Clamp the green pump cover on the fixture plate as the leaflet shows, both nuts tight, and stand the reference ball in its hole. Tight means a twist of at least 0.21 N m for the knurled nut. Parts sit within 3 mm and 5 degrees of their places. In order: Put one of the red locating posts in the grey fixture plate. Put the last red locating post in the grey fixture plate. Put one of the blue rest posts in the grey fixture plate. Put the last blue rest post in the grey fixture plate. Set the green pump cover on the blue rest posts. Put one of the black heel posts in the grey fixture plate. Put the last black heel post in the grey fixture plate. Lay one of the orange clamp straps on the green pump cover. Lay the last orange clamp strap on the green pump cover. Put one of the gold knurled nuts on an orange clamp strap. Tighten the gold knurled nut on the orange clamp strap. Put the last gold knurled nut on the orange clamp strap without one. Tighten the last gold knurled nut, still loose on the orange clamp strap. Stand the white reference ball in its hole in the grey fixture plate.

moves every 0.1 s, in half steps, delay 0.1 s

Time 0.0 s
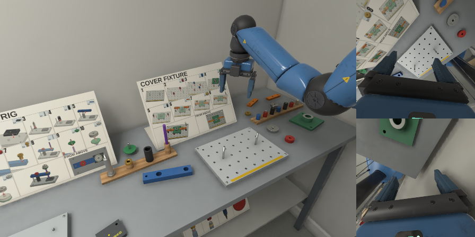C534 R676614432500600501544500590093e698566355 L547590421499600504586503449094e580557350

hold
L493496498507492500500
L482490496517478500500
L470482493528462497500
L462476489538452494500
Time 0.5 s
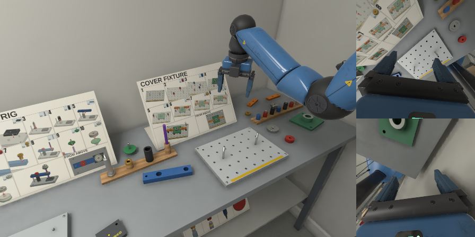C534 R676614432500600500544500590093e698566356 L544587420498599516593507465094e580560345

L455472486544446492500
L452472486546446488500
L459482488540454487500
L466496491533464490500
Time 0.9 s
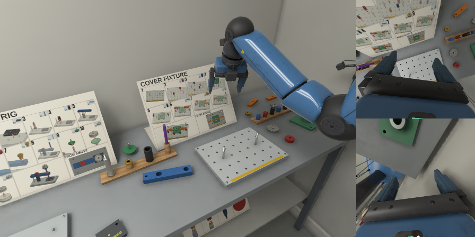C534 R676614432500600501544500590093e698566356 L534582417494589545600504505094e581565333

L479502496521476494500
L492502499
hold
L500500500500500500500
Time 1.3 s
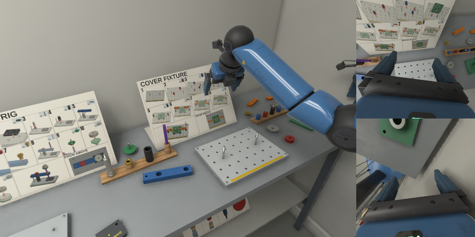C534 R676614432500600501544500590093e698566356 L531583416491585553599500516094e582566329

hold
B502502501
B505506504
B511512509
B516519513
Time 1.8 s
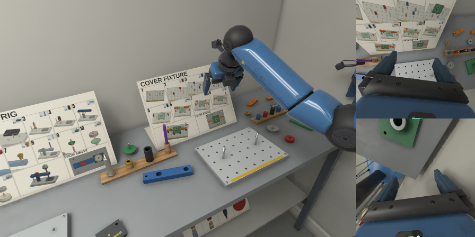C534 R674614433500600501544500590093e697566357 L530582416491584553599500517094e581566330

B521525516
B525529519
B529532522
B531536525
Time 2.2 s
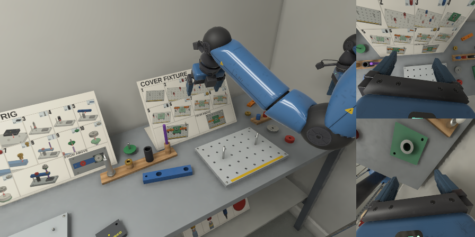C534 R652614441500600501539500592093e676566368 L509583417488585552597500522094e563566334

B532538526
B533539526
R499498498 B533539526
B532538526
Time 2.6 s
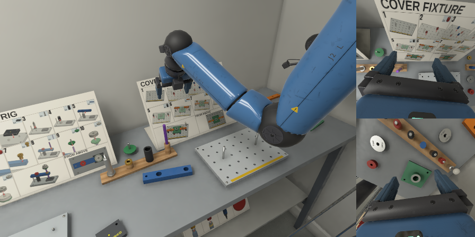C534 R625614450500600500532500595093e657566377 L484582416484585551596500529094e546566336

B530535525
B527532522
B524528519
B520523516
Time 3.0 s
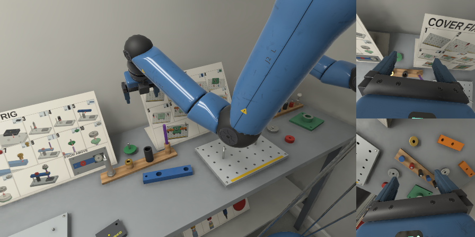C534 R595614457500600500525500597093e633566387 L456583412481585550593500536094e526566337

B516518513
B510512508
B505506504
hold
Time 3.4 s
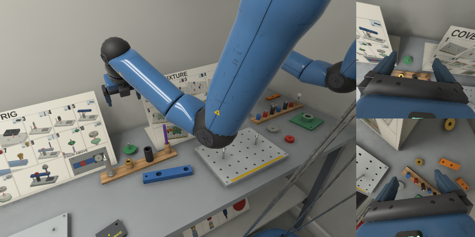C534 R579614460500600500521500598093e620566391 L442583409479585549592500540094e514566337

hold
hold
hold
hold
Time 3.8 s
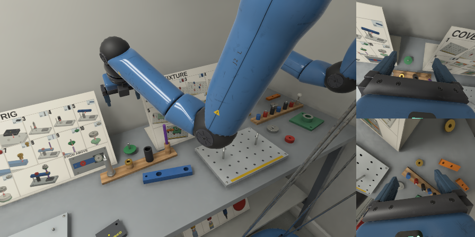C534 R579614460500600500521500598093e620566391 L443582409479584549592500540094e514566337

hold
hold
hold
hold
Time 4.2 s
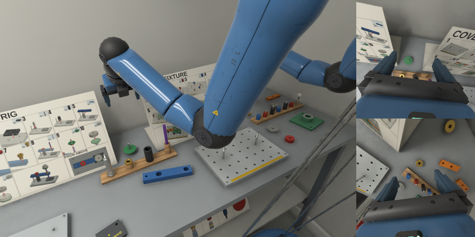C534 R579614460500600500521500598093e620566391 L442583409479585549592500540094e514566337

R495508514508512507500
R490520527514526515460
R508524517517536520460
R533524498521542524460
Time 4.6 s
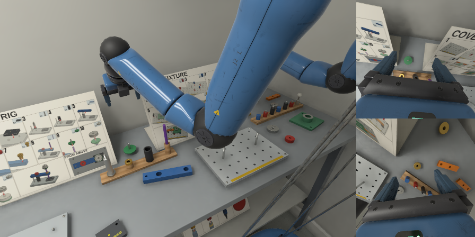C534 R578616463495600506530496595093e621566390 L443582409479585549592500540094e514566337

R550520480524546532500
R558512467525550536460
R557512462523550538460
R549516468521544534467
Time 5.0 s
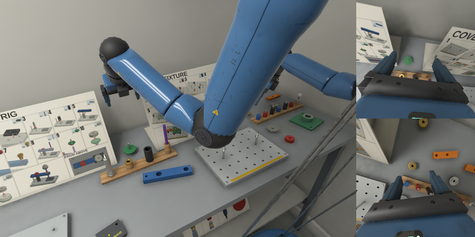C534 R587620460478594527563492578062e632570371 L443583409479585549592500540094e514566337

R531526482515532526500
R514532492508520517500
R504524499503508508500
R500514500
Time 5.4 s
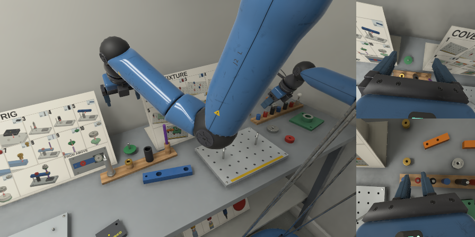C534 R595626454468584544582500558029e638569353 L443582409479584549592500540094e514566337

hold
hold
hold
hold
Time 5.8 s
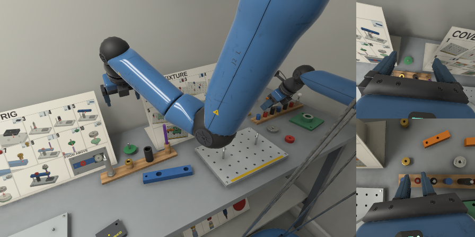C534 R595627455468584544581500558029e638569353 L443582409479585549592500540094e514566337

R503512500
R504528502
R504534502
R503534500
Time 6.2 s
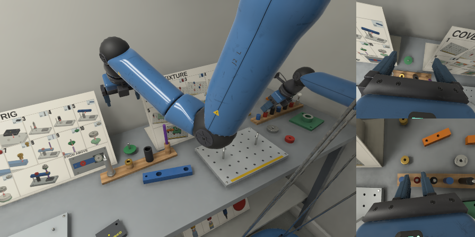C534 R595630455468584544581500558029e638569354 L443583409479585549592500540094e514566337

R502528499
R502518499
R500510500
R500506500
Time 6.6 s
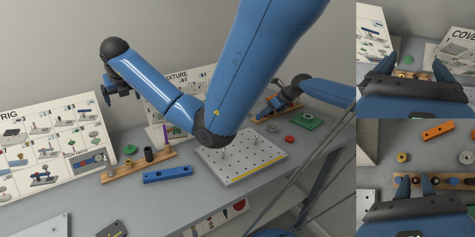C534 R596636455468584544581500558029e638569355 L443582409479585549592500540094e514566337

hold
hold
R500500500500500500470
hold
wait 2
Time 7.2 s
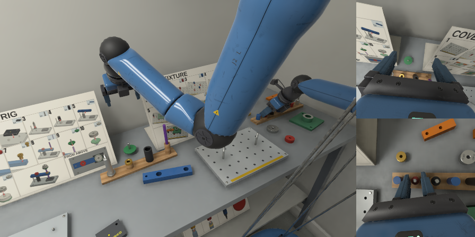C534 R596637455468584544581500558029e638569355 L443583409479585549592500540094e514566337

hold
hold
R500496500
R499482498
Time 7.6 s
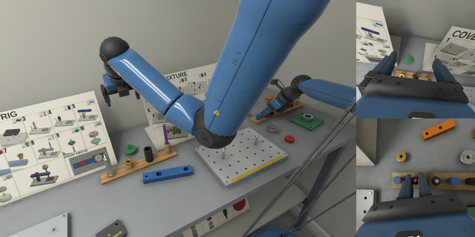C534 R596637455468584544581500558018e638569355 L443583409479585549592500540094e514566337

R496466495
R486458481500494500500
R469458466500486500500
R450466447500478500500
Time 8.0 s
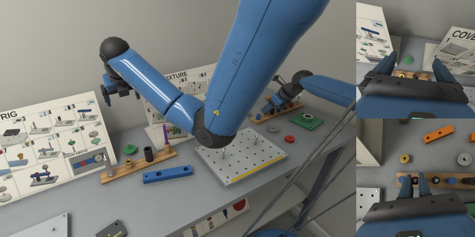C534 R594631453468584544580500560018e639569353 L443583409479585549592500540094e514566337

R437476432500472500500
R432484426501470502500
R431490424500468503500
R431492424498466501500
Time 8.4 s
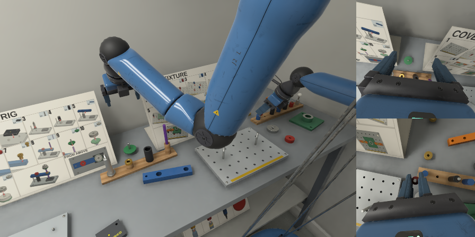C534 R581625439460584537568499574018e645568349 L443583409479585549592500540094e514566337

R430496423498466501500
R430498423498466501500
R431502424498466501500
R432508426500466503500
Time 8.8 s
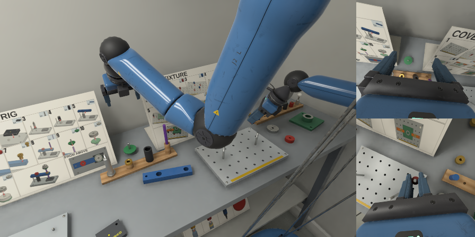C534 R566624423452584526547499588018e650567351 L443582409479585549592500540094e514566337

R437518432500470503500
R457528452498480501500
R478534474498488501500
R490528490
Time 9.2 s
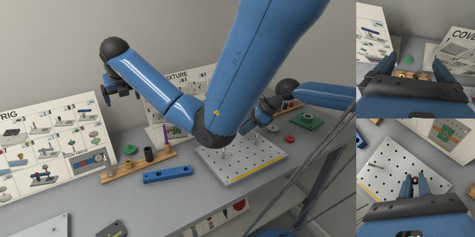C534 R554628409448584515528500596018e651568356 L443583409479585549592500540094e514566337

R498518497
R500510500
R501506502
hold
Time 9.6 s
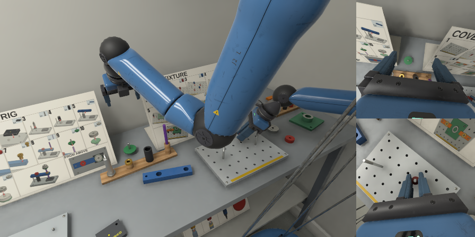C534 R552633408447584514525500597018e650568357 L443582409479585549592500540094e514566337

R500500500
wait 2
R502500499
R504500499
R504500499
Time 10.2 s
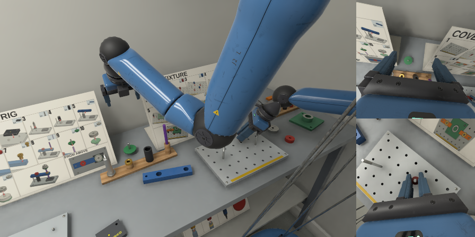C534 R552633408447584514525500597018e650568357 L443583409479585549592500540094e514566337

R504502499
R503506500
R500508500
R500508500
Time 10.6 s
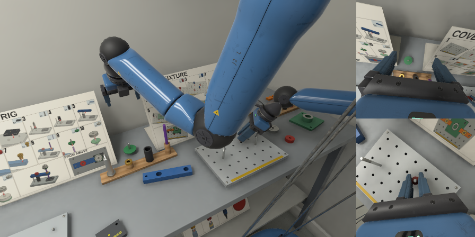C534 R553634408447584514525500597018e650568357 L443583409479585549592500540094e514566337

R500510500
R500512500
R500510500
R500506500
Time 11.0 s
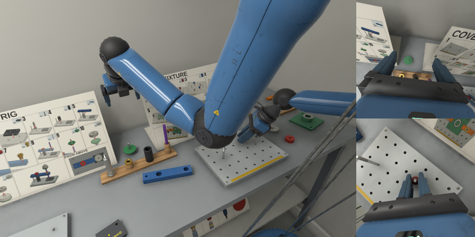C534 R553636408447584514525500597018e650568357 L443583409479585549592500540094e514566337

hold
hold
R500502500499500498515
R500502500499500498511
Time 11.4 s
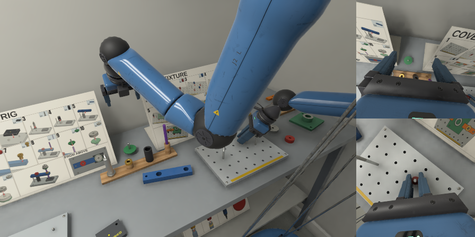C534 R553637408447584514525500597018e649568357 L443582409479585549592500540094e514566337

hold
hold
hold
hold
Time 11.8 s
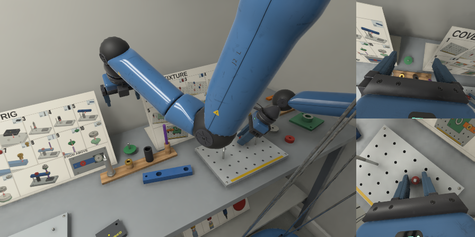C534 R553637408447584513525500597029e649568357 L443583409479585549592500540094e514566337

hold
hold
R500488500
R500470500
R512458506502504499500
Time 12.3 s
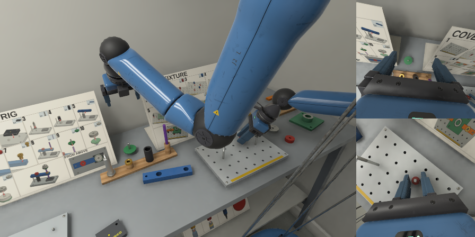C534 R553635408447584513525500597029e649568357 L443583409479585549592500540094e514566337

R534456519502510499500
R557462540499520498500
R575470556499530498500
R583478568500536497500
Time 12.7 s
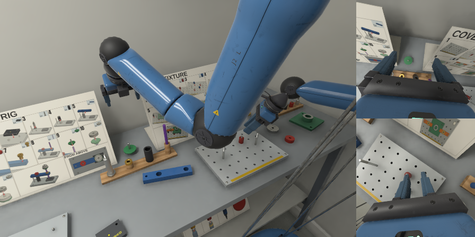C534 R565626416451584521539500592029e653567350 L443583409479585549592500540094e514566337

R586484571499538496500
R586488571498538497500
R586490571498538497500
R586492571499538496500
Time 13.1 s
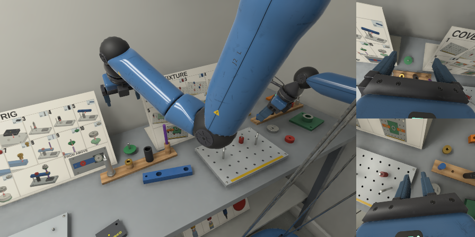C534 R581623429458586531560501580029e650566345 L443582409479585549592500540094e514566337

R587492572499540496500
R590492573499540496500
R588492574500538497500
R590496573498536497500
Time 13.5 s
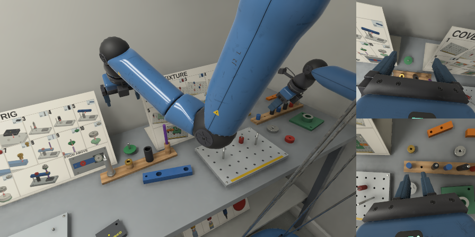C534 R600621445470587540581500559029e642567344 L443582409479585549592500540094e514566337

R591496574498536497500
R590498573498534497500
R590500573498530497500
R588506571498528497500
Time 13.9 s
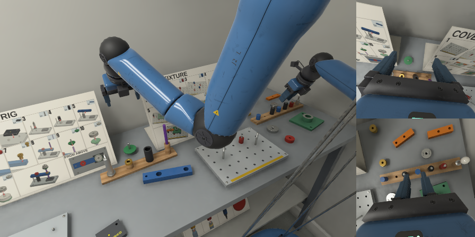C534 R622620462483588544594500534029e634570356 L443583409479585549592500540094e514566337

R584512569499526498500
R566522555497520500500
R540532533499510498500
R515530514500504497500
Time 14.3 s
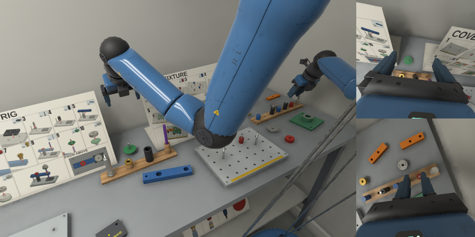C534 R636624473490589544598501521029e634570366 L443582409479585549592500540094e514566337

R505518504
hold
hold
R500500500
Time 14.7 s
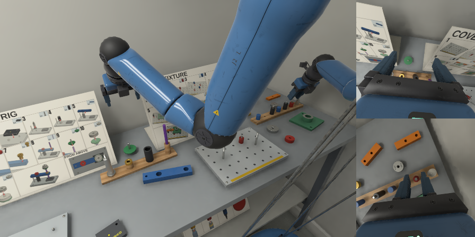C534 R637627474491589545598500520029e634570368 L443583409479585549592500540094e514566337

hold
hold
R498514501
R497528502
R498534501
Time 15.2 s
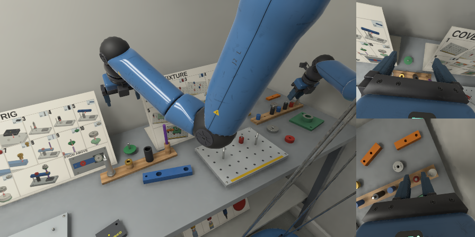C534 R637629474491589545598500520029e634570369 L443583409479585549592500540094e514566337

R500532500
R500526500
R500520500
R500512500
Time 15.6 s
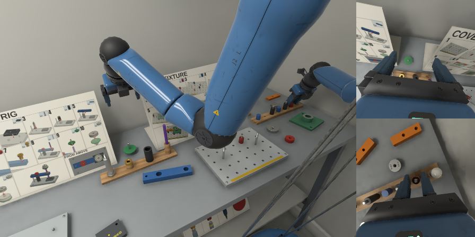C534 R637636474491589545598500520029e634570370 L443583409479585549592500540094e514566337

R500506500498500501500
hold
hold
R500500497500500500471
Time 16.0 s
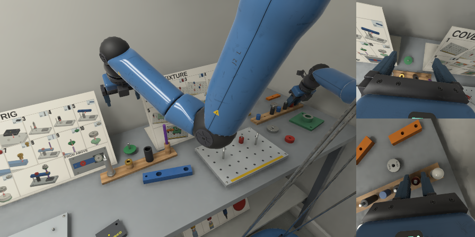C534 R637638475491589544598500520029e634570371 L443583409479585549592500540094e514566337

hold
hold
hold
hold
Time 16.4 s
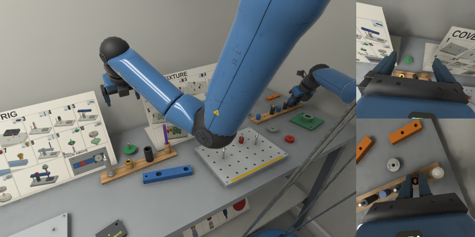C534 R637638474491589544598500520018e634570370 L443583409479585549592500540094e514566337

hold
R500496500
R500480500
R498462497500498500500
R486444488500488500500
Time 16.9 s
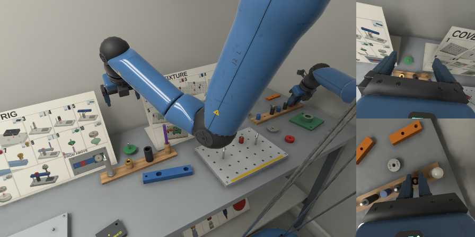C534 R637636474491589544598500520018e634570370 L443583409479585549592500540094e514566337

R471432474500478500500
R455432456500470500500
R441438442500468500500
R432448433500468500500
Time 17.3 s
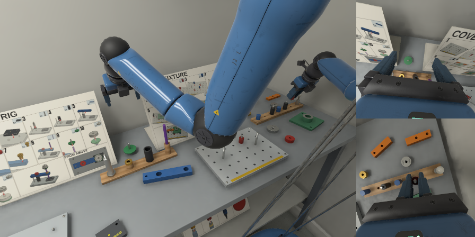C534 R629621467483589542593500537018e633570361 L443583409479585549592500540094e514566337

R428456431500466500500
R426462428498466501500
R425470426500466503500
R424478425500466503500
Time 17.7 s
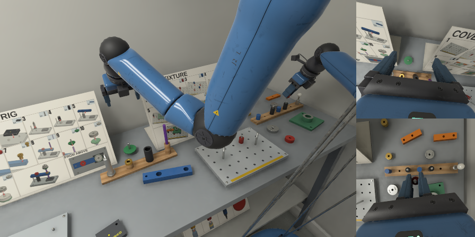C534 R615612454475589538583499556018e635569352 L443583409479585549592500540094e514566337

R422482423498466501500
R424486422498466501500
R423492420498466501500
R421498422498468501500
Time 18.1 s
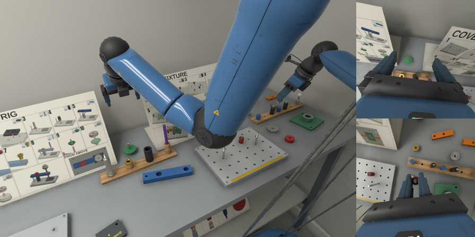C534 R597607435465589529564500577018e643566342 L443583409479585549592500540094e514566337

R421502422501466502500
R423508420501466502500
R423512420498466501500
R424518422498466501500
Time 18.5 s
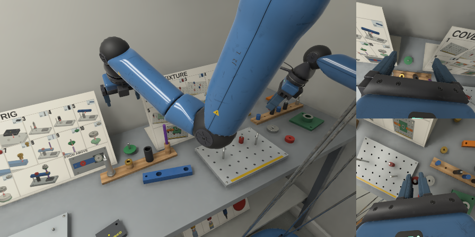C534 R582608420460589522546499589018e651565343 L443583409479585549592500540094e514566337

R424522422498468501500
R424528422498468501500
R428532424498466501500
R429536426498466501500
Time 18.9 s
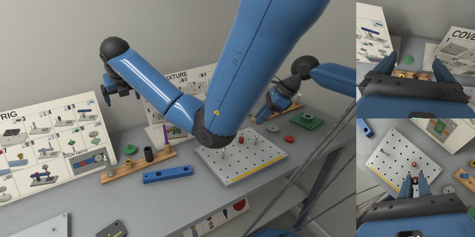C534 R565613403456589511523499597018e657566352 L443582409479585549592500540094e514566337

R429542426498466501500
R433550428498466501500
R439554436498468501500
R458552454498476501500
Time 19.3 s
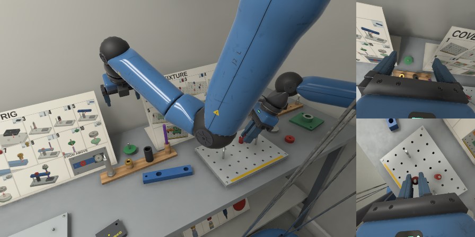C534 R550622387455589499497500600018e652568361 L443582409479585549592500540094e514566337

R477548472498484501500
R489534486500490500500
R498520497
R500510500
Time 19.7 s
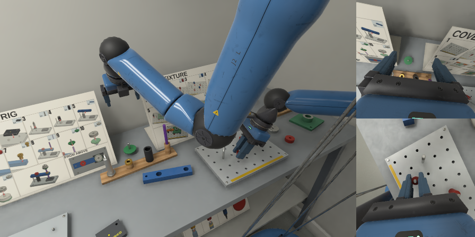C534 R543632380455589493484500599018e646569364 L443583409479585549592500540094e514566337

R500504500
R500502500
hold
hold
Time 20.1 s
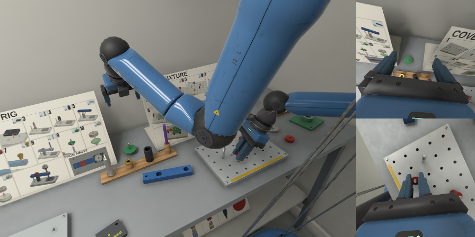C534 R543633380455589493483500599018e646569364 L443582409479585549592500540094e514566337

hold
R502502499
R503504500
R503506500
R503508500
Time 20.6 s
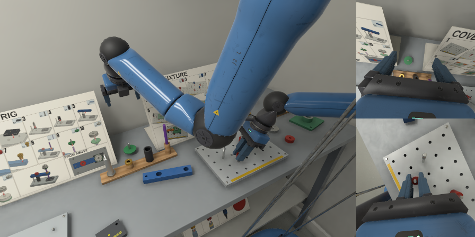C534 R544634380455589493483500599018e646569364 L443583409479585549592500540094e514566337

R502510499
R500510500
R500508500
R500508500
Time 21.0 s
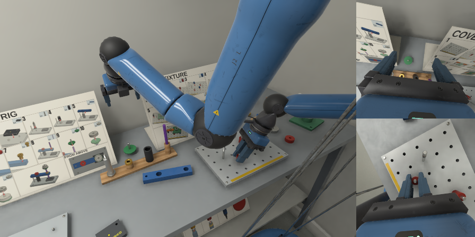C534 R544636380455589493483500599018e646569364 L443583409479585549592500540094e514566337

R500506500
hold
R500500500
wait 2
R500500500500500500515
R500500500500500500511
hold
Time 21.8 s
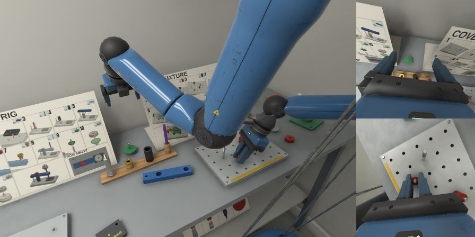C534 R544637380455589493483500599018e646569364 L443583409479585549592500540094e514566337

hold
hold
hold
R500488500
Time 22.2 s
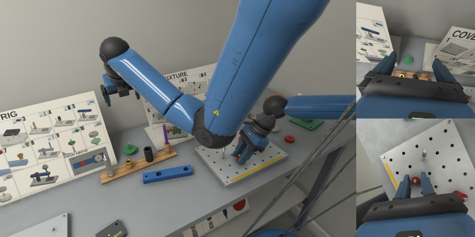C534 R544637380455589493483500599029e646569364 L443583409479585549592500540094e514566337

R500470500
R507458510500506500500
R517454530500516500500
R531458554500524500500
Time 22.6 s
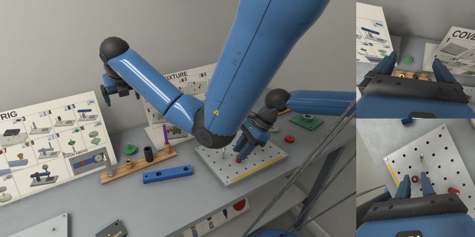C534 R546629383455589495489500599029e648569363 L443583409479585549592500540094e514566337

R545466576500532500500
R553476590500536500500
R555482596500538500500
R556486598500538500500
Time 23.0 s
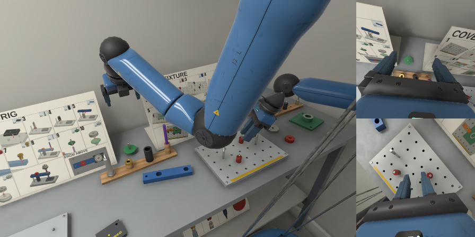C534 R557623402455589506515501599029e651568357 L443582409479585549592500540094e514566337

R558488597502538499500
R558490597502538499500
R557492600502538499500
R557494600502538499500
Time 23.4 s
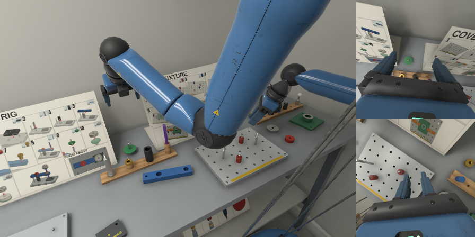C534 R568621421458589517539501592029e649568353 L443583409479585549592500540094e514566337

R560498600502538499500
R558504597502538499500
R554512592502536499500
R543524570502530499500
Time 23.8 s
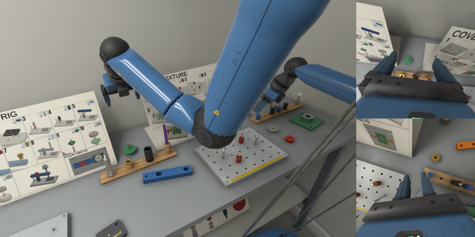C534 R580621442464589528563501578029e641569355 L443582409479585549592500540094e514566337

R526534541502520499500
R512530519502510499500
R504518505
R500508500
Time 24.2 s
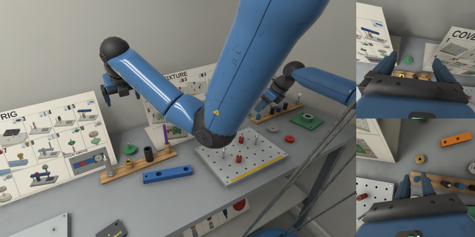C534 R585627450468589533572500569029e638570358 L443583409479585549592500540094e514566337

hold
hold
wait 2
R499512498
R499526498
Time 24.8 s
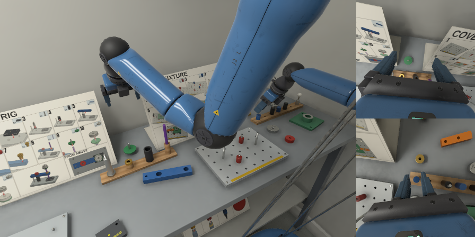C534 R585628450468589533572500569029e638570358 L443583409479585549592500540094e514566337

R499534498
R500534500
R500528500
R500518500
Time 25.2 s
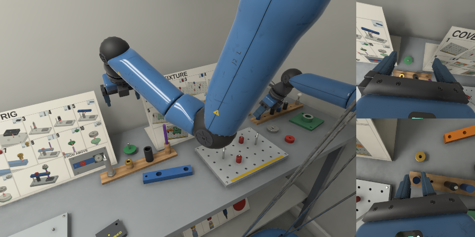C534 R585635450468589533572500569029e638570359 L443583409479585549592500540094e514566337

R500512500
hold
R502502499
R502500499500500500471
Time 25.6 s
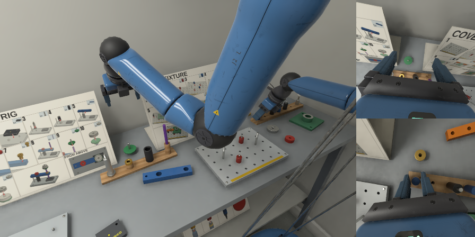C534 R585638450468589533572500569029e638570360 L443583409479585549592500540094e514566337

hold
hold
hold
hold
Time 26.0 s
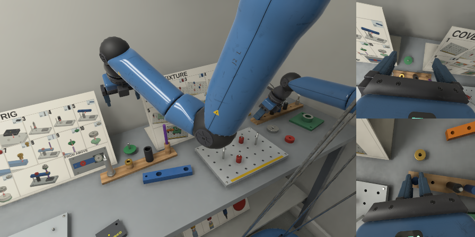C534 R585638450468589533572500569018e638570360 L443583409479585549592500540094e514566337

hold
R500496500
R500480500
R493462498500498500500
R469456486499492498500
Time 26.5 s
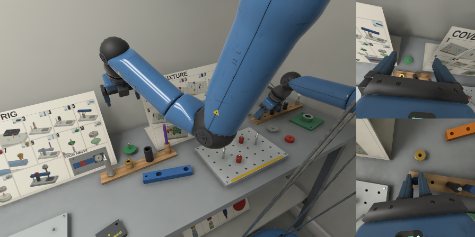C534 R585636450468589533572500569018e638570359 L443583409479585549592500540094e514566337

R442460473500482500500
R420468460500474500500
R409478448498470501500
R408484437498470501500
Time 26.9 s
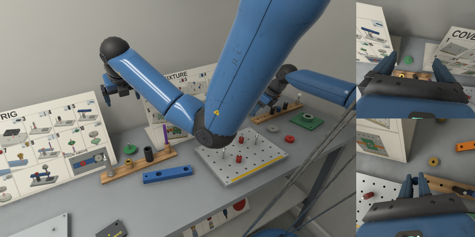C534 R574627444465589529564499577018e638570361 L443582409479585549592500540094e514566337

R412490429498468501500
R417492422498468501500
R423494418498468501500
R428498411498468501500
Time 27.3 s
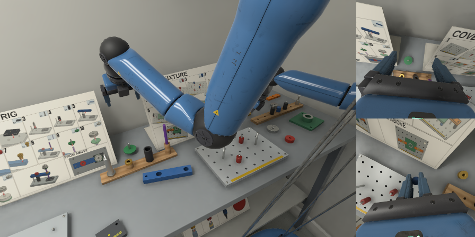C534 R554625429460589520544500590018e637570364 L443583409479585549592500540094e514566337

R435504406498470501500
R444510405498470501500
R453516408498472501500
R470528430498480501500
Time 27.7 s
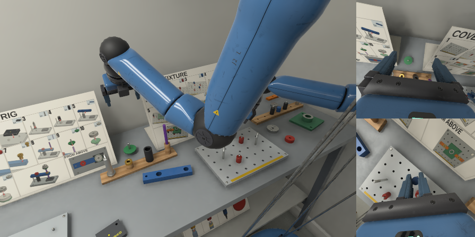C534 R539625409456589510522500598018e636570366 L443583409479585549592500540094e514566337

R485536456498488501500
R494530482498494501500
R499520496
R502510499
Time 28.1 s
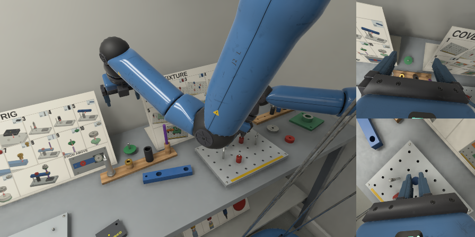C534 R535632399455589505512500599018e635570367 L443583409479585549592500540094e514566337

R500504500
R500502500
hold
hold
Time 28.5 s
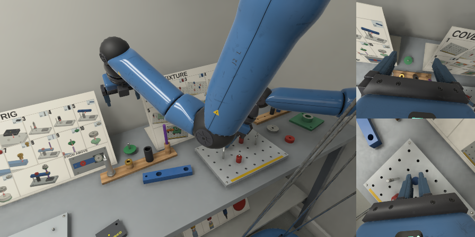C534 R535633399455589505512500599018e635570367 L443583409479585549592500540094e514566337

hold
R500502500
R502504499
R502506499
R500510500
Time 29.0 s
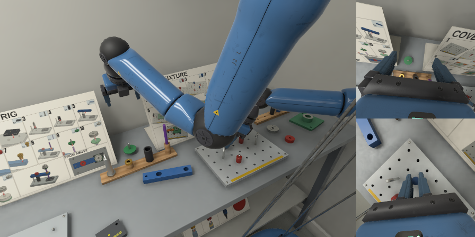C534 R535634399455589505512500599018e635570367 L443583409479585549592500540094e514566337

R500510500
R500510500
R500510500
R500508500
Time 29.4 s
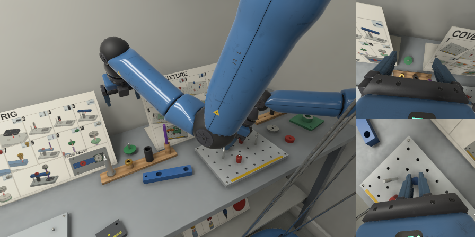C534 R535637399455589505512500599018e635570367 L443583409479585549592500540094e514566337

hold
hold
R500502500502500499514
R500502500500500500511
hold
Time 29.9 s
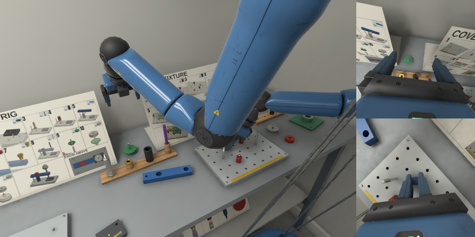C534 R535637399455589505511500599018e635570367 L443582409479585549592500540094e514566337

R500502500500500500500
hold
hold
R500488500
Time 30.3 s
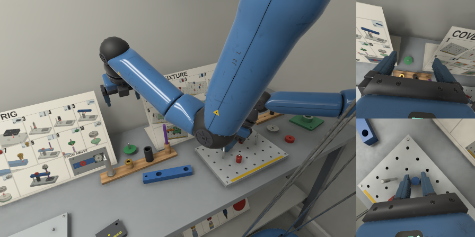C534 R535638399455589505511500599029e635570367 L443583409479585549592500540094e514566337

R500470500
R512458506500502500500
R532456519500506500500
R552462536499514498500
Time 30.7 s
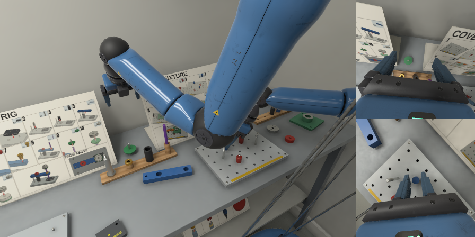C534 R536632399455589506512500599029e636570366 L443583409479585549592500540094e514566337

R571470554499522498500
R581478564500528497500
R584484569500530497500
R584488569500532497500
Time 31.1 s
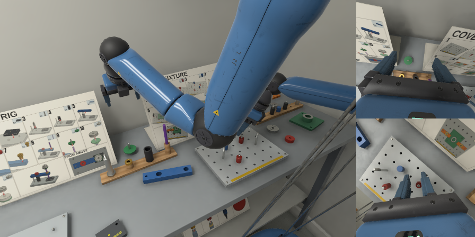C534 R550625410457589512527500596029e644569361 L443583409479585549592500540094e514566337

R584490569500534497500
R586490571502534499500
R588492571500536497500
R588494571500536497500
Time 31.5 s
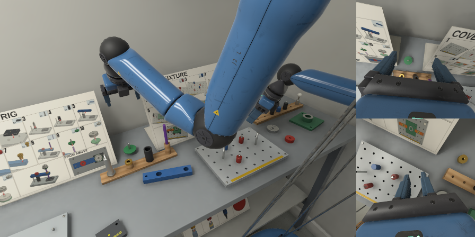C534 R569622425462590521550501587029e646568354 L443583409479585549592500540094e514566337

R587494572500536497500
R587496572500538497500
R587496572500538497500
R587500572499536498500
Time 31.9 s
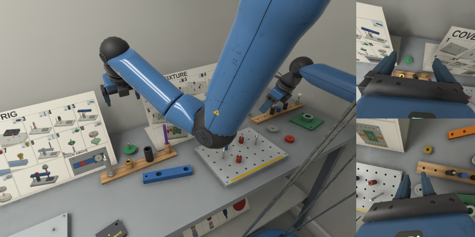C534 R588621441470590530571501570029e642568351 L443582409479585549592500540094e514566337

R587502572499534498500
R584506572500532497500
R580512570499528496500
R562522556499522498500
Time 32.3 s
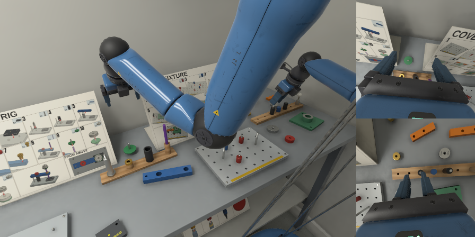C534 R609621458480591536588501547029e635570360 L443583409479585549592500540094e514566337

R535532534499512498500
R515530516500506497500
R506518505502502499500
hold
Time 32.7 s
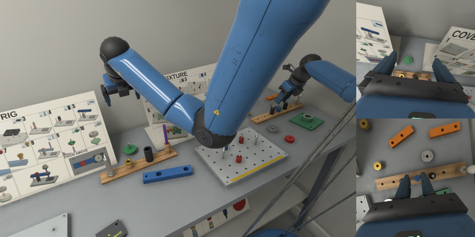C534 R616627465483592537592500540029e634570363 L443583409479585549592500540094e514566337

hold
hold
hold
R499514498
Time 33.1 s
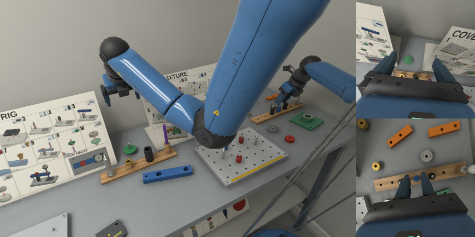C534 R616628465483591537592500540029e634570363 L443582409479585549592500540094e514566337

R499528498
R499534498
R500534500
R500528500
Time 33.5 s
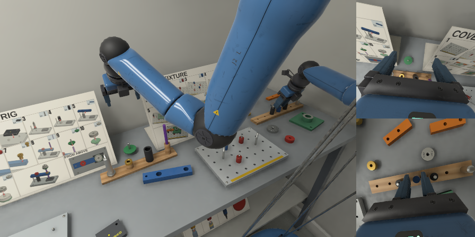C534 R616635464483591537592500540029e634570364 L443583409479585549592500540094e514566337

R500518500
R500510500
R500506500
hold
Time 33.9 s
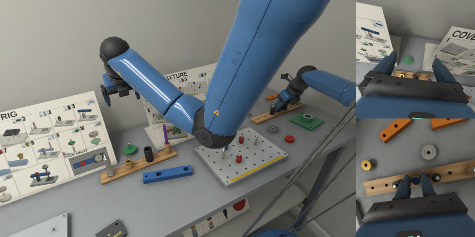C534 R616638464483591537592500540029e634570364 L443583409479585549592500540094e514566337

hold
R500500500500500500471
hold
hold
hold
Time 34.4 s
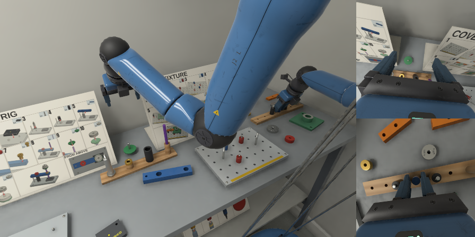C534 R616638464483591537592500540020e634570364 L443583409479585549592500540094e514566337

R502496499
R502478499
R498460494
R491450472500496500500
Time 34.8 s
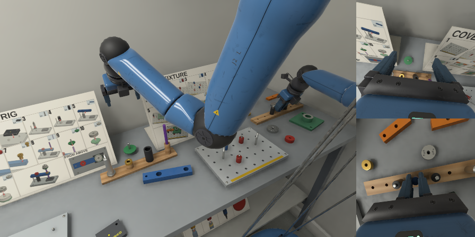C534 R616635464483591537592500540018e634570363 L443583409479585549592500540094e514566337

R482446446500492500500
R472448423500488500500
R463452410500482500500
R456460405498478501500
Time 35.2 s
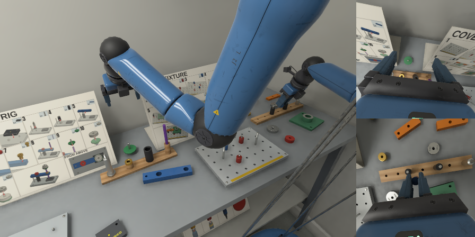C534 R612625454482591537589500545018e636569353 L443583409479585549592500540094e514566337

R452468406498474501500
R448474407498468501500
R443480408498464501500
R442486413498464501500
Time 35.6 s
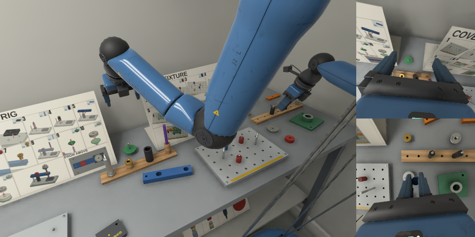C534 R602617433475591532579499562018e644565339 L443583409479585549592500540094e514566337

R443492420498462501500
R442496426500462503500
R442500429500462503500
R441504432498462501500
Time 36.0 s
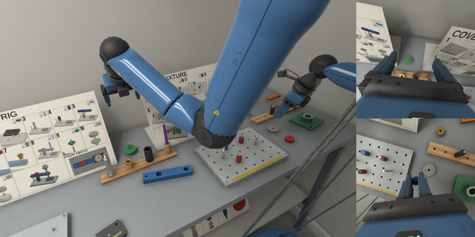C534 R588615414467591523556500583018e659562338 L443582409479585549592500540094e514566337

R438508434498460501500
R434516435498460501500
R431526434498462501500
R429540438498466501500
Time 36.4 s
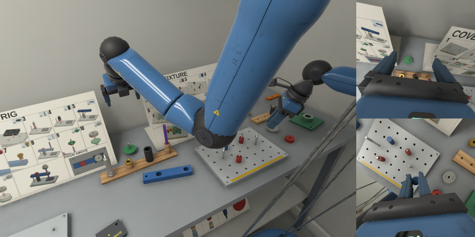C534 R576617401462591514533500594018e663563346 L443582409479585549592500540094e514566337

R434554445500470500500
R452560463500480500500
R477556482498490501500
R492538493
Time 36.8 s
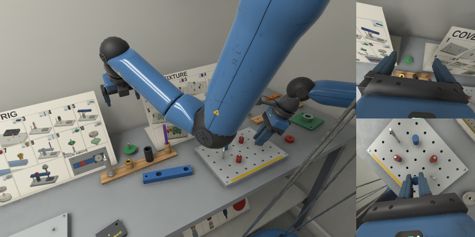C534 R562629390460592505512500599018e659566357 L443583409479585549592500540094e514566337

R498520497
R499510498
R502506499
R500502500
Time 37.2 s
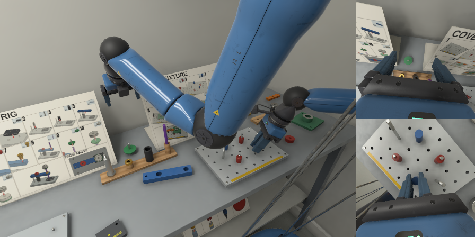C534 R562633389460591504511500599018e659566357 L443582409479585549592500540094e514566337

hold
hold
hold
R500500500
R500504500
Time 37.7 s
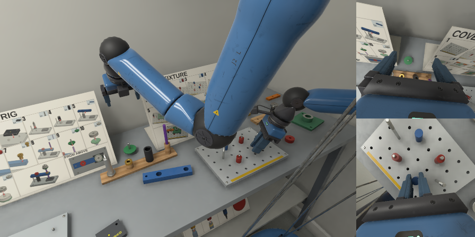C534 R562634389460591504511500599018e659566357 L443583409479585549592500540094e514566337

R500506500
R500508500
R500510500
R500510500
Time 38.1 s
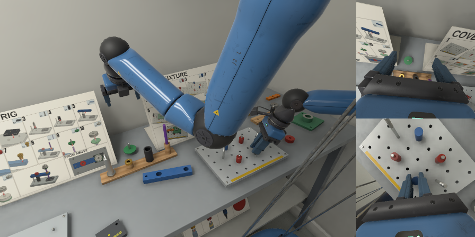C534 R562636389460591504511500599018e658566358 L443583409479585549592500540094e514566337

R500508500
R500508500
R500506500
hold
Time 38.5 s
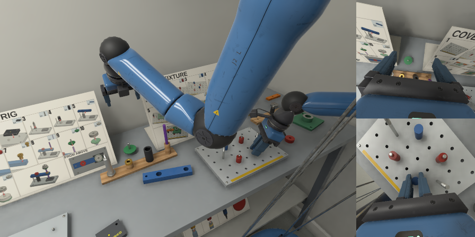C534 R562637389460591504511500599018e658566358 L443583409479585549592500540094e514566337

R500500500
hold
hold
R500500500500500500514
R500500500500500500511
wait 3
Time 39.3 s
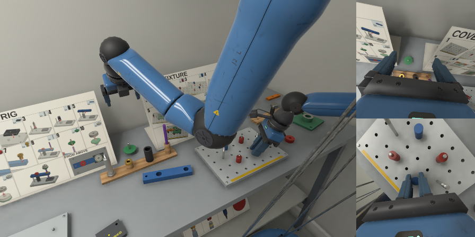C534 R562638389460591504511500599029e658566358 L443583409479585549592500540094e514566337

hold
R500488500
R500472500
R501454502500496500500
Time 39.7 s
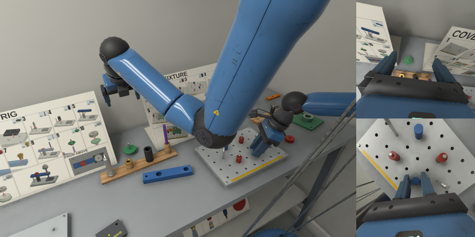C534 R562636389460591504511500599029e659566357 L443583409479585549592500540094e514566337

R501440502502490499500
R504426509502488496531
R508414521501488494500
R516412538499492496500
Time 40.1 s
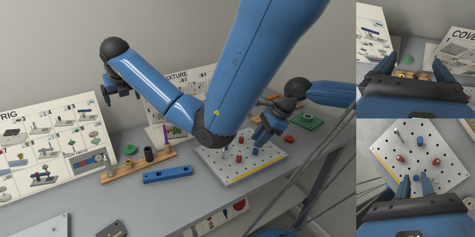C534 R562624390460592503505499600029e659566356 L443582409479585549592500540094e514566337

R525422556499498496500
R534440572499504496500
R543458580499510496500
R552474586500512497500
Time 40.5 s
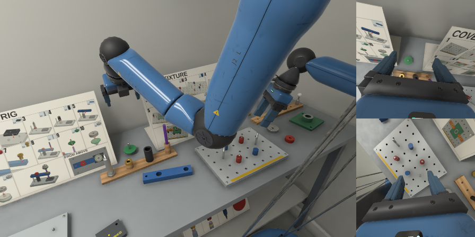C534 R569606404463593502504500600060e650568353 L443583409479585549592500540094e514566337

R561490584500514497500
R568502581500516497500
R575512576500516497500
R579518568499514498500
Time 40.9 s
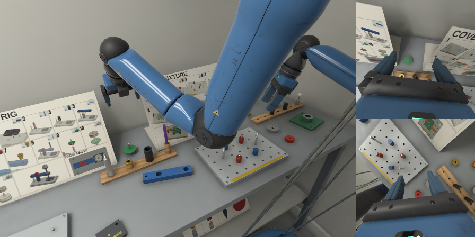C534 R581603420464593505513500599060e644568352 L443583409479585549592500540094e514566337

R582522563500514500500
R586526555500514500500
R590530547500514500500
R593532540500512500500
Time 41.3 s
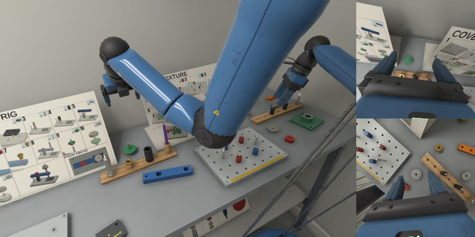C534 R599608434464593507523501597060e637569353 L443583409479585549592500540094e514566337

R595534534503512500500
R596536525503514500500
R596536518501514502500
R595540514501512502500
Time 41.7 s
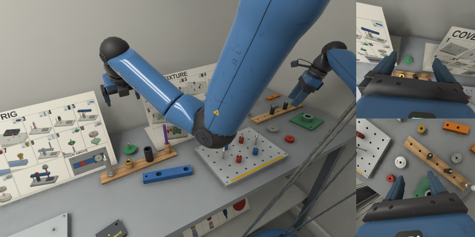C534 R619615441464592511532501595060e632569355 L443583409479585549592500540094e514566337

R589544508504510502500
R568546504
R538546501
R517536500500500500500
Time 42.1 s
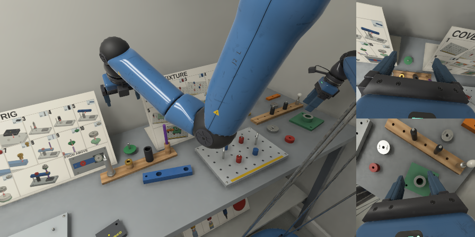C534 R638625443462591515538500592060e631570360 L443582409479585549592500540094e514566337

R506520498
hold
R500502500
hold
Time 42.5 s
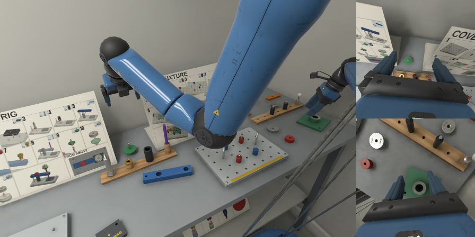C534 R639629443462591515538500593060e631570360 L443583409479585549592500540094e514566337

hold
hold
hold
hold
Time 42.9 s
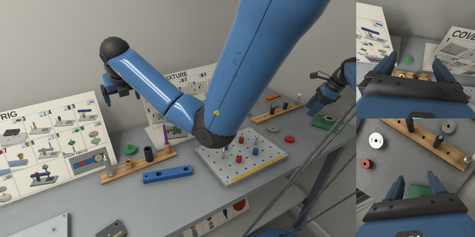C534 R639629443462591515538500593060e631570360 L443582409479585549592500540094e514566337

R510492497498500491500
R522484493498498481500
R539486488495496474500
R554494485490496467500
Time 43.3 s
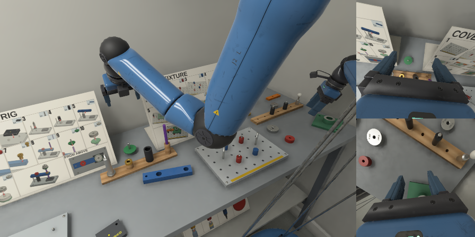C534 R643627442471595514537498593060e631570359 L443583409479585549592500540094e514566337

R560500483488496467500
R557506482486496468500
R543512488486496475500
R526518491490496483500
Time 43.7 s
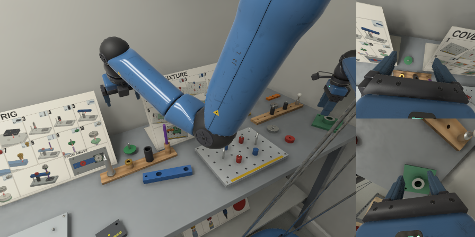C534 R654627438492600505534498594060e631570360 L443583409479585549592500540094e514566337

R512516496494498489500
R504508499
hold
hold
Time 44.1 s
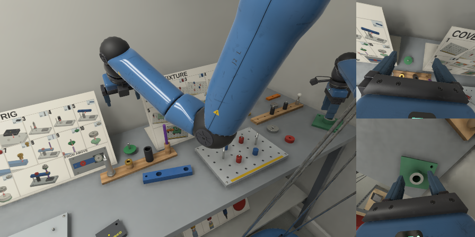C534 R658630437500600500532500595060e632570361 L443583409479585549592500540094e514566337

R508496497500504500500
R516492495500510500500
R518494494498510501500
R516500495500508500500
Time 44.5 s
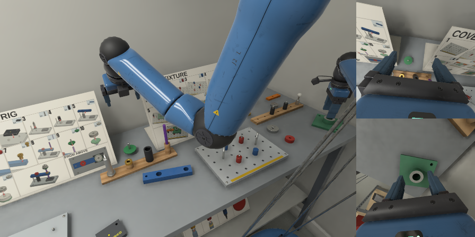C534 R660629436500600500536500593060e632570362 L443583409479585549592500540094e514566337

R510506497500506500500
R503506498
R500504500
hold
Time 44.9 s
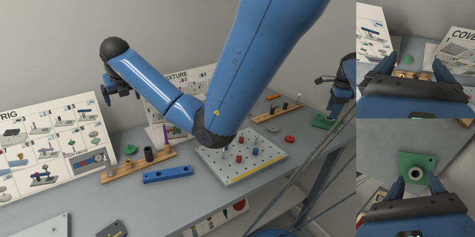C534 R662630436500600500540500592060e632570362 L443582409479585549592500540094e514566337

hold
hold
R500512500
R497526500
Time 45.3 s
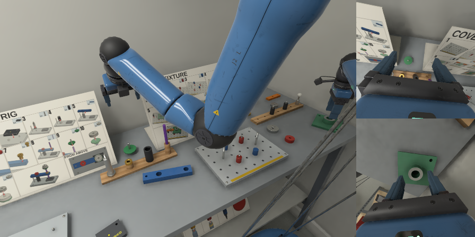C534 R662632436500600500540500592060e632570362 L443583409479585549592500540094e514566337

R497532500
R500532500
R502528499
R502520499
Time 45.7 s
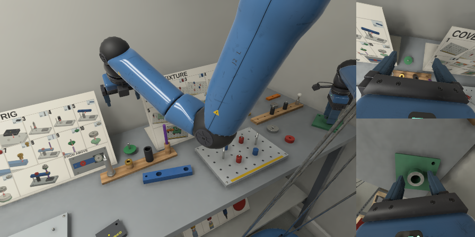C534 R661638436500600500540500592060e632570362 L443583409479585549592500540094e514566337

R500510500
R499506498500498500460
R500502500500498500460
R500500500500500500460
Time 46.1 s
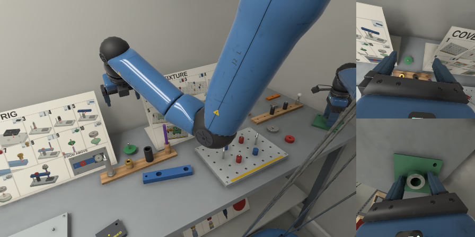C534 R661641436500600500539500592060e632570363 L443583409479585549592500540094e514566337

hold
R500500500500500500460
R500500500500500500460
R500496500500500500490
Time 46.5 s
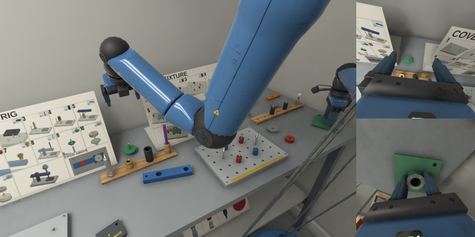C534 R661640436500600500539500592042e632570363 L443583409479585549592500540094e514566337

R500480500500500500490
R497462500500498500490
R478450497500480500500
R454444495500460500500
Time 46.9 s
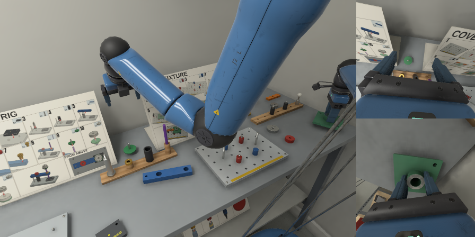C534 R659634436500600500533500594042e631570361 L443582409479585549592500540094e514566337

R430444490500448500500
R412450486500440500500
R405456484501436502500
R403460480500436503500
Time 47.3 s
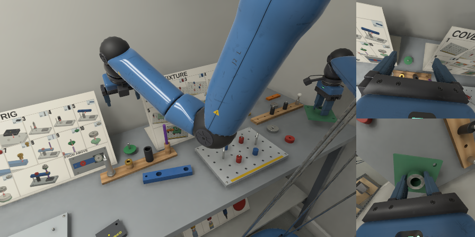C534 R644624434501600500496500600042e631569356 L443583409479585549592500540094e514566337

R402464476498436501500
R402468476500436500500
R401472472501436502500
R400474470500436503500
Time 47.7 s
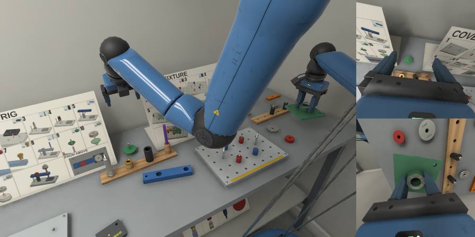C534 R623617429501600500449500586042e636569351 L443583409479585549592500540094e514566337

R400476467498436501500
R399478466498436501500
R400482463498436501500
R403486460498436501500
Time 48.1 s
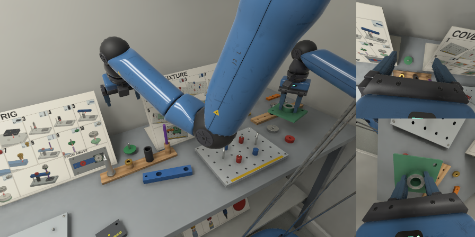C534 R601612421501600500414500552042e642569354 L443583409479585549592500540094e514566337

R403490458500438503500
R404494455500438503500
R404498452498436501500
R404502449498434501500
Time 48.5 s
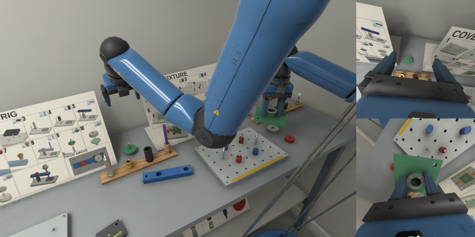C534 R577611410500600500400500500042e639570363 L443582409479585549592500540094e514566337

R406508448498436501500
R408516447500436500500
R415528446500436500500
R426540451498440501500
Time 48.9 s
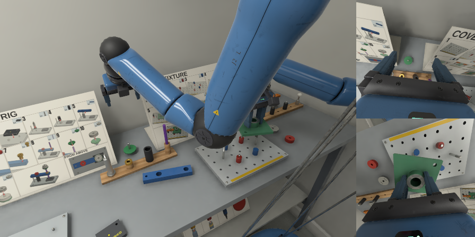C534 R559614400501600501409501458042e632570368 L443583409479585549592500540094e514566337

R452548466498452501500
R475548484500468503500
R491534494500484503500
R499518498
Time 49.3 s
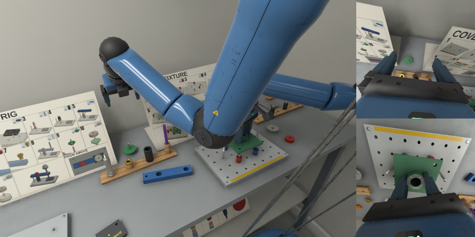C534 R550624394500600500427500432042e627570370 L442583409479585549592500540094e514566337

R500508500
hold
hold
hold
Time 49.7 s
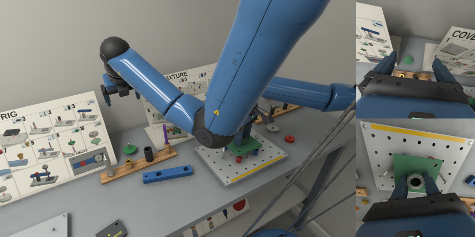C534 R550626394500600500427500431042e627570370 L443583409479585549592500540094e514566337

R500498500
hold
R502500499500498500500
R502504499
R502506499
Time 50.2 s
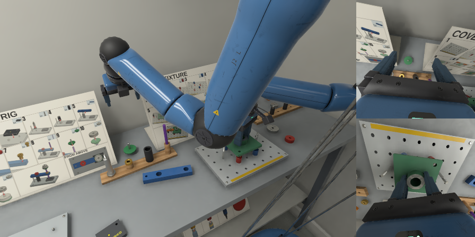C534 R550627394500600500428500431042e627570370 L443583409479585549592500540094e514566337

R500506500
R500508500
R502508499
R502506499
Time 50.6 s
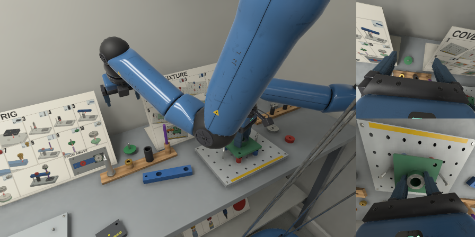C534 R550629394500600500428500431042e627570370 L443583409479585549592500540094e514566337

R500506500
hold
hold
hold
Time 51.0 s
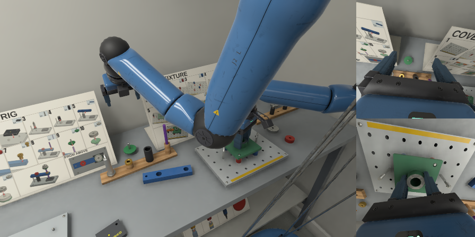C534 R550630394500600500428500431042e627570370 L443582409479585549592500540094e514566337

R499502498500500500515
R499502498500500500513
hold
hold
hold
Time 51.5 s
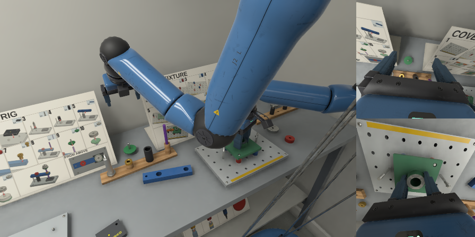C534 R550630394500600500428500431042e626570370 L443582409479585549592500540094e514566337

hold
R503490500
R503472500
R504462509500514503500
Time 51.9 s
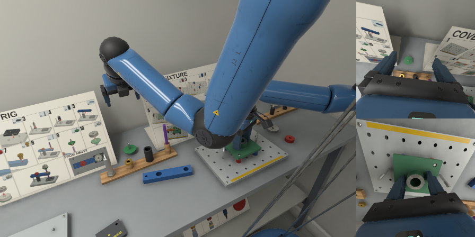C534 R550630394500600500428500431055e627570370 L443583409479585549592500540094e514566337

R509460526499542506500
R518464547499568508473
R529474568498586511500
R539484578498594511500
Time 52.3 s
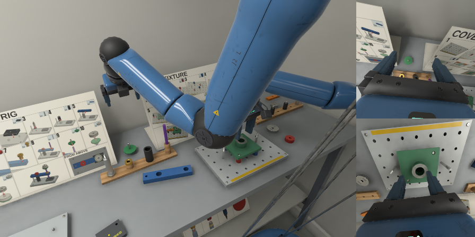C534 R552621399496600500411496455055e629570369 L443583409479585549592500540094e514566337

R544488579498596511500
R549490578497598512500
R550492577496598515500
R554496575496598515500
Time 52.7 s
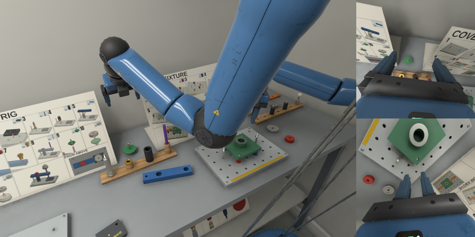C534 R562618417488599504404487526028e633570368 L443583409479585549592500540094e514566337

R555496574496596515500
R558498571495596516500
R564500569493596518500
R568500567494596519500
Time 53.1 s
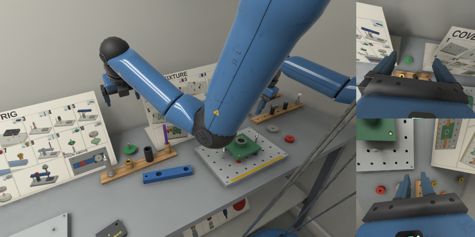C534 R574617433481598511450481584028e636570365 L443583409479585549592500540094e514566337

R568500564496596521500
R571502562494596522500
R574506559494596522500
R575512556495594524500
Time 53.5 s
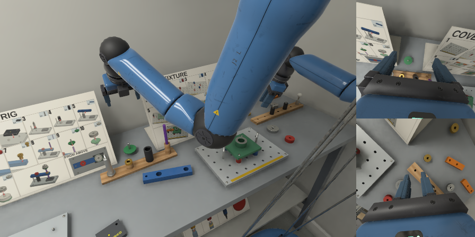C534 R592618449477595523532485594028e636570362 L443582409479585549592500540094e514566337

R571518552495590526500
R556524541496574521500
R531532524497548512500
R513530510500524507500
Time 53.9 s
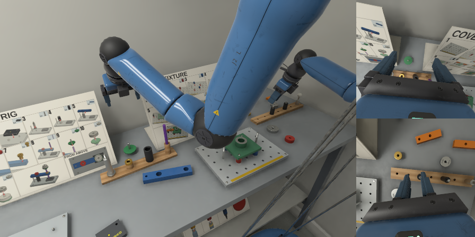C534 R604621458478592532579498562028e635570361 L443582409479585549592500540094e514566337

R504518505501510502500
R500508500
hold
hold
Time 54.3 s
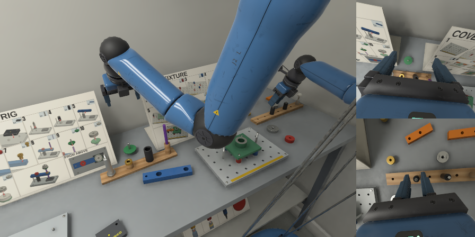C534 R606626460479591534585500552028e635570361 L443583409479585549592500540094e514566337

hold
R500512500
R499526498
R497532500
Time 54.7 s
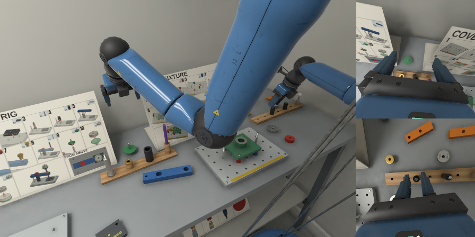C534 R606629459479591534585500552028e635570361 L443583409479585549592500540094e514566337

R500532500
R500528500
R500520500
R500512500
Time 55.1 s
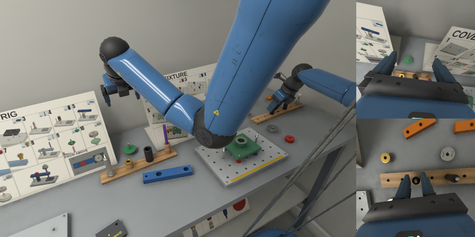C534 R606635460479591534585500552028e635570362 L443583409479585549592500540094e514566337

hold
hold
R500500500500500500471
hold
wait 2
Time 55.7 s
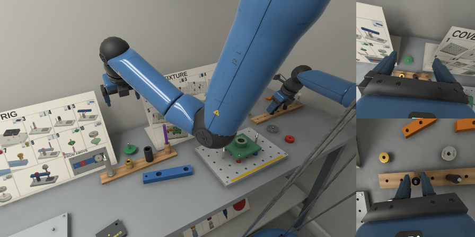C534 R606636460479591534585500552028e635570362 L443583409479585549592500540094e514566337

hold
hold
R502496499
R500480497
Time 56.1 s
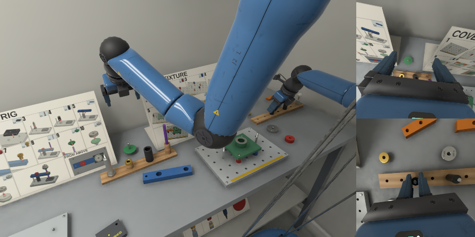C534 R606636460479591534585500552018e635570362 L443583409479585549592500540094e514566337

R495462496500498500500
R475452486500490500500
R452446476500482500500
R432446463500476500500
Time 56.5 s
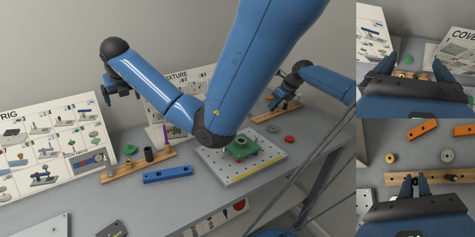C534 R603629458478591534584500555018e635570361 L443583409479585549592500540094e514566337

R421450454500470500500
R416456448498468501500
R416460445500466503500
R416464441500466503500
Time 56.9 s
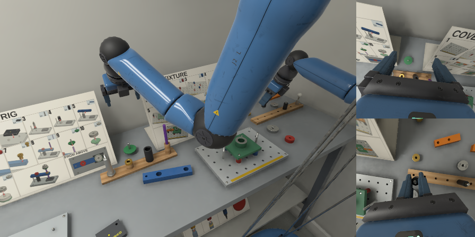C534 R587618449472592529570499571018e637570360 L443583409479585549592500540094e514566337

R418468437498466501500
R418470434498464501500
R417472432498464501500
R419478428498464501500
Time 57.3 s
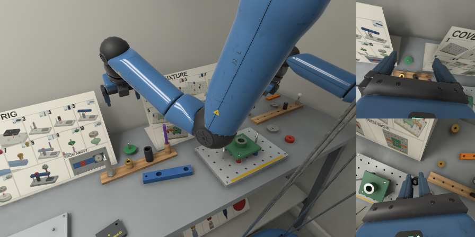C534 R566610433464591519546499589018e638570363 L443582409479585549592500540094e514566337

R420482427498466501500
R424486425498466501500
R424490422500466500500
R427496420500466500500
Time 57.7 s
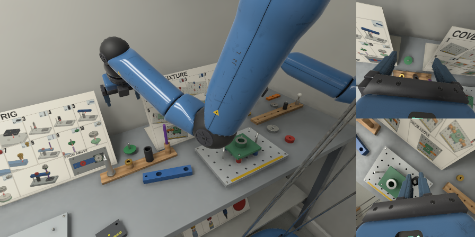C534 R549606417461592509522499597018e635570367 L443583409479585549592500540094e514566337

R430502417498466501500
R432510416498468501500
R434520415498470501500
R440532417498472501500
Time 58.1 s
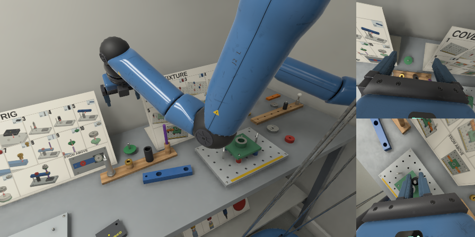C534 R536607401460592501501499600018e631570369 L443583409479585549592500540094e514566337

R447546422498474501500
R458566434498478501500
R467578450498482501500
R483572470498490501500
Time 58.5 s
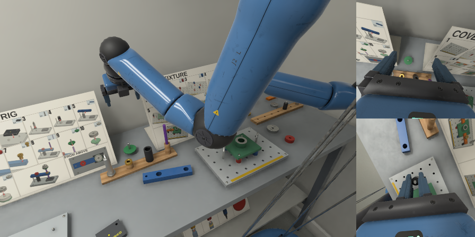C534 R524617385461592493481500598018e625570370 L443583409479585549592500540094e514566337

R494558489500496503500
R499540498
R500522500
R500510500
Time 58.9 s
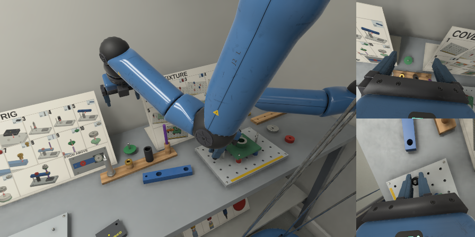C534 R522630380460591490476500597018e623570370 L443583409479585549592500540094e514566337

R500504500
hold
R500500500
hold
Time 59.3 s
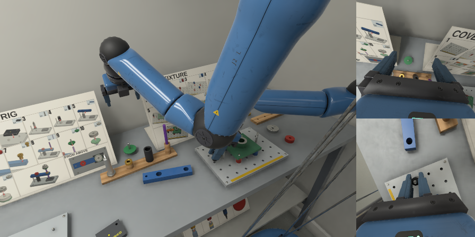C534 R522632381460591491477500597018e623570370 L443583409479585549592500540094e514566337

hold
R500500500
R499504498
R499506498
R500508500
R500508500
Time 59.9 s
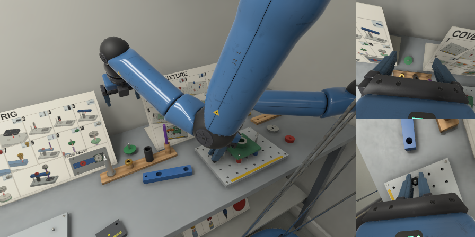C534 R521633380460591491477500597018e623569370 L443583409479585549592500540094e514566337

R500508500
R500510500
R500510500
R500506500
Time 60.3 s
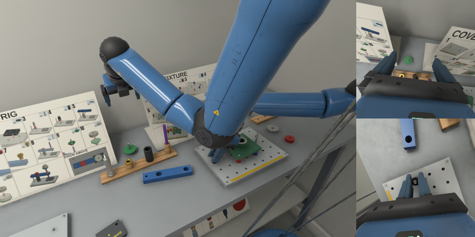C534 R521635380460591490477500597018e622569370 L443582409479585549592500540094e514566337

hold
hold
R500502500500500500515
R500502500500500500511
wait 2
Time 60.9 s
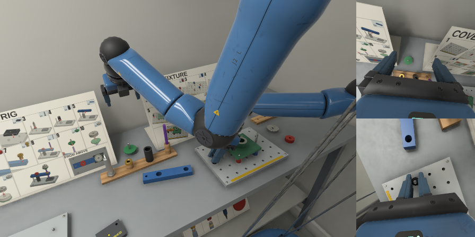C534 R521635380460591490477500597020e622569370 L443582409479585549592500540094e514566337

hold
hold
R502490499
R502472499
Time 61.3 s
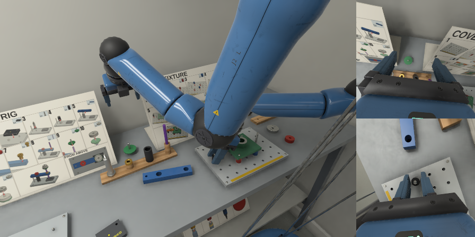C534 R521635380460591490477500597029e622569370 L443583409479585549592500540094e514566337

R504454502
R512444506500502500500
R525436516500506500500
R546432531500512500500
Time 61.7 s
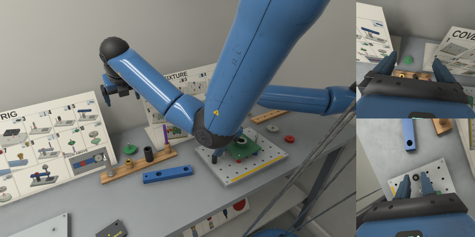C534 R523625381460591491478500598029e624570369 L443583409479585549592500540094e514566337

R562438546499518498500
R572452556499520498500
R577468562502524499500
R580478567502528499500
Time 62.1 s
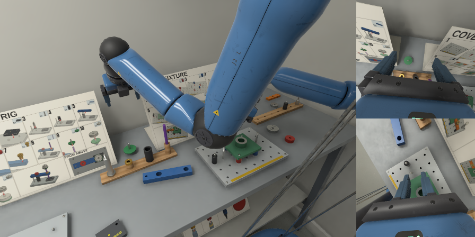C534 R540612394459591497494500600029e637570366 L443583409479585549592500540094e514566337

R582486569500530500500
R583492570500532500500
R581498572502534499500
R581500572502536499500
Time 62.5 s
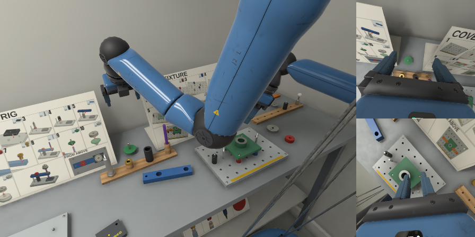C534 R555609407459591505514501599029e644569361 L443583409479585549592500540094e514566337

R580502570502536499500
R578506567500538497500
R575506566500538497500
R576508568502536499500
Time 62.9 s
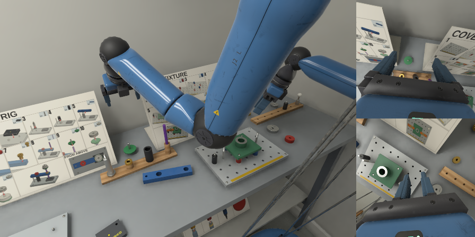C534 R573610422463591516541501591029e647568354 L443582409479585549592500540094e514566337

R578510567502536499500
R576510565502538499500
R576510568502538499500
R579512568502538499500
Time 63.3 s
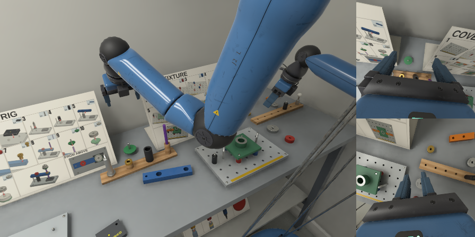C534 R589612436468591526564500577029e643568350 L443582409479585549592500540094e514566337

R580514570502538499500
R581516572502536499500
R584518572499534498500
R584520572499534498500
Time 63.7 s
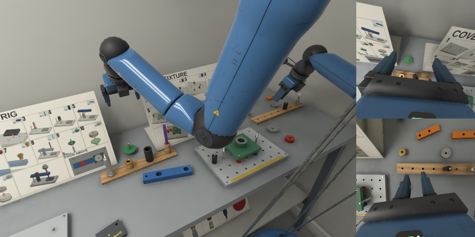C534 R607615451476591533583501557029e637569353 L443583409479585549592500540094e514566337

R580524570502532499500
R575528566502528499500
R558532554502520499500
R534536535502512499500
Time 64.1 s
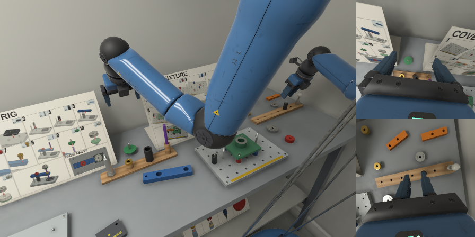C534 R625621467485591538593501536029e634570365 L443583409479585549592500540094e514566337

R514532515
R504518505
R501506502
hold
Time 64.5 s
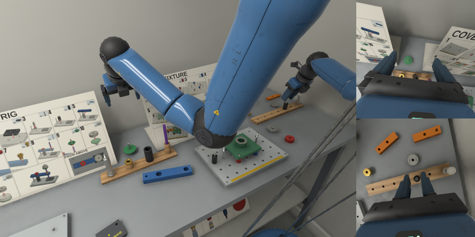C534 R626626469486591539594500534029e634570367 L443583409479585549592500540094e514566337

hold
R501514502
R501528502
R501532502
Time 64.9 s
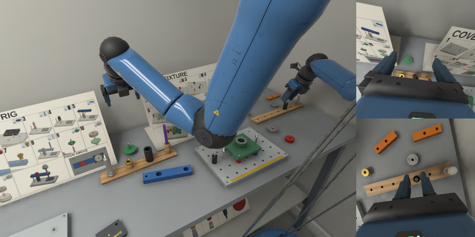C534 R626629469486591538594500534029e634570367 L443583409479585549592500540094e514566337

R500532500500502500500
R500528500
R500520500
R502510499
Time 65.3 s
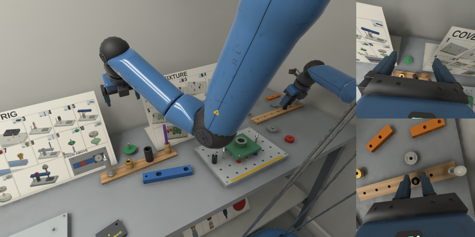C534 R626635470486591539594500533029e634570368 L443583409479585549592500540094e514566337

R500506497
hold
hold
R500500500500500500471
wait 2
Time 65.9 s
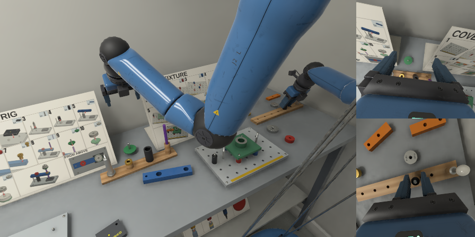C534 R626636470486591539594500533029e634570368 L443583409479585549592500540094e514566337

R500498500
hold
hold
R500496500
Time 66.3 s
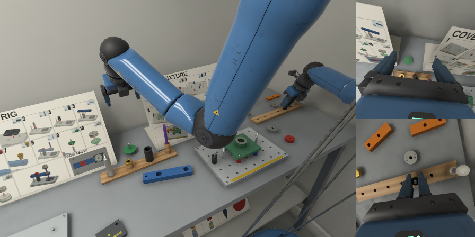C534 R626636470486591539594500533018e634570368 L443583409479585549592500540094e514566337

R500482500500498500500
R496464495500496500500
R483458478500488500500
R465460456500480500500
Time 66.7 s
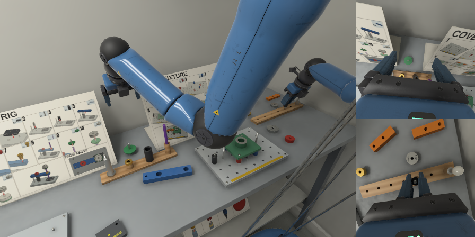C534 R626631469485591538593500536018e634570367 L443583409479585549592500540094e514566337

R448468437500472500500
R438478424500468500500
R433486418500468500500
R432490419498466501500
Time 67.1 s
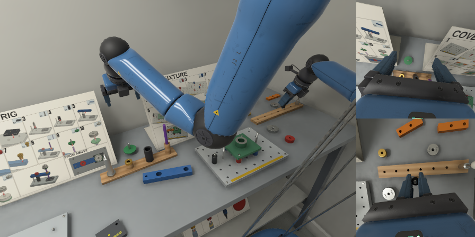C534 R614624454478591535584499555018e635570356 L443583409479585549592500540094e514566337

R432492419498466501500
R433494418498468501500
R433496418498466501500
R432498416500466503500
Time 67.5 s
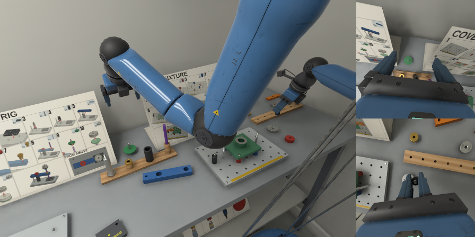C534 R597623434470592526565499576018e643566343 L443583409479585549592500540094e514566337

R432502416500466503500
R434506415498466501500
R434510419498468501500
R439516426498470501500
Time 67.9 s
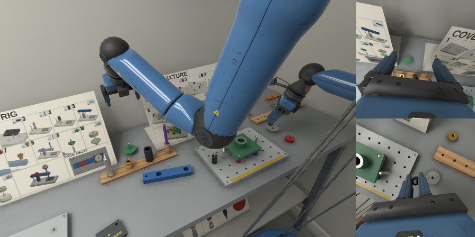C534 R582624415464592518544500590018e654565343 L443582409479585549592500540094e514566337

R456528445498476501500
R474536469500484503500
R488530487501492502500
R498518497500496500500
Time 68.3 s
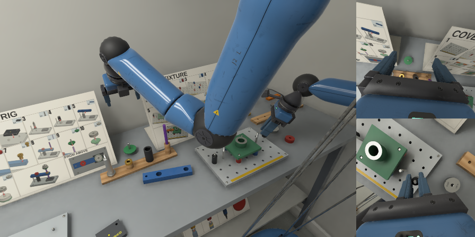C534 R576630407461591513532500595018e657565346 L443583409479585549592500540094e514566337

R500510500
R500504500
hold
hold
R500502500
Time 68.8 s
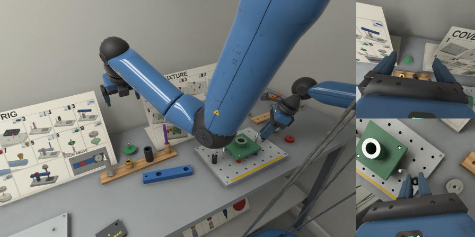C534 R576631407461591513531500595018e657565346 L443583409479585549592500540094e514566337

R500504500
R497506500
R497508500
R500510500
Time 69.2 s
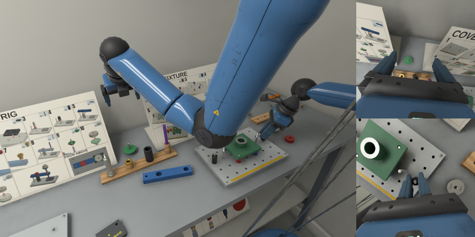C534 R575633407461591513531500595018e656565347 L443583409479585549592500540094e514566337

R503510500
R502512499
R500510500
R500506500
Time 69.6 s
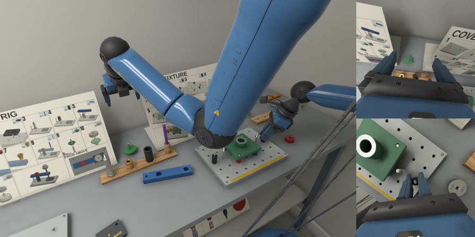C534 R576635407461591513531500595018e656565347 L443583409479585549592500540094e514566337

hold
hold
R500502500500500500515
R500502500500500500511
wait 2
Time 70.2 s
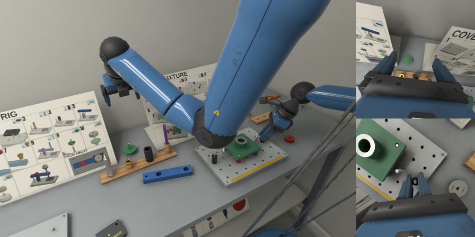C534 R576636407461591513531500595029e656565347 L443582409479585549592500540094e514566337

hold
hold
hold
hold
R500488500
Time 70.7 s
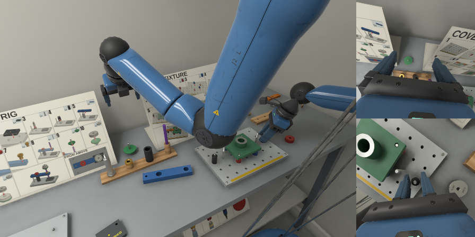C534 R576636407461591513531500595029e656565347 L443583409479585549592500540094e514566337

R500470500
R507460502503498498500
R520460507507492492500
R532462526512486489510
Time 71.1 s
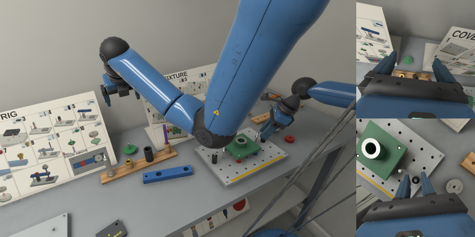C534 R576630407462591513531499595029e657565346 L443583409479585549592500540094e514566337

R537466550516480485500
R534474569517476482500
R527482582516474481500
R520488587513474478500
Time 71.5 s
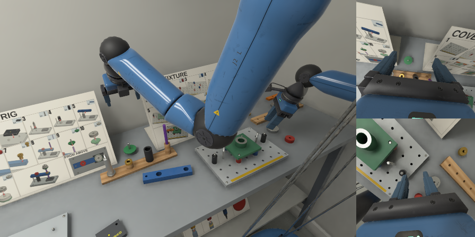C534 R584623417469593518516486598039e652565345 L443582409479584549592500540094e514566337

R516494588513474478500
R514496589512472476500
R514498589510472477500
R512498586508474477500
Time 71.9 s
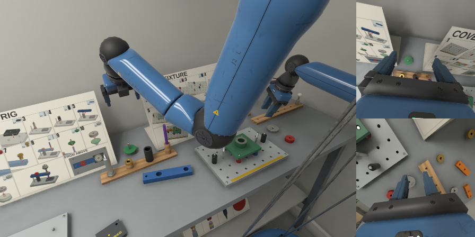C534 R588621439482596523489475596039e639570359 L443583409479585549592500540094e514566337

R509500586506474475500
R509502588505472476500
R510504587503472478500
R509504586502474476500
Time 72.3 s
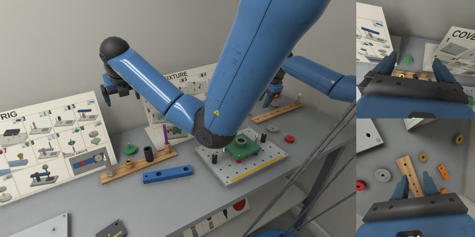C534 R590622458494597524465476590039e630570376 L443582409479585549592500540094e514566337

R506504585500474477500
R508506587498472477500
R509508586496472478500
R508512581494472479500
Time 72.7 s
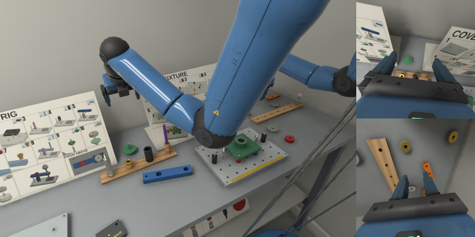C534 R592623475505597523445484582039e623567390 L443582409479585549592500540094e514566337

R508520577492474479500
R508528561494478482500
R505532534497486490500
R502528513498492494500
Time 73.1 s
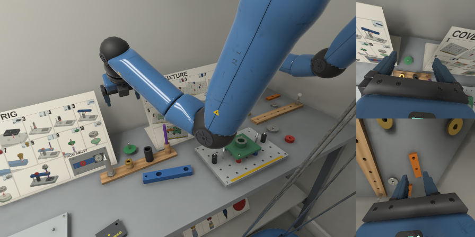C534 R594628492516597520429498570039e616559408 L443583409479585549592500540094e514566337

R501516502
R500506497
hold
hold
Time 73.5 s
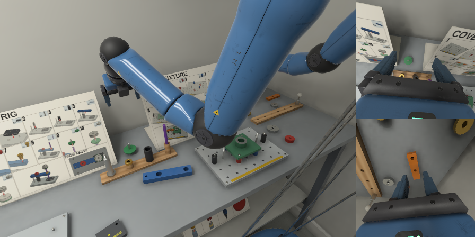C534 R594632494518596519426501568039e615557411 L443583409479585549592500540094e514566337

hold
R502514499
R502528499
R502534499
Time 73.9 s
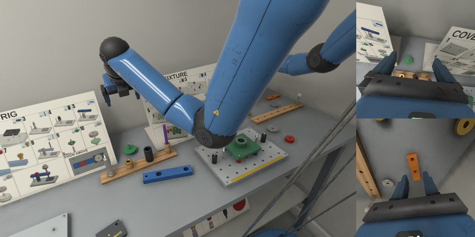C534 R595635493518596519426500568039e615557411 L443583409479585549592500540094e514566337

R502532499
R502526499
R500518500
R500510500
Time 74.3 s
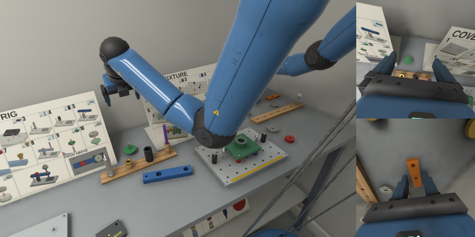C534 R595641493518596519426500568039e614555414 L443583409479585549592500540094e514566337

R500506500501500502461
hold
hold
hold
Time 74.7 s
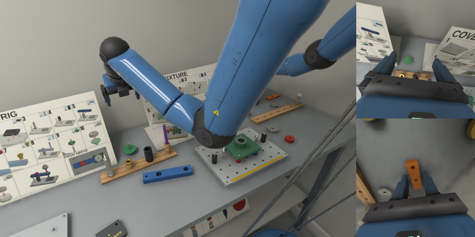C534 R595642493517596520426500568036e614555414 L443583409479585549592500540094e514566337

hold
hold
R500496500
R500480500
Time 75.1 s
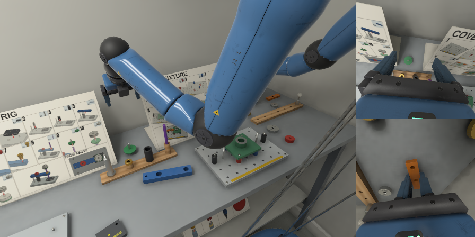C534 R595642493517597520426500568023e614555414 L443583409479585549592500540094e514566337

R499462496497498500500
R496456481494478499500
R488456461493456500500
R481462442493442500500
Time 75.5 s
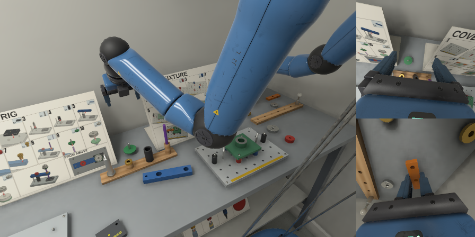C534 R593633489514597519416502554023e617560406 L443583409479585549592500540094e514566337

R478466427491434502500
R477472420490430500500
R477476420490428500500
R476480418493428500500
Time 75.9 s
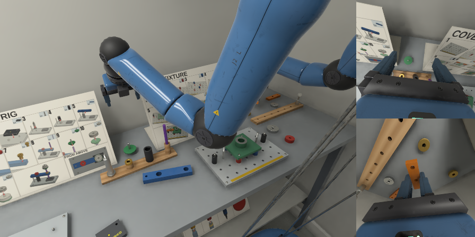C534 R589627475505598518401503512023e621565394 L443582409479585549592500540094e514566337

R476480418494428502500
R475480416494428502500
R475482416494430502500
R476484415497430502500
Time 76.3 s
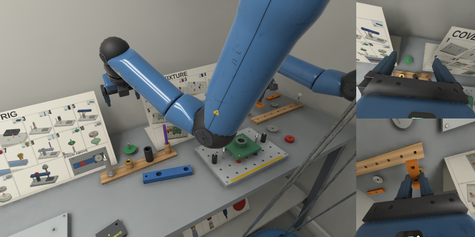C534 R583623457495599514409501459023e626569381 L443583409479585549592500540094e514566337

R478484417498428504500
R476484415496428505500
R475484416498430504500
R476486415498430504500
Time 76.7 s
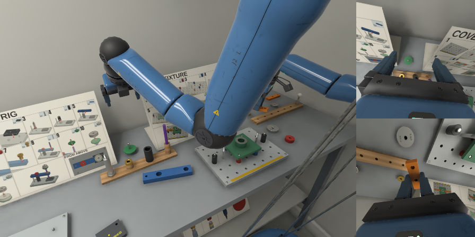C534 R578619438487599507444499417023e632570370 L443583409479585549592500540094e514566337

R476486415499430506500
R476488415500428507500
R476492415500430510500
R477496412500430510500
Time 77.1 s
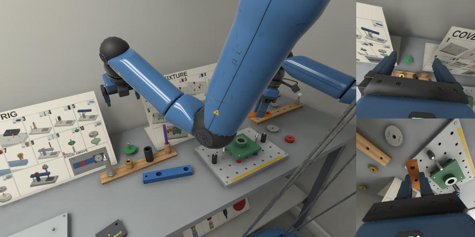C534 R572616417480598498501498400023e639570362 L443583409479585549592500540094e514566337

R478502417502432509500
R484516439500446507500
R490526463500464507500
R495524484499482506500
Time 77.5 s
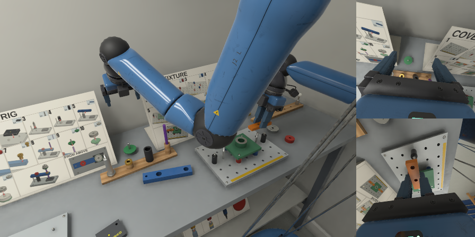C534 R569618404477597490539500408023e643569359 L443582409479585549592500540094e514566337

R499518496498494501500
R500510500
R500504500
hold
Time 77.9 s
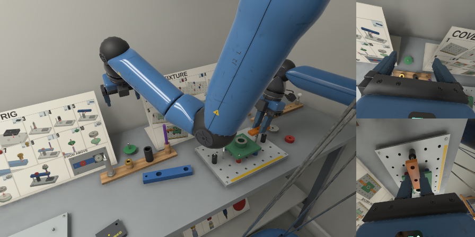C534 R569622403477597488543500410023e644569359 L443583409479585549592500540094e514566337

hold
R500500500
R500504500
R501506502
R503508500
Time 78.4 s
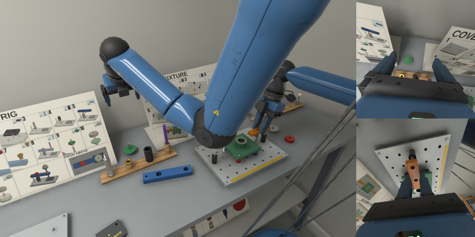C534 R569622403477597488543500410023e644569359 L443583409479585549592500540094e514566337

R502508499
R500510500
R500510500
R500510500
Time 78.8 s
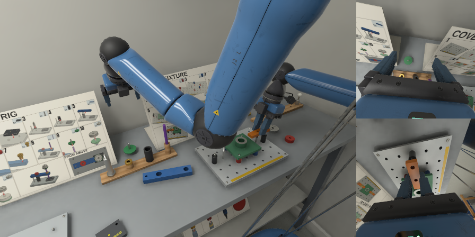C534 R569625403477597488543500410023e644569359 L443583409479585549592500540094e514566337

R500510500
R500510500
R500510500
R500510500
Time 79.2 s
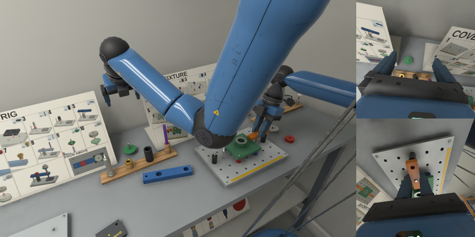C534 R569627403477597488543500410023e644569359 L443583409479585549592500540094e514566337

R500508500
R500508500
R500510500
hold
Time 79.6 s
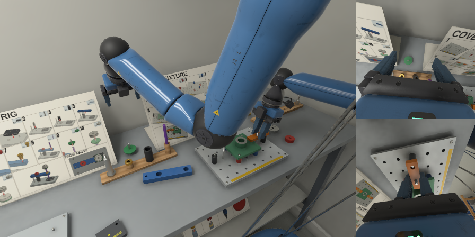C534 R569629403477597488543500410023e644569359 L443583409479585549592500540094e514566337

hold
R500502500500500500514
R500502500500500500513
hold
hold
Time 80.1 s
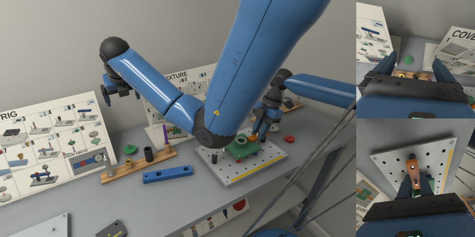C534 R569630403477597489543500410029e644569359 L443582409479585549592500540094e514566337

R502496499 L498500497
R503480500503500500500 L489498476500494500500
R506466508504500499518 L477496452500488500500
R520466533508502497500 L466496428500482500500
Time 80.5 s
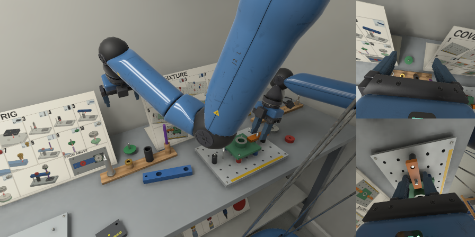C534 R569628403477597489543500410036e645569359 L442583407478585549591500542094e514566337

R534472562514502495500 L457496412500478500500
R544480582517502492500 L454496405500476500500
R551488592518502491500 L451496404500476500500
R555494596519500488500 L452498403500474500500
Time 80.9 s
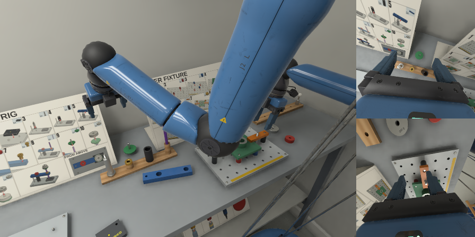C534 R577622417481598500542508410054e641569358 L431581386470584544582499557094e514567330

R553496598518500487500 L452496403498474501500
R552498596516502485500 L452496403498476501500
R555500596516502485500 L452498403498476501500
R555500596515502484500 L454502405500476500500
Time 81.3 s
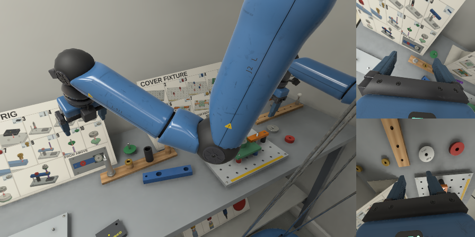C534 R589621439490599512543515411054e636570364 L421581364462584538570500572094e512567326

R556500595513502480500 L455502406500476500500
R555502594512502479500 L462504423498480501500
R554502595510502480500 L472508443498484501500
R555504596509502478500 L486506471
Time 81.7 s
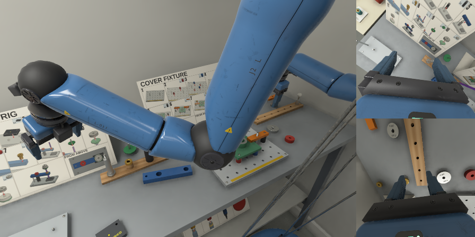C534 R600621457502598520544517412054e632570372 L412581347456584532558500581094e510566323

R556504595506502478500 L496500491
R557504592504502479500
R557506592503502478500
R556508591502502476500
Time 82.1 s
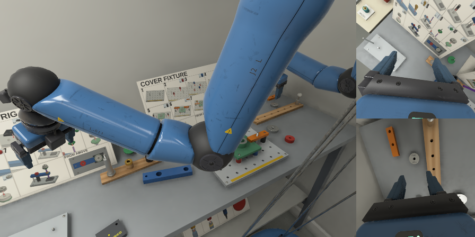C534 R612622477517596524545514412054e627568387 L410582343455584530555500583094e509566322

R554510589499502476500
R554516585498502477500
R549522576497502480500
R534528552498502487500
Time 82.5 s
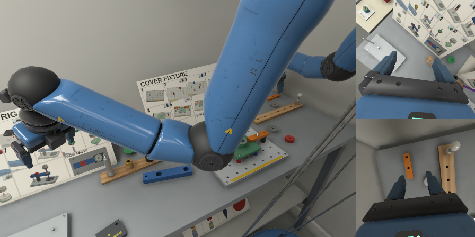C534 R624625496534591522545505411054e624561407 L410582343455584530555500583094e509566322

R519530526498500491500
R508522507499500496500
R500510500
hold
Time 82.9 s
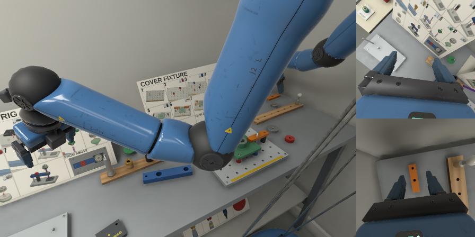C534 R629631504541589520544499410054e622554418 L410582344455584530555500583094e509566322

R500502500
hold
hold
R503512500
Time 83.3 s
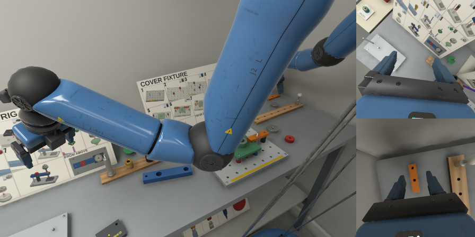C534 R629632504541589520544500410054e622554418 L410582343455584530555500583094e509566322

R506526501
R504532502
R501532502
R500528500
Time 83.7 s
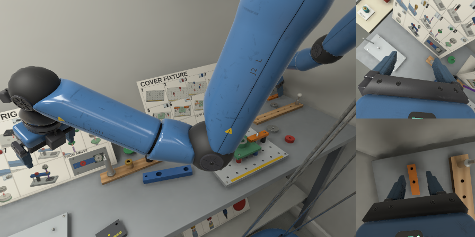C534 R630636504541589520544500410054e622552421 L410582343455584530555500583094e509566322

R500520500
R500512500
R500504500500500500460
R500500500500500500460
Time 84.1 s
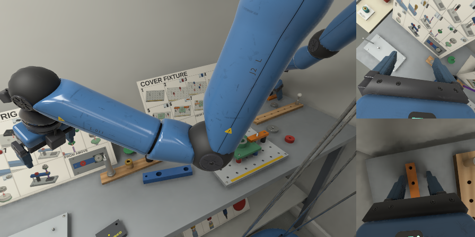C534 R630641504541589520544500410054e621549425 L410582344455584530555500583094e509566322

R499500498500500500460
hold
R500500500500500500460
R502500499500500500470
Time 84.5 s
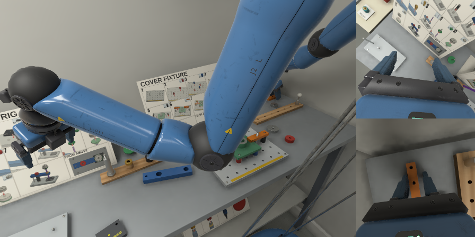C534 R630641504541589520544500410030e621549425 L410582343455584530555500583094e509566322

hold
hold
R500496500
R500482500
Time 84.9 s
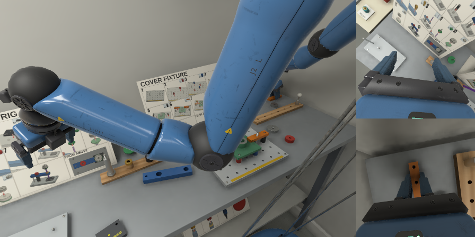C534 R630641504541589520544500410023e621549425 L410582343455584530555500583094e509566322

R499464498501502502500
R484458482510514510500
R468462464519526518500
R452466443525538526500
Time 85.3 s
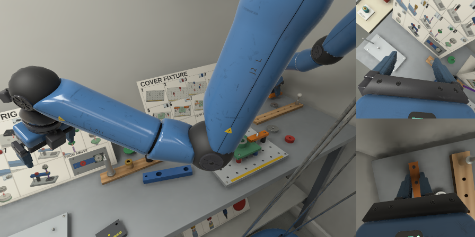C534 R629635503539590521540504408023e623555417 L410582344455584530555500583094e509566322

R438470431528548534500
R431476422525554536500
R430480420522556539500 L500500500
R428484421518556541500
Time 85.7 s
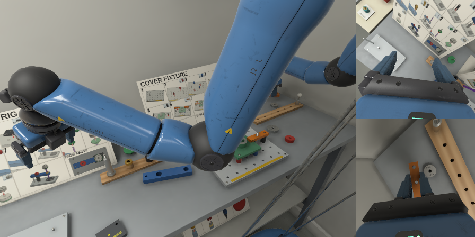C534 R614628486524593529498530405023e625567391 L410582343455584530555500583094e509566322

R427484420514556542500
R428484417507556542500
R428486417502556543500
R428488417500556543500
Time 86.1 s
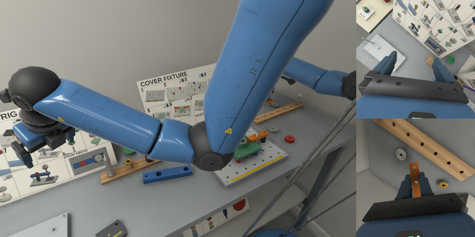C534 R598624468507595531449530419023e629570376 L410582344455584530555500583094e509566322

R426488415497558542500
R426486415490558540500
R426486415484558539500
R426488415482558539500
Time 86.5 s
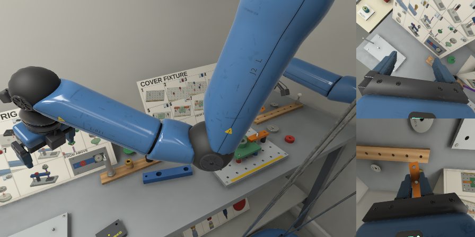C534 R584621452493596529417510445023e633570369 L410582344455584530555500583094e509566322

R427490412478558537500
R427488412474556532500
R427488412470556530500
R427488412466558528500
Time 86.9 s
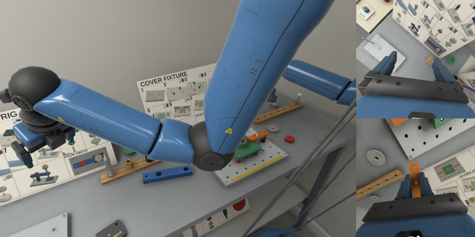C534 R566618431477595519403478491023e637570364 L410582344455584530555500583094e509566322

R428490411464558525500
R428490411460556520500
R428492411458556517500
R428492411457556512500
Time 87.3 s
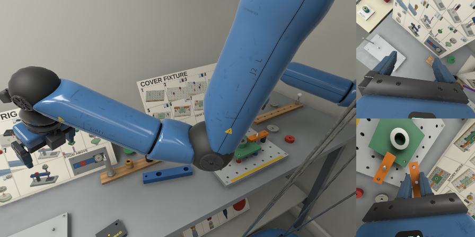C534 R553616414467594507412467534023e638570365 L410582344455584530555500583094e509566322

R428494411454554509500
R431498412454552505500
R434502415453552500500
R448514434460542497500
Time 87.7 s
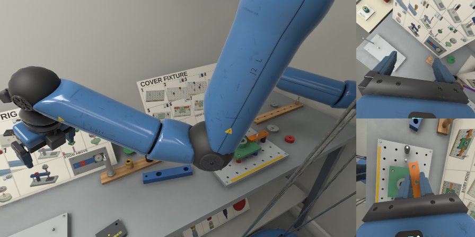C534 R538615394461592491437480575023e633570368 L410582344455584530555500583094e509566322

R466524455472528496500
R483526478483516498500
R494518492
R500510500
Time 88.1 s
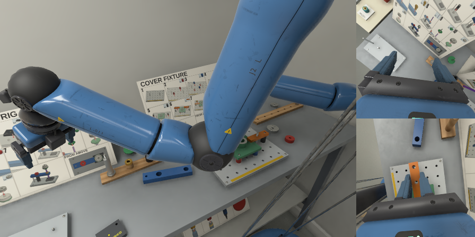C534 R529619384460589480456500590023e629570369 L410582344455584530555500583094e509566322

R500506500
hold
hold
hold
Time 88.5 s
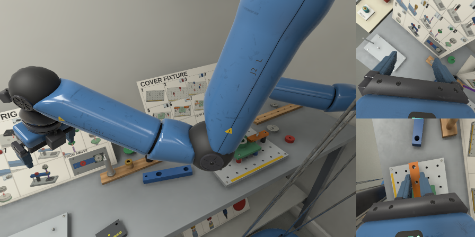C534 R529621384459589480456500590023e629570369 L410582344455584530555500583094e509566322

R500500500
R501504502
R501508502500498500500
R500508500
R499508498
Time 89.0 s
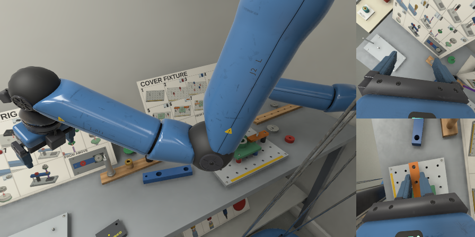C534 R529623384460589480456500590023e629570369 L410582344455584530555500583094e509566322

R500510500
R500510500
R502510499
R502510499
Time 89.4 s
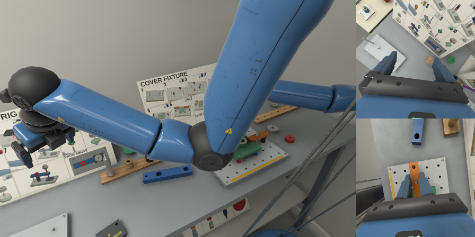C534 R529625384460589480455500590023e628570369 L410582344455584530555500583094e509566322

R500510500
R500510500
R500510500
R500510500
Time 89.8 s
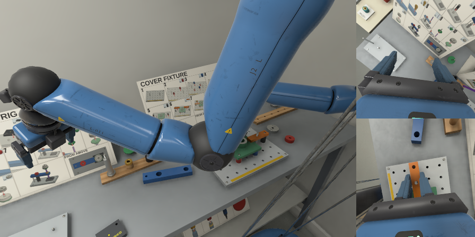C534 R529627384460589480455500590023e628570369 L410582344455584530555500583094e509566322

R500510500
hold
hold
hold
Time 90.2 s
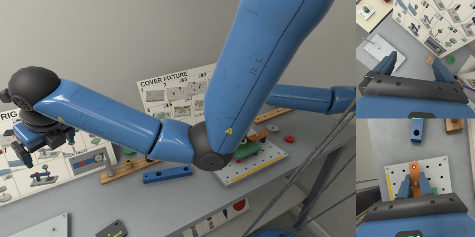C534 R529629384459589480456500590023e628570369 L410582343455584530555500583094e509566322

R502502499500500500515
R502502499500500500513
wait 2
R500500500
hold
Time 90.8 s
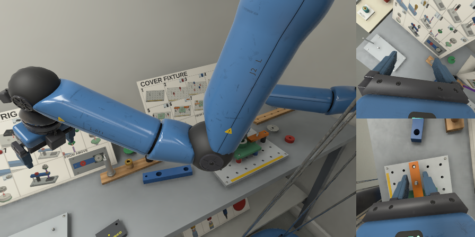C534 R529629384459589480455500590036e629570369 L410582344455584530555500583094e509566322

R501492502
R501474502500502500500
R511462512500508500510
R533458530500518500500
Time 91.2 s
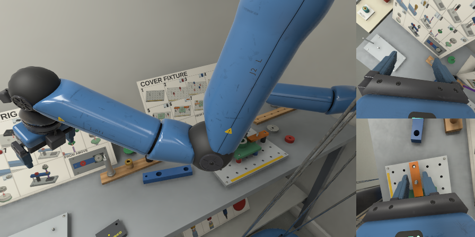C534 R530627384459589480456500590036e629570369 L410582344455584530555500583094e509566322

R554460549501524502500
R565464564501528502500
R570472573501532502500
R567478580501532502500
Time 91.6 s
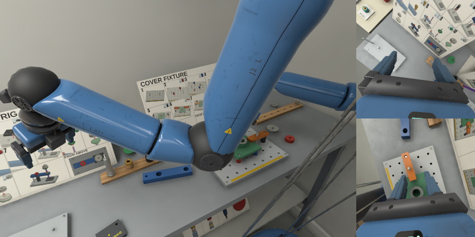C534 R540618394456589487472499596046e637570366 L410582344455584530555500583094e509566322

R562482586501532502500
R557486590500532500500
R552490593500532500500
R546494598501532502500
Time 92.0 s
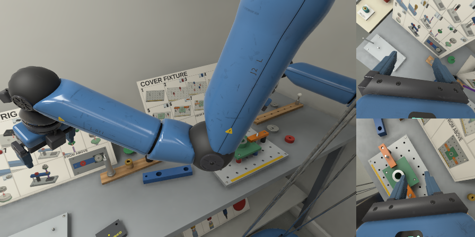C534 R555613415452588500499500600046e641570360 L410582343455584530555500583094e509566322

R541496602501530502500
R535500604501532502500
R529502606501532502500
R523506608503532500500
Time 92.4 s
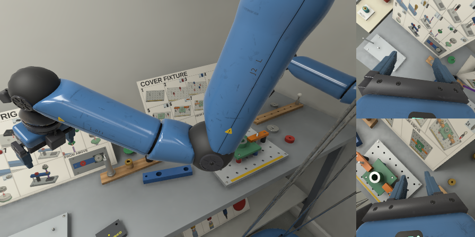C534 R564613437452587511522500597046e635570365 L410582343455584530555500583094e509566322

R516510608504532502500
R509514608502532503500
R503516608501532502500
R496520608501532502500
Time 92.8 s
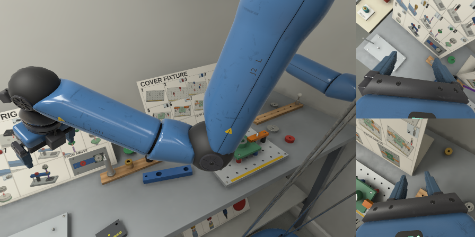C534 R567615460455586523545500589046e629570377 L410582343455584530555500583094e509566322

R489524606502532503500
R485528604504532502500
R480532600504532502500
R474536592502530503500
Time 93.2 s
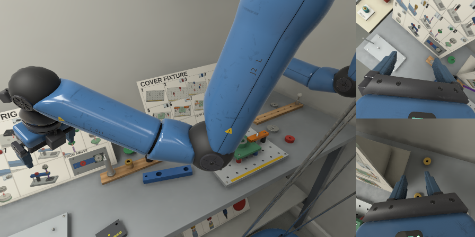C534 R565621483460585534565500576046e622566393 L410582344455584530555500583094e509566322

R476540575502526503500
R484538549503518500500
R491530524503510500500
R494518509
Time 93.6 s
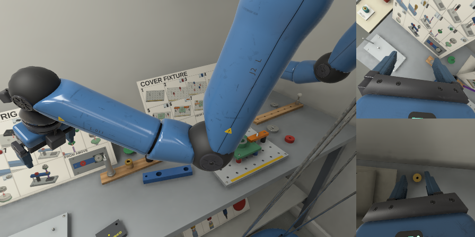C534 R561629497465584541576500565046e616561404 L410582344455584530555500583094e509566322

R498508501
R500500500500500500500
R500500500
hold
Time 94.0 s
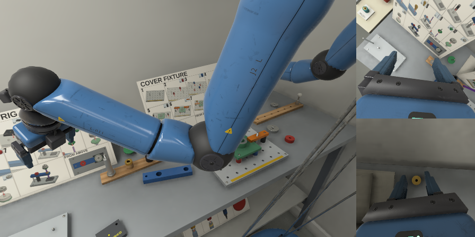C534 R560631498465584542577500564046e615560404 L410582343455584530555500583094e509566322

R500500500
R500504500
R497516500
R496528498
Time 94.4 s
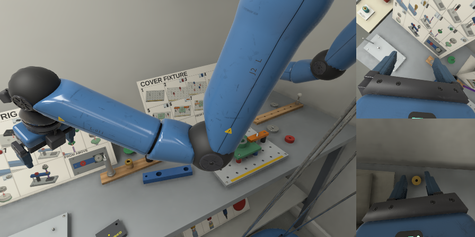C534 R560632498465584542577500564046e615560404 L410582344455584530555500583094e509566322

R498534497
R500532500
R498524501
R500518500
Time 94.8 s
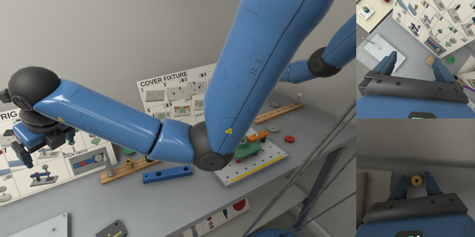C534 R560639498465584542577500564046e613558408 L410582344455584530555500583094e509566322

R502510499
hold
R500500500
R500500500500500500460
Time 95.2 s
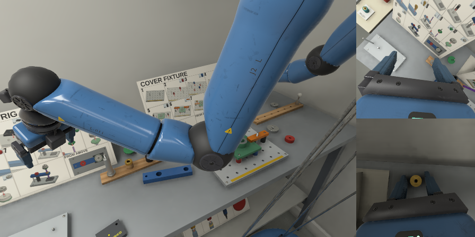C534 R560641498465584542577500564046e613558409 L410582344455584530555500583094e509566322

R500500500500500500460
R499500498500500500460
hold
R502500499500500500463
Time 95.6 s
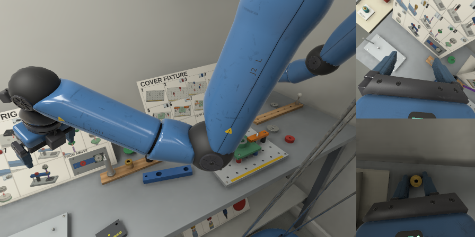C534 R559641498465584542577500564030e613558409 L410582344455584530555500583094e509566322

hold
R502498499
R500484500
R500466500
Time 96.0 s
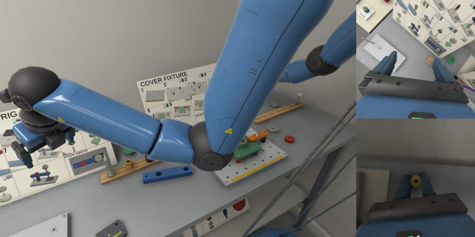C534 R560640498465584542577500564028e613558408 L410582344455584530555500583094e509566322

R507458482500494500500
R516460455500486500500
R524460429500480500500
R527462412500478500500
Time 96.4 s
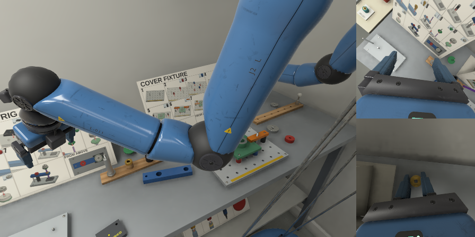C534 R563631489462584539571500571028e620565396 L410582344455584530555500583094e509566322

R522468403500476500500
R518472401500474500500
R512476399498474501500
R508480397498476501500
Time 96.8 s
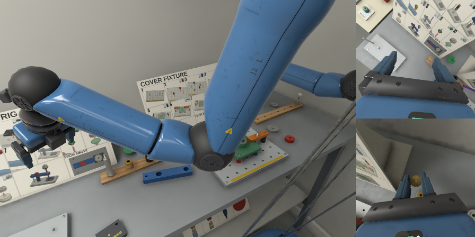C534 R567624467455584531557500582028e629570377 L410582343455584530555500583094e509566322

R501480394500474500500
R494480395500474500500
R486482395498474501500
R481484394498474501500
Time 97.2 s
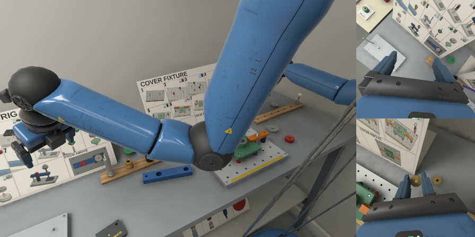C534 R566620447451584524542499591028e635570366 L410582344455584530555500583094e509566322

R473484398500474500500
R467484400500474500500
R461486402498474501500
R455488404498476501500
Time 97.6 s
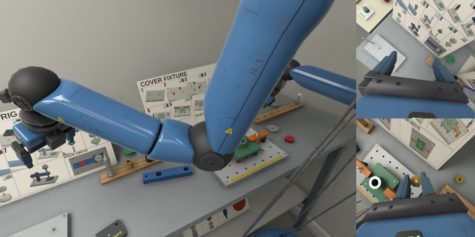C534 R559617422447584513522499598028e644569356 L410582344455584530555500583094e509566322

R448488407498476501500
R443490408498474501500
R438492414498474501500
R433494418498474501500
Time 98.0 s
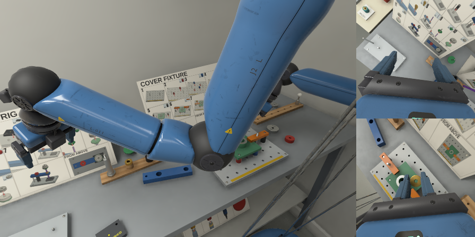C534 R549615404446584504506499600028e647569358 L410582343455584530555500583094e509566322

R430498420498474501500
R428504427498476501500
R442516446498480501500
R462526466498486501500
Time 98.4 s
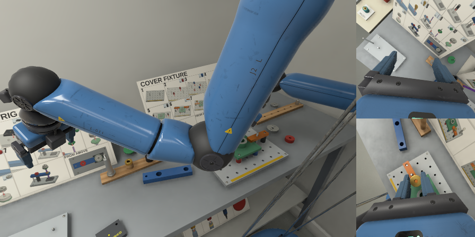C534 R534615388446584494488500599028e642570364 L410582344455584530555500583094e509566322

R481526484
R494518495500498500500
R502510499
R500506500
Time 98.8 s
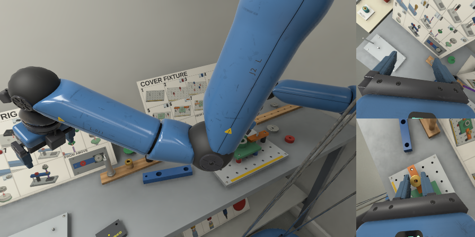C534 R530620385446584491483500599028e638570366 L410582344455584530555500583094e509566322

R500502500
hold
hold
hold
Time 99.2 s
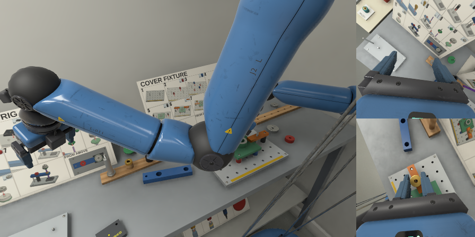C534 R530620385446584491483500599028e638570366 L410582344455584530555500583094e509566322

hold
R500502500
R498504501
R498506501
R500508500
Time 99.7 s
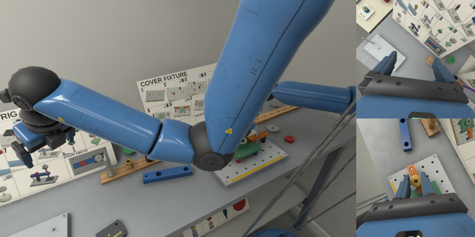C534 R530621385446584491483500599028e638570366 L410582344455584530555500583094e509566322

R502510499
R502510499
R500508500
R500508500
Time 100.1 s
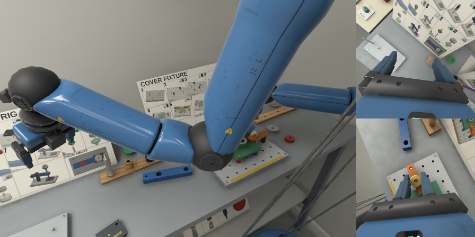C534 R530624385446584491483500599028e638570366 L410582344455584530555500583094e509566322

hold
hold
R500500500500500500514
R500500500500500500513
hold
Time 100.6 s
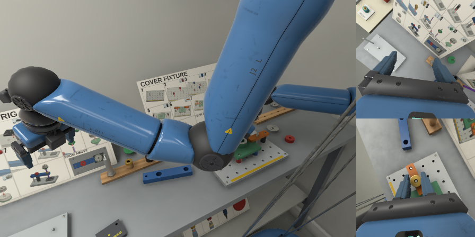C534 R530624385446584491483500599028e638570366 L410582343455584530555500583094e509566322

hold
R500500500502496499500
R500500497502468493500
R504500495505430486500
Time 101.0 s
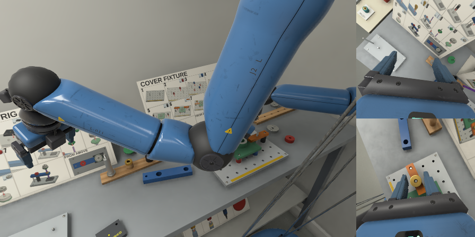C534 R530624385447584490482500598041e637570366 L410582344455584530555500583094e509566322

R505500496510408483500
R504502499514402482500
R504502499516400485500
R506500498518400487500
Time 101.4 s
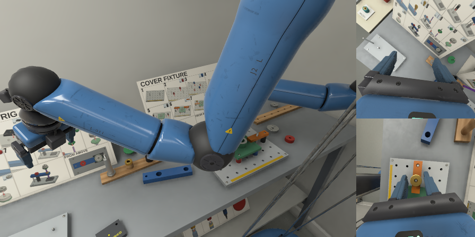C534 R531625384470591470428499569041e623569372 L410582344455584530555500583094e509566322

R507500500520400490500
R506500501522400496500
R504502502521402502500
R502502503521402504500
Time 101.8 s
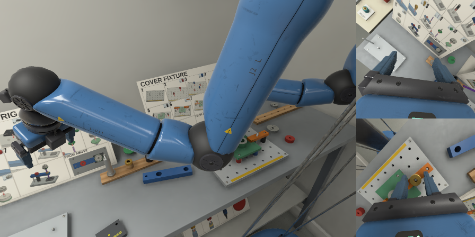C534 R532625384502597475400499490041e607566375 L410582344455584530555500583094e509566322

R501502504520400507500
R500502503518400511500
R500502503515402516500
R500502503512402519500
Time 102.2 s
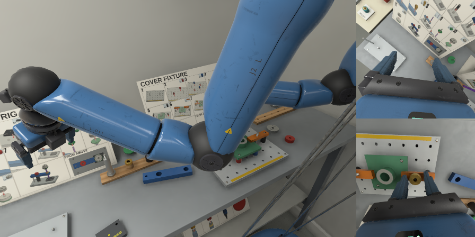C534 R532626385506600494435500424041e608566372 L410582344455584530555500583094e509566322

R500500500508400514500
R500500500504400505500
R500500500500402500500
R500500500500402500500
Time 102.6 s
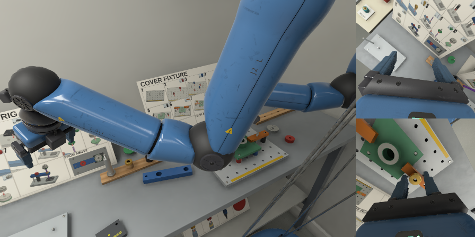C534 R532626385500600500505500400041e611567371 L411582343455584530555500583094e509566322

R500500500500400500500
R500500500500400500500
R502500499500400500500
R502500499500402500500
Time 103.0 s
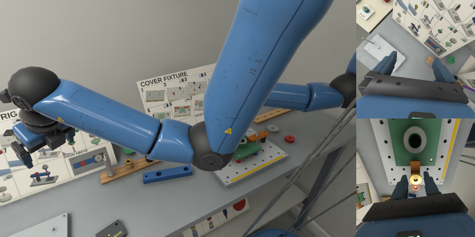C534 R532626385500600500573500431041e611567371 L410582344455584530555500583094e509566322

R500500500500402500500
R500500500500400500500
R500500500500400500500
R500498500500400500500
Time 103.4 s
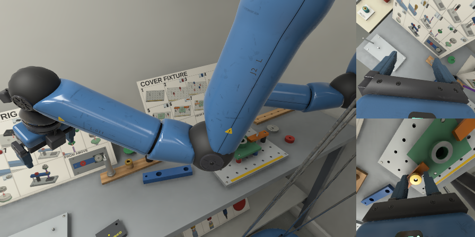C534 R532626385500600500600500500041e611567371 L410582344455584530555500583094e509566322

R500498500500402500500
R501500502500402500460
R501500502500400500460
R500500500500402500460
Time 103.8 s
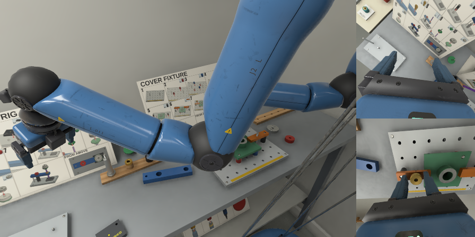C534 R532626385500600500579500562041e611567371 L410582344455584530555500583094e509566322

R500500500500430500500
R500500500500472500461
hold
hold
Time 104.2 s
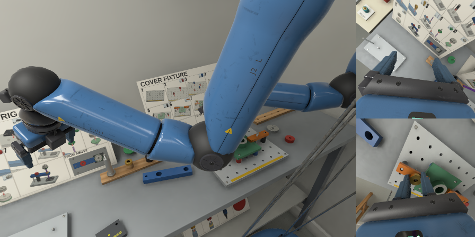C534 R532626385500600500539500592028e611567371 L410582344455584530555500583094e509566322

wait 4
R500498500500548500500
R500498500500598500500
R500498500500616500500
R499498498500616500500
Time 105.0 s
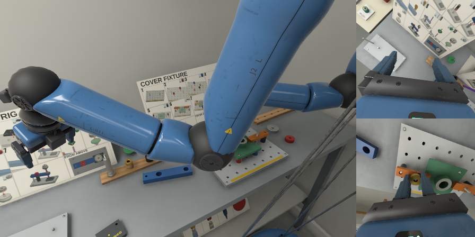C534 R532626385500600500570500572028e611567371 L410582344455584530555500583094e509566322

R499498498500616500500
R499498498500616500500
R499498498500616500500
R499498498500616500500
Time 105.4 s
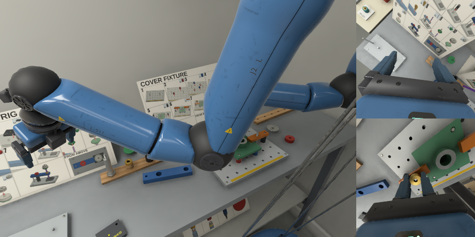C534 R532626385500600500598500480028e611567371 L410582344455584530555500583094e509566322

R499498498500618500500
R499498498500618500500
R499498498500616500500
R499498498500616500500
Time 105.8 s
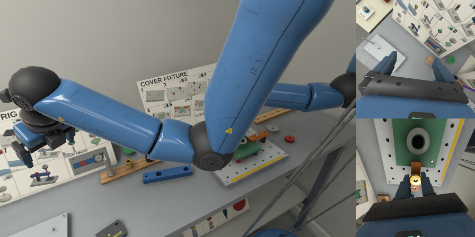C534 R532626385500600500546500411028e611567371 L410582344455584530555500583094e509566322

R499498498500616500500
R499498498500616500500
R499498498500616500500
R497498500500618500500
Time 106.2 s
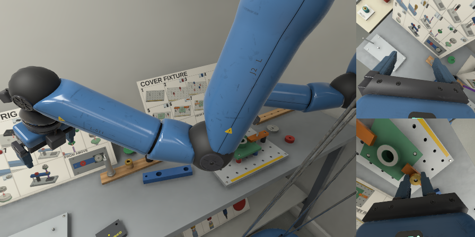C534 R532626385500600500471500404028e611567371 L410582344455584530555500583094e509566322

R497498500500618500500
R497498500500616500500
R498498501500616500500
R500498500500616500500
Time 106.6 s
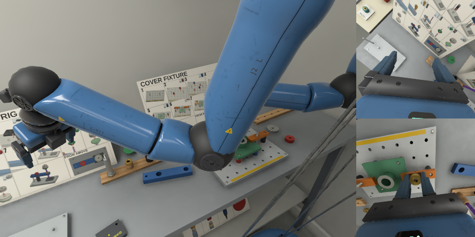C534 R532626385500600500407500463028e611567371 L410582344455584530555500583094e509566322

R500498500500616500500
R500498500500618500500
R500498500500618500500
R500498500500616500500
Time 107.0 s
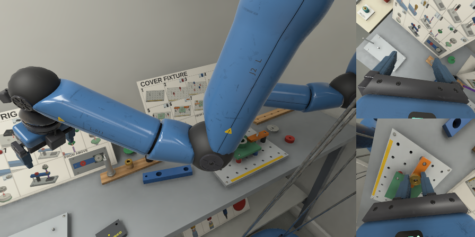C534 R532626385500600500413500549028e611567371 L410582344455584530555500583094e509566322

R500498500500616500500
R500498500500610500515
R500498500500572500510
R500498500500530500500
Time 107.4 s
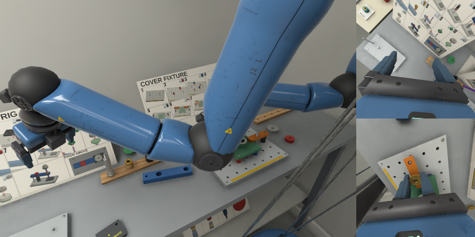C534 R532626385500600500481500598028e611567371 L410582344455584530555500583094e509566322

hold
hold
R502500499500500500500
hold
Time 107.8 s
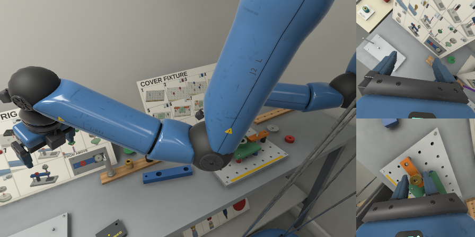C534 R532626385500600500495500600038e611567371 L410582344455584530555500583094e509566322

hold
hold
R500500500500450500500
R500500500500400500500
R500500500500384500500
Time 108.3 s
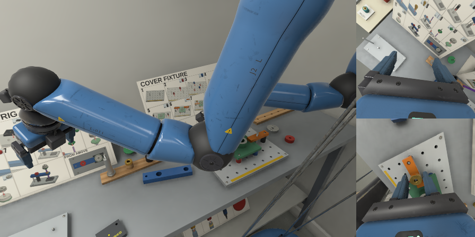C534 R532626385500600500459500591038e611567371 L410582344455584530555500583094e509566322

R500498500500384500500
R500498500500382500500
R500500500500382500500
R502500499500384500500
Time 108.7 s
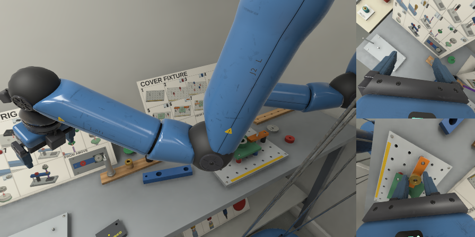C534 R532626385500600500406500535038e611567371 L410582344455584530555500583094e509566322

R502500499500382500500
R500500500500382500500
R500500500500384500500
R500498500500384500500
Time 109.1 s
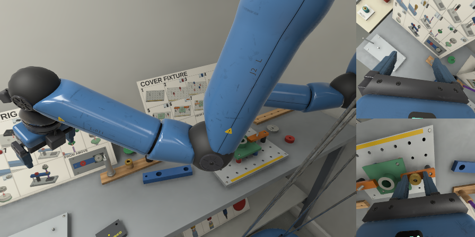C534 R532626385500600500414500449038e611567371 L410582344455584530555500583094e509566322

R501498502500384500500
R501500502500382500500
R500500500500382500500
R500500500500384500500
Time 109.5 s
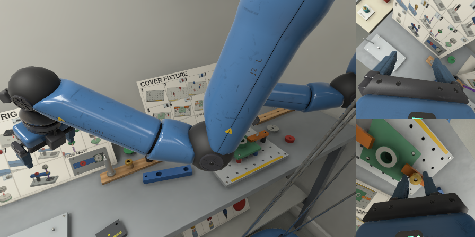C534 R532626385500600500486500401038e611567371 L410582344455584530555500583094e509566322

R500500500502384499500
R500500500502382499500
R502498499500382500500
R502498499500382500500
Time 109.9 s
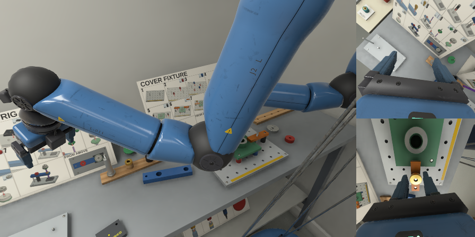C534 R532626385500600500569500428038e611567371 L410582344455584530555500583094e509566322

R500500500500382500500
R500500500500384500500
R500500500500384500500
R500500500500382500500
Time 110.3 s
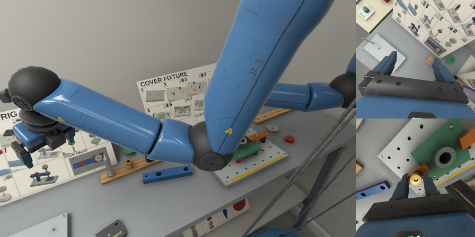C534 R532626385500600500600500508038e611567371 L410582344455584530555500583094e509566322

R500500500500382500461
R500500500500384500500
R500498500500392500500
R500498500500432500500
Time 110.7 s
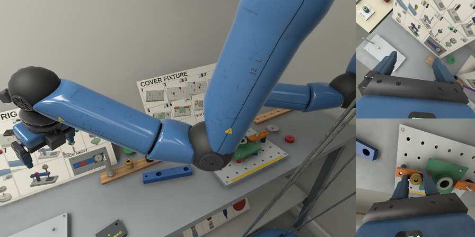C534 R532626385500600500556500583038e611567371 L410582344455584530555500583094e509566322

hold
R502500499498496501500
hold
hold
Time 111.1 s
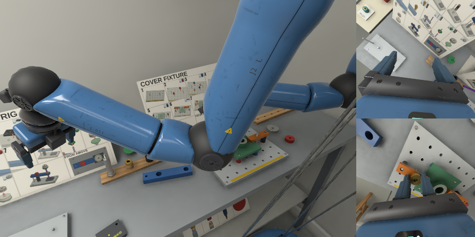C534 R532626385500600500538500592028e611567371 L410582344455584530555500583094e509566322

hold
R502500499500550500500
R502500499500600500500
R500500497500616500500
R500500497500616500500
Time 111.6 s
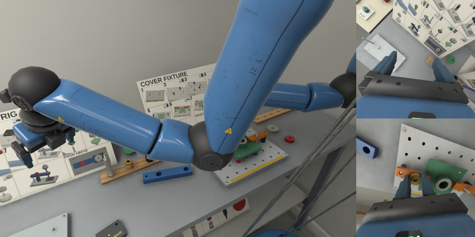C534 R532626385500600500577500564028e611567371 L410582344455584530555500583094e509566322

R500500497498616501500
R499500498500616500500
R499500498500616500500
R499500498498616501500
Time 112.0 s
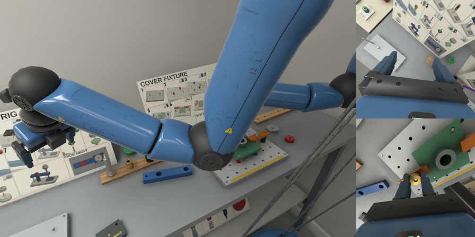C534 R532626385500600500600500491028e611567371 L410582344455584530555500583094e509566322

R499500498498616501500
R499500498500618500500
R499500498500618500500
R499500498500616500500
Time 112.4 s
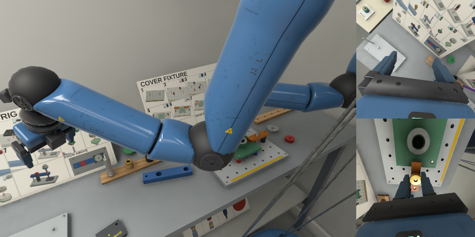C534 R532626385500600500546500411028e611567371 L410582344455584530555500583094e509566322

R499500498500616500500
R499500498501616502500
R497500500501616502500
R497500500500616500500
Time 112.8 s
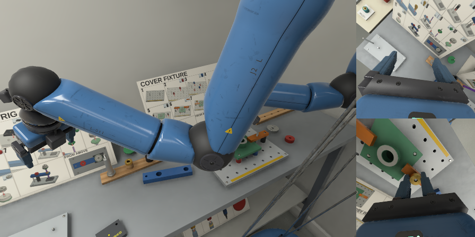C534 R532626385500600500471500404028e611567371 L410582344455584530555500583094e509566322

R497500500500618500500
R498500501500618500500
R498500501500616500500
R498500501500616500500
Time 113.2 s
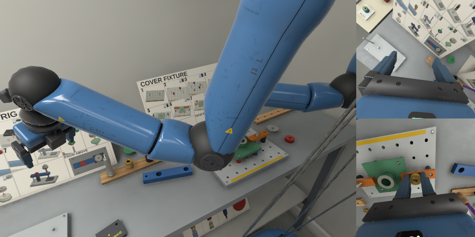C534 R532626385500600500407500463028e611567371 L410582343455584530555500583094e509566322

R500500500500616500500
R500500500500616500500
R500500500500616500500
R500500500500618500500
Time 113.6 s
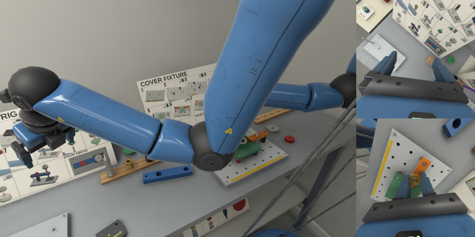C534 R532626385500600500413500549028e611567371 L410582343455584530555500583094e509566322

R500500500500618500500
R500500500500610500515
R500500500500572500510
R500500500500528500500
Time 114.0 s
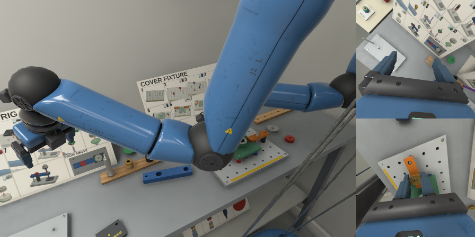C534 R532626385500600500482500598028e611567371 L410582344455584530555500583094e509566322

R500500500500508500500
hold
hold
hold
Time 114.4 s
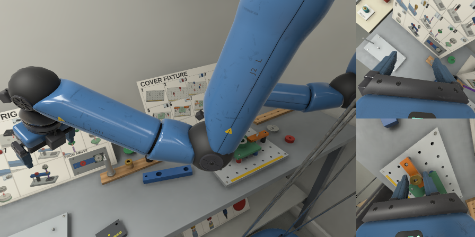C534 R532627385500600500495500600038e611567371 L410582344455584530555500583094e509566322

hold
R502500499500450500500
R502500499500400500500
R500500500500384500500
R500500500500382500500
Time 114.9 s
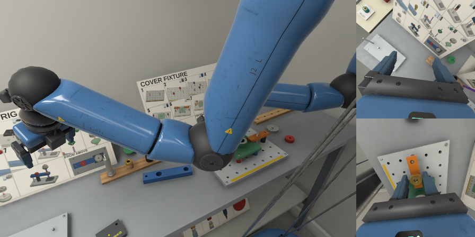C534 R532627385500600500449500586038e611567371 L410582344455584530555500583094e509566322

R500498500500382500500
R500498500500384500500
R500500500500384500500
R500500500500384500500
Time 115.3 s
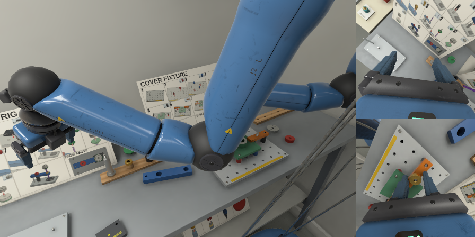C534 R532626385500600500401500514038e611567371 L410582344455584530555500583094e509566322

R500500500500382500500
R500500500500382500500
R500500500500382500500
R500498500500384500500
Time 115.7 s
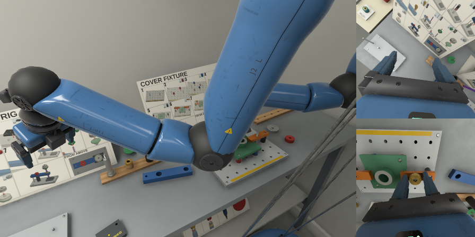C534 R532627385500600500428500431038e611567371 L410582344455584530555500583094e509566322

R500498500500384500500
R500500500500382500500
R502500499500382500500
R502500499500384500500
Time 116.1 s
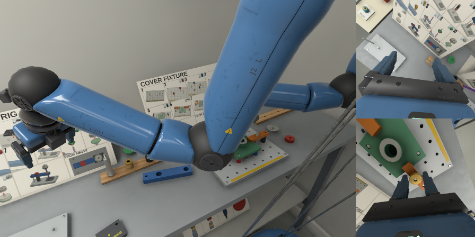C534 R532627385500600500509500400038e611567371 L410582344455584530555500583094e509566322

R500500500500384500500
R500500500501384502500
R501498502501384502500
R501500502502382499500
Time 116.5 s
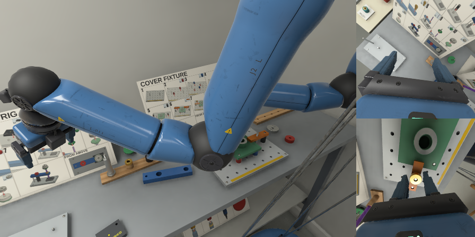C534 R532627385500600500583500444038e611567371 L410582344455584530555500583094e509566322

R500500500502382499500
R500500497500384500500
R500498500500382500500
R500500500500382500461
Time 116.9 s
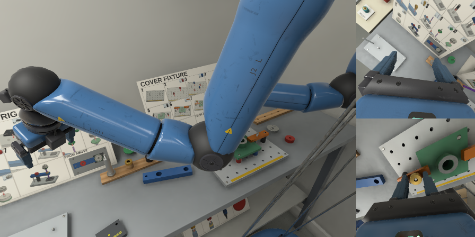C534 R532627385500600500591500541038e611567371 L410582344455584530555500583094e509566322

R500500500500384500500
R500500500500392500500
R500498500500432500500
R500498500500476500500
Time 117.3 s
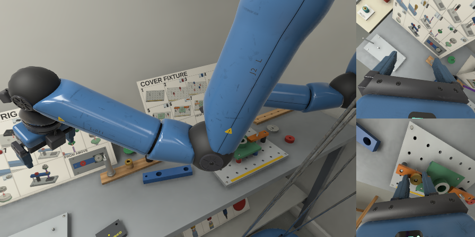C534 R532627385500600500540500592029e611567371 L410582344455584530555500583094e509566322

hold
hold
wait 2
R502498499498550501500
R502500499498600501500
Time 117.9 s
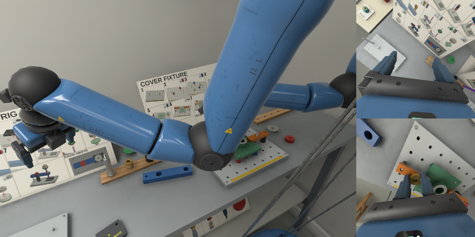C534 R532627385500600500538500592028e611567371 L410582344455584530555500583094e509566322

R502500499500616500500
R500500497500616500500
R499500498498616501500
R499500498498616501500
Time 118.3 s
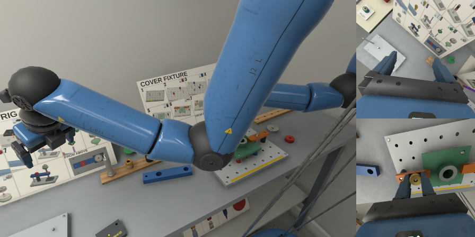C534 R532627385500600500594500535028e611567371 L410582344455584530555500583094e509566322

R499500498500618500500
R499498498500618500500
R499498498500616500500
R499498498500616500500
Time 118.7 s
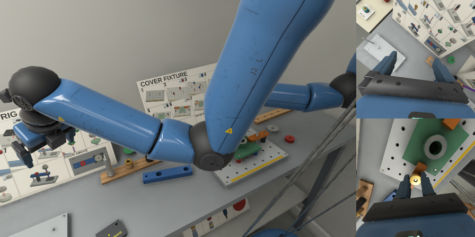C534 R532627385500600500586500449028e611567371 L410582344455584530555500583094e509566322

R499498498500618500500
R499500498501616502500
R499500498501616502500
R499498498500616500500
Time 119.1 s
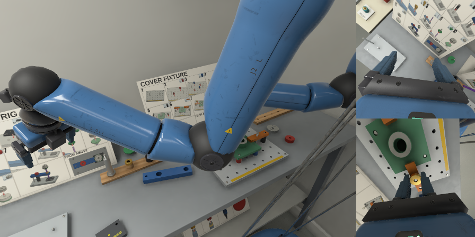C534 R532627385500600500515500401028e611567371 L410582344455584530555500583094e509566322

R497498500500616500500
R497500500501618502500
R497500500501618502500
R497500500500616500500
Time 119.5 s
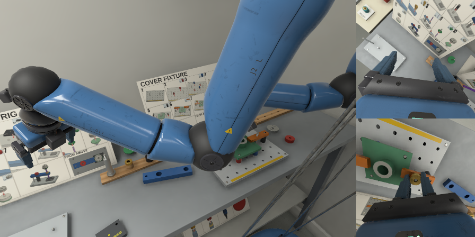C534 R532627385500600500424500435028e611567371 L410582344455584530555500583094e509566322

R498500501500616500500
R498500501500616500500
R500500500500618500500
R500500500500616500500
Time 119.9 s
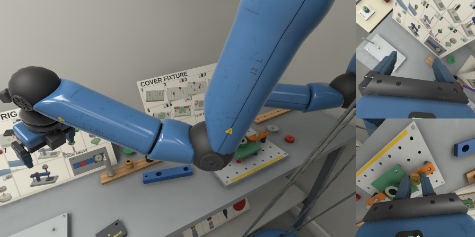C534 R532627385500600500400500506028e611567371 L410582343455584530555500583094e509566322

R500500500500616500500
R500500500500616500500
R500500500500618500500
R500498500500610500514
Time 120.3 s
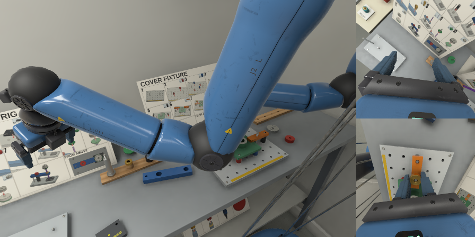C534 R532627385500600500442500582028e611567371 L410582344455584530555500583094e509566322

R500498500500570500510
R500498500500530500500
hold
hold
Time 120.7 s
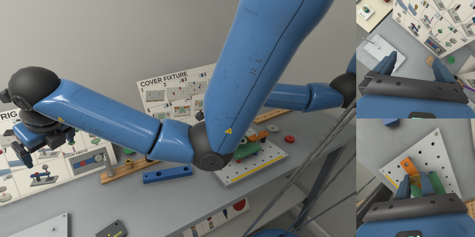C534 R532627385500600500494500600028e611567371 L410582344455584530555500583094e509566322

hold
hold
hold
hold
R502500499500450500500
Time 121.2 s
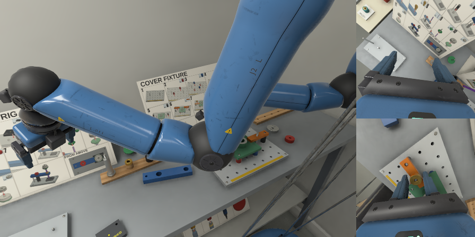C534 R532627385500600500494500600038e611567371 L410582344455584530555500583094e509566322

R502500499500400500500
R500500500500384500500
R500500500500384500500
R500500500500384500500
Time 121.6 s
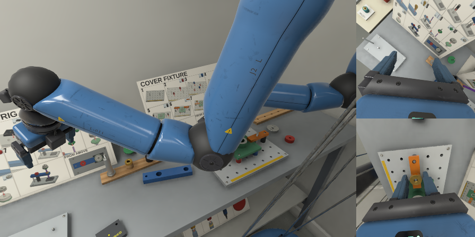C534 R532627385500600500439500579038e611567371 L410582344455584530555500583094e509566322

R500500500500384500500
R500500500500382500500
R500498500500382500500
R500498500500382500500
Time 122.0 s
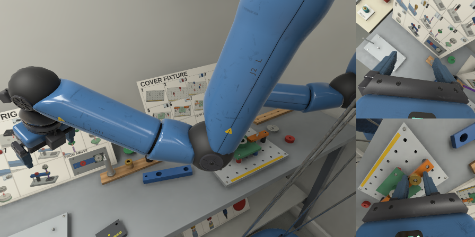C534 R532627385500600500400500503038e611567371 L410582344455584530555500583094e509566322

R500500500500384500500
R500500500500384500500
R500500500500382500500
R500500500500382500500
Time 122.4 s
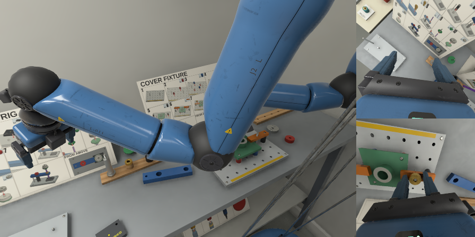C534 R532627385500600500436500423038e611567371 L410582344455584530555500583094e509566322

R502500499500382500500
R502498499500384500500
R500498500500384500500
R500500500500384500500
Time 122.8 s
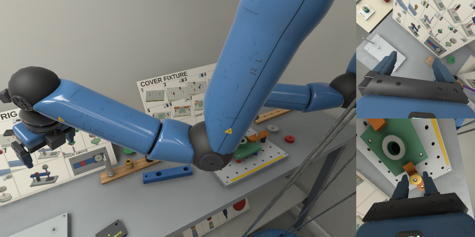C534 R532627385500600500531500405038e611567371 L410582344455584530555500583094e509566322

R500500500500382500500
R500500500500382500500
R500500500500384500500
R501500502501384502500
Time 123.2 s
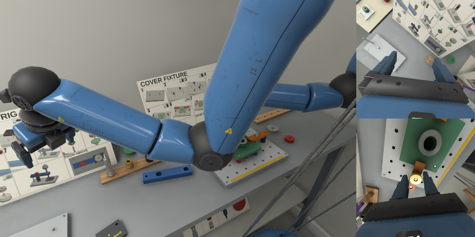C534 R532627385500600500589500454038e611567371 L410582344455584530555500583094e509566322

R501498502501382502500
R502498499500382500500
R502500499500382500461
R500500500500384500500
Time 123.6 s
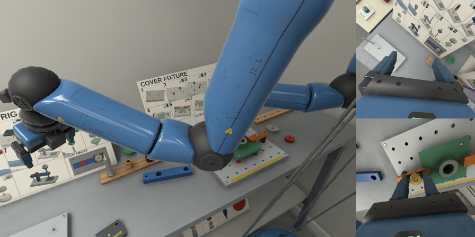C534 R532627385500600500591500541038e611567371 L410582344455584530555500583094e509566322

R500500500500392500500
R500500500500432500500
hold
hold
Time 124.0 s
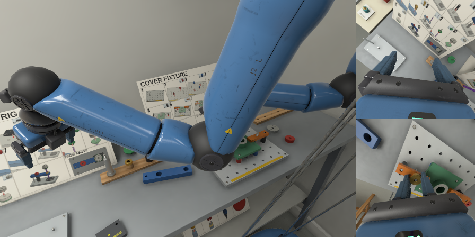C534 R532627385500600500540500592028e611567371 L410582344455584530555500583094e509566322

R500500500500500500500
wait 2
R500500500500550500500
R500500500500600500500
R499500498500614500500
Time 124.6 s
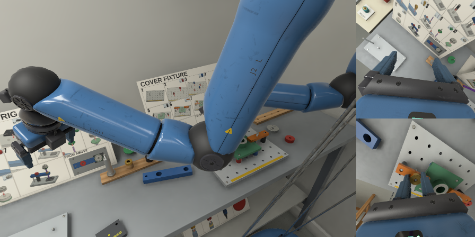C534 R532627385500600500552500585028e611567371 L410582344455584530555500583094e509566322

R499500498500614500500
R499500498500616500500
R499500498500618500500
R499500498500618500500
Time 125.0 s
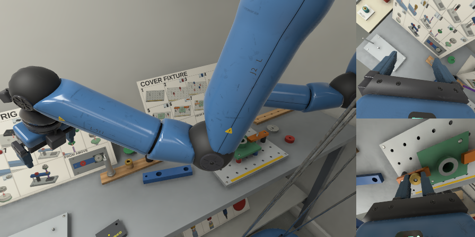C534 R532627385500600500599500514028e611567371 L410582344455584530555500583094e509566322

R499500498500616500500
R499500498500616500500
R499500498500616500500
R499500498500616500500
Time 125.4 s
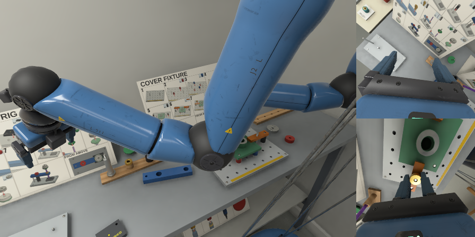C534 R532627385500600500573500431028e611567371 L410582344455584530555500583094e509566322

R499500498500616500500
R499500498500618500500
R499500498500618500500
R499500498500616500500
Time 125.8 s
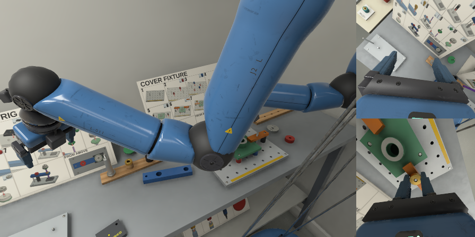C534 R532627385500600500492500400028e611567371 L410582344455584530555500583094e509566322

R499500498500616500500
R499500498500618500500
R499500498500616500500
R500500500500616500500
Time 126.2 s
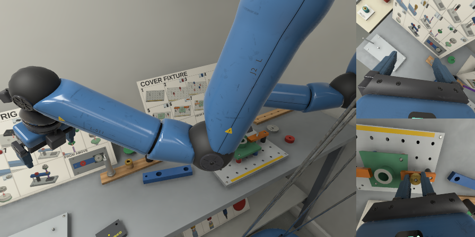C534 R532627385500600500412500453028e611567371 L410582344455584530555500583094e509566322

R500500500500616500500
R500500500500616500500
R500500500500616500500
R500500500500618500500
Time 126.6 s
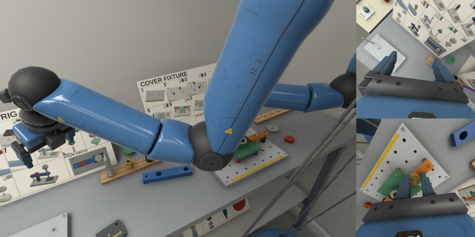C534 R532627385500600500408500539028e611567371 L410582343455584530555500583094e509566322

R500500500500618500500
R500500500500616500500
R500500500500610500514
R500500500500572500510
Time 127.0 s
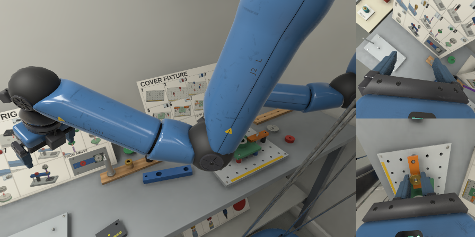C534 R532627385500600500462500592028e611567371 L410582344455584530555500583094e509566322

R500500500500530500500
hold
hold
hold
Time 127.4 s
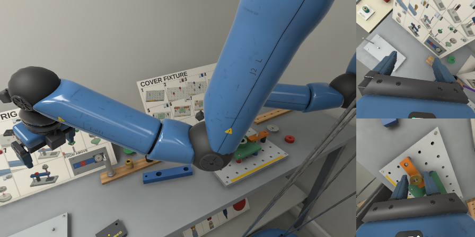C534 R532627385500600500495500600038e611567371 L410582344455584530555500583094e509566322

hold
hold
R500500500500454500500
R500500500500408500500
R500498500500392500500
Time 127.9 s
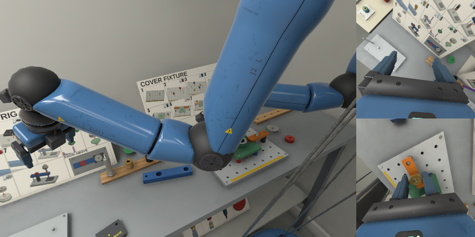C534 R532627385500600500461500592038e611567371 L410582344455584530555500583094e509566322

R500498500500390500500
R502500499500390500500
R502500499500392500500
R500500500500392500500
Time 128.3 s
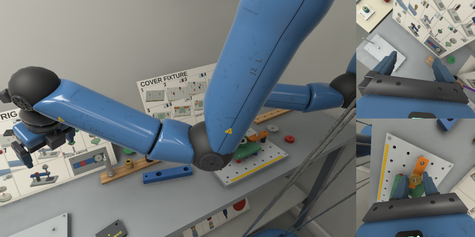C534 R532627385500600500409500542038e611567371 L410582344455584530555500583094e509566322

R500500500500390500500
R500500500500390500500
R500500500500392500500
R500500500500392500500
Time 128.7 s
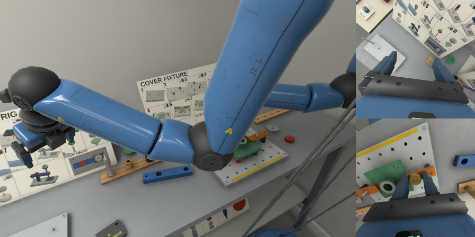C534 R532627385500600500412500452038e611567371 L410582344455584530555500583094e509566322

R500498500500390500500
R500498500500390500500
R500500500500390500500
R500500500500390500500
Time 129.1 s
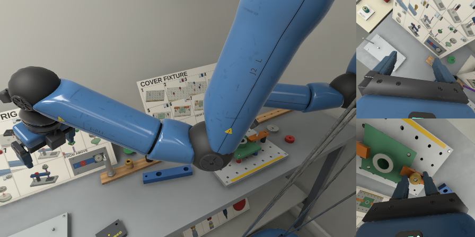C534 R532627385500600500478500403038e611567371 L410582344455584530555500583094e509566322

R500500500500392500500
R500500500502392499500
R502500499502390499500
R502498499500390500500
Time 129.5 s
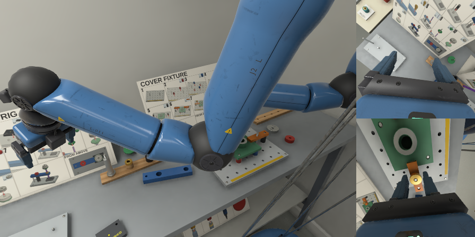C534 R532627385500600500558500418038e611567371 L410582344455584530555500583094e509566322

R500498500500392500500
R500500500500392500500
R500500500500390500461
R500500500500390500500
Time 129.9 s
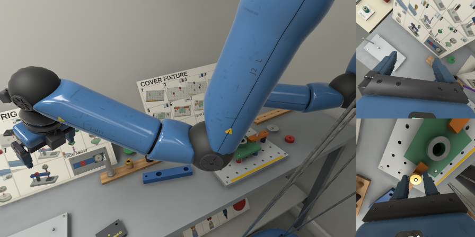C534 R532627385500600500599500488038e611567371 L410582344455584530555500583094e509566322

R500500500500400500500
R500500500500438500500
R500498500500478500500
hold
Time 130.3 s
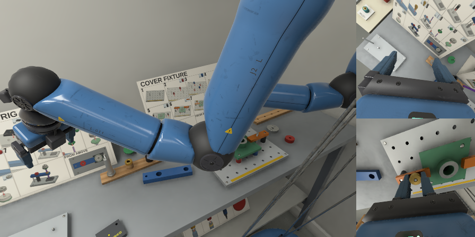C534 R532627385501600500593499536028e611567371 L410582344455584530555500583094e509566322

hold
hold
hold
R498498501500546503500
R498498501500590503500
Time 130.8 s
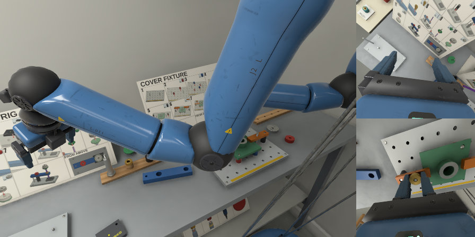C534 R532627385500600500597500523028e611567371 L410582344455584530555500583094e509566322

R500498500501604502500
R500498500501604502500
R500498500500606500500
R500498500500606500500
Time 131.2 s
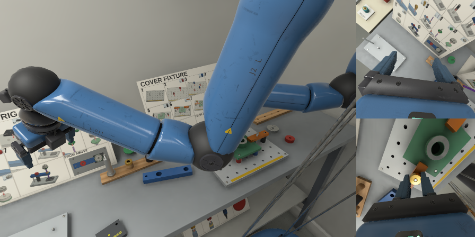C534 R532627385500600500589500455028e611567371 L410582344455584530555500583094e509566322

R500498500501606502500
R500498500501606502500
R500498500500604500500
R500498500500606500500
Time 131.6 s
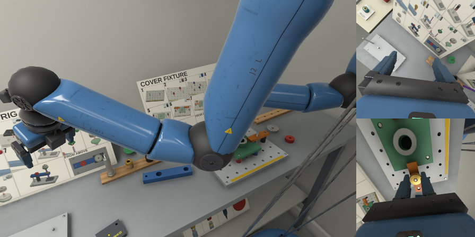C534 R532627385500600500529500404028e611567371 L410582344455584530555500583094e509566322

R500498500500606500500
R500498500500606500500
R500498500500606500500
R500498500500606500500
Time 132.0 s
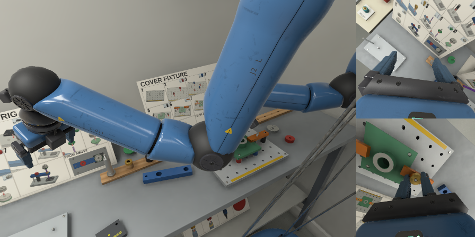C534 R532627385500600500451500413028e611567371 L410582344455584530555500583094e509566322

R500498500500606500500
R499498498500606500500
R499498498500604500500
R499498498500602500500
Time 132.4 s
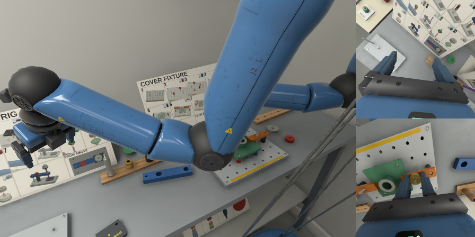C534 R532627385500600500401500484029e611567371 L410582344455584530555500583094e509566322

R499498498500592500500
R499498498500582500500
R499498498500572500500
R500498500500562500500
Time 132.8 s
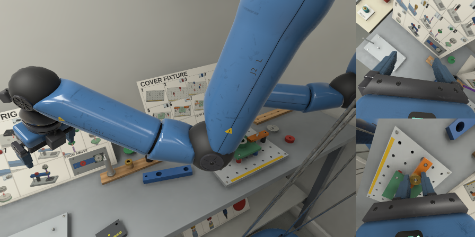C534 R532627385500600500410500544029e611567371 L410582343455584530555500583094e509566322

R500500500500548500500
R500500500500536500500
R500500500500520500500
hold
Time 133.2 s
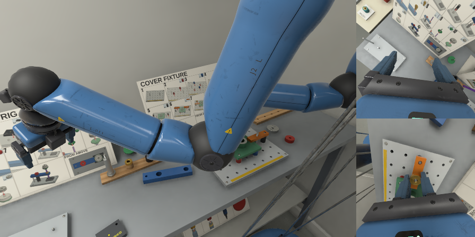C534 R532627385500600500424500565028e611567371 L410582343455584530555500583094e509566322

hold
R501500502500504500514
R501500502500504500512
hold
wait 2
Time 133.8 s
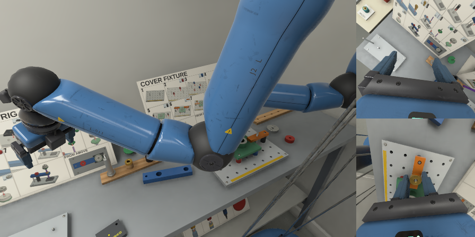C534 R532627385500600500425500566041e611567371 L410582343455584530555500583094e509566322

hold
R500496500
R500480500501504502500
R505464506500508503506
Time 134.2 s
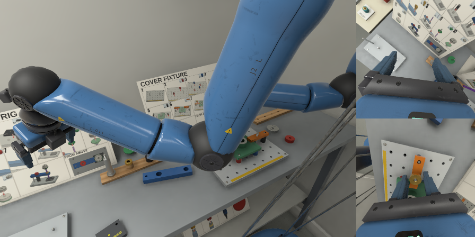C534 R532627385500600500425500567040e611567371 L410582344455584530555500583094e509566322

R520464530499522506500
R533472558500536510500
R546482578500546513500
R552492586498552514500
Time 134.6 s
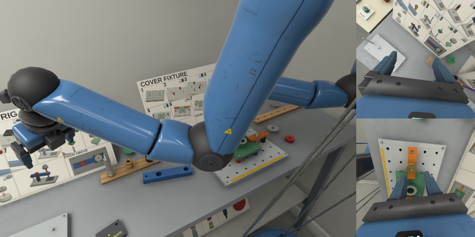C534 R536620392495600500438497578046e616568372 L410582343455584530555500583094e509566322

R554498589499552516500
R553500590501552514500
R553502590501552514500
R551506592501552514500
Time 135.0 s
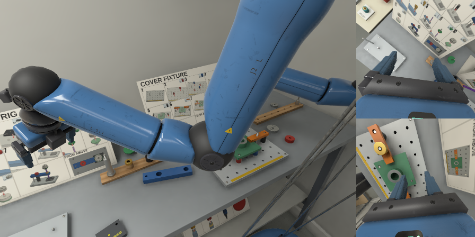C534 R549619414483598504478493597046e628570371 L410582344455584530555500583094e509566322

R552506593502552516500
R552508593502552516500
R555510594502552516500
R554510592502552516500
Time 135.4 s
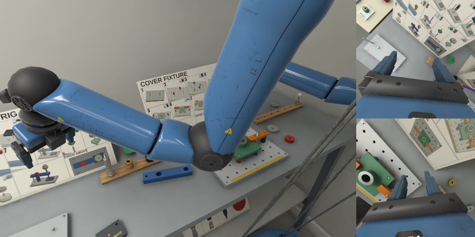C534 R561620434474596512519493598046e632570370 L410582343455584530555500583094e509566322

R552512593502552516500
R551516594502550516500
R548522591504548515500
R542528583504546515500
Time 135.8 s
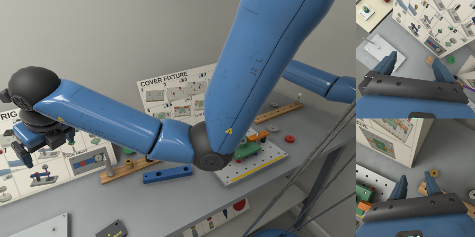C534 R571623452469592522551496586046e631570371 L410582343455584530555500583094e509566322

R526534558504534512500
R510536530502520506500
R503524510
R500510503503502500500
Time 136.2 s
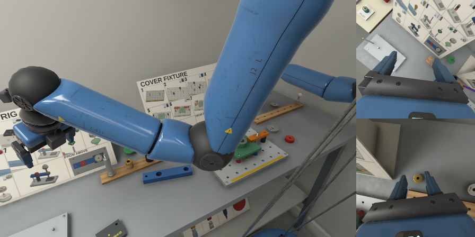C534 R578631465468589532572501569046e630570375 L410582344455584530555500583094e509566322

R499504498
R499502498
hold
hold
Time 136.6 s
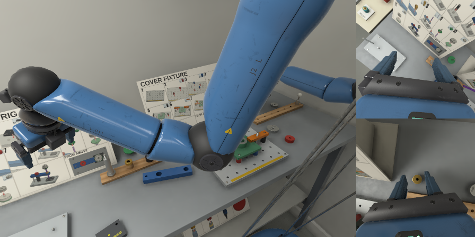C534 R577631465468589533572500569046e630570374 L410582343455584530555500583094e509566322

R502514499
R500526497
R500532497
R500532500
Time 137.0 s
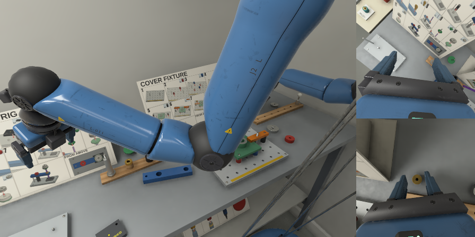C534 R577636465468589533572500569046e630570375 L410582344455584530555500583094e509566322

R500528500
R500520500
R502512499
R502506499
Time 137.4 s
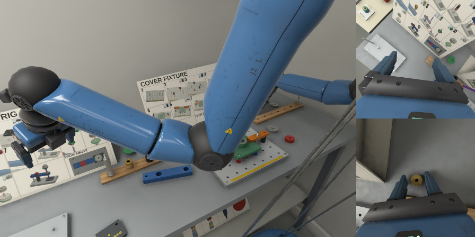C534 R577641465468589533572500569046e630570376 L410582344455584530555500583094e509566322

hold
R500500500
R500500500500500500460
R500500500500500500460
R500500500500500500460
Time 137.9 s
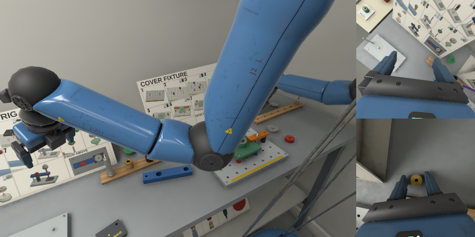C534 R577642465468589533572500569046e630570376 L410582344455584530555500583094e509566322

R500498500500500500460
R500498500500500500471
hold
R500496500
R502480499
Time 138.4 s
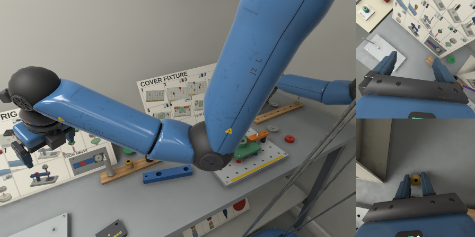C534 R577641465468589533572500569028e630570376 L410582344455584530555500583094e509566322

R499462496499498498500
R497452482499488498500
R494450465500476500500
R489454446500468500500
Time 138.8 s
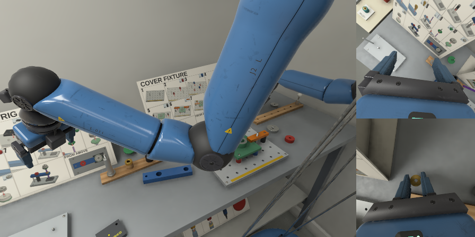C534 R577634463468589531569500572028e631570374 L410582344455584530555500583094e509566322

R486458428499464498500
R486464421497462500500
R484468419498462501500
R483472418500462500500
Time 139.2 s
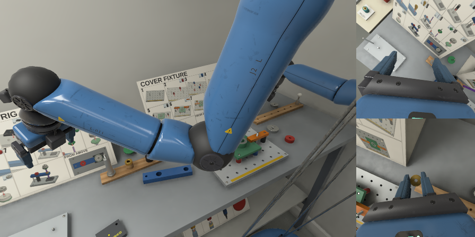C534 R575625449461590522548500587028e635570365 L410582344455584530555500583094e509566322

R485474416500462500500
R485474416498462501500
R486476415498462501500
R485478414498460501500
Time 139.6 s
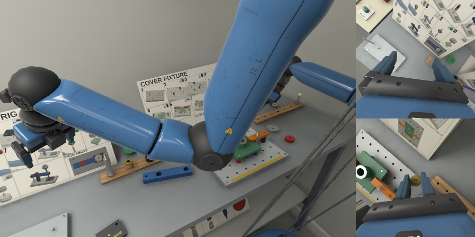C534 R571619431457590510522499598028e640569358 L410582344455584530555500583094e509566322

R485482414498462501500
R485488414498462501500
R488496417498464501500
R492512439498470501500
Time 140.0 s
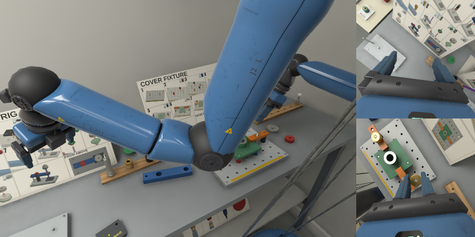C534 R568615409456590495489500599028e648568352 L410582344455584530555500583094e509566322

R494528465498480501500
R496528485498490501500
R499518496
R500508500
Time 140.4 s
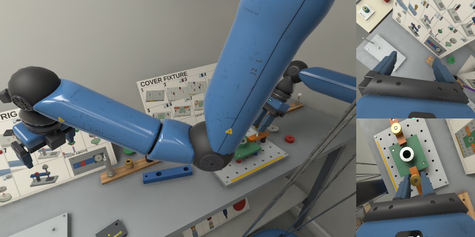C534 R567619402456589489476500597028e649568352 L410582343455584530555500583094e509566322

R502504499
R502502499
hold
hold
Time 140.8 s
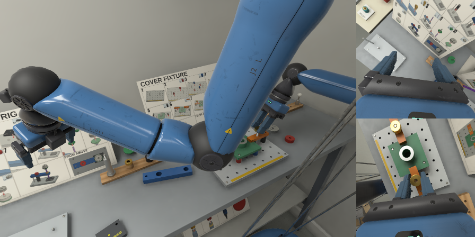C534 R567621402456589489476500597028e649568352 L410582344455584530555500583094e509566322

hold
R500500500
R500504500
R500506500
R500506500
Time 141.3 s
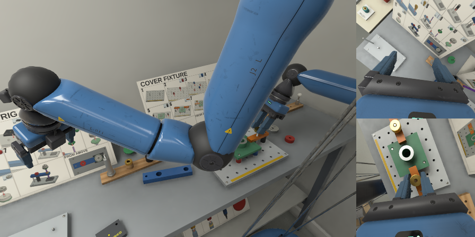C534 R567622402456589489476500597028e649568352 L410582344455584530555500583094e509566322

R500508500
R500510500
R500510500
R500508500
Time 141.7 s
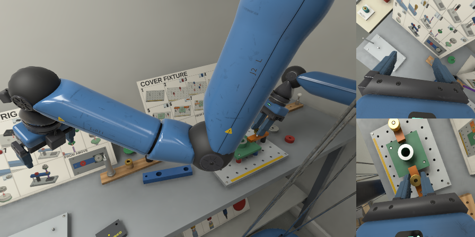C534 R567624402456589489476500597028e649568352 L410582344455584530555500583094e509566322

R500506500
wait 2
R500500500500500500515
R500500500500500500513
hold
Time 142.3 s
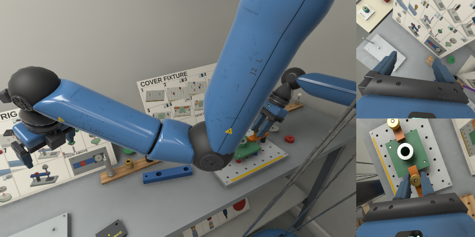C534 R567625402456589489476500597028e649568352 L410582343455584530555500583094e509566322

hold
hold
hold
R502500499502494499500
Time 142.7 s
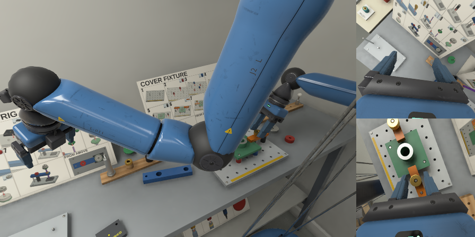C534 R566625402456589489476500597041e649568352 L410582344455584530555500583094e509566322

R500500497505458494500
R502500496506420488500
R503500498509402486500
R503500500512400486500
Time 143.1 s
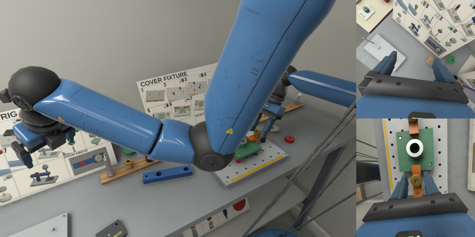C534 R567625401472593475432499573041e641570360 L410582343455584530555500583094e509566322

R504500502514402489500
R506500501516402491500
R506500498516400495500
R504500499517400500500
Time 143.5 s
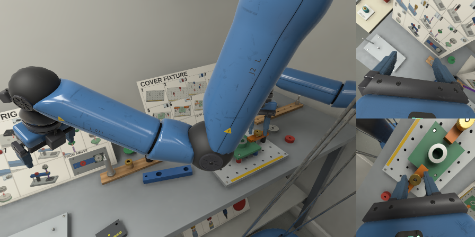C534 R568625402498597476400500506041e633570368 L410582344455584530555500583094e509566322

R504502502517402502500
R501502504516402505500
R498502504514402509500
R500502503514400512500
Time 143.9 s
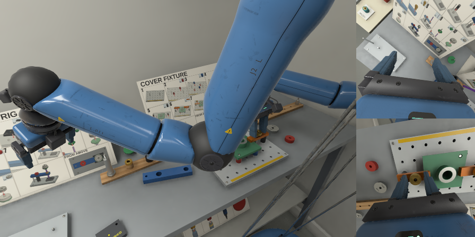C534 R568626402507599489418500443041e633570368 L410582344455584530555500583094e509566322

R501502502511400514500
R500500500508402514500
R500500500503402510500
R500500500501400504500
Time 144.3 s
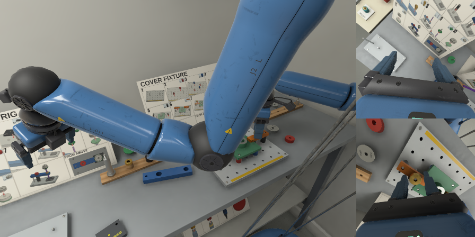C534 R568626402501600500479500402041e638570365 L410582343455584530555500583094e509566322

R500500500500400500500
R500500500500402500500
R500500500500402500500
R500500500500402500500
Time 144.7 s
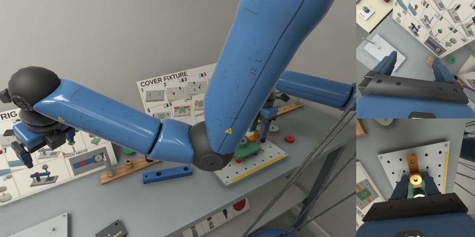C534 R568626402500600500552500415041e639570365 L410582344455584530555500583094e509566322

R500500500500400500500
R500500500500400500500
R500500500500402500500
R500500500500402500500
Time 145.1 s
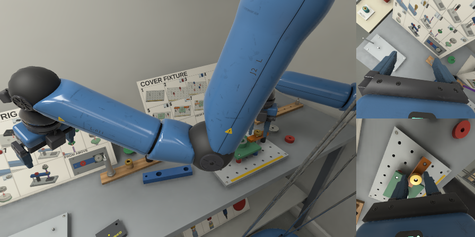C534 R568626402500600500597500474041e638570365 L410582343455584530555500583094e509566322

R500498500500400500500
R500498500500400500460
R500500500501400502460
R502500499501408502460
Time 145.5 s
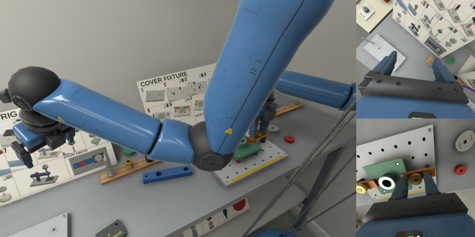C534 R568626403500600500587500549040e638570365 L410582344455584530555500583094e509566322

R502500499500444500467
R499500498500480500500
hold
hold
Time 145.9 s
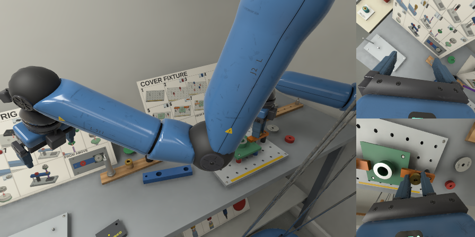C534 R568626402500600500566500575028e639570365 L410582344455584530555500583094e509566322

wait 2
R499498498500550500500
R499498498500600500500
R499498498500616500500
R499498498500618500500
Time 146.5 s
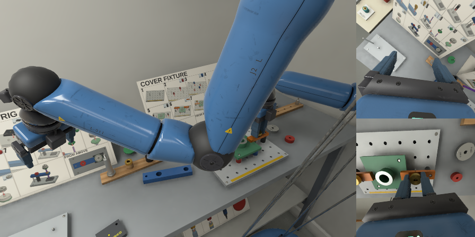C534 R568626402500600500588500547028e639570365 L410582344455584530555500583094e509566322

R499498498500618500500
R499498498500618500500
R499498498498618501500
R499498498500618500500
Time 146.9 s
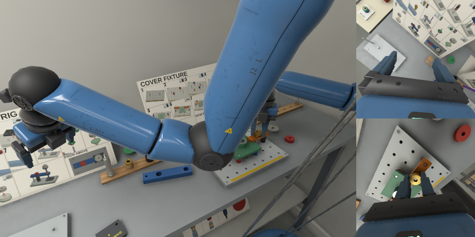C534 R568626402500600500592500461028e639570365 L410582344455584530555500583094e509566322

R499498498500616500500
R499498498500616500500
R499498498500616500500
R499498498501616502500
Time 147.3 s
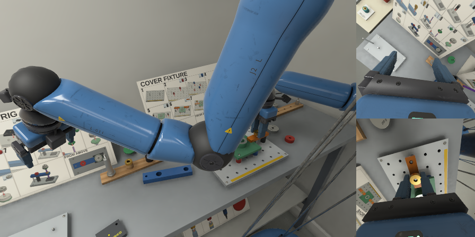C534 R568626402501600500516500401028e638570365 L410582344455584530555500583094e509566322

R499498498501616502500
R499498498500618500500
R499498498500616500500
R499498498500616500500
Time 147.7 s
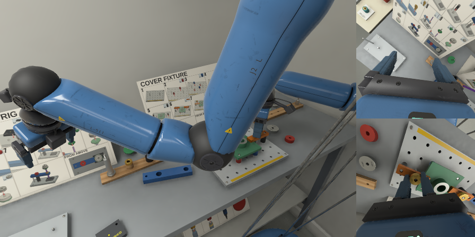C534 R568626402500600500442500419028e639570365 L410582344455584530555500583094e509566322

R499498498500616500500
R499498498500616500500
R499498498500616500500
R499498498500618500500
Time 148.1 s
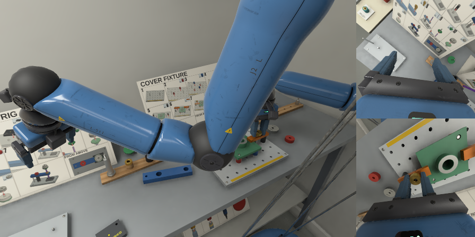C534 R568626402500600500400500504028e639570365 L410582344455584530555500583094e509566322

R499498498500618500500
R499498498500616500500
R499498498500616500500
R499498498500616500500
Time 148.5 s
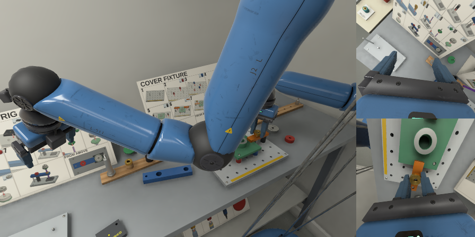C534 R568626402500600500432500574028e639570365 L410582344455584530555500583094e509566322

R499498498500616500500
R499498498500610500515
R499498498500572500510
R499498498500530500500
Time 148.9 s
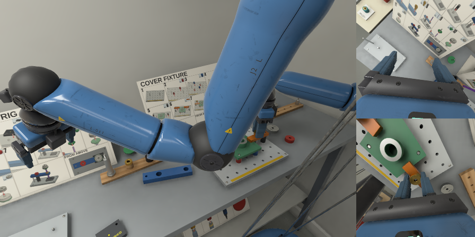C534 R568626402500600500519500598028e639570365 L410582344455584530555500583094e509566322

R499498498500508500500
hold
R500500500
hold
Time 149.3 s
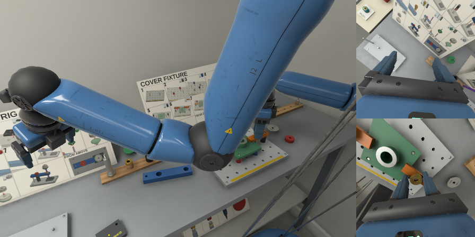C534 R568626402500600500526500596038e639570365 L410582343455584530555500583094e509566322

hold
hold
R500500500500450500500
R500500500500400500500
R500498500500384500500
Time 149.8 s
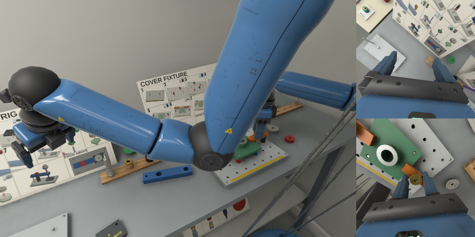C534 R568626402500600500511500599038e639570365 L410582344455584530555500583094e509566322

R500498500500384500500
R500500500500382500500
R500500500500382500500
R502500499500384500500
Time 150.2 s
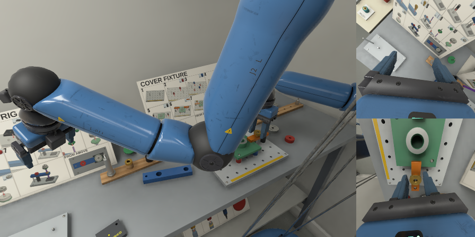C534 R568626402500600500422500562038e639570365 L410582344455584530555500583094e509566322

R502500499500384500500
R500500500500382500500
R500498500500382500500
R500498500500384500500
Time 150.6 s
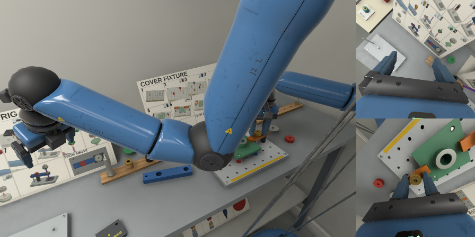C534 R568626402500600500402500478038e639570365 L410582344455584530555500583094e509566322

R500500500500384500500
R500500500500384500500
R500500500502382499500
R500500500502382499500
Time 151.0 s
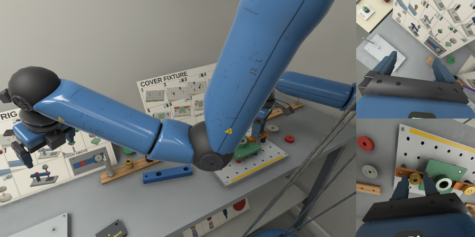C534 R568626402500600500456500410038e639570365 L410582344455584530555500583094e509566322

R500500500500382500500
R500500500500384500500
R500500500500384500500
R502500499500382500500
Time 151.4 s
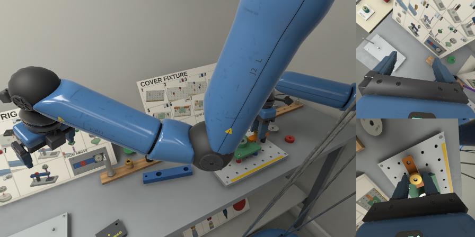C534 R568626402500600500532500405038e639570365 L410582344455584530555500583094e509566322

R501498502500382500500
R500498500500382500500
R500500500500384500500
R500500500500384500500
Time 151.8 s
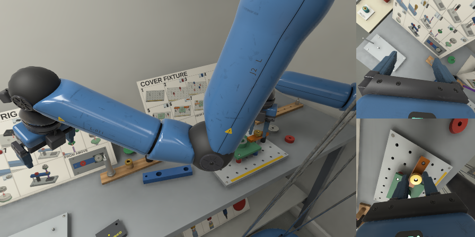C534 R568626402500600500594500466038e639570365 L410582344455584530555500583094e509566322

R500500500500384500461
R500500500500382500500
R500500500500390500500
R502498499501432502500
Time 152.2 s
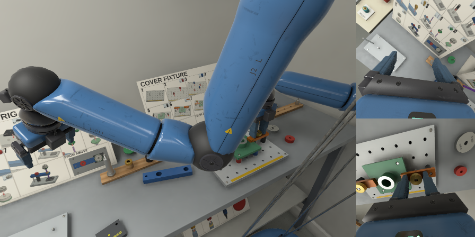C534 R568626402500600500585500552038e638570365 L410582344455584530555500583094e509566322

hold
R499498498500496500500
hold
hold
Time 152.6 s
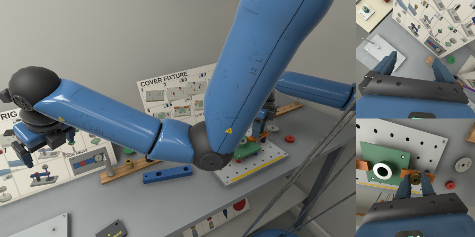C534 R568626403500600500565500576028e639570365 L410582344455584530555500583094e509566322

hold
R499500498498550501500
R499500498498600501500
R499500498500616500500
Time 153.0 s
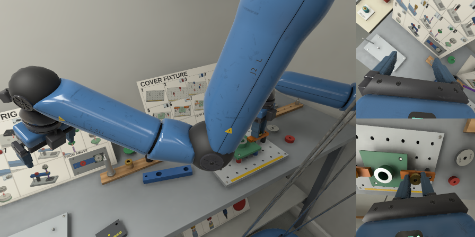C534 R568626403500600500588500547028e639570365 L410582344455584530555500583094e509566322

R499500498500618500500
R499500498500618500500
R499500498500618500500
R499500498501618502500
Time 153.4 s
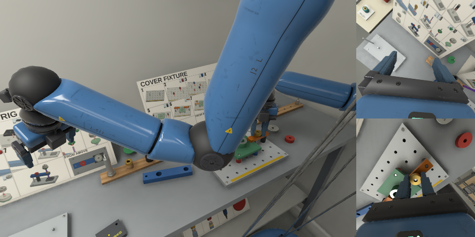C534 R568626403500600500596500472028e638570365 L410582344455584530555500583094e509566322

R499500498501618502500
R499500498500616500500
R499500498500618500500
R499500498501618502500
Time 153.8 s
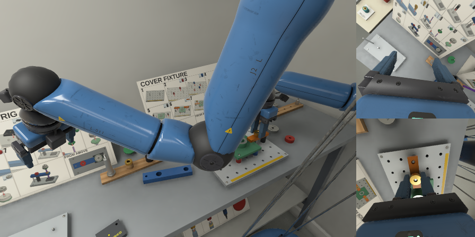C534 R568626402501600500538500408028e639570365 L410582344455584530555500583094e509566322

R499500498501618502500
R497500500500616500500
R497500500500616500500
R497500500501618502500
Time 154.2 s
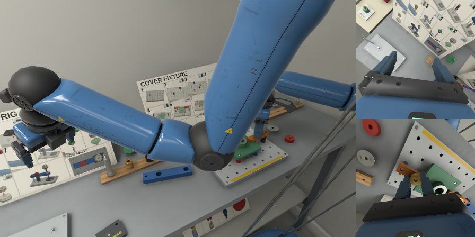C534 R568626402500600500452500412028e639570365 L410582344455584530555500583094e509566322

R497500500501618502500
R497500500500618500500
R497500500500618500500
R500500500500618500500
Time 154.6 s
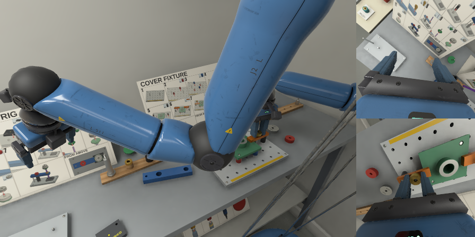C534 R568627402500600500400500494028e639570365 L410582344455584530555500583094e509566322

R500500500500618500500
R500500500500616500500
R500500500500616500500
R500500500500616500500
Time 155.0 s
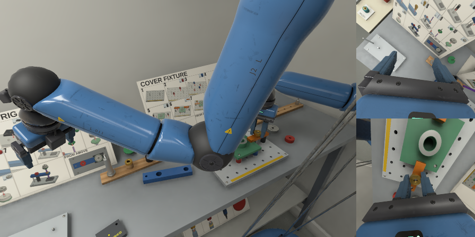C534 R568627402500600500432500574028e639570365 L410582343455584530555500583094e509566322

R500500500500616500500
R500500500500618500500
R500500500500610500515
R499498498500572500510
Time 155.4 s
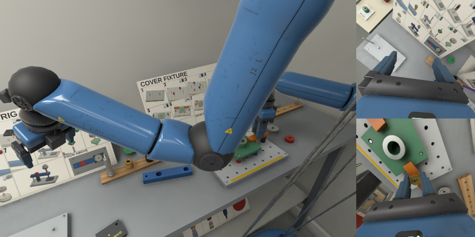C534 R568627402500600500513500599028e639570365 L410582344455584530555500583094e509566322

R499498498500530500500
hold
hold
R500500500
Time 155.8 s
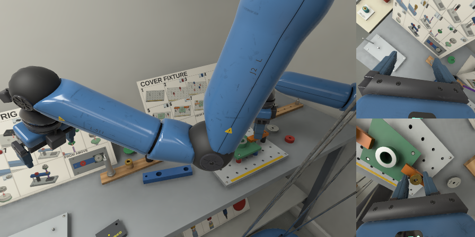C534 R568626402500600500526500596038e639570365 L410582344455584530555500583094e509566322

hold
hold
hold
R500500500500450500500
R500500500500400500500
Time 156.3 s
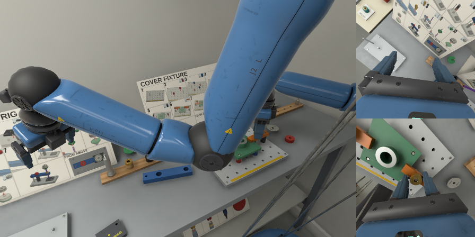C534 R568627402500600500521500598038e639570365 L410582344455584530555500583094e509566322

R502498499500384500500
R502498499500384500500
R500500500500384500500
R500500500500384500500
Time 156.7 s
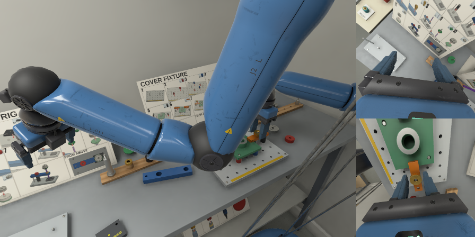C534 R568626402500600500438500578038e639570365 L410582343455584530555500583094e509566322

R500500500500384500500
R500500500500382500500
R500500500500382500500
R500500500500382500500
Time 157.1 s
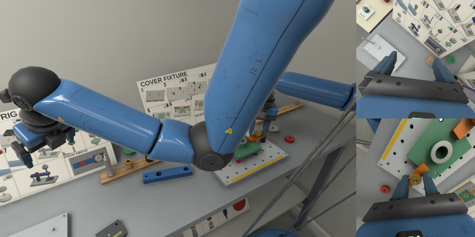C534 R568627402500600500401500512038e639570365 L410582344455584530555500583094e509566322

R500500500500384500500
R500498500500384500500
R500498500500382500500
R500500500500382500500
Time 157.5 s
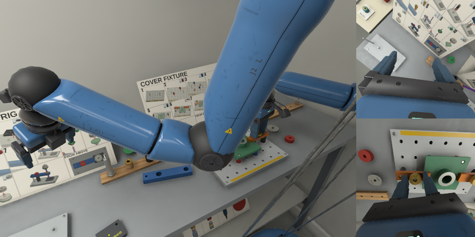C534 R568626402500600500429500430038e639570365 L410582344455584530555500583094e509566322

R500500500500384500500
R500500500500384500500
R502500499500382500500
R502500499500382500500
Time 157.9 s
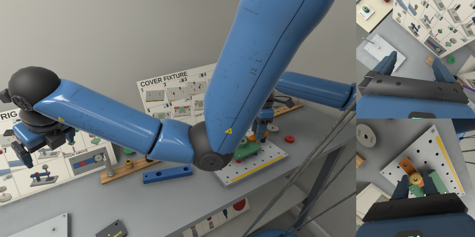C534 R568627402500600500510500401038e638570365 L410582344455584530555500583094e509566322

R500500500500384500500
R500500500501384502500
R500498500501382502500
R500498500502382499500
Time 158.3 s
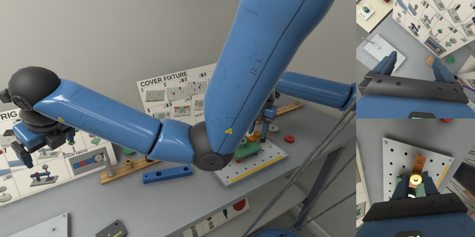C534 R568627402500600500584500446038e639570365 L410582344455584530555500583094e509566322

R500500500502382499500
R502500499500384500461
R503500500500384500500
R501500502500392500500
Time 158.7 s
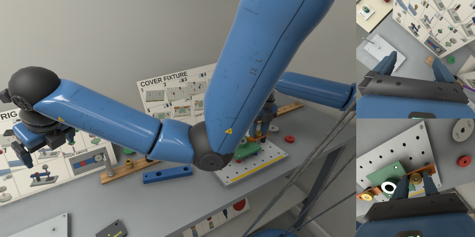C534 R568626402500600500590500543038e639570365 L410582344455584530555500583094e509566322

R500500500500432500500
hold
hold
hold
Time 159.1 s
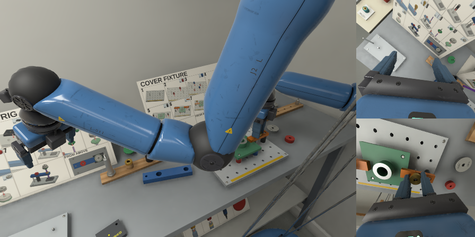C534 R568627402500600500566500575028e639570365 L410582344455584530555500583094e509566322

hold
hold
R497500500498548501500
R497500500498598501500
R497500500500616500500
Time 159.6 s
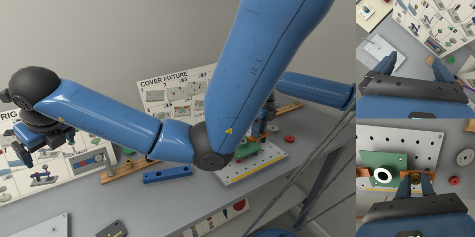C534 R568627402500600500583500556028e639570365 L410582344455584530555500583094e509566322

R499500498500618500500
R500500500500618500500
R500500500500618500500
R500500500501616502500
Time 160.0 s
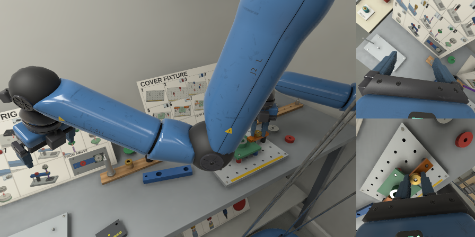C534 R568627402500600500592500461028e639570365 L410582344455584530555500583094e509566322

R500500500500616500500
R500500500500616500500
R500500500501616502500
R500500500500618500500
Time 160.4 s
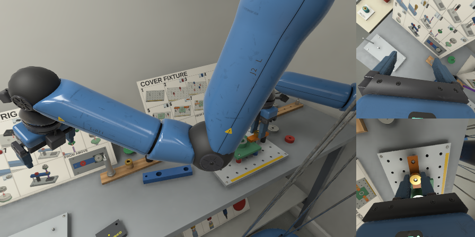C534 R568627402500600500538500408028e639570365 L410582344455584530555500583094e509566322

R499500498500618500500
R499500498500616500500
R499500498500616500500
R499500498500616500500
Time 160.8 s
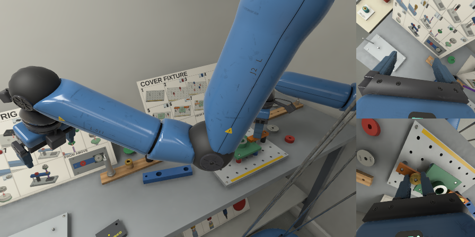C534 R568627402500600500442500419028e639570365 L410582344455584530555500583094e509566322

R499500498500616500500
R499500498500616500500
R499500498500618500500
R499500498500618500500
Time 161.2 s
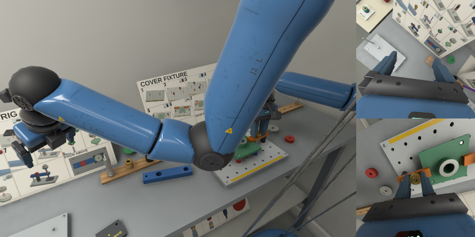C534 R568627403500600500402500483028e639570365 L410582344455584530555500583094e509566322

R499500498500616500500
R499500498500616500500
R499500498500616500500
R499500498500616500500
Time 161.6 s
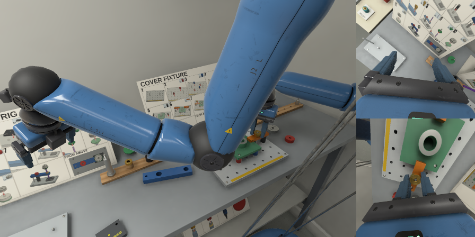C534 R568627403500600500425500566028e639570365 L410582344455584530555500583094e509566322

R499500498500616500500
R499500498500618500500
R499500498500610500514
R499500498500570500510
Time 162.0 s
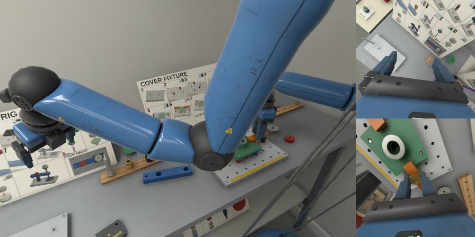C534 R568627402500600500513500599028e639570365 L410582344455584530555500583094e509566322

R497500500500530500500
hold
hold
R502498499500500500500
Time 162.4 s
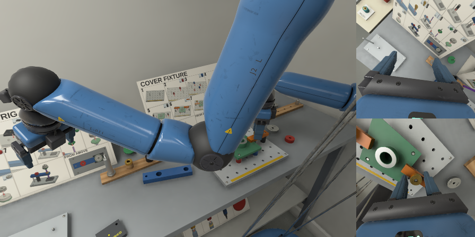C534 R568627402500600500526500597040e639570365 L410582343455584530555500583094e509566322

hold
hold
hold
R500500500500450500500
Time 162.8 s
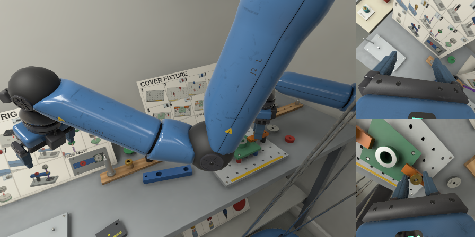C534 R568627402500600500526500597038e639570365 L410582344455584530555500583094e509566322

R500500500500400500500
R500500500500384500500
R500500500500384500500
R500500500500384500500
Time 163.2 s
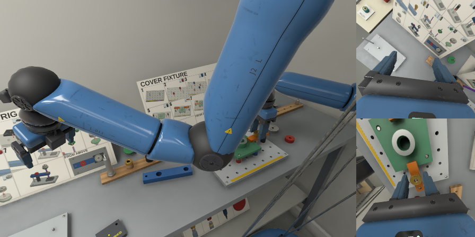C534 R568627402500600500447500585038e639570365 L410582344455584530555500583094e509566322

R500500500500382500500
R500500500500382500500
R500500500500382500500
R500498500500384500500
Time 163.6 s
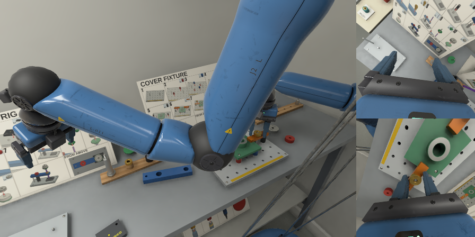C534 R568627402500600500401500511038e639570365 L410582344455584530555500583094e509566322

R500498500500384500500
R500500500500382500500
R500500500502382499500
R500500500502382499500
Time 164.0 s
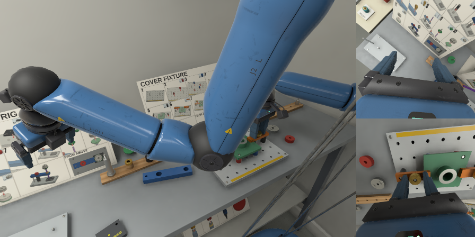C534 R568627402500600500421500438038e639570365 L410582344455584530555500583094e509566322

R500500500500382500500
R500500500500384500500
R500500500500384500500
R502500499500384500500
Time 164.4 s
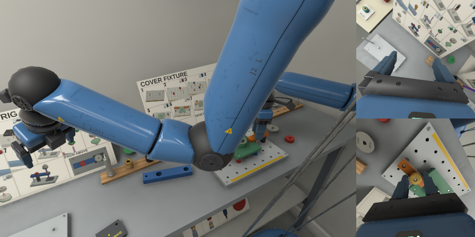C534 R568627402500600500510500401038e639570365 L410582344455584530555500583094e509566322

R503498500500382500500
R501498502500382500500
R500500500500384500500
R500500500502384499500
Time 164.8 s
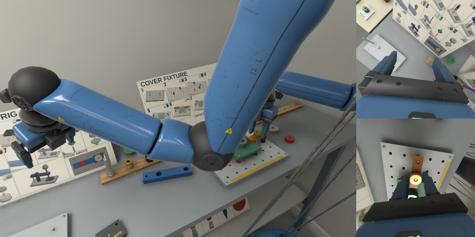C534 R568627402500600500584500446038e639570365 L410582344455584530555500583094e509566322

R500500500502382499500
R500500500500382500500
R500500500500382500461
R500500500500384500500
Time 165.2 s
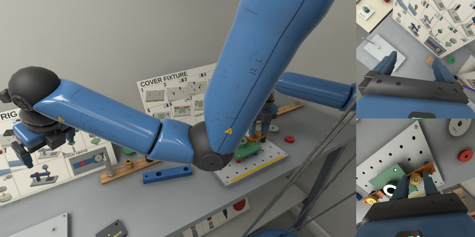C534 R568627402500600500595500533038e639570365 L410582344455584530555500583094e509566322

R502500499500392500500
R499498498498432501500
R499498498498476501500
hold
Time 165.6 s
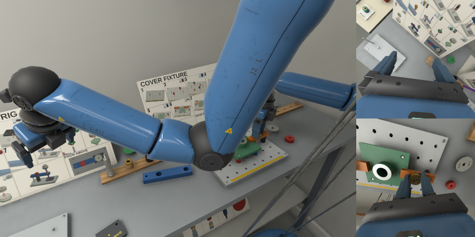C534 R568627402500600500565500576028e639570365 L410582344455584530555500583094e509566322

hold
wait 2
R499498498500550500500
R499500498500600500500
R499500498501616502500
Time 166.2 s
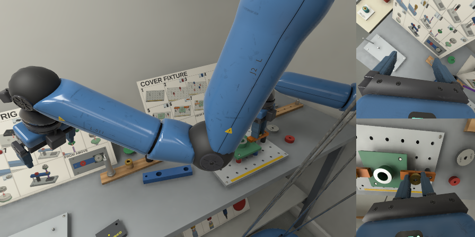C534 R568627402500600500583500556028e639570365 L410582344455584530555500583094e509566322

R499500498501618502500
R499500498500618500500
R499500498498618501500
R499500498498618501500
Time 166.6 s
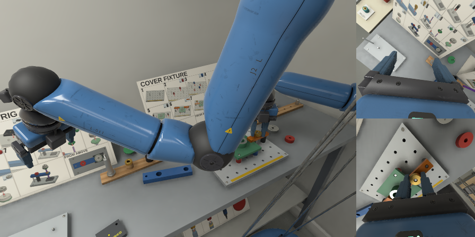C534 R568627402500600500592500461028e639570365 L410582344455584530555500583094e509566322

R499500498500618500500
R499500498500616500500
R499500498500616500500
R499500498500618500500
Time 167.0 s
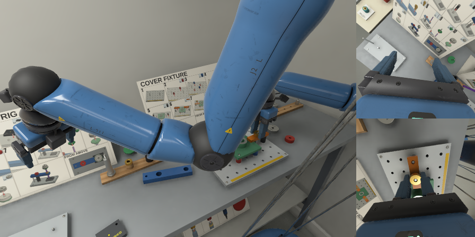C534 R568627402500600500527500404028e639570365 L410582344455584530555500583094e509566322

R499500498500618500500
R499500498500616500500
R499500498500616500500
R499500498500618500500
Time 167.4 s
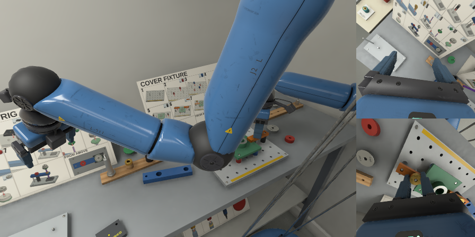C534 R568627402500600500452500412028e639570365 L410582344455584530555500583094e509566322

R499500498500616500500
R499500498500616500500
R499500498500618500500
R499500498500618500500
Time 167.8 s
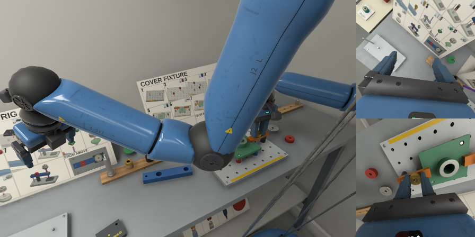C534 R568627402500600500400500494028e639570365 L410582344455584530555500583094e509566322

R499500498500616500500
R499500498500616500500
R499500498500616500500
R499500498500616500500
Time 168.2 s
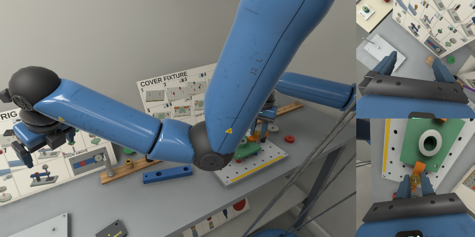C534 R568627402500600500425500566028e639570365 L410582344455584530555500583094e509566322

R499500498500618500500
R499500498500618500500
R499500498500608500515
R499498498500570500511
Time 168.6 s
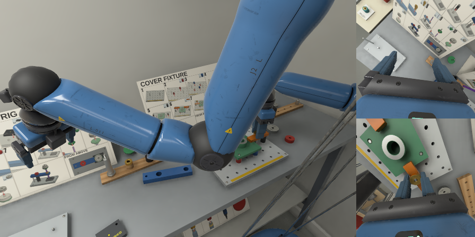C534 R568627402500600500513500599028e639570365 L410582344455584530555500583094e509566322

R499498498500530500500
hold
R500500500500502500500
hold
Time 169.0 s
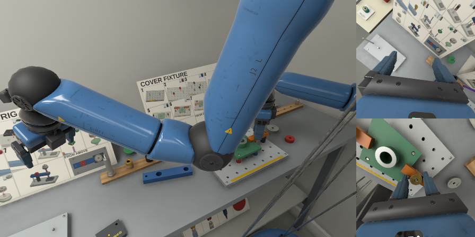C534 R568627402500600500526500597039e639570365 L410582343455584530555500583094e509566322

hold
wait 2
R500498500500454500500
R500498500500406500500
R500500500500392500500
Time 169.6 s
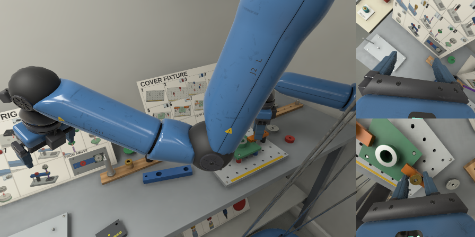C534 R568627402500600500512500599039e639570365 L410582344455584530555500583094e509566322

R500500500500392500500
R500500500500390500500
R500500500500390500500
R502500499500390500500
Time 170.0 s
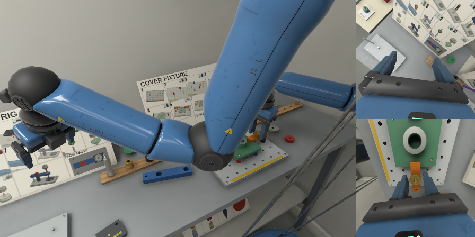C534 R568627402500600500435500576039e639570365 L410582344455584530555500583094e509566322

R502500499500390500500
R500500500500392500500
R500498500500390500500
R500498500500390500500
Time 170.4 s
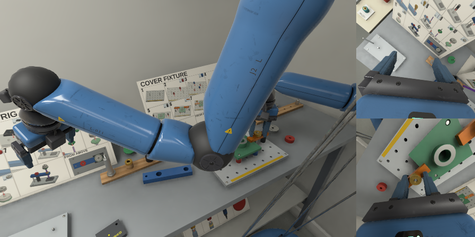C534 R568627402500600500400500492039e639570365 L410582344455584530555500583094e509566322

R500500500500390500500
R500500500500392500500
R500500500502392499500
R500500500502390499500
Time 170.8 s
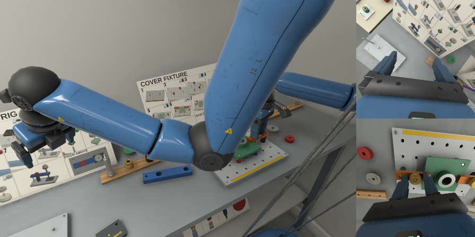C534 R568627402500600500439500421039e639570365 L410582344455584530555500583094e509566322

R500500500500390500500
R500500500500390500500
R500500500500390500500
R502500499500392500500
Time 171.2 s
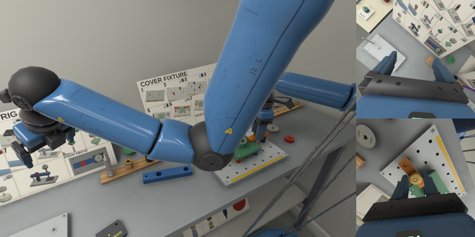C534 R568627402500600500519500402039e639570365 L410582344455584530555500583094e509566322

R500498500500392500500
R500498500500390500500
R500500500500390500461
R502500499500392500500
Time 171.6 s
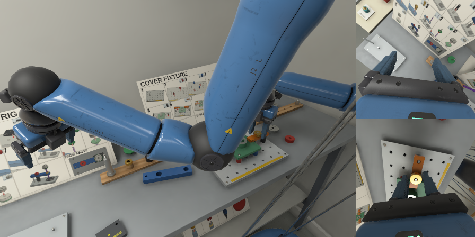C534 R568627402500600500580500440039e639570365 L410582344455584530555500583094e509566322

R500500500500398500500
R500500500500436500500
hold
hold
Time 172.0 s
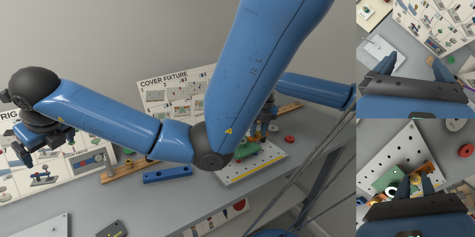C534 R568627402500600500600500505029e638570365 L410582344455584530555500583094e509566322

R498498501501500502500
hold
hold
R500498500500546500500
R498498501500590500500
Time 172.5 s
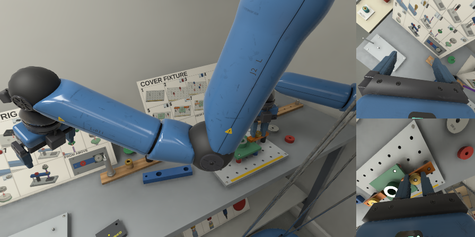C534 R568627402500600500600500491028e639570365 L410582343455584530555500583094e509566322

R500498500501604502500
R500498500501604502500
R500498500500604500500
R500498500500606500500
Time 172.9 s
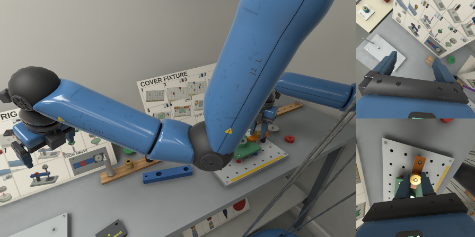C534 R568627402500600500571500429028e639570365 L410582344455584530555500583094e509566322

R500498500500606500500
R500498500500606500500
R500498500500606500500
R500498500500604500500
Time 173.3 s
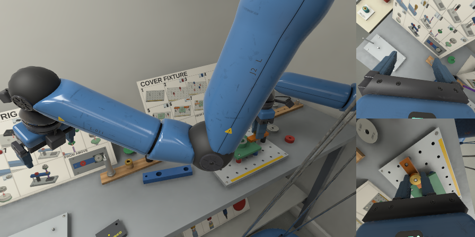C534 R568627402500600500497500400028e639570365 L410582344455584530555500583094e509566322

R500498500500604500500
R499498498500606500500
R499498498500606500500
R499498498500606500500
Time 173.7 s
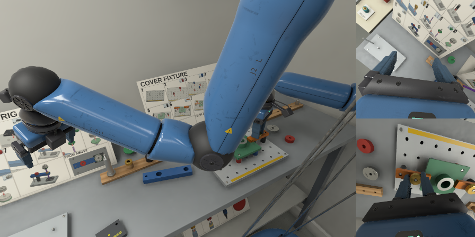C534 R568627403500600500420500440028e639570365 L410582344455584530555500583094e509566322

R499498498500606500500
R499498498500606500500
R499498498500604500500
R499498498500600500500
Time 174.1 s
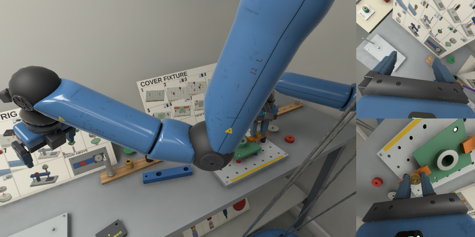C534 R568627402500600500400500506029e639570365 L410582344455584530555500583094e509566322

R499498498500592500500
R500498500500582500500
R500498500500572500500
R500498500500562500500
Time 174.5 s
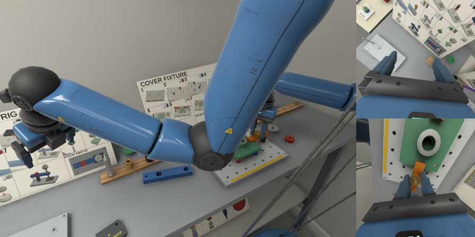C534 R568627402500600500424500565028e639570365 L410582344455584530555500583094e509566322

R500498500500550500500
R500498500501538502500
R500498500501522502500
hold
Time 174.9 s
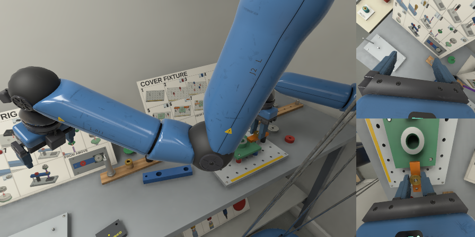C534 R568627402500600500450500586028e639570365 L410582344455584530555500583094e509566322

hold
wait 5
R500498500500506500500
R500498500500514500500
R500498500500532500500
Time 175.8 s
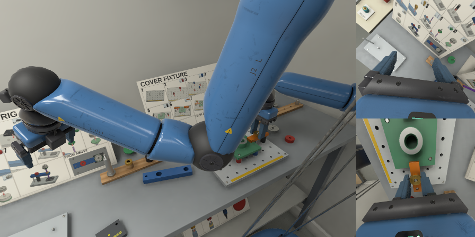C534 R568627402500600500451500587028e639570365 L410582344455584530555500583094e509566322

R500498500500546500500
R500498500500544500500
R500498500500538500500
R500498500500524500500
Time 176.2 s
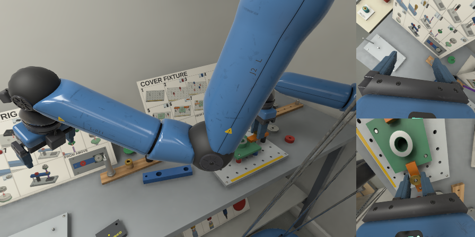C534 R568627402500600500479500598029e639570365 L410582344455584530555500583094e509566322

hold
hold
R502498499500502500514
R502498499500502500511
hold
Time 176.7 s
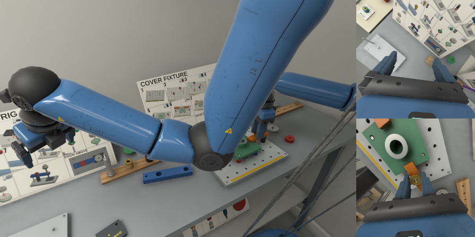C534 R568627402500600500485500599028e639570365 L410582344455584530555500583094e509566322

hold
hold
hold
R500498500
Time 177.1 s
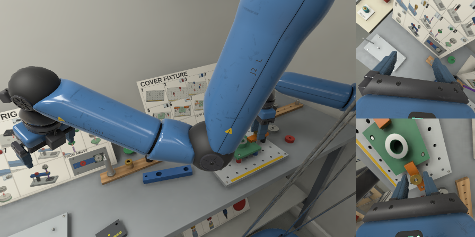C534 R568627402500600500486500599039e639570365 L410582343455584530555500583094e509566322

R501482502500502500500
R505466506501506502491
R521464522501514504500
R542470539500524507500
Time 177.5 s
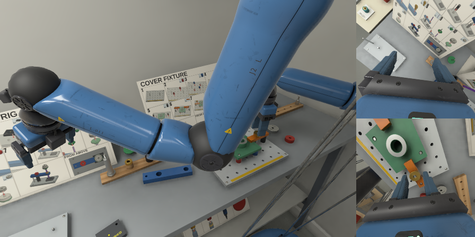C534 R570621405498600501491499600039e640570364 L410582344455584530555500583094e509566322

R556480551501530512500
R562488556504532512500
R564492559504532512500
R564494562504534509500
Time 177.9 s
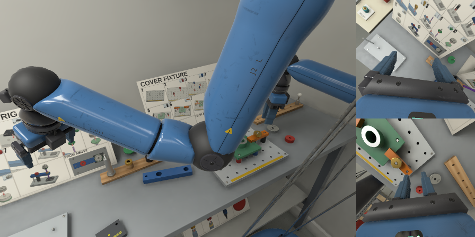C534 R581618415490599503512499599030e643569359 L410582344455584530555500583094e509566322

R564496562504534509500
R564498562506532511500
R566500561507532510500
R567500562507534510500
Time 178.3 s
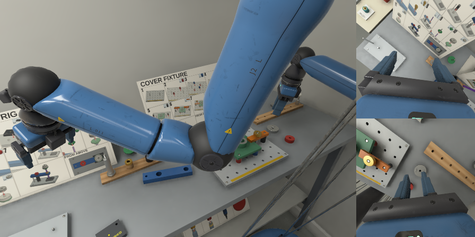C534 R596617428483598509537498593030e642569353 L410582344455584530555500583094e509566322

R565500564507534510500
R565502564509534508500
R566502565509534508500
R566502565508532507500
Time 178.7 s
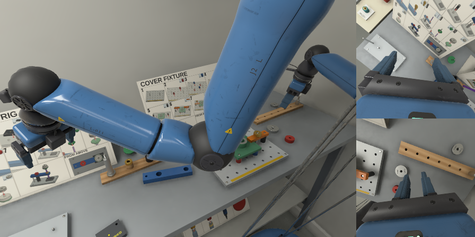C534 R610617442479596519560498580030e637569352 L410582344455584530555500583094e509566322

R566504565508532507500
R566504565509534508500
R568504567510534507500
R569506566510534507500
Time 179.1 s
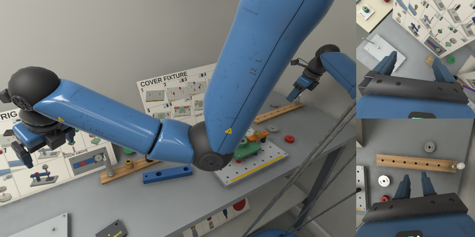C534 R625618456478593530578498563030e633570358 L410582344455584530555500583094e509566322

R569508566510534507500
R566510565510534507500
R564516565509532506500
R557522560511530504500
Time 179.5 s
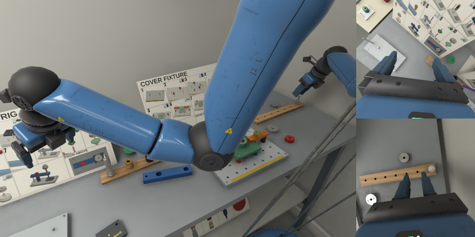C534 R640620470482589541591500541030e634570367 L410582344455584530555500583094e509566322

R537528542510522503500
R517532522506514501500
R504524509
R500510503
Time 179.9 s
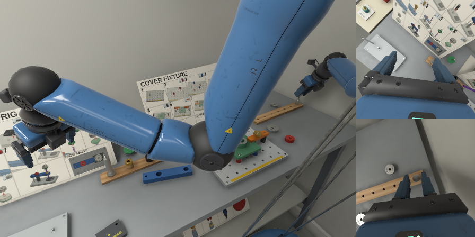C534 R647626478486587548596500527030e635570372 L410582344455584530555500583094e509566322

R500502500500500500500
R500502500
hold
hold
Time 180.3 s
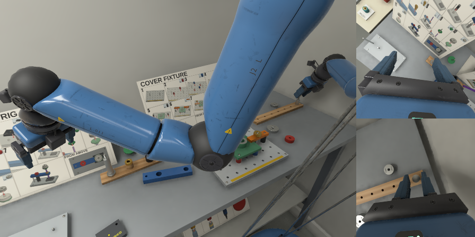C534 R647627478486587548596500527030e635570373 L410582343455584530555500583094e509566322

R500512500
R502528499
R502534499
R500532500
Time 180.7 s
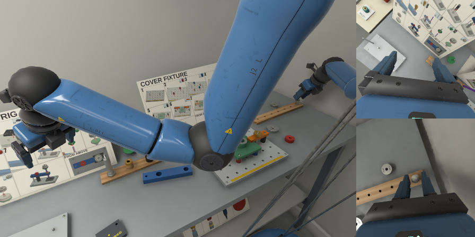C534 R647631478486587548596500527030e635570373 L410582344455584530555500583094e509566322

R500526500
R502520499
R502512499
R500506500
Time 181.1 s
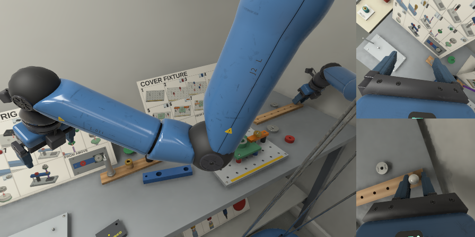C534 R647637478486587548596500527030e635570374 L410582344455584530555500583094e509566322

hold
hold
R500500500500500500469
hold
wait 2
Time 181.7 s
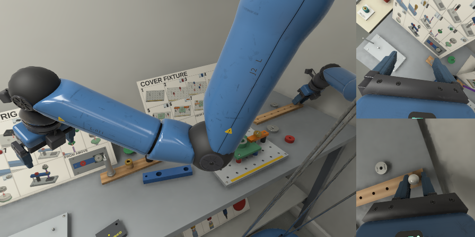C534 R647637478486587548596500527026e636570374 L410582344455584530555500583094e509566322

hold
hold
R500496500
R499480498
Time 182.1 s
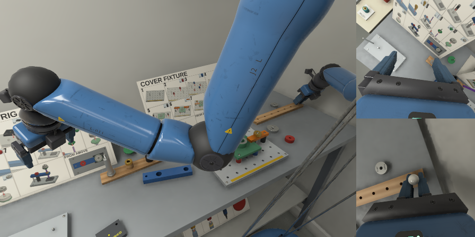C534 R647637478486587548596500527016e636570374 L410582344455584530555500583094e509566322

R495464496500498500500
R474458482500488500500
R449460466500480500500
R430470453500474500500
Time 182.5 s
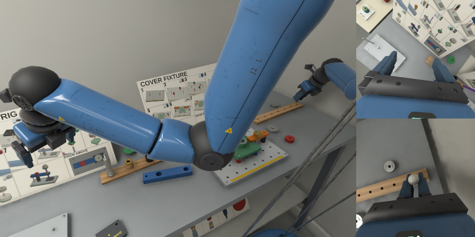C534 R643630476484587547594500533016e635570372 L410582344455584530555500583094e509566322

R415480444500470500500
R410486440501468502500
R410488440500468503500
R410490440500468503500
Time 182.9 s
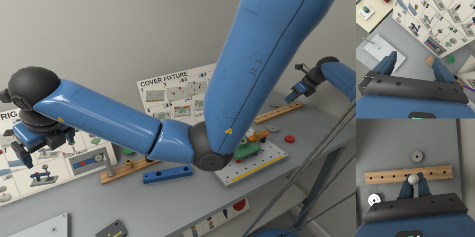C534 R624626463474587543585499553016e633570360 L410582343455584530555500583094e509566322

R410494440498468501500
R409496438500468500500
R409496438501470502500
R409498438500470503500
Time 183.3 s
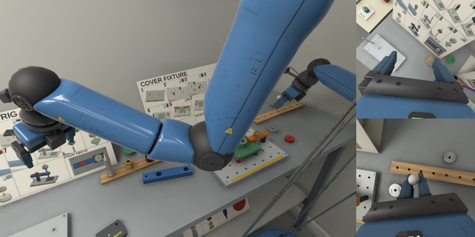C534 R604624450465587535570499572016e636569351 L410582344455584530555500583094e509566322

R409498438498468501500
R410502437498468501500
R410504440500468503500
R411510442500470503500
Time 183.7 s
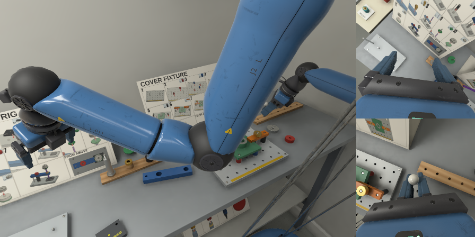C534 R584624436458587526551500586016e642568348 L410582343455584530555500583094e509566322

R418516444500470503500
R442526459498476501500
R465534476498484501500
R484528489
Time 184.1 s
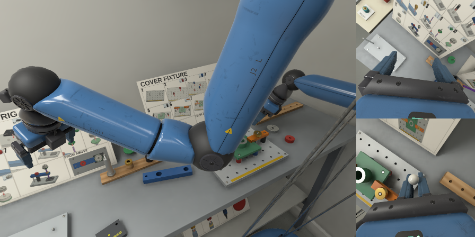C534 R569629426453587516533500594016e645568352 L410582344455584530555500583094e509566322

R495518496
R500510500
hold
R500500500
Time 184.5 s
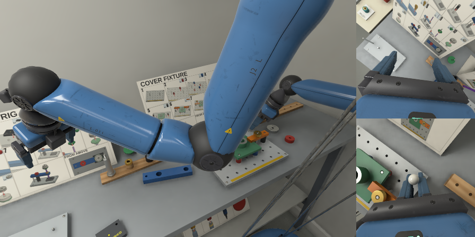C534 R568633425452587515532500595016e644569354 L410582344455584530555500583094e509566322

hold
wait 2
R500502500
R498504501
R497506500
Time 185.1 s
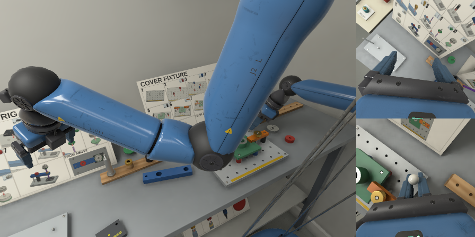C534 R568634425452587515532500595016e644569354 L410582344455584530555500583094e509566322

R499508498
R500508500
R500508500
R500512500
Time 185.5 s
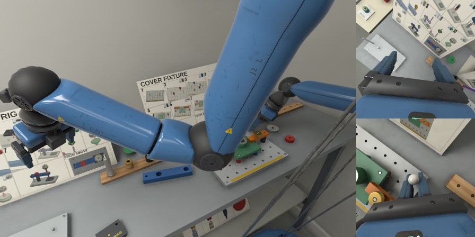C534 R568635425452587516532500595016e644569354 L410582344455584530555500583094e509566322

R500516500
R500518500
hold
hold
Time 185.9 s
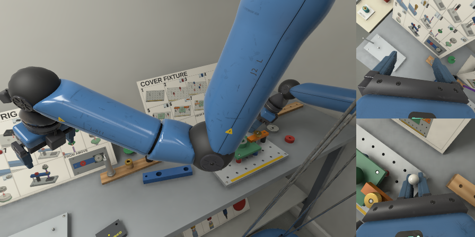C534 R568637425453587515532501595016e644569354 L410582344455584530555500583094e509566322

hold
hold
R499502498502500499515
R499502498500500500514
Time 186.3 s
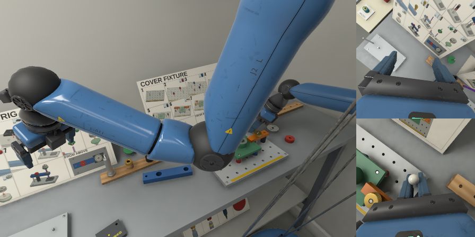C534 R568637425453587516532500595016e644569355 L410582343455584530555500583094e509566322

hold
hold
hold
hold
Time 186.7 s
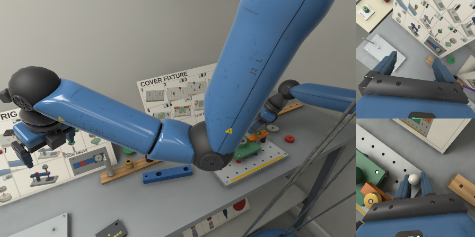C534 R568637425452587516532500595030e644569354 L410582344455584530555500583094e509566322

R504488499
R509468498
R512450496
R516442495
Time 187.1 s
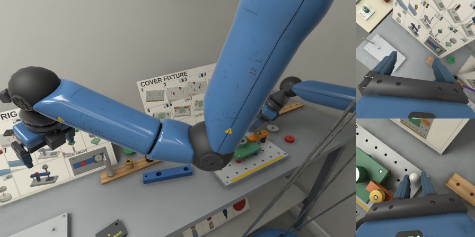C534 R569631424452587516532500595030e645568352 L410582344455584530555500583094e509566322

R523438500500504500500
R530434510500514497500
R545438526499522496500
R561448544498528497500
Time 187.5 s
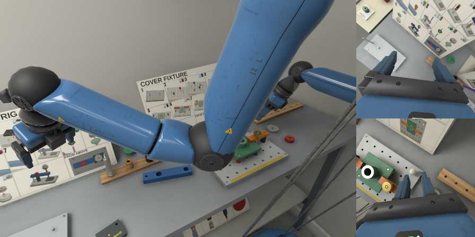C534 R576617427455587520540500591030e646567348 L410582343455584530555500583094e509566322

R569458556498530497500
R572466559498530497500
R567474552498528497500
R556484541499522496500
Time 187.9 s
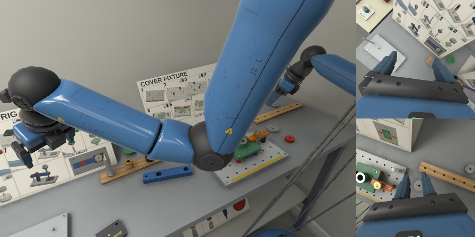C534 R592609438462588527560501580030e641568348 L410582344455584530555500583094e509566322

R538490527499514496500
R516496511
R504500502500502500500
hold
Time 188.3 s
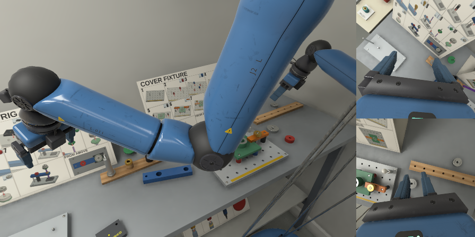C534 R597608442465589529564500576030e639568349 L410582344455584530555500583094e509566322

hold
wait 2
R498502501
hold
hold
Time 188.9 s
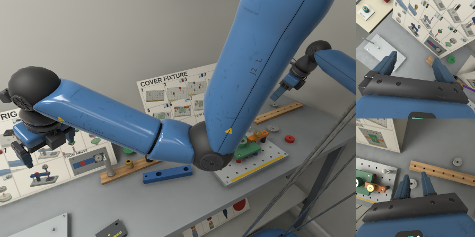C534 R596608442465589529565500576030e639568349 L410582344455584530555500583094e509566322

hold
hold
hold
hold
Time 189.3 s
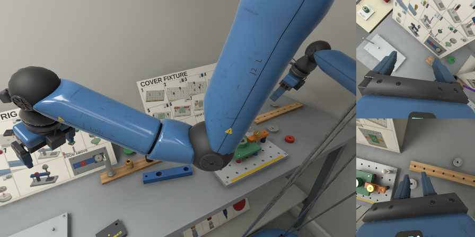C534 R596608442465589529565500576030e639568349 L410582344455584530555500583094e509566322

hold
hold
hold
hold
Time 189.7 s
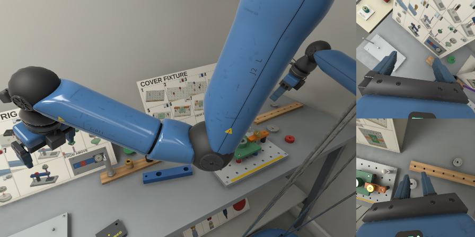C534 R596608442465589529565500576030e639568349 L410582344455584530555500583094e509566322

done
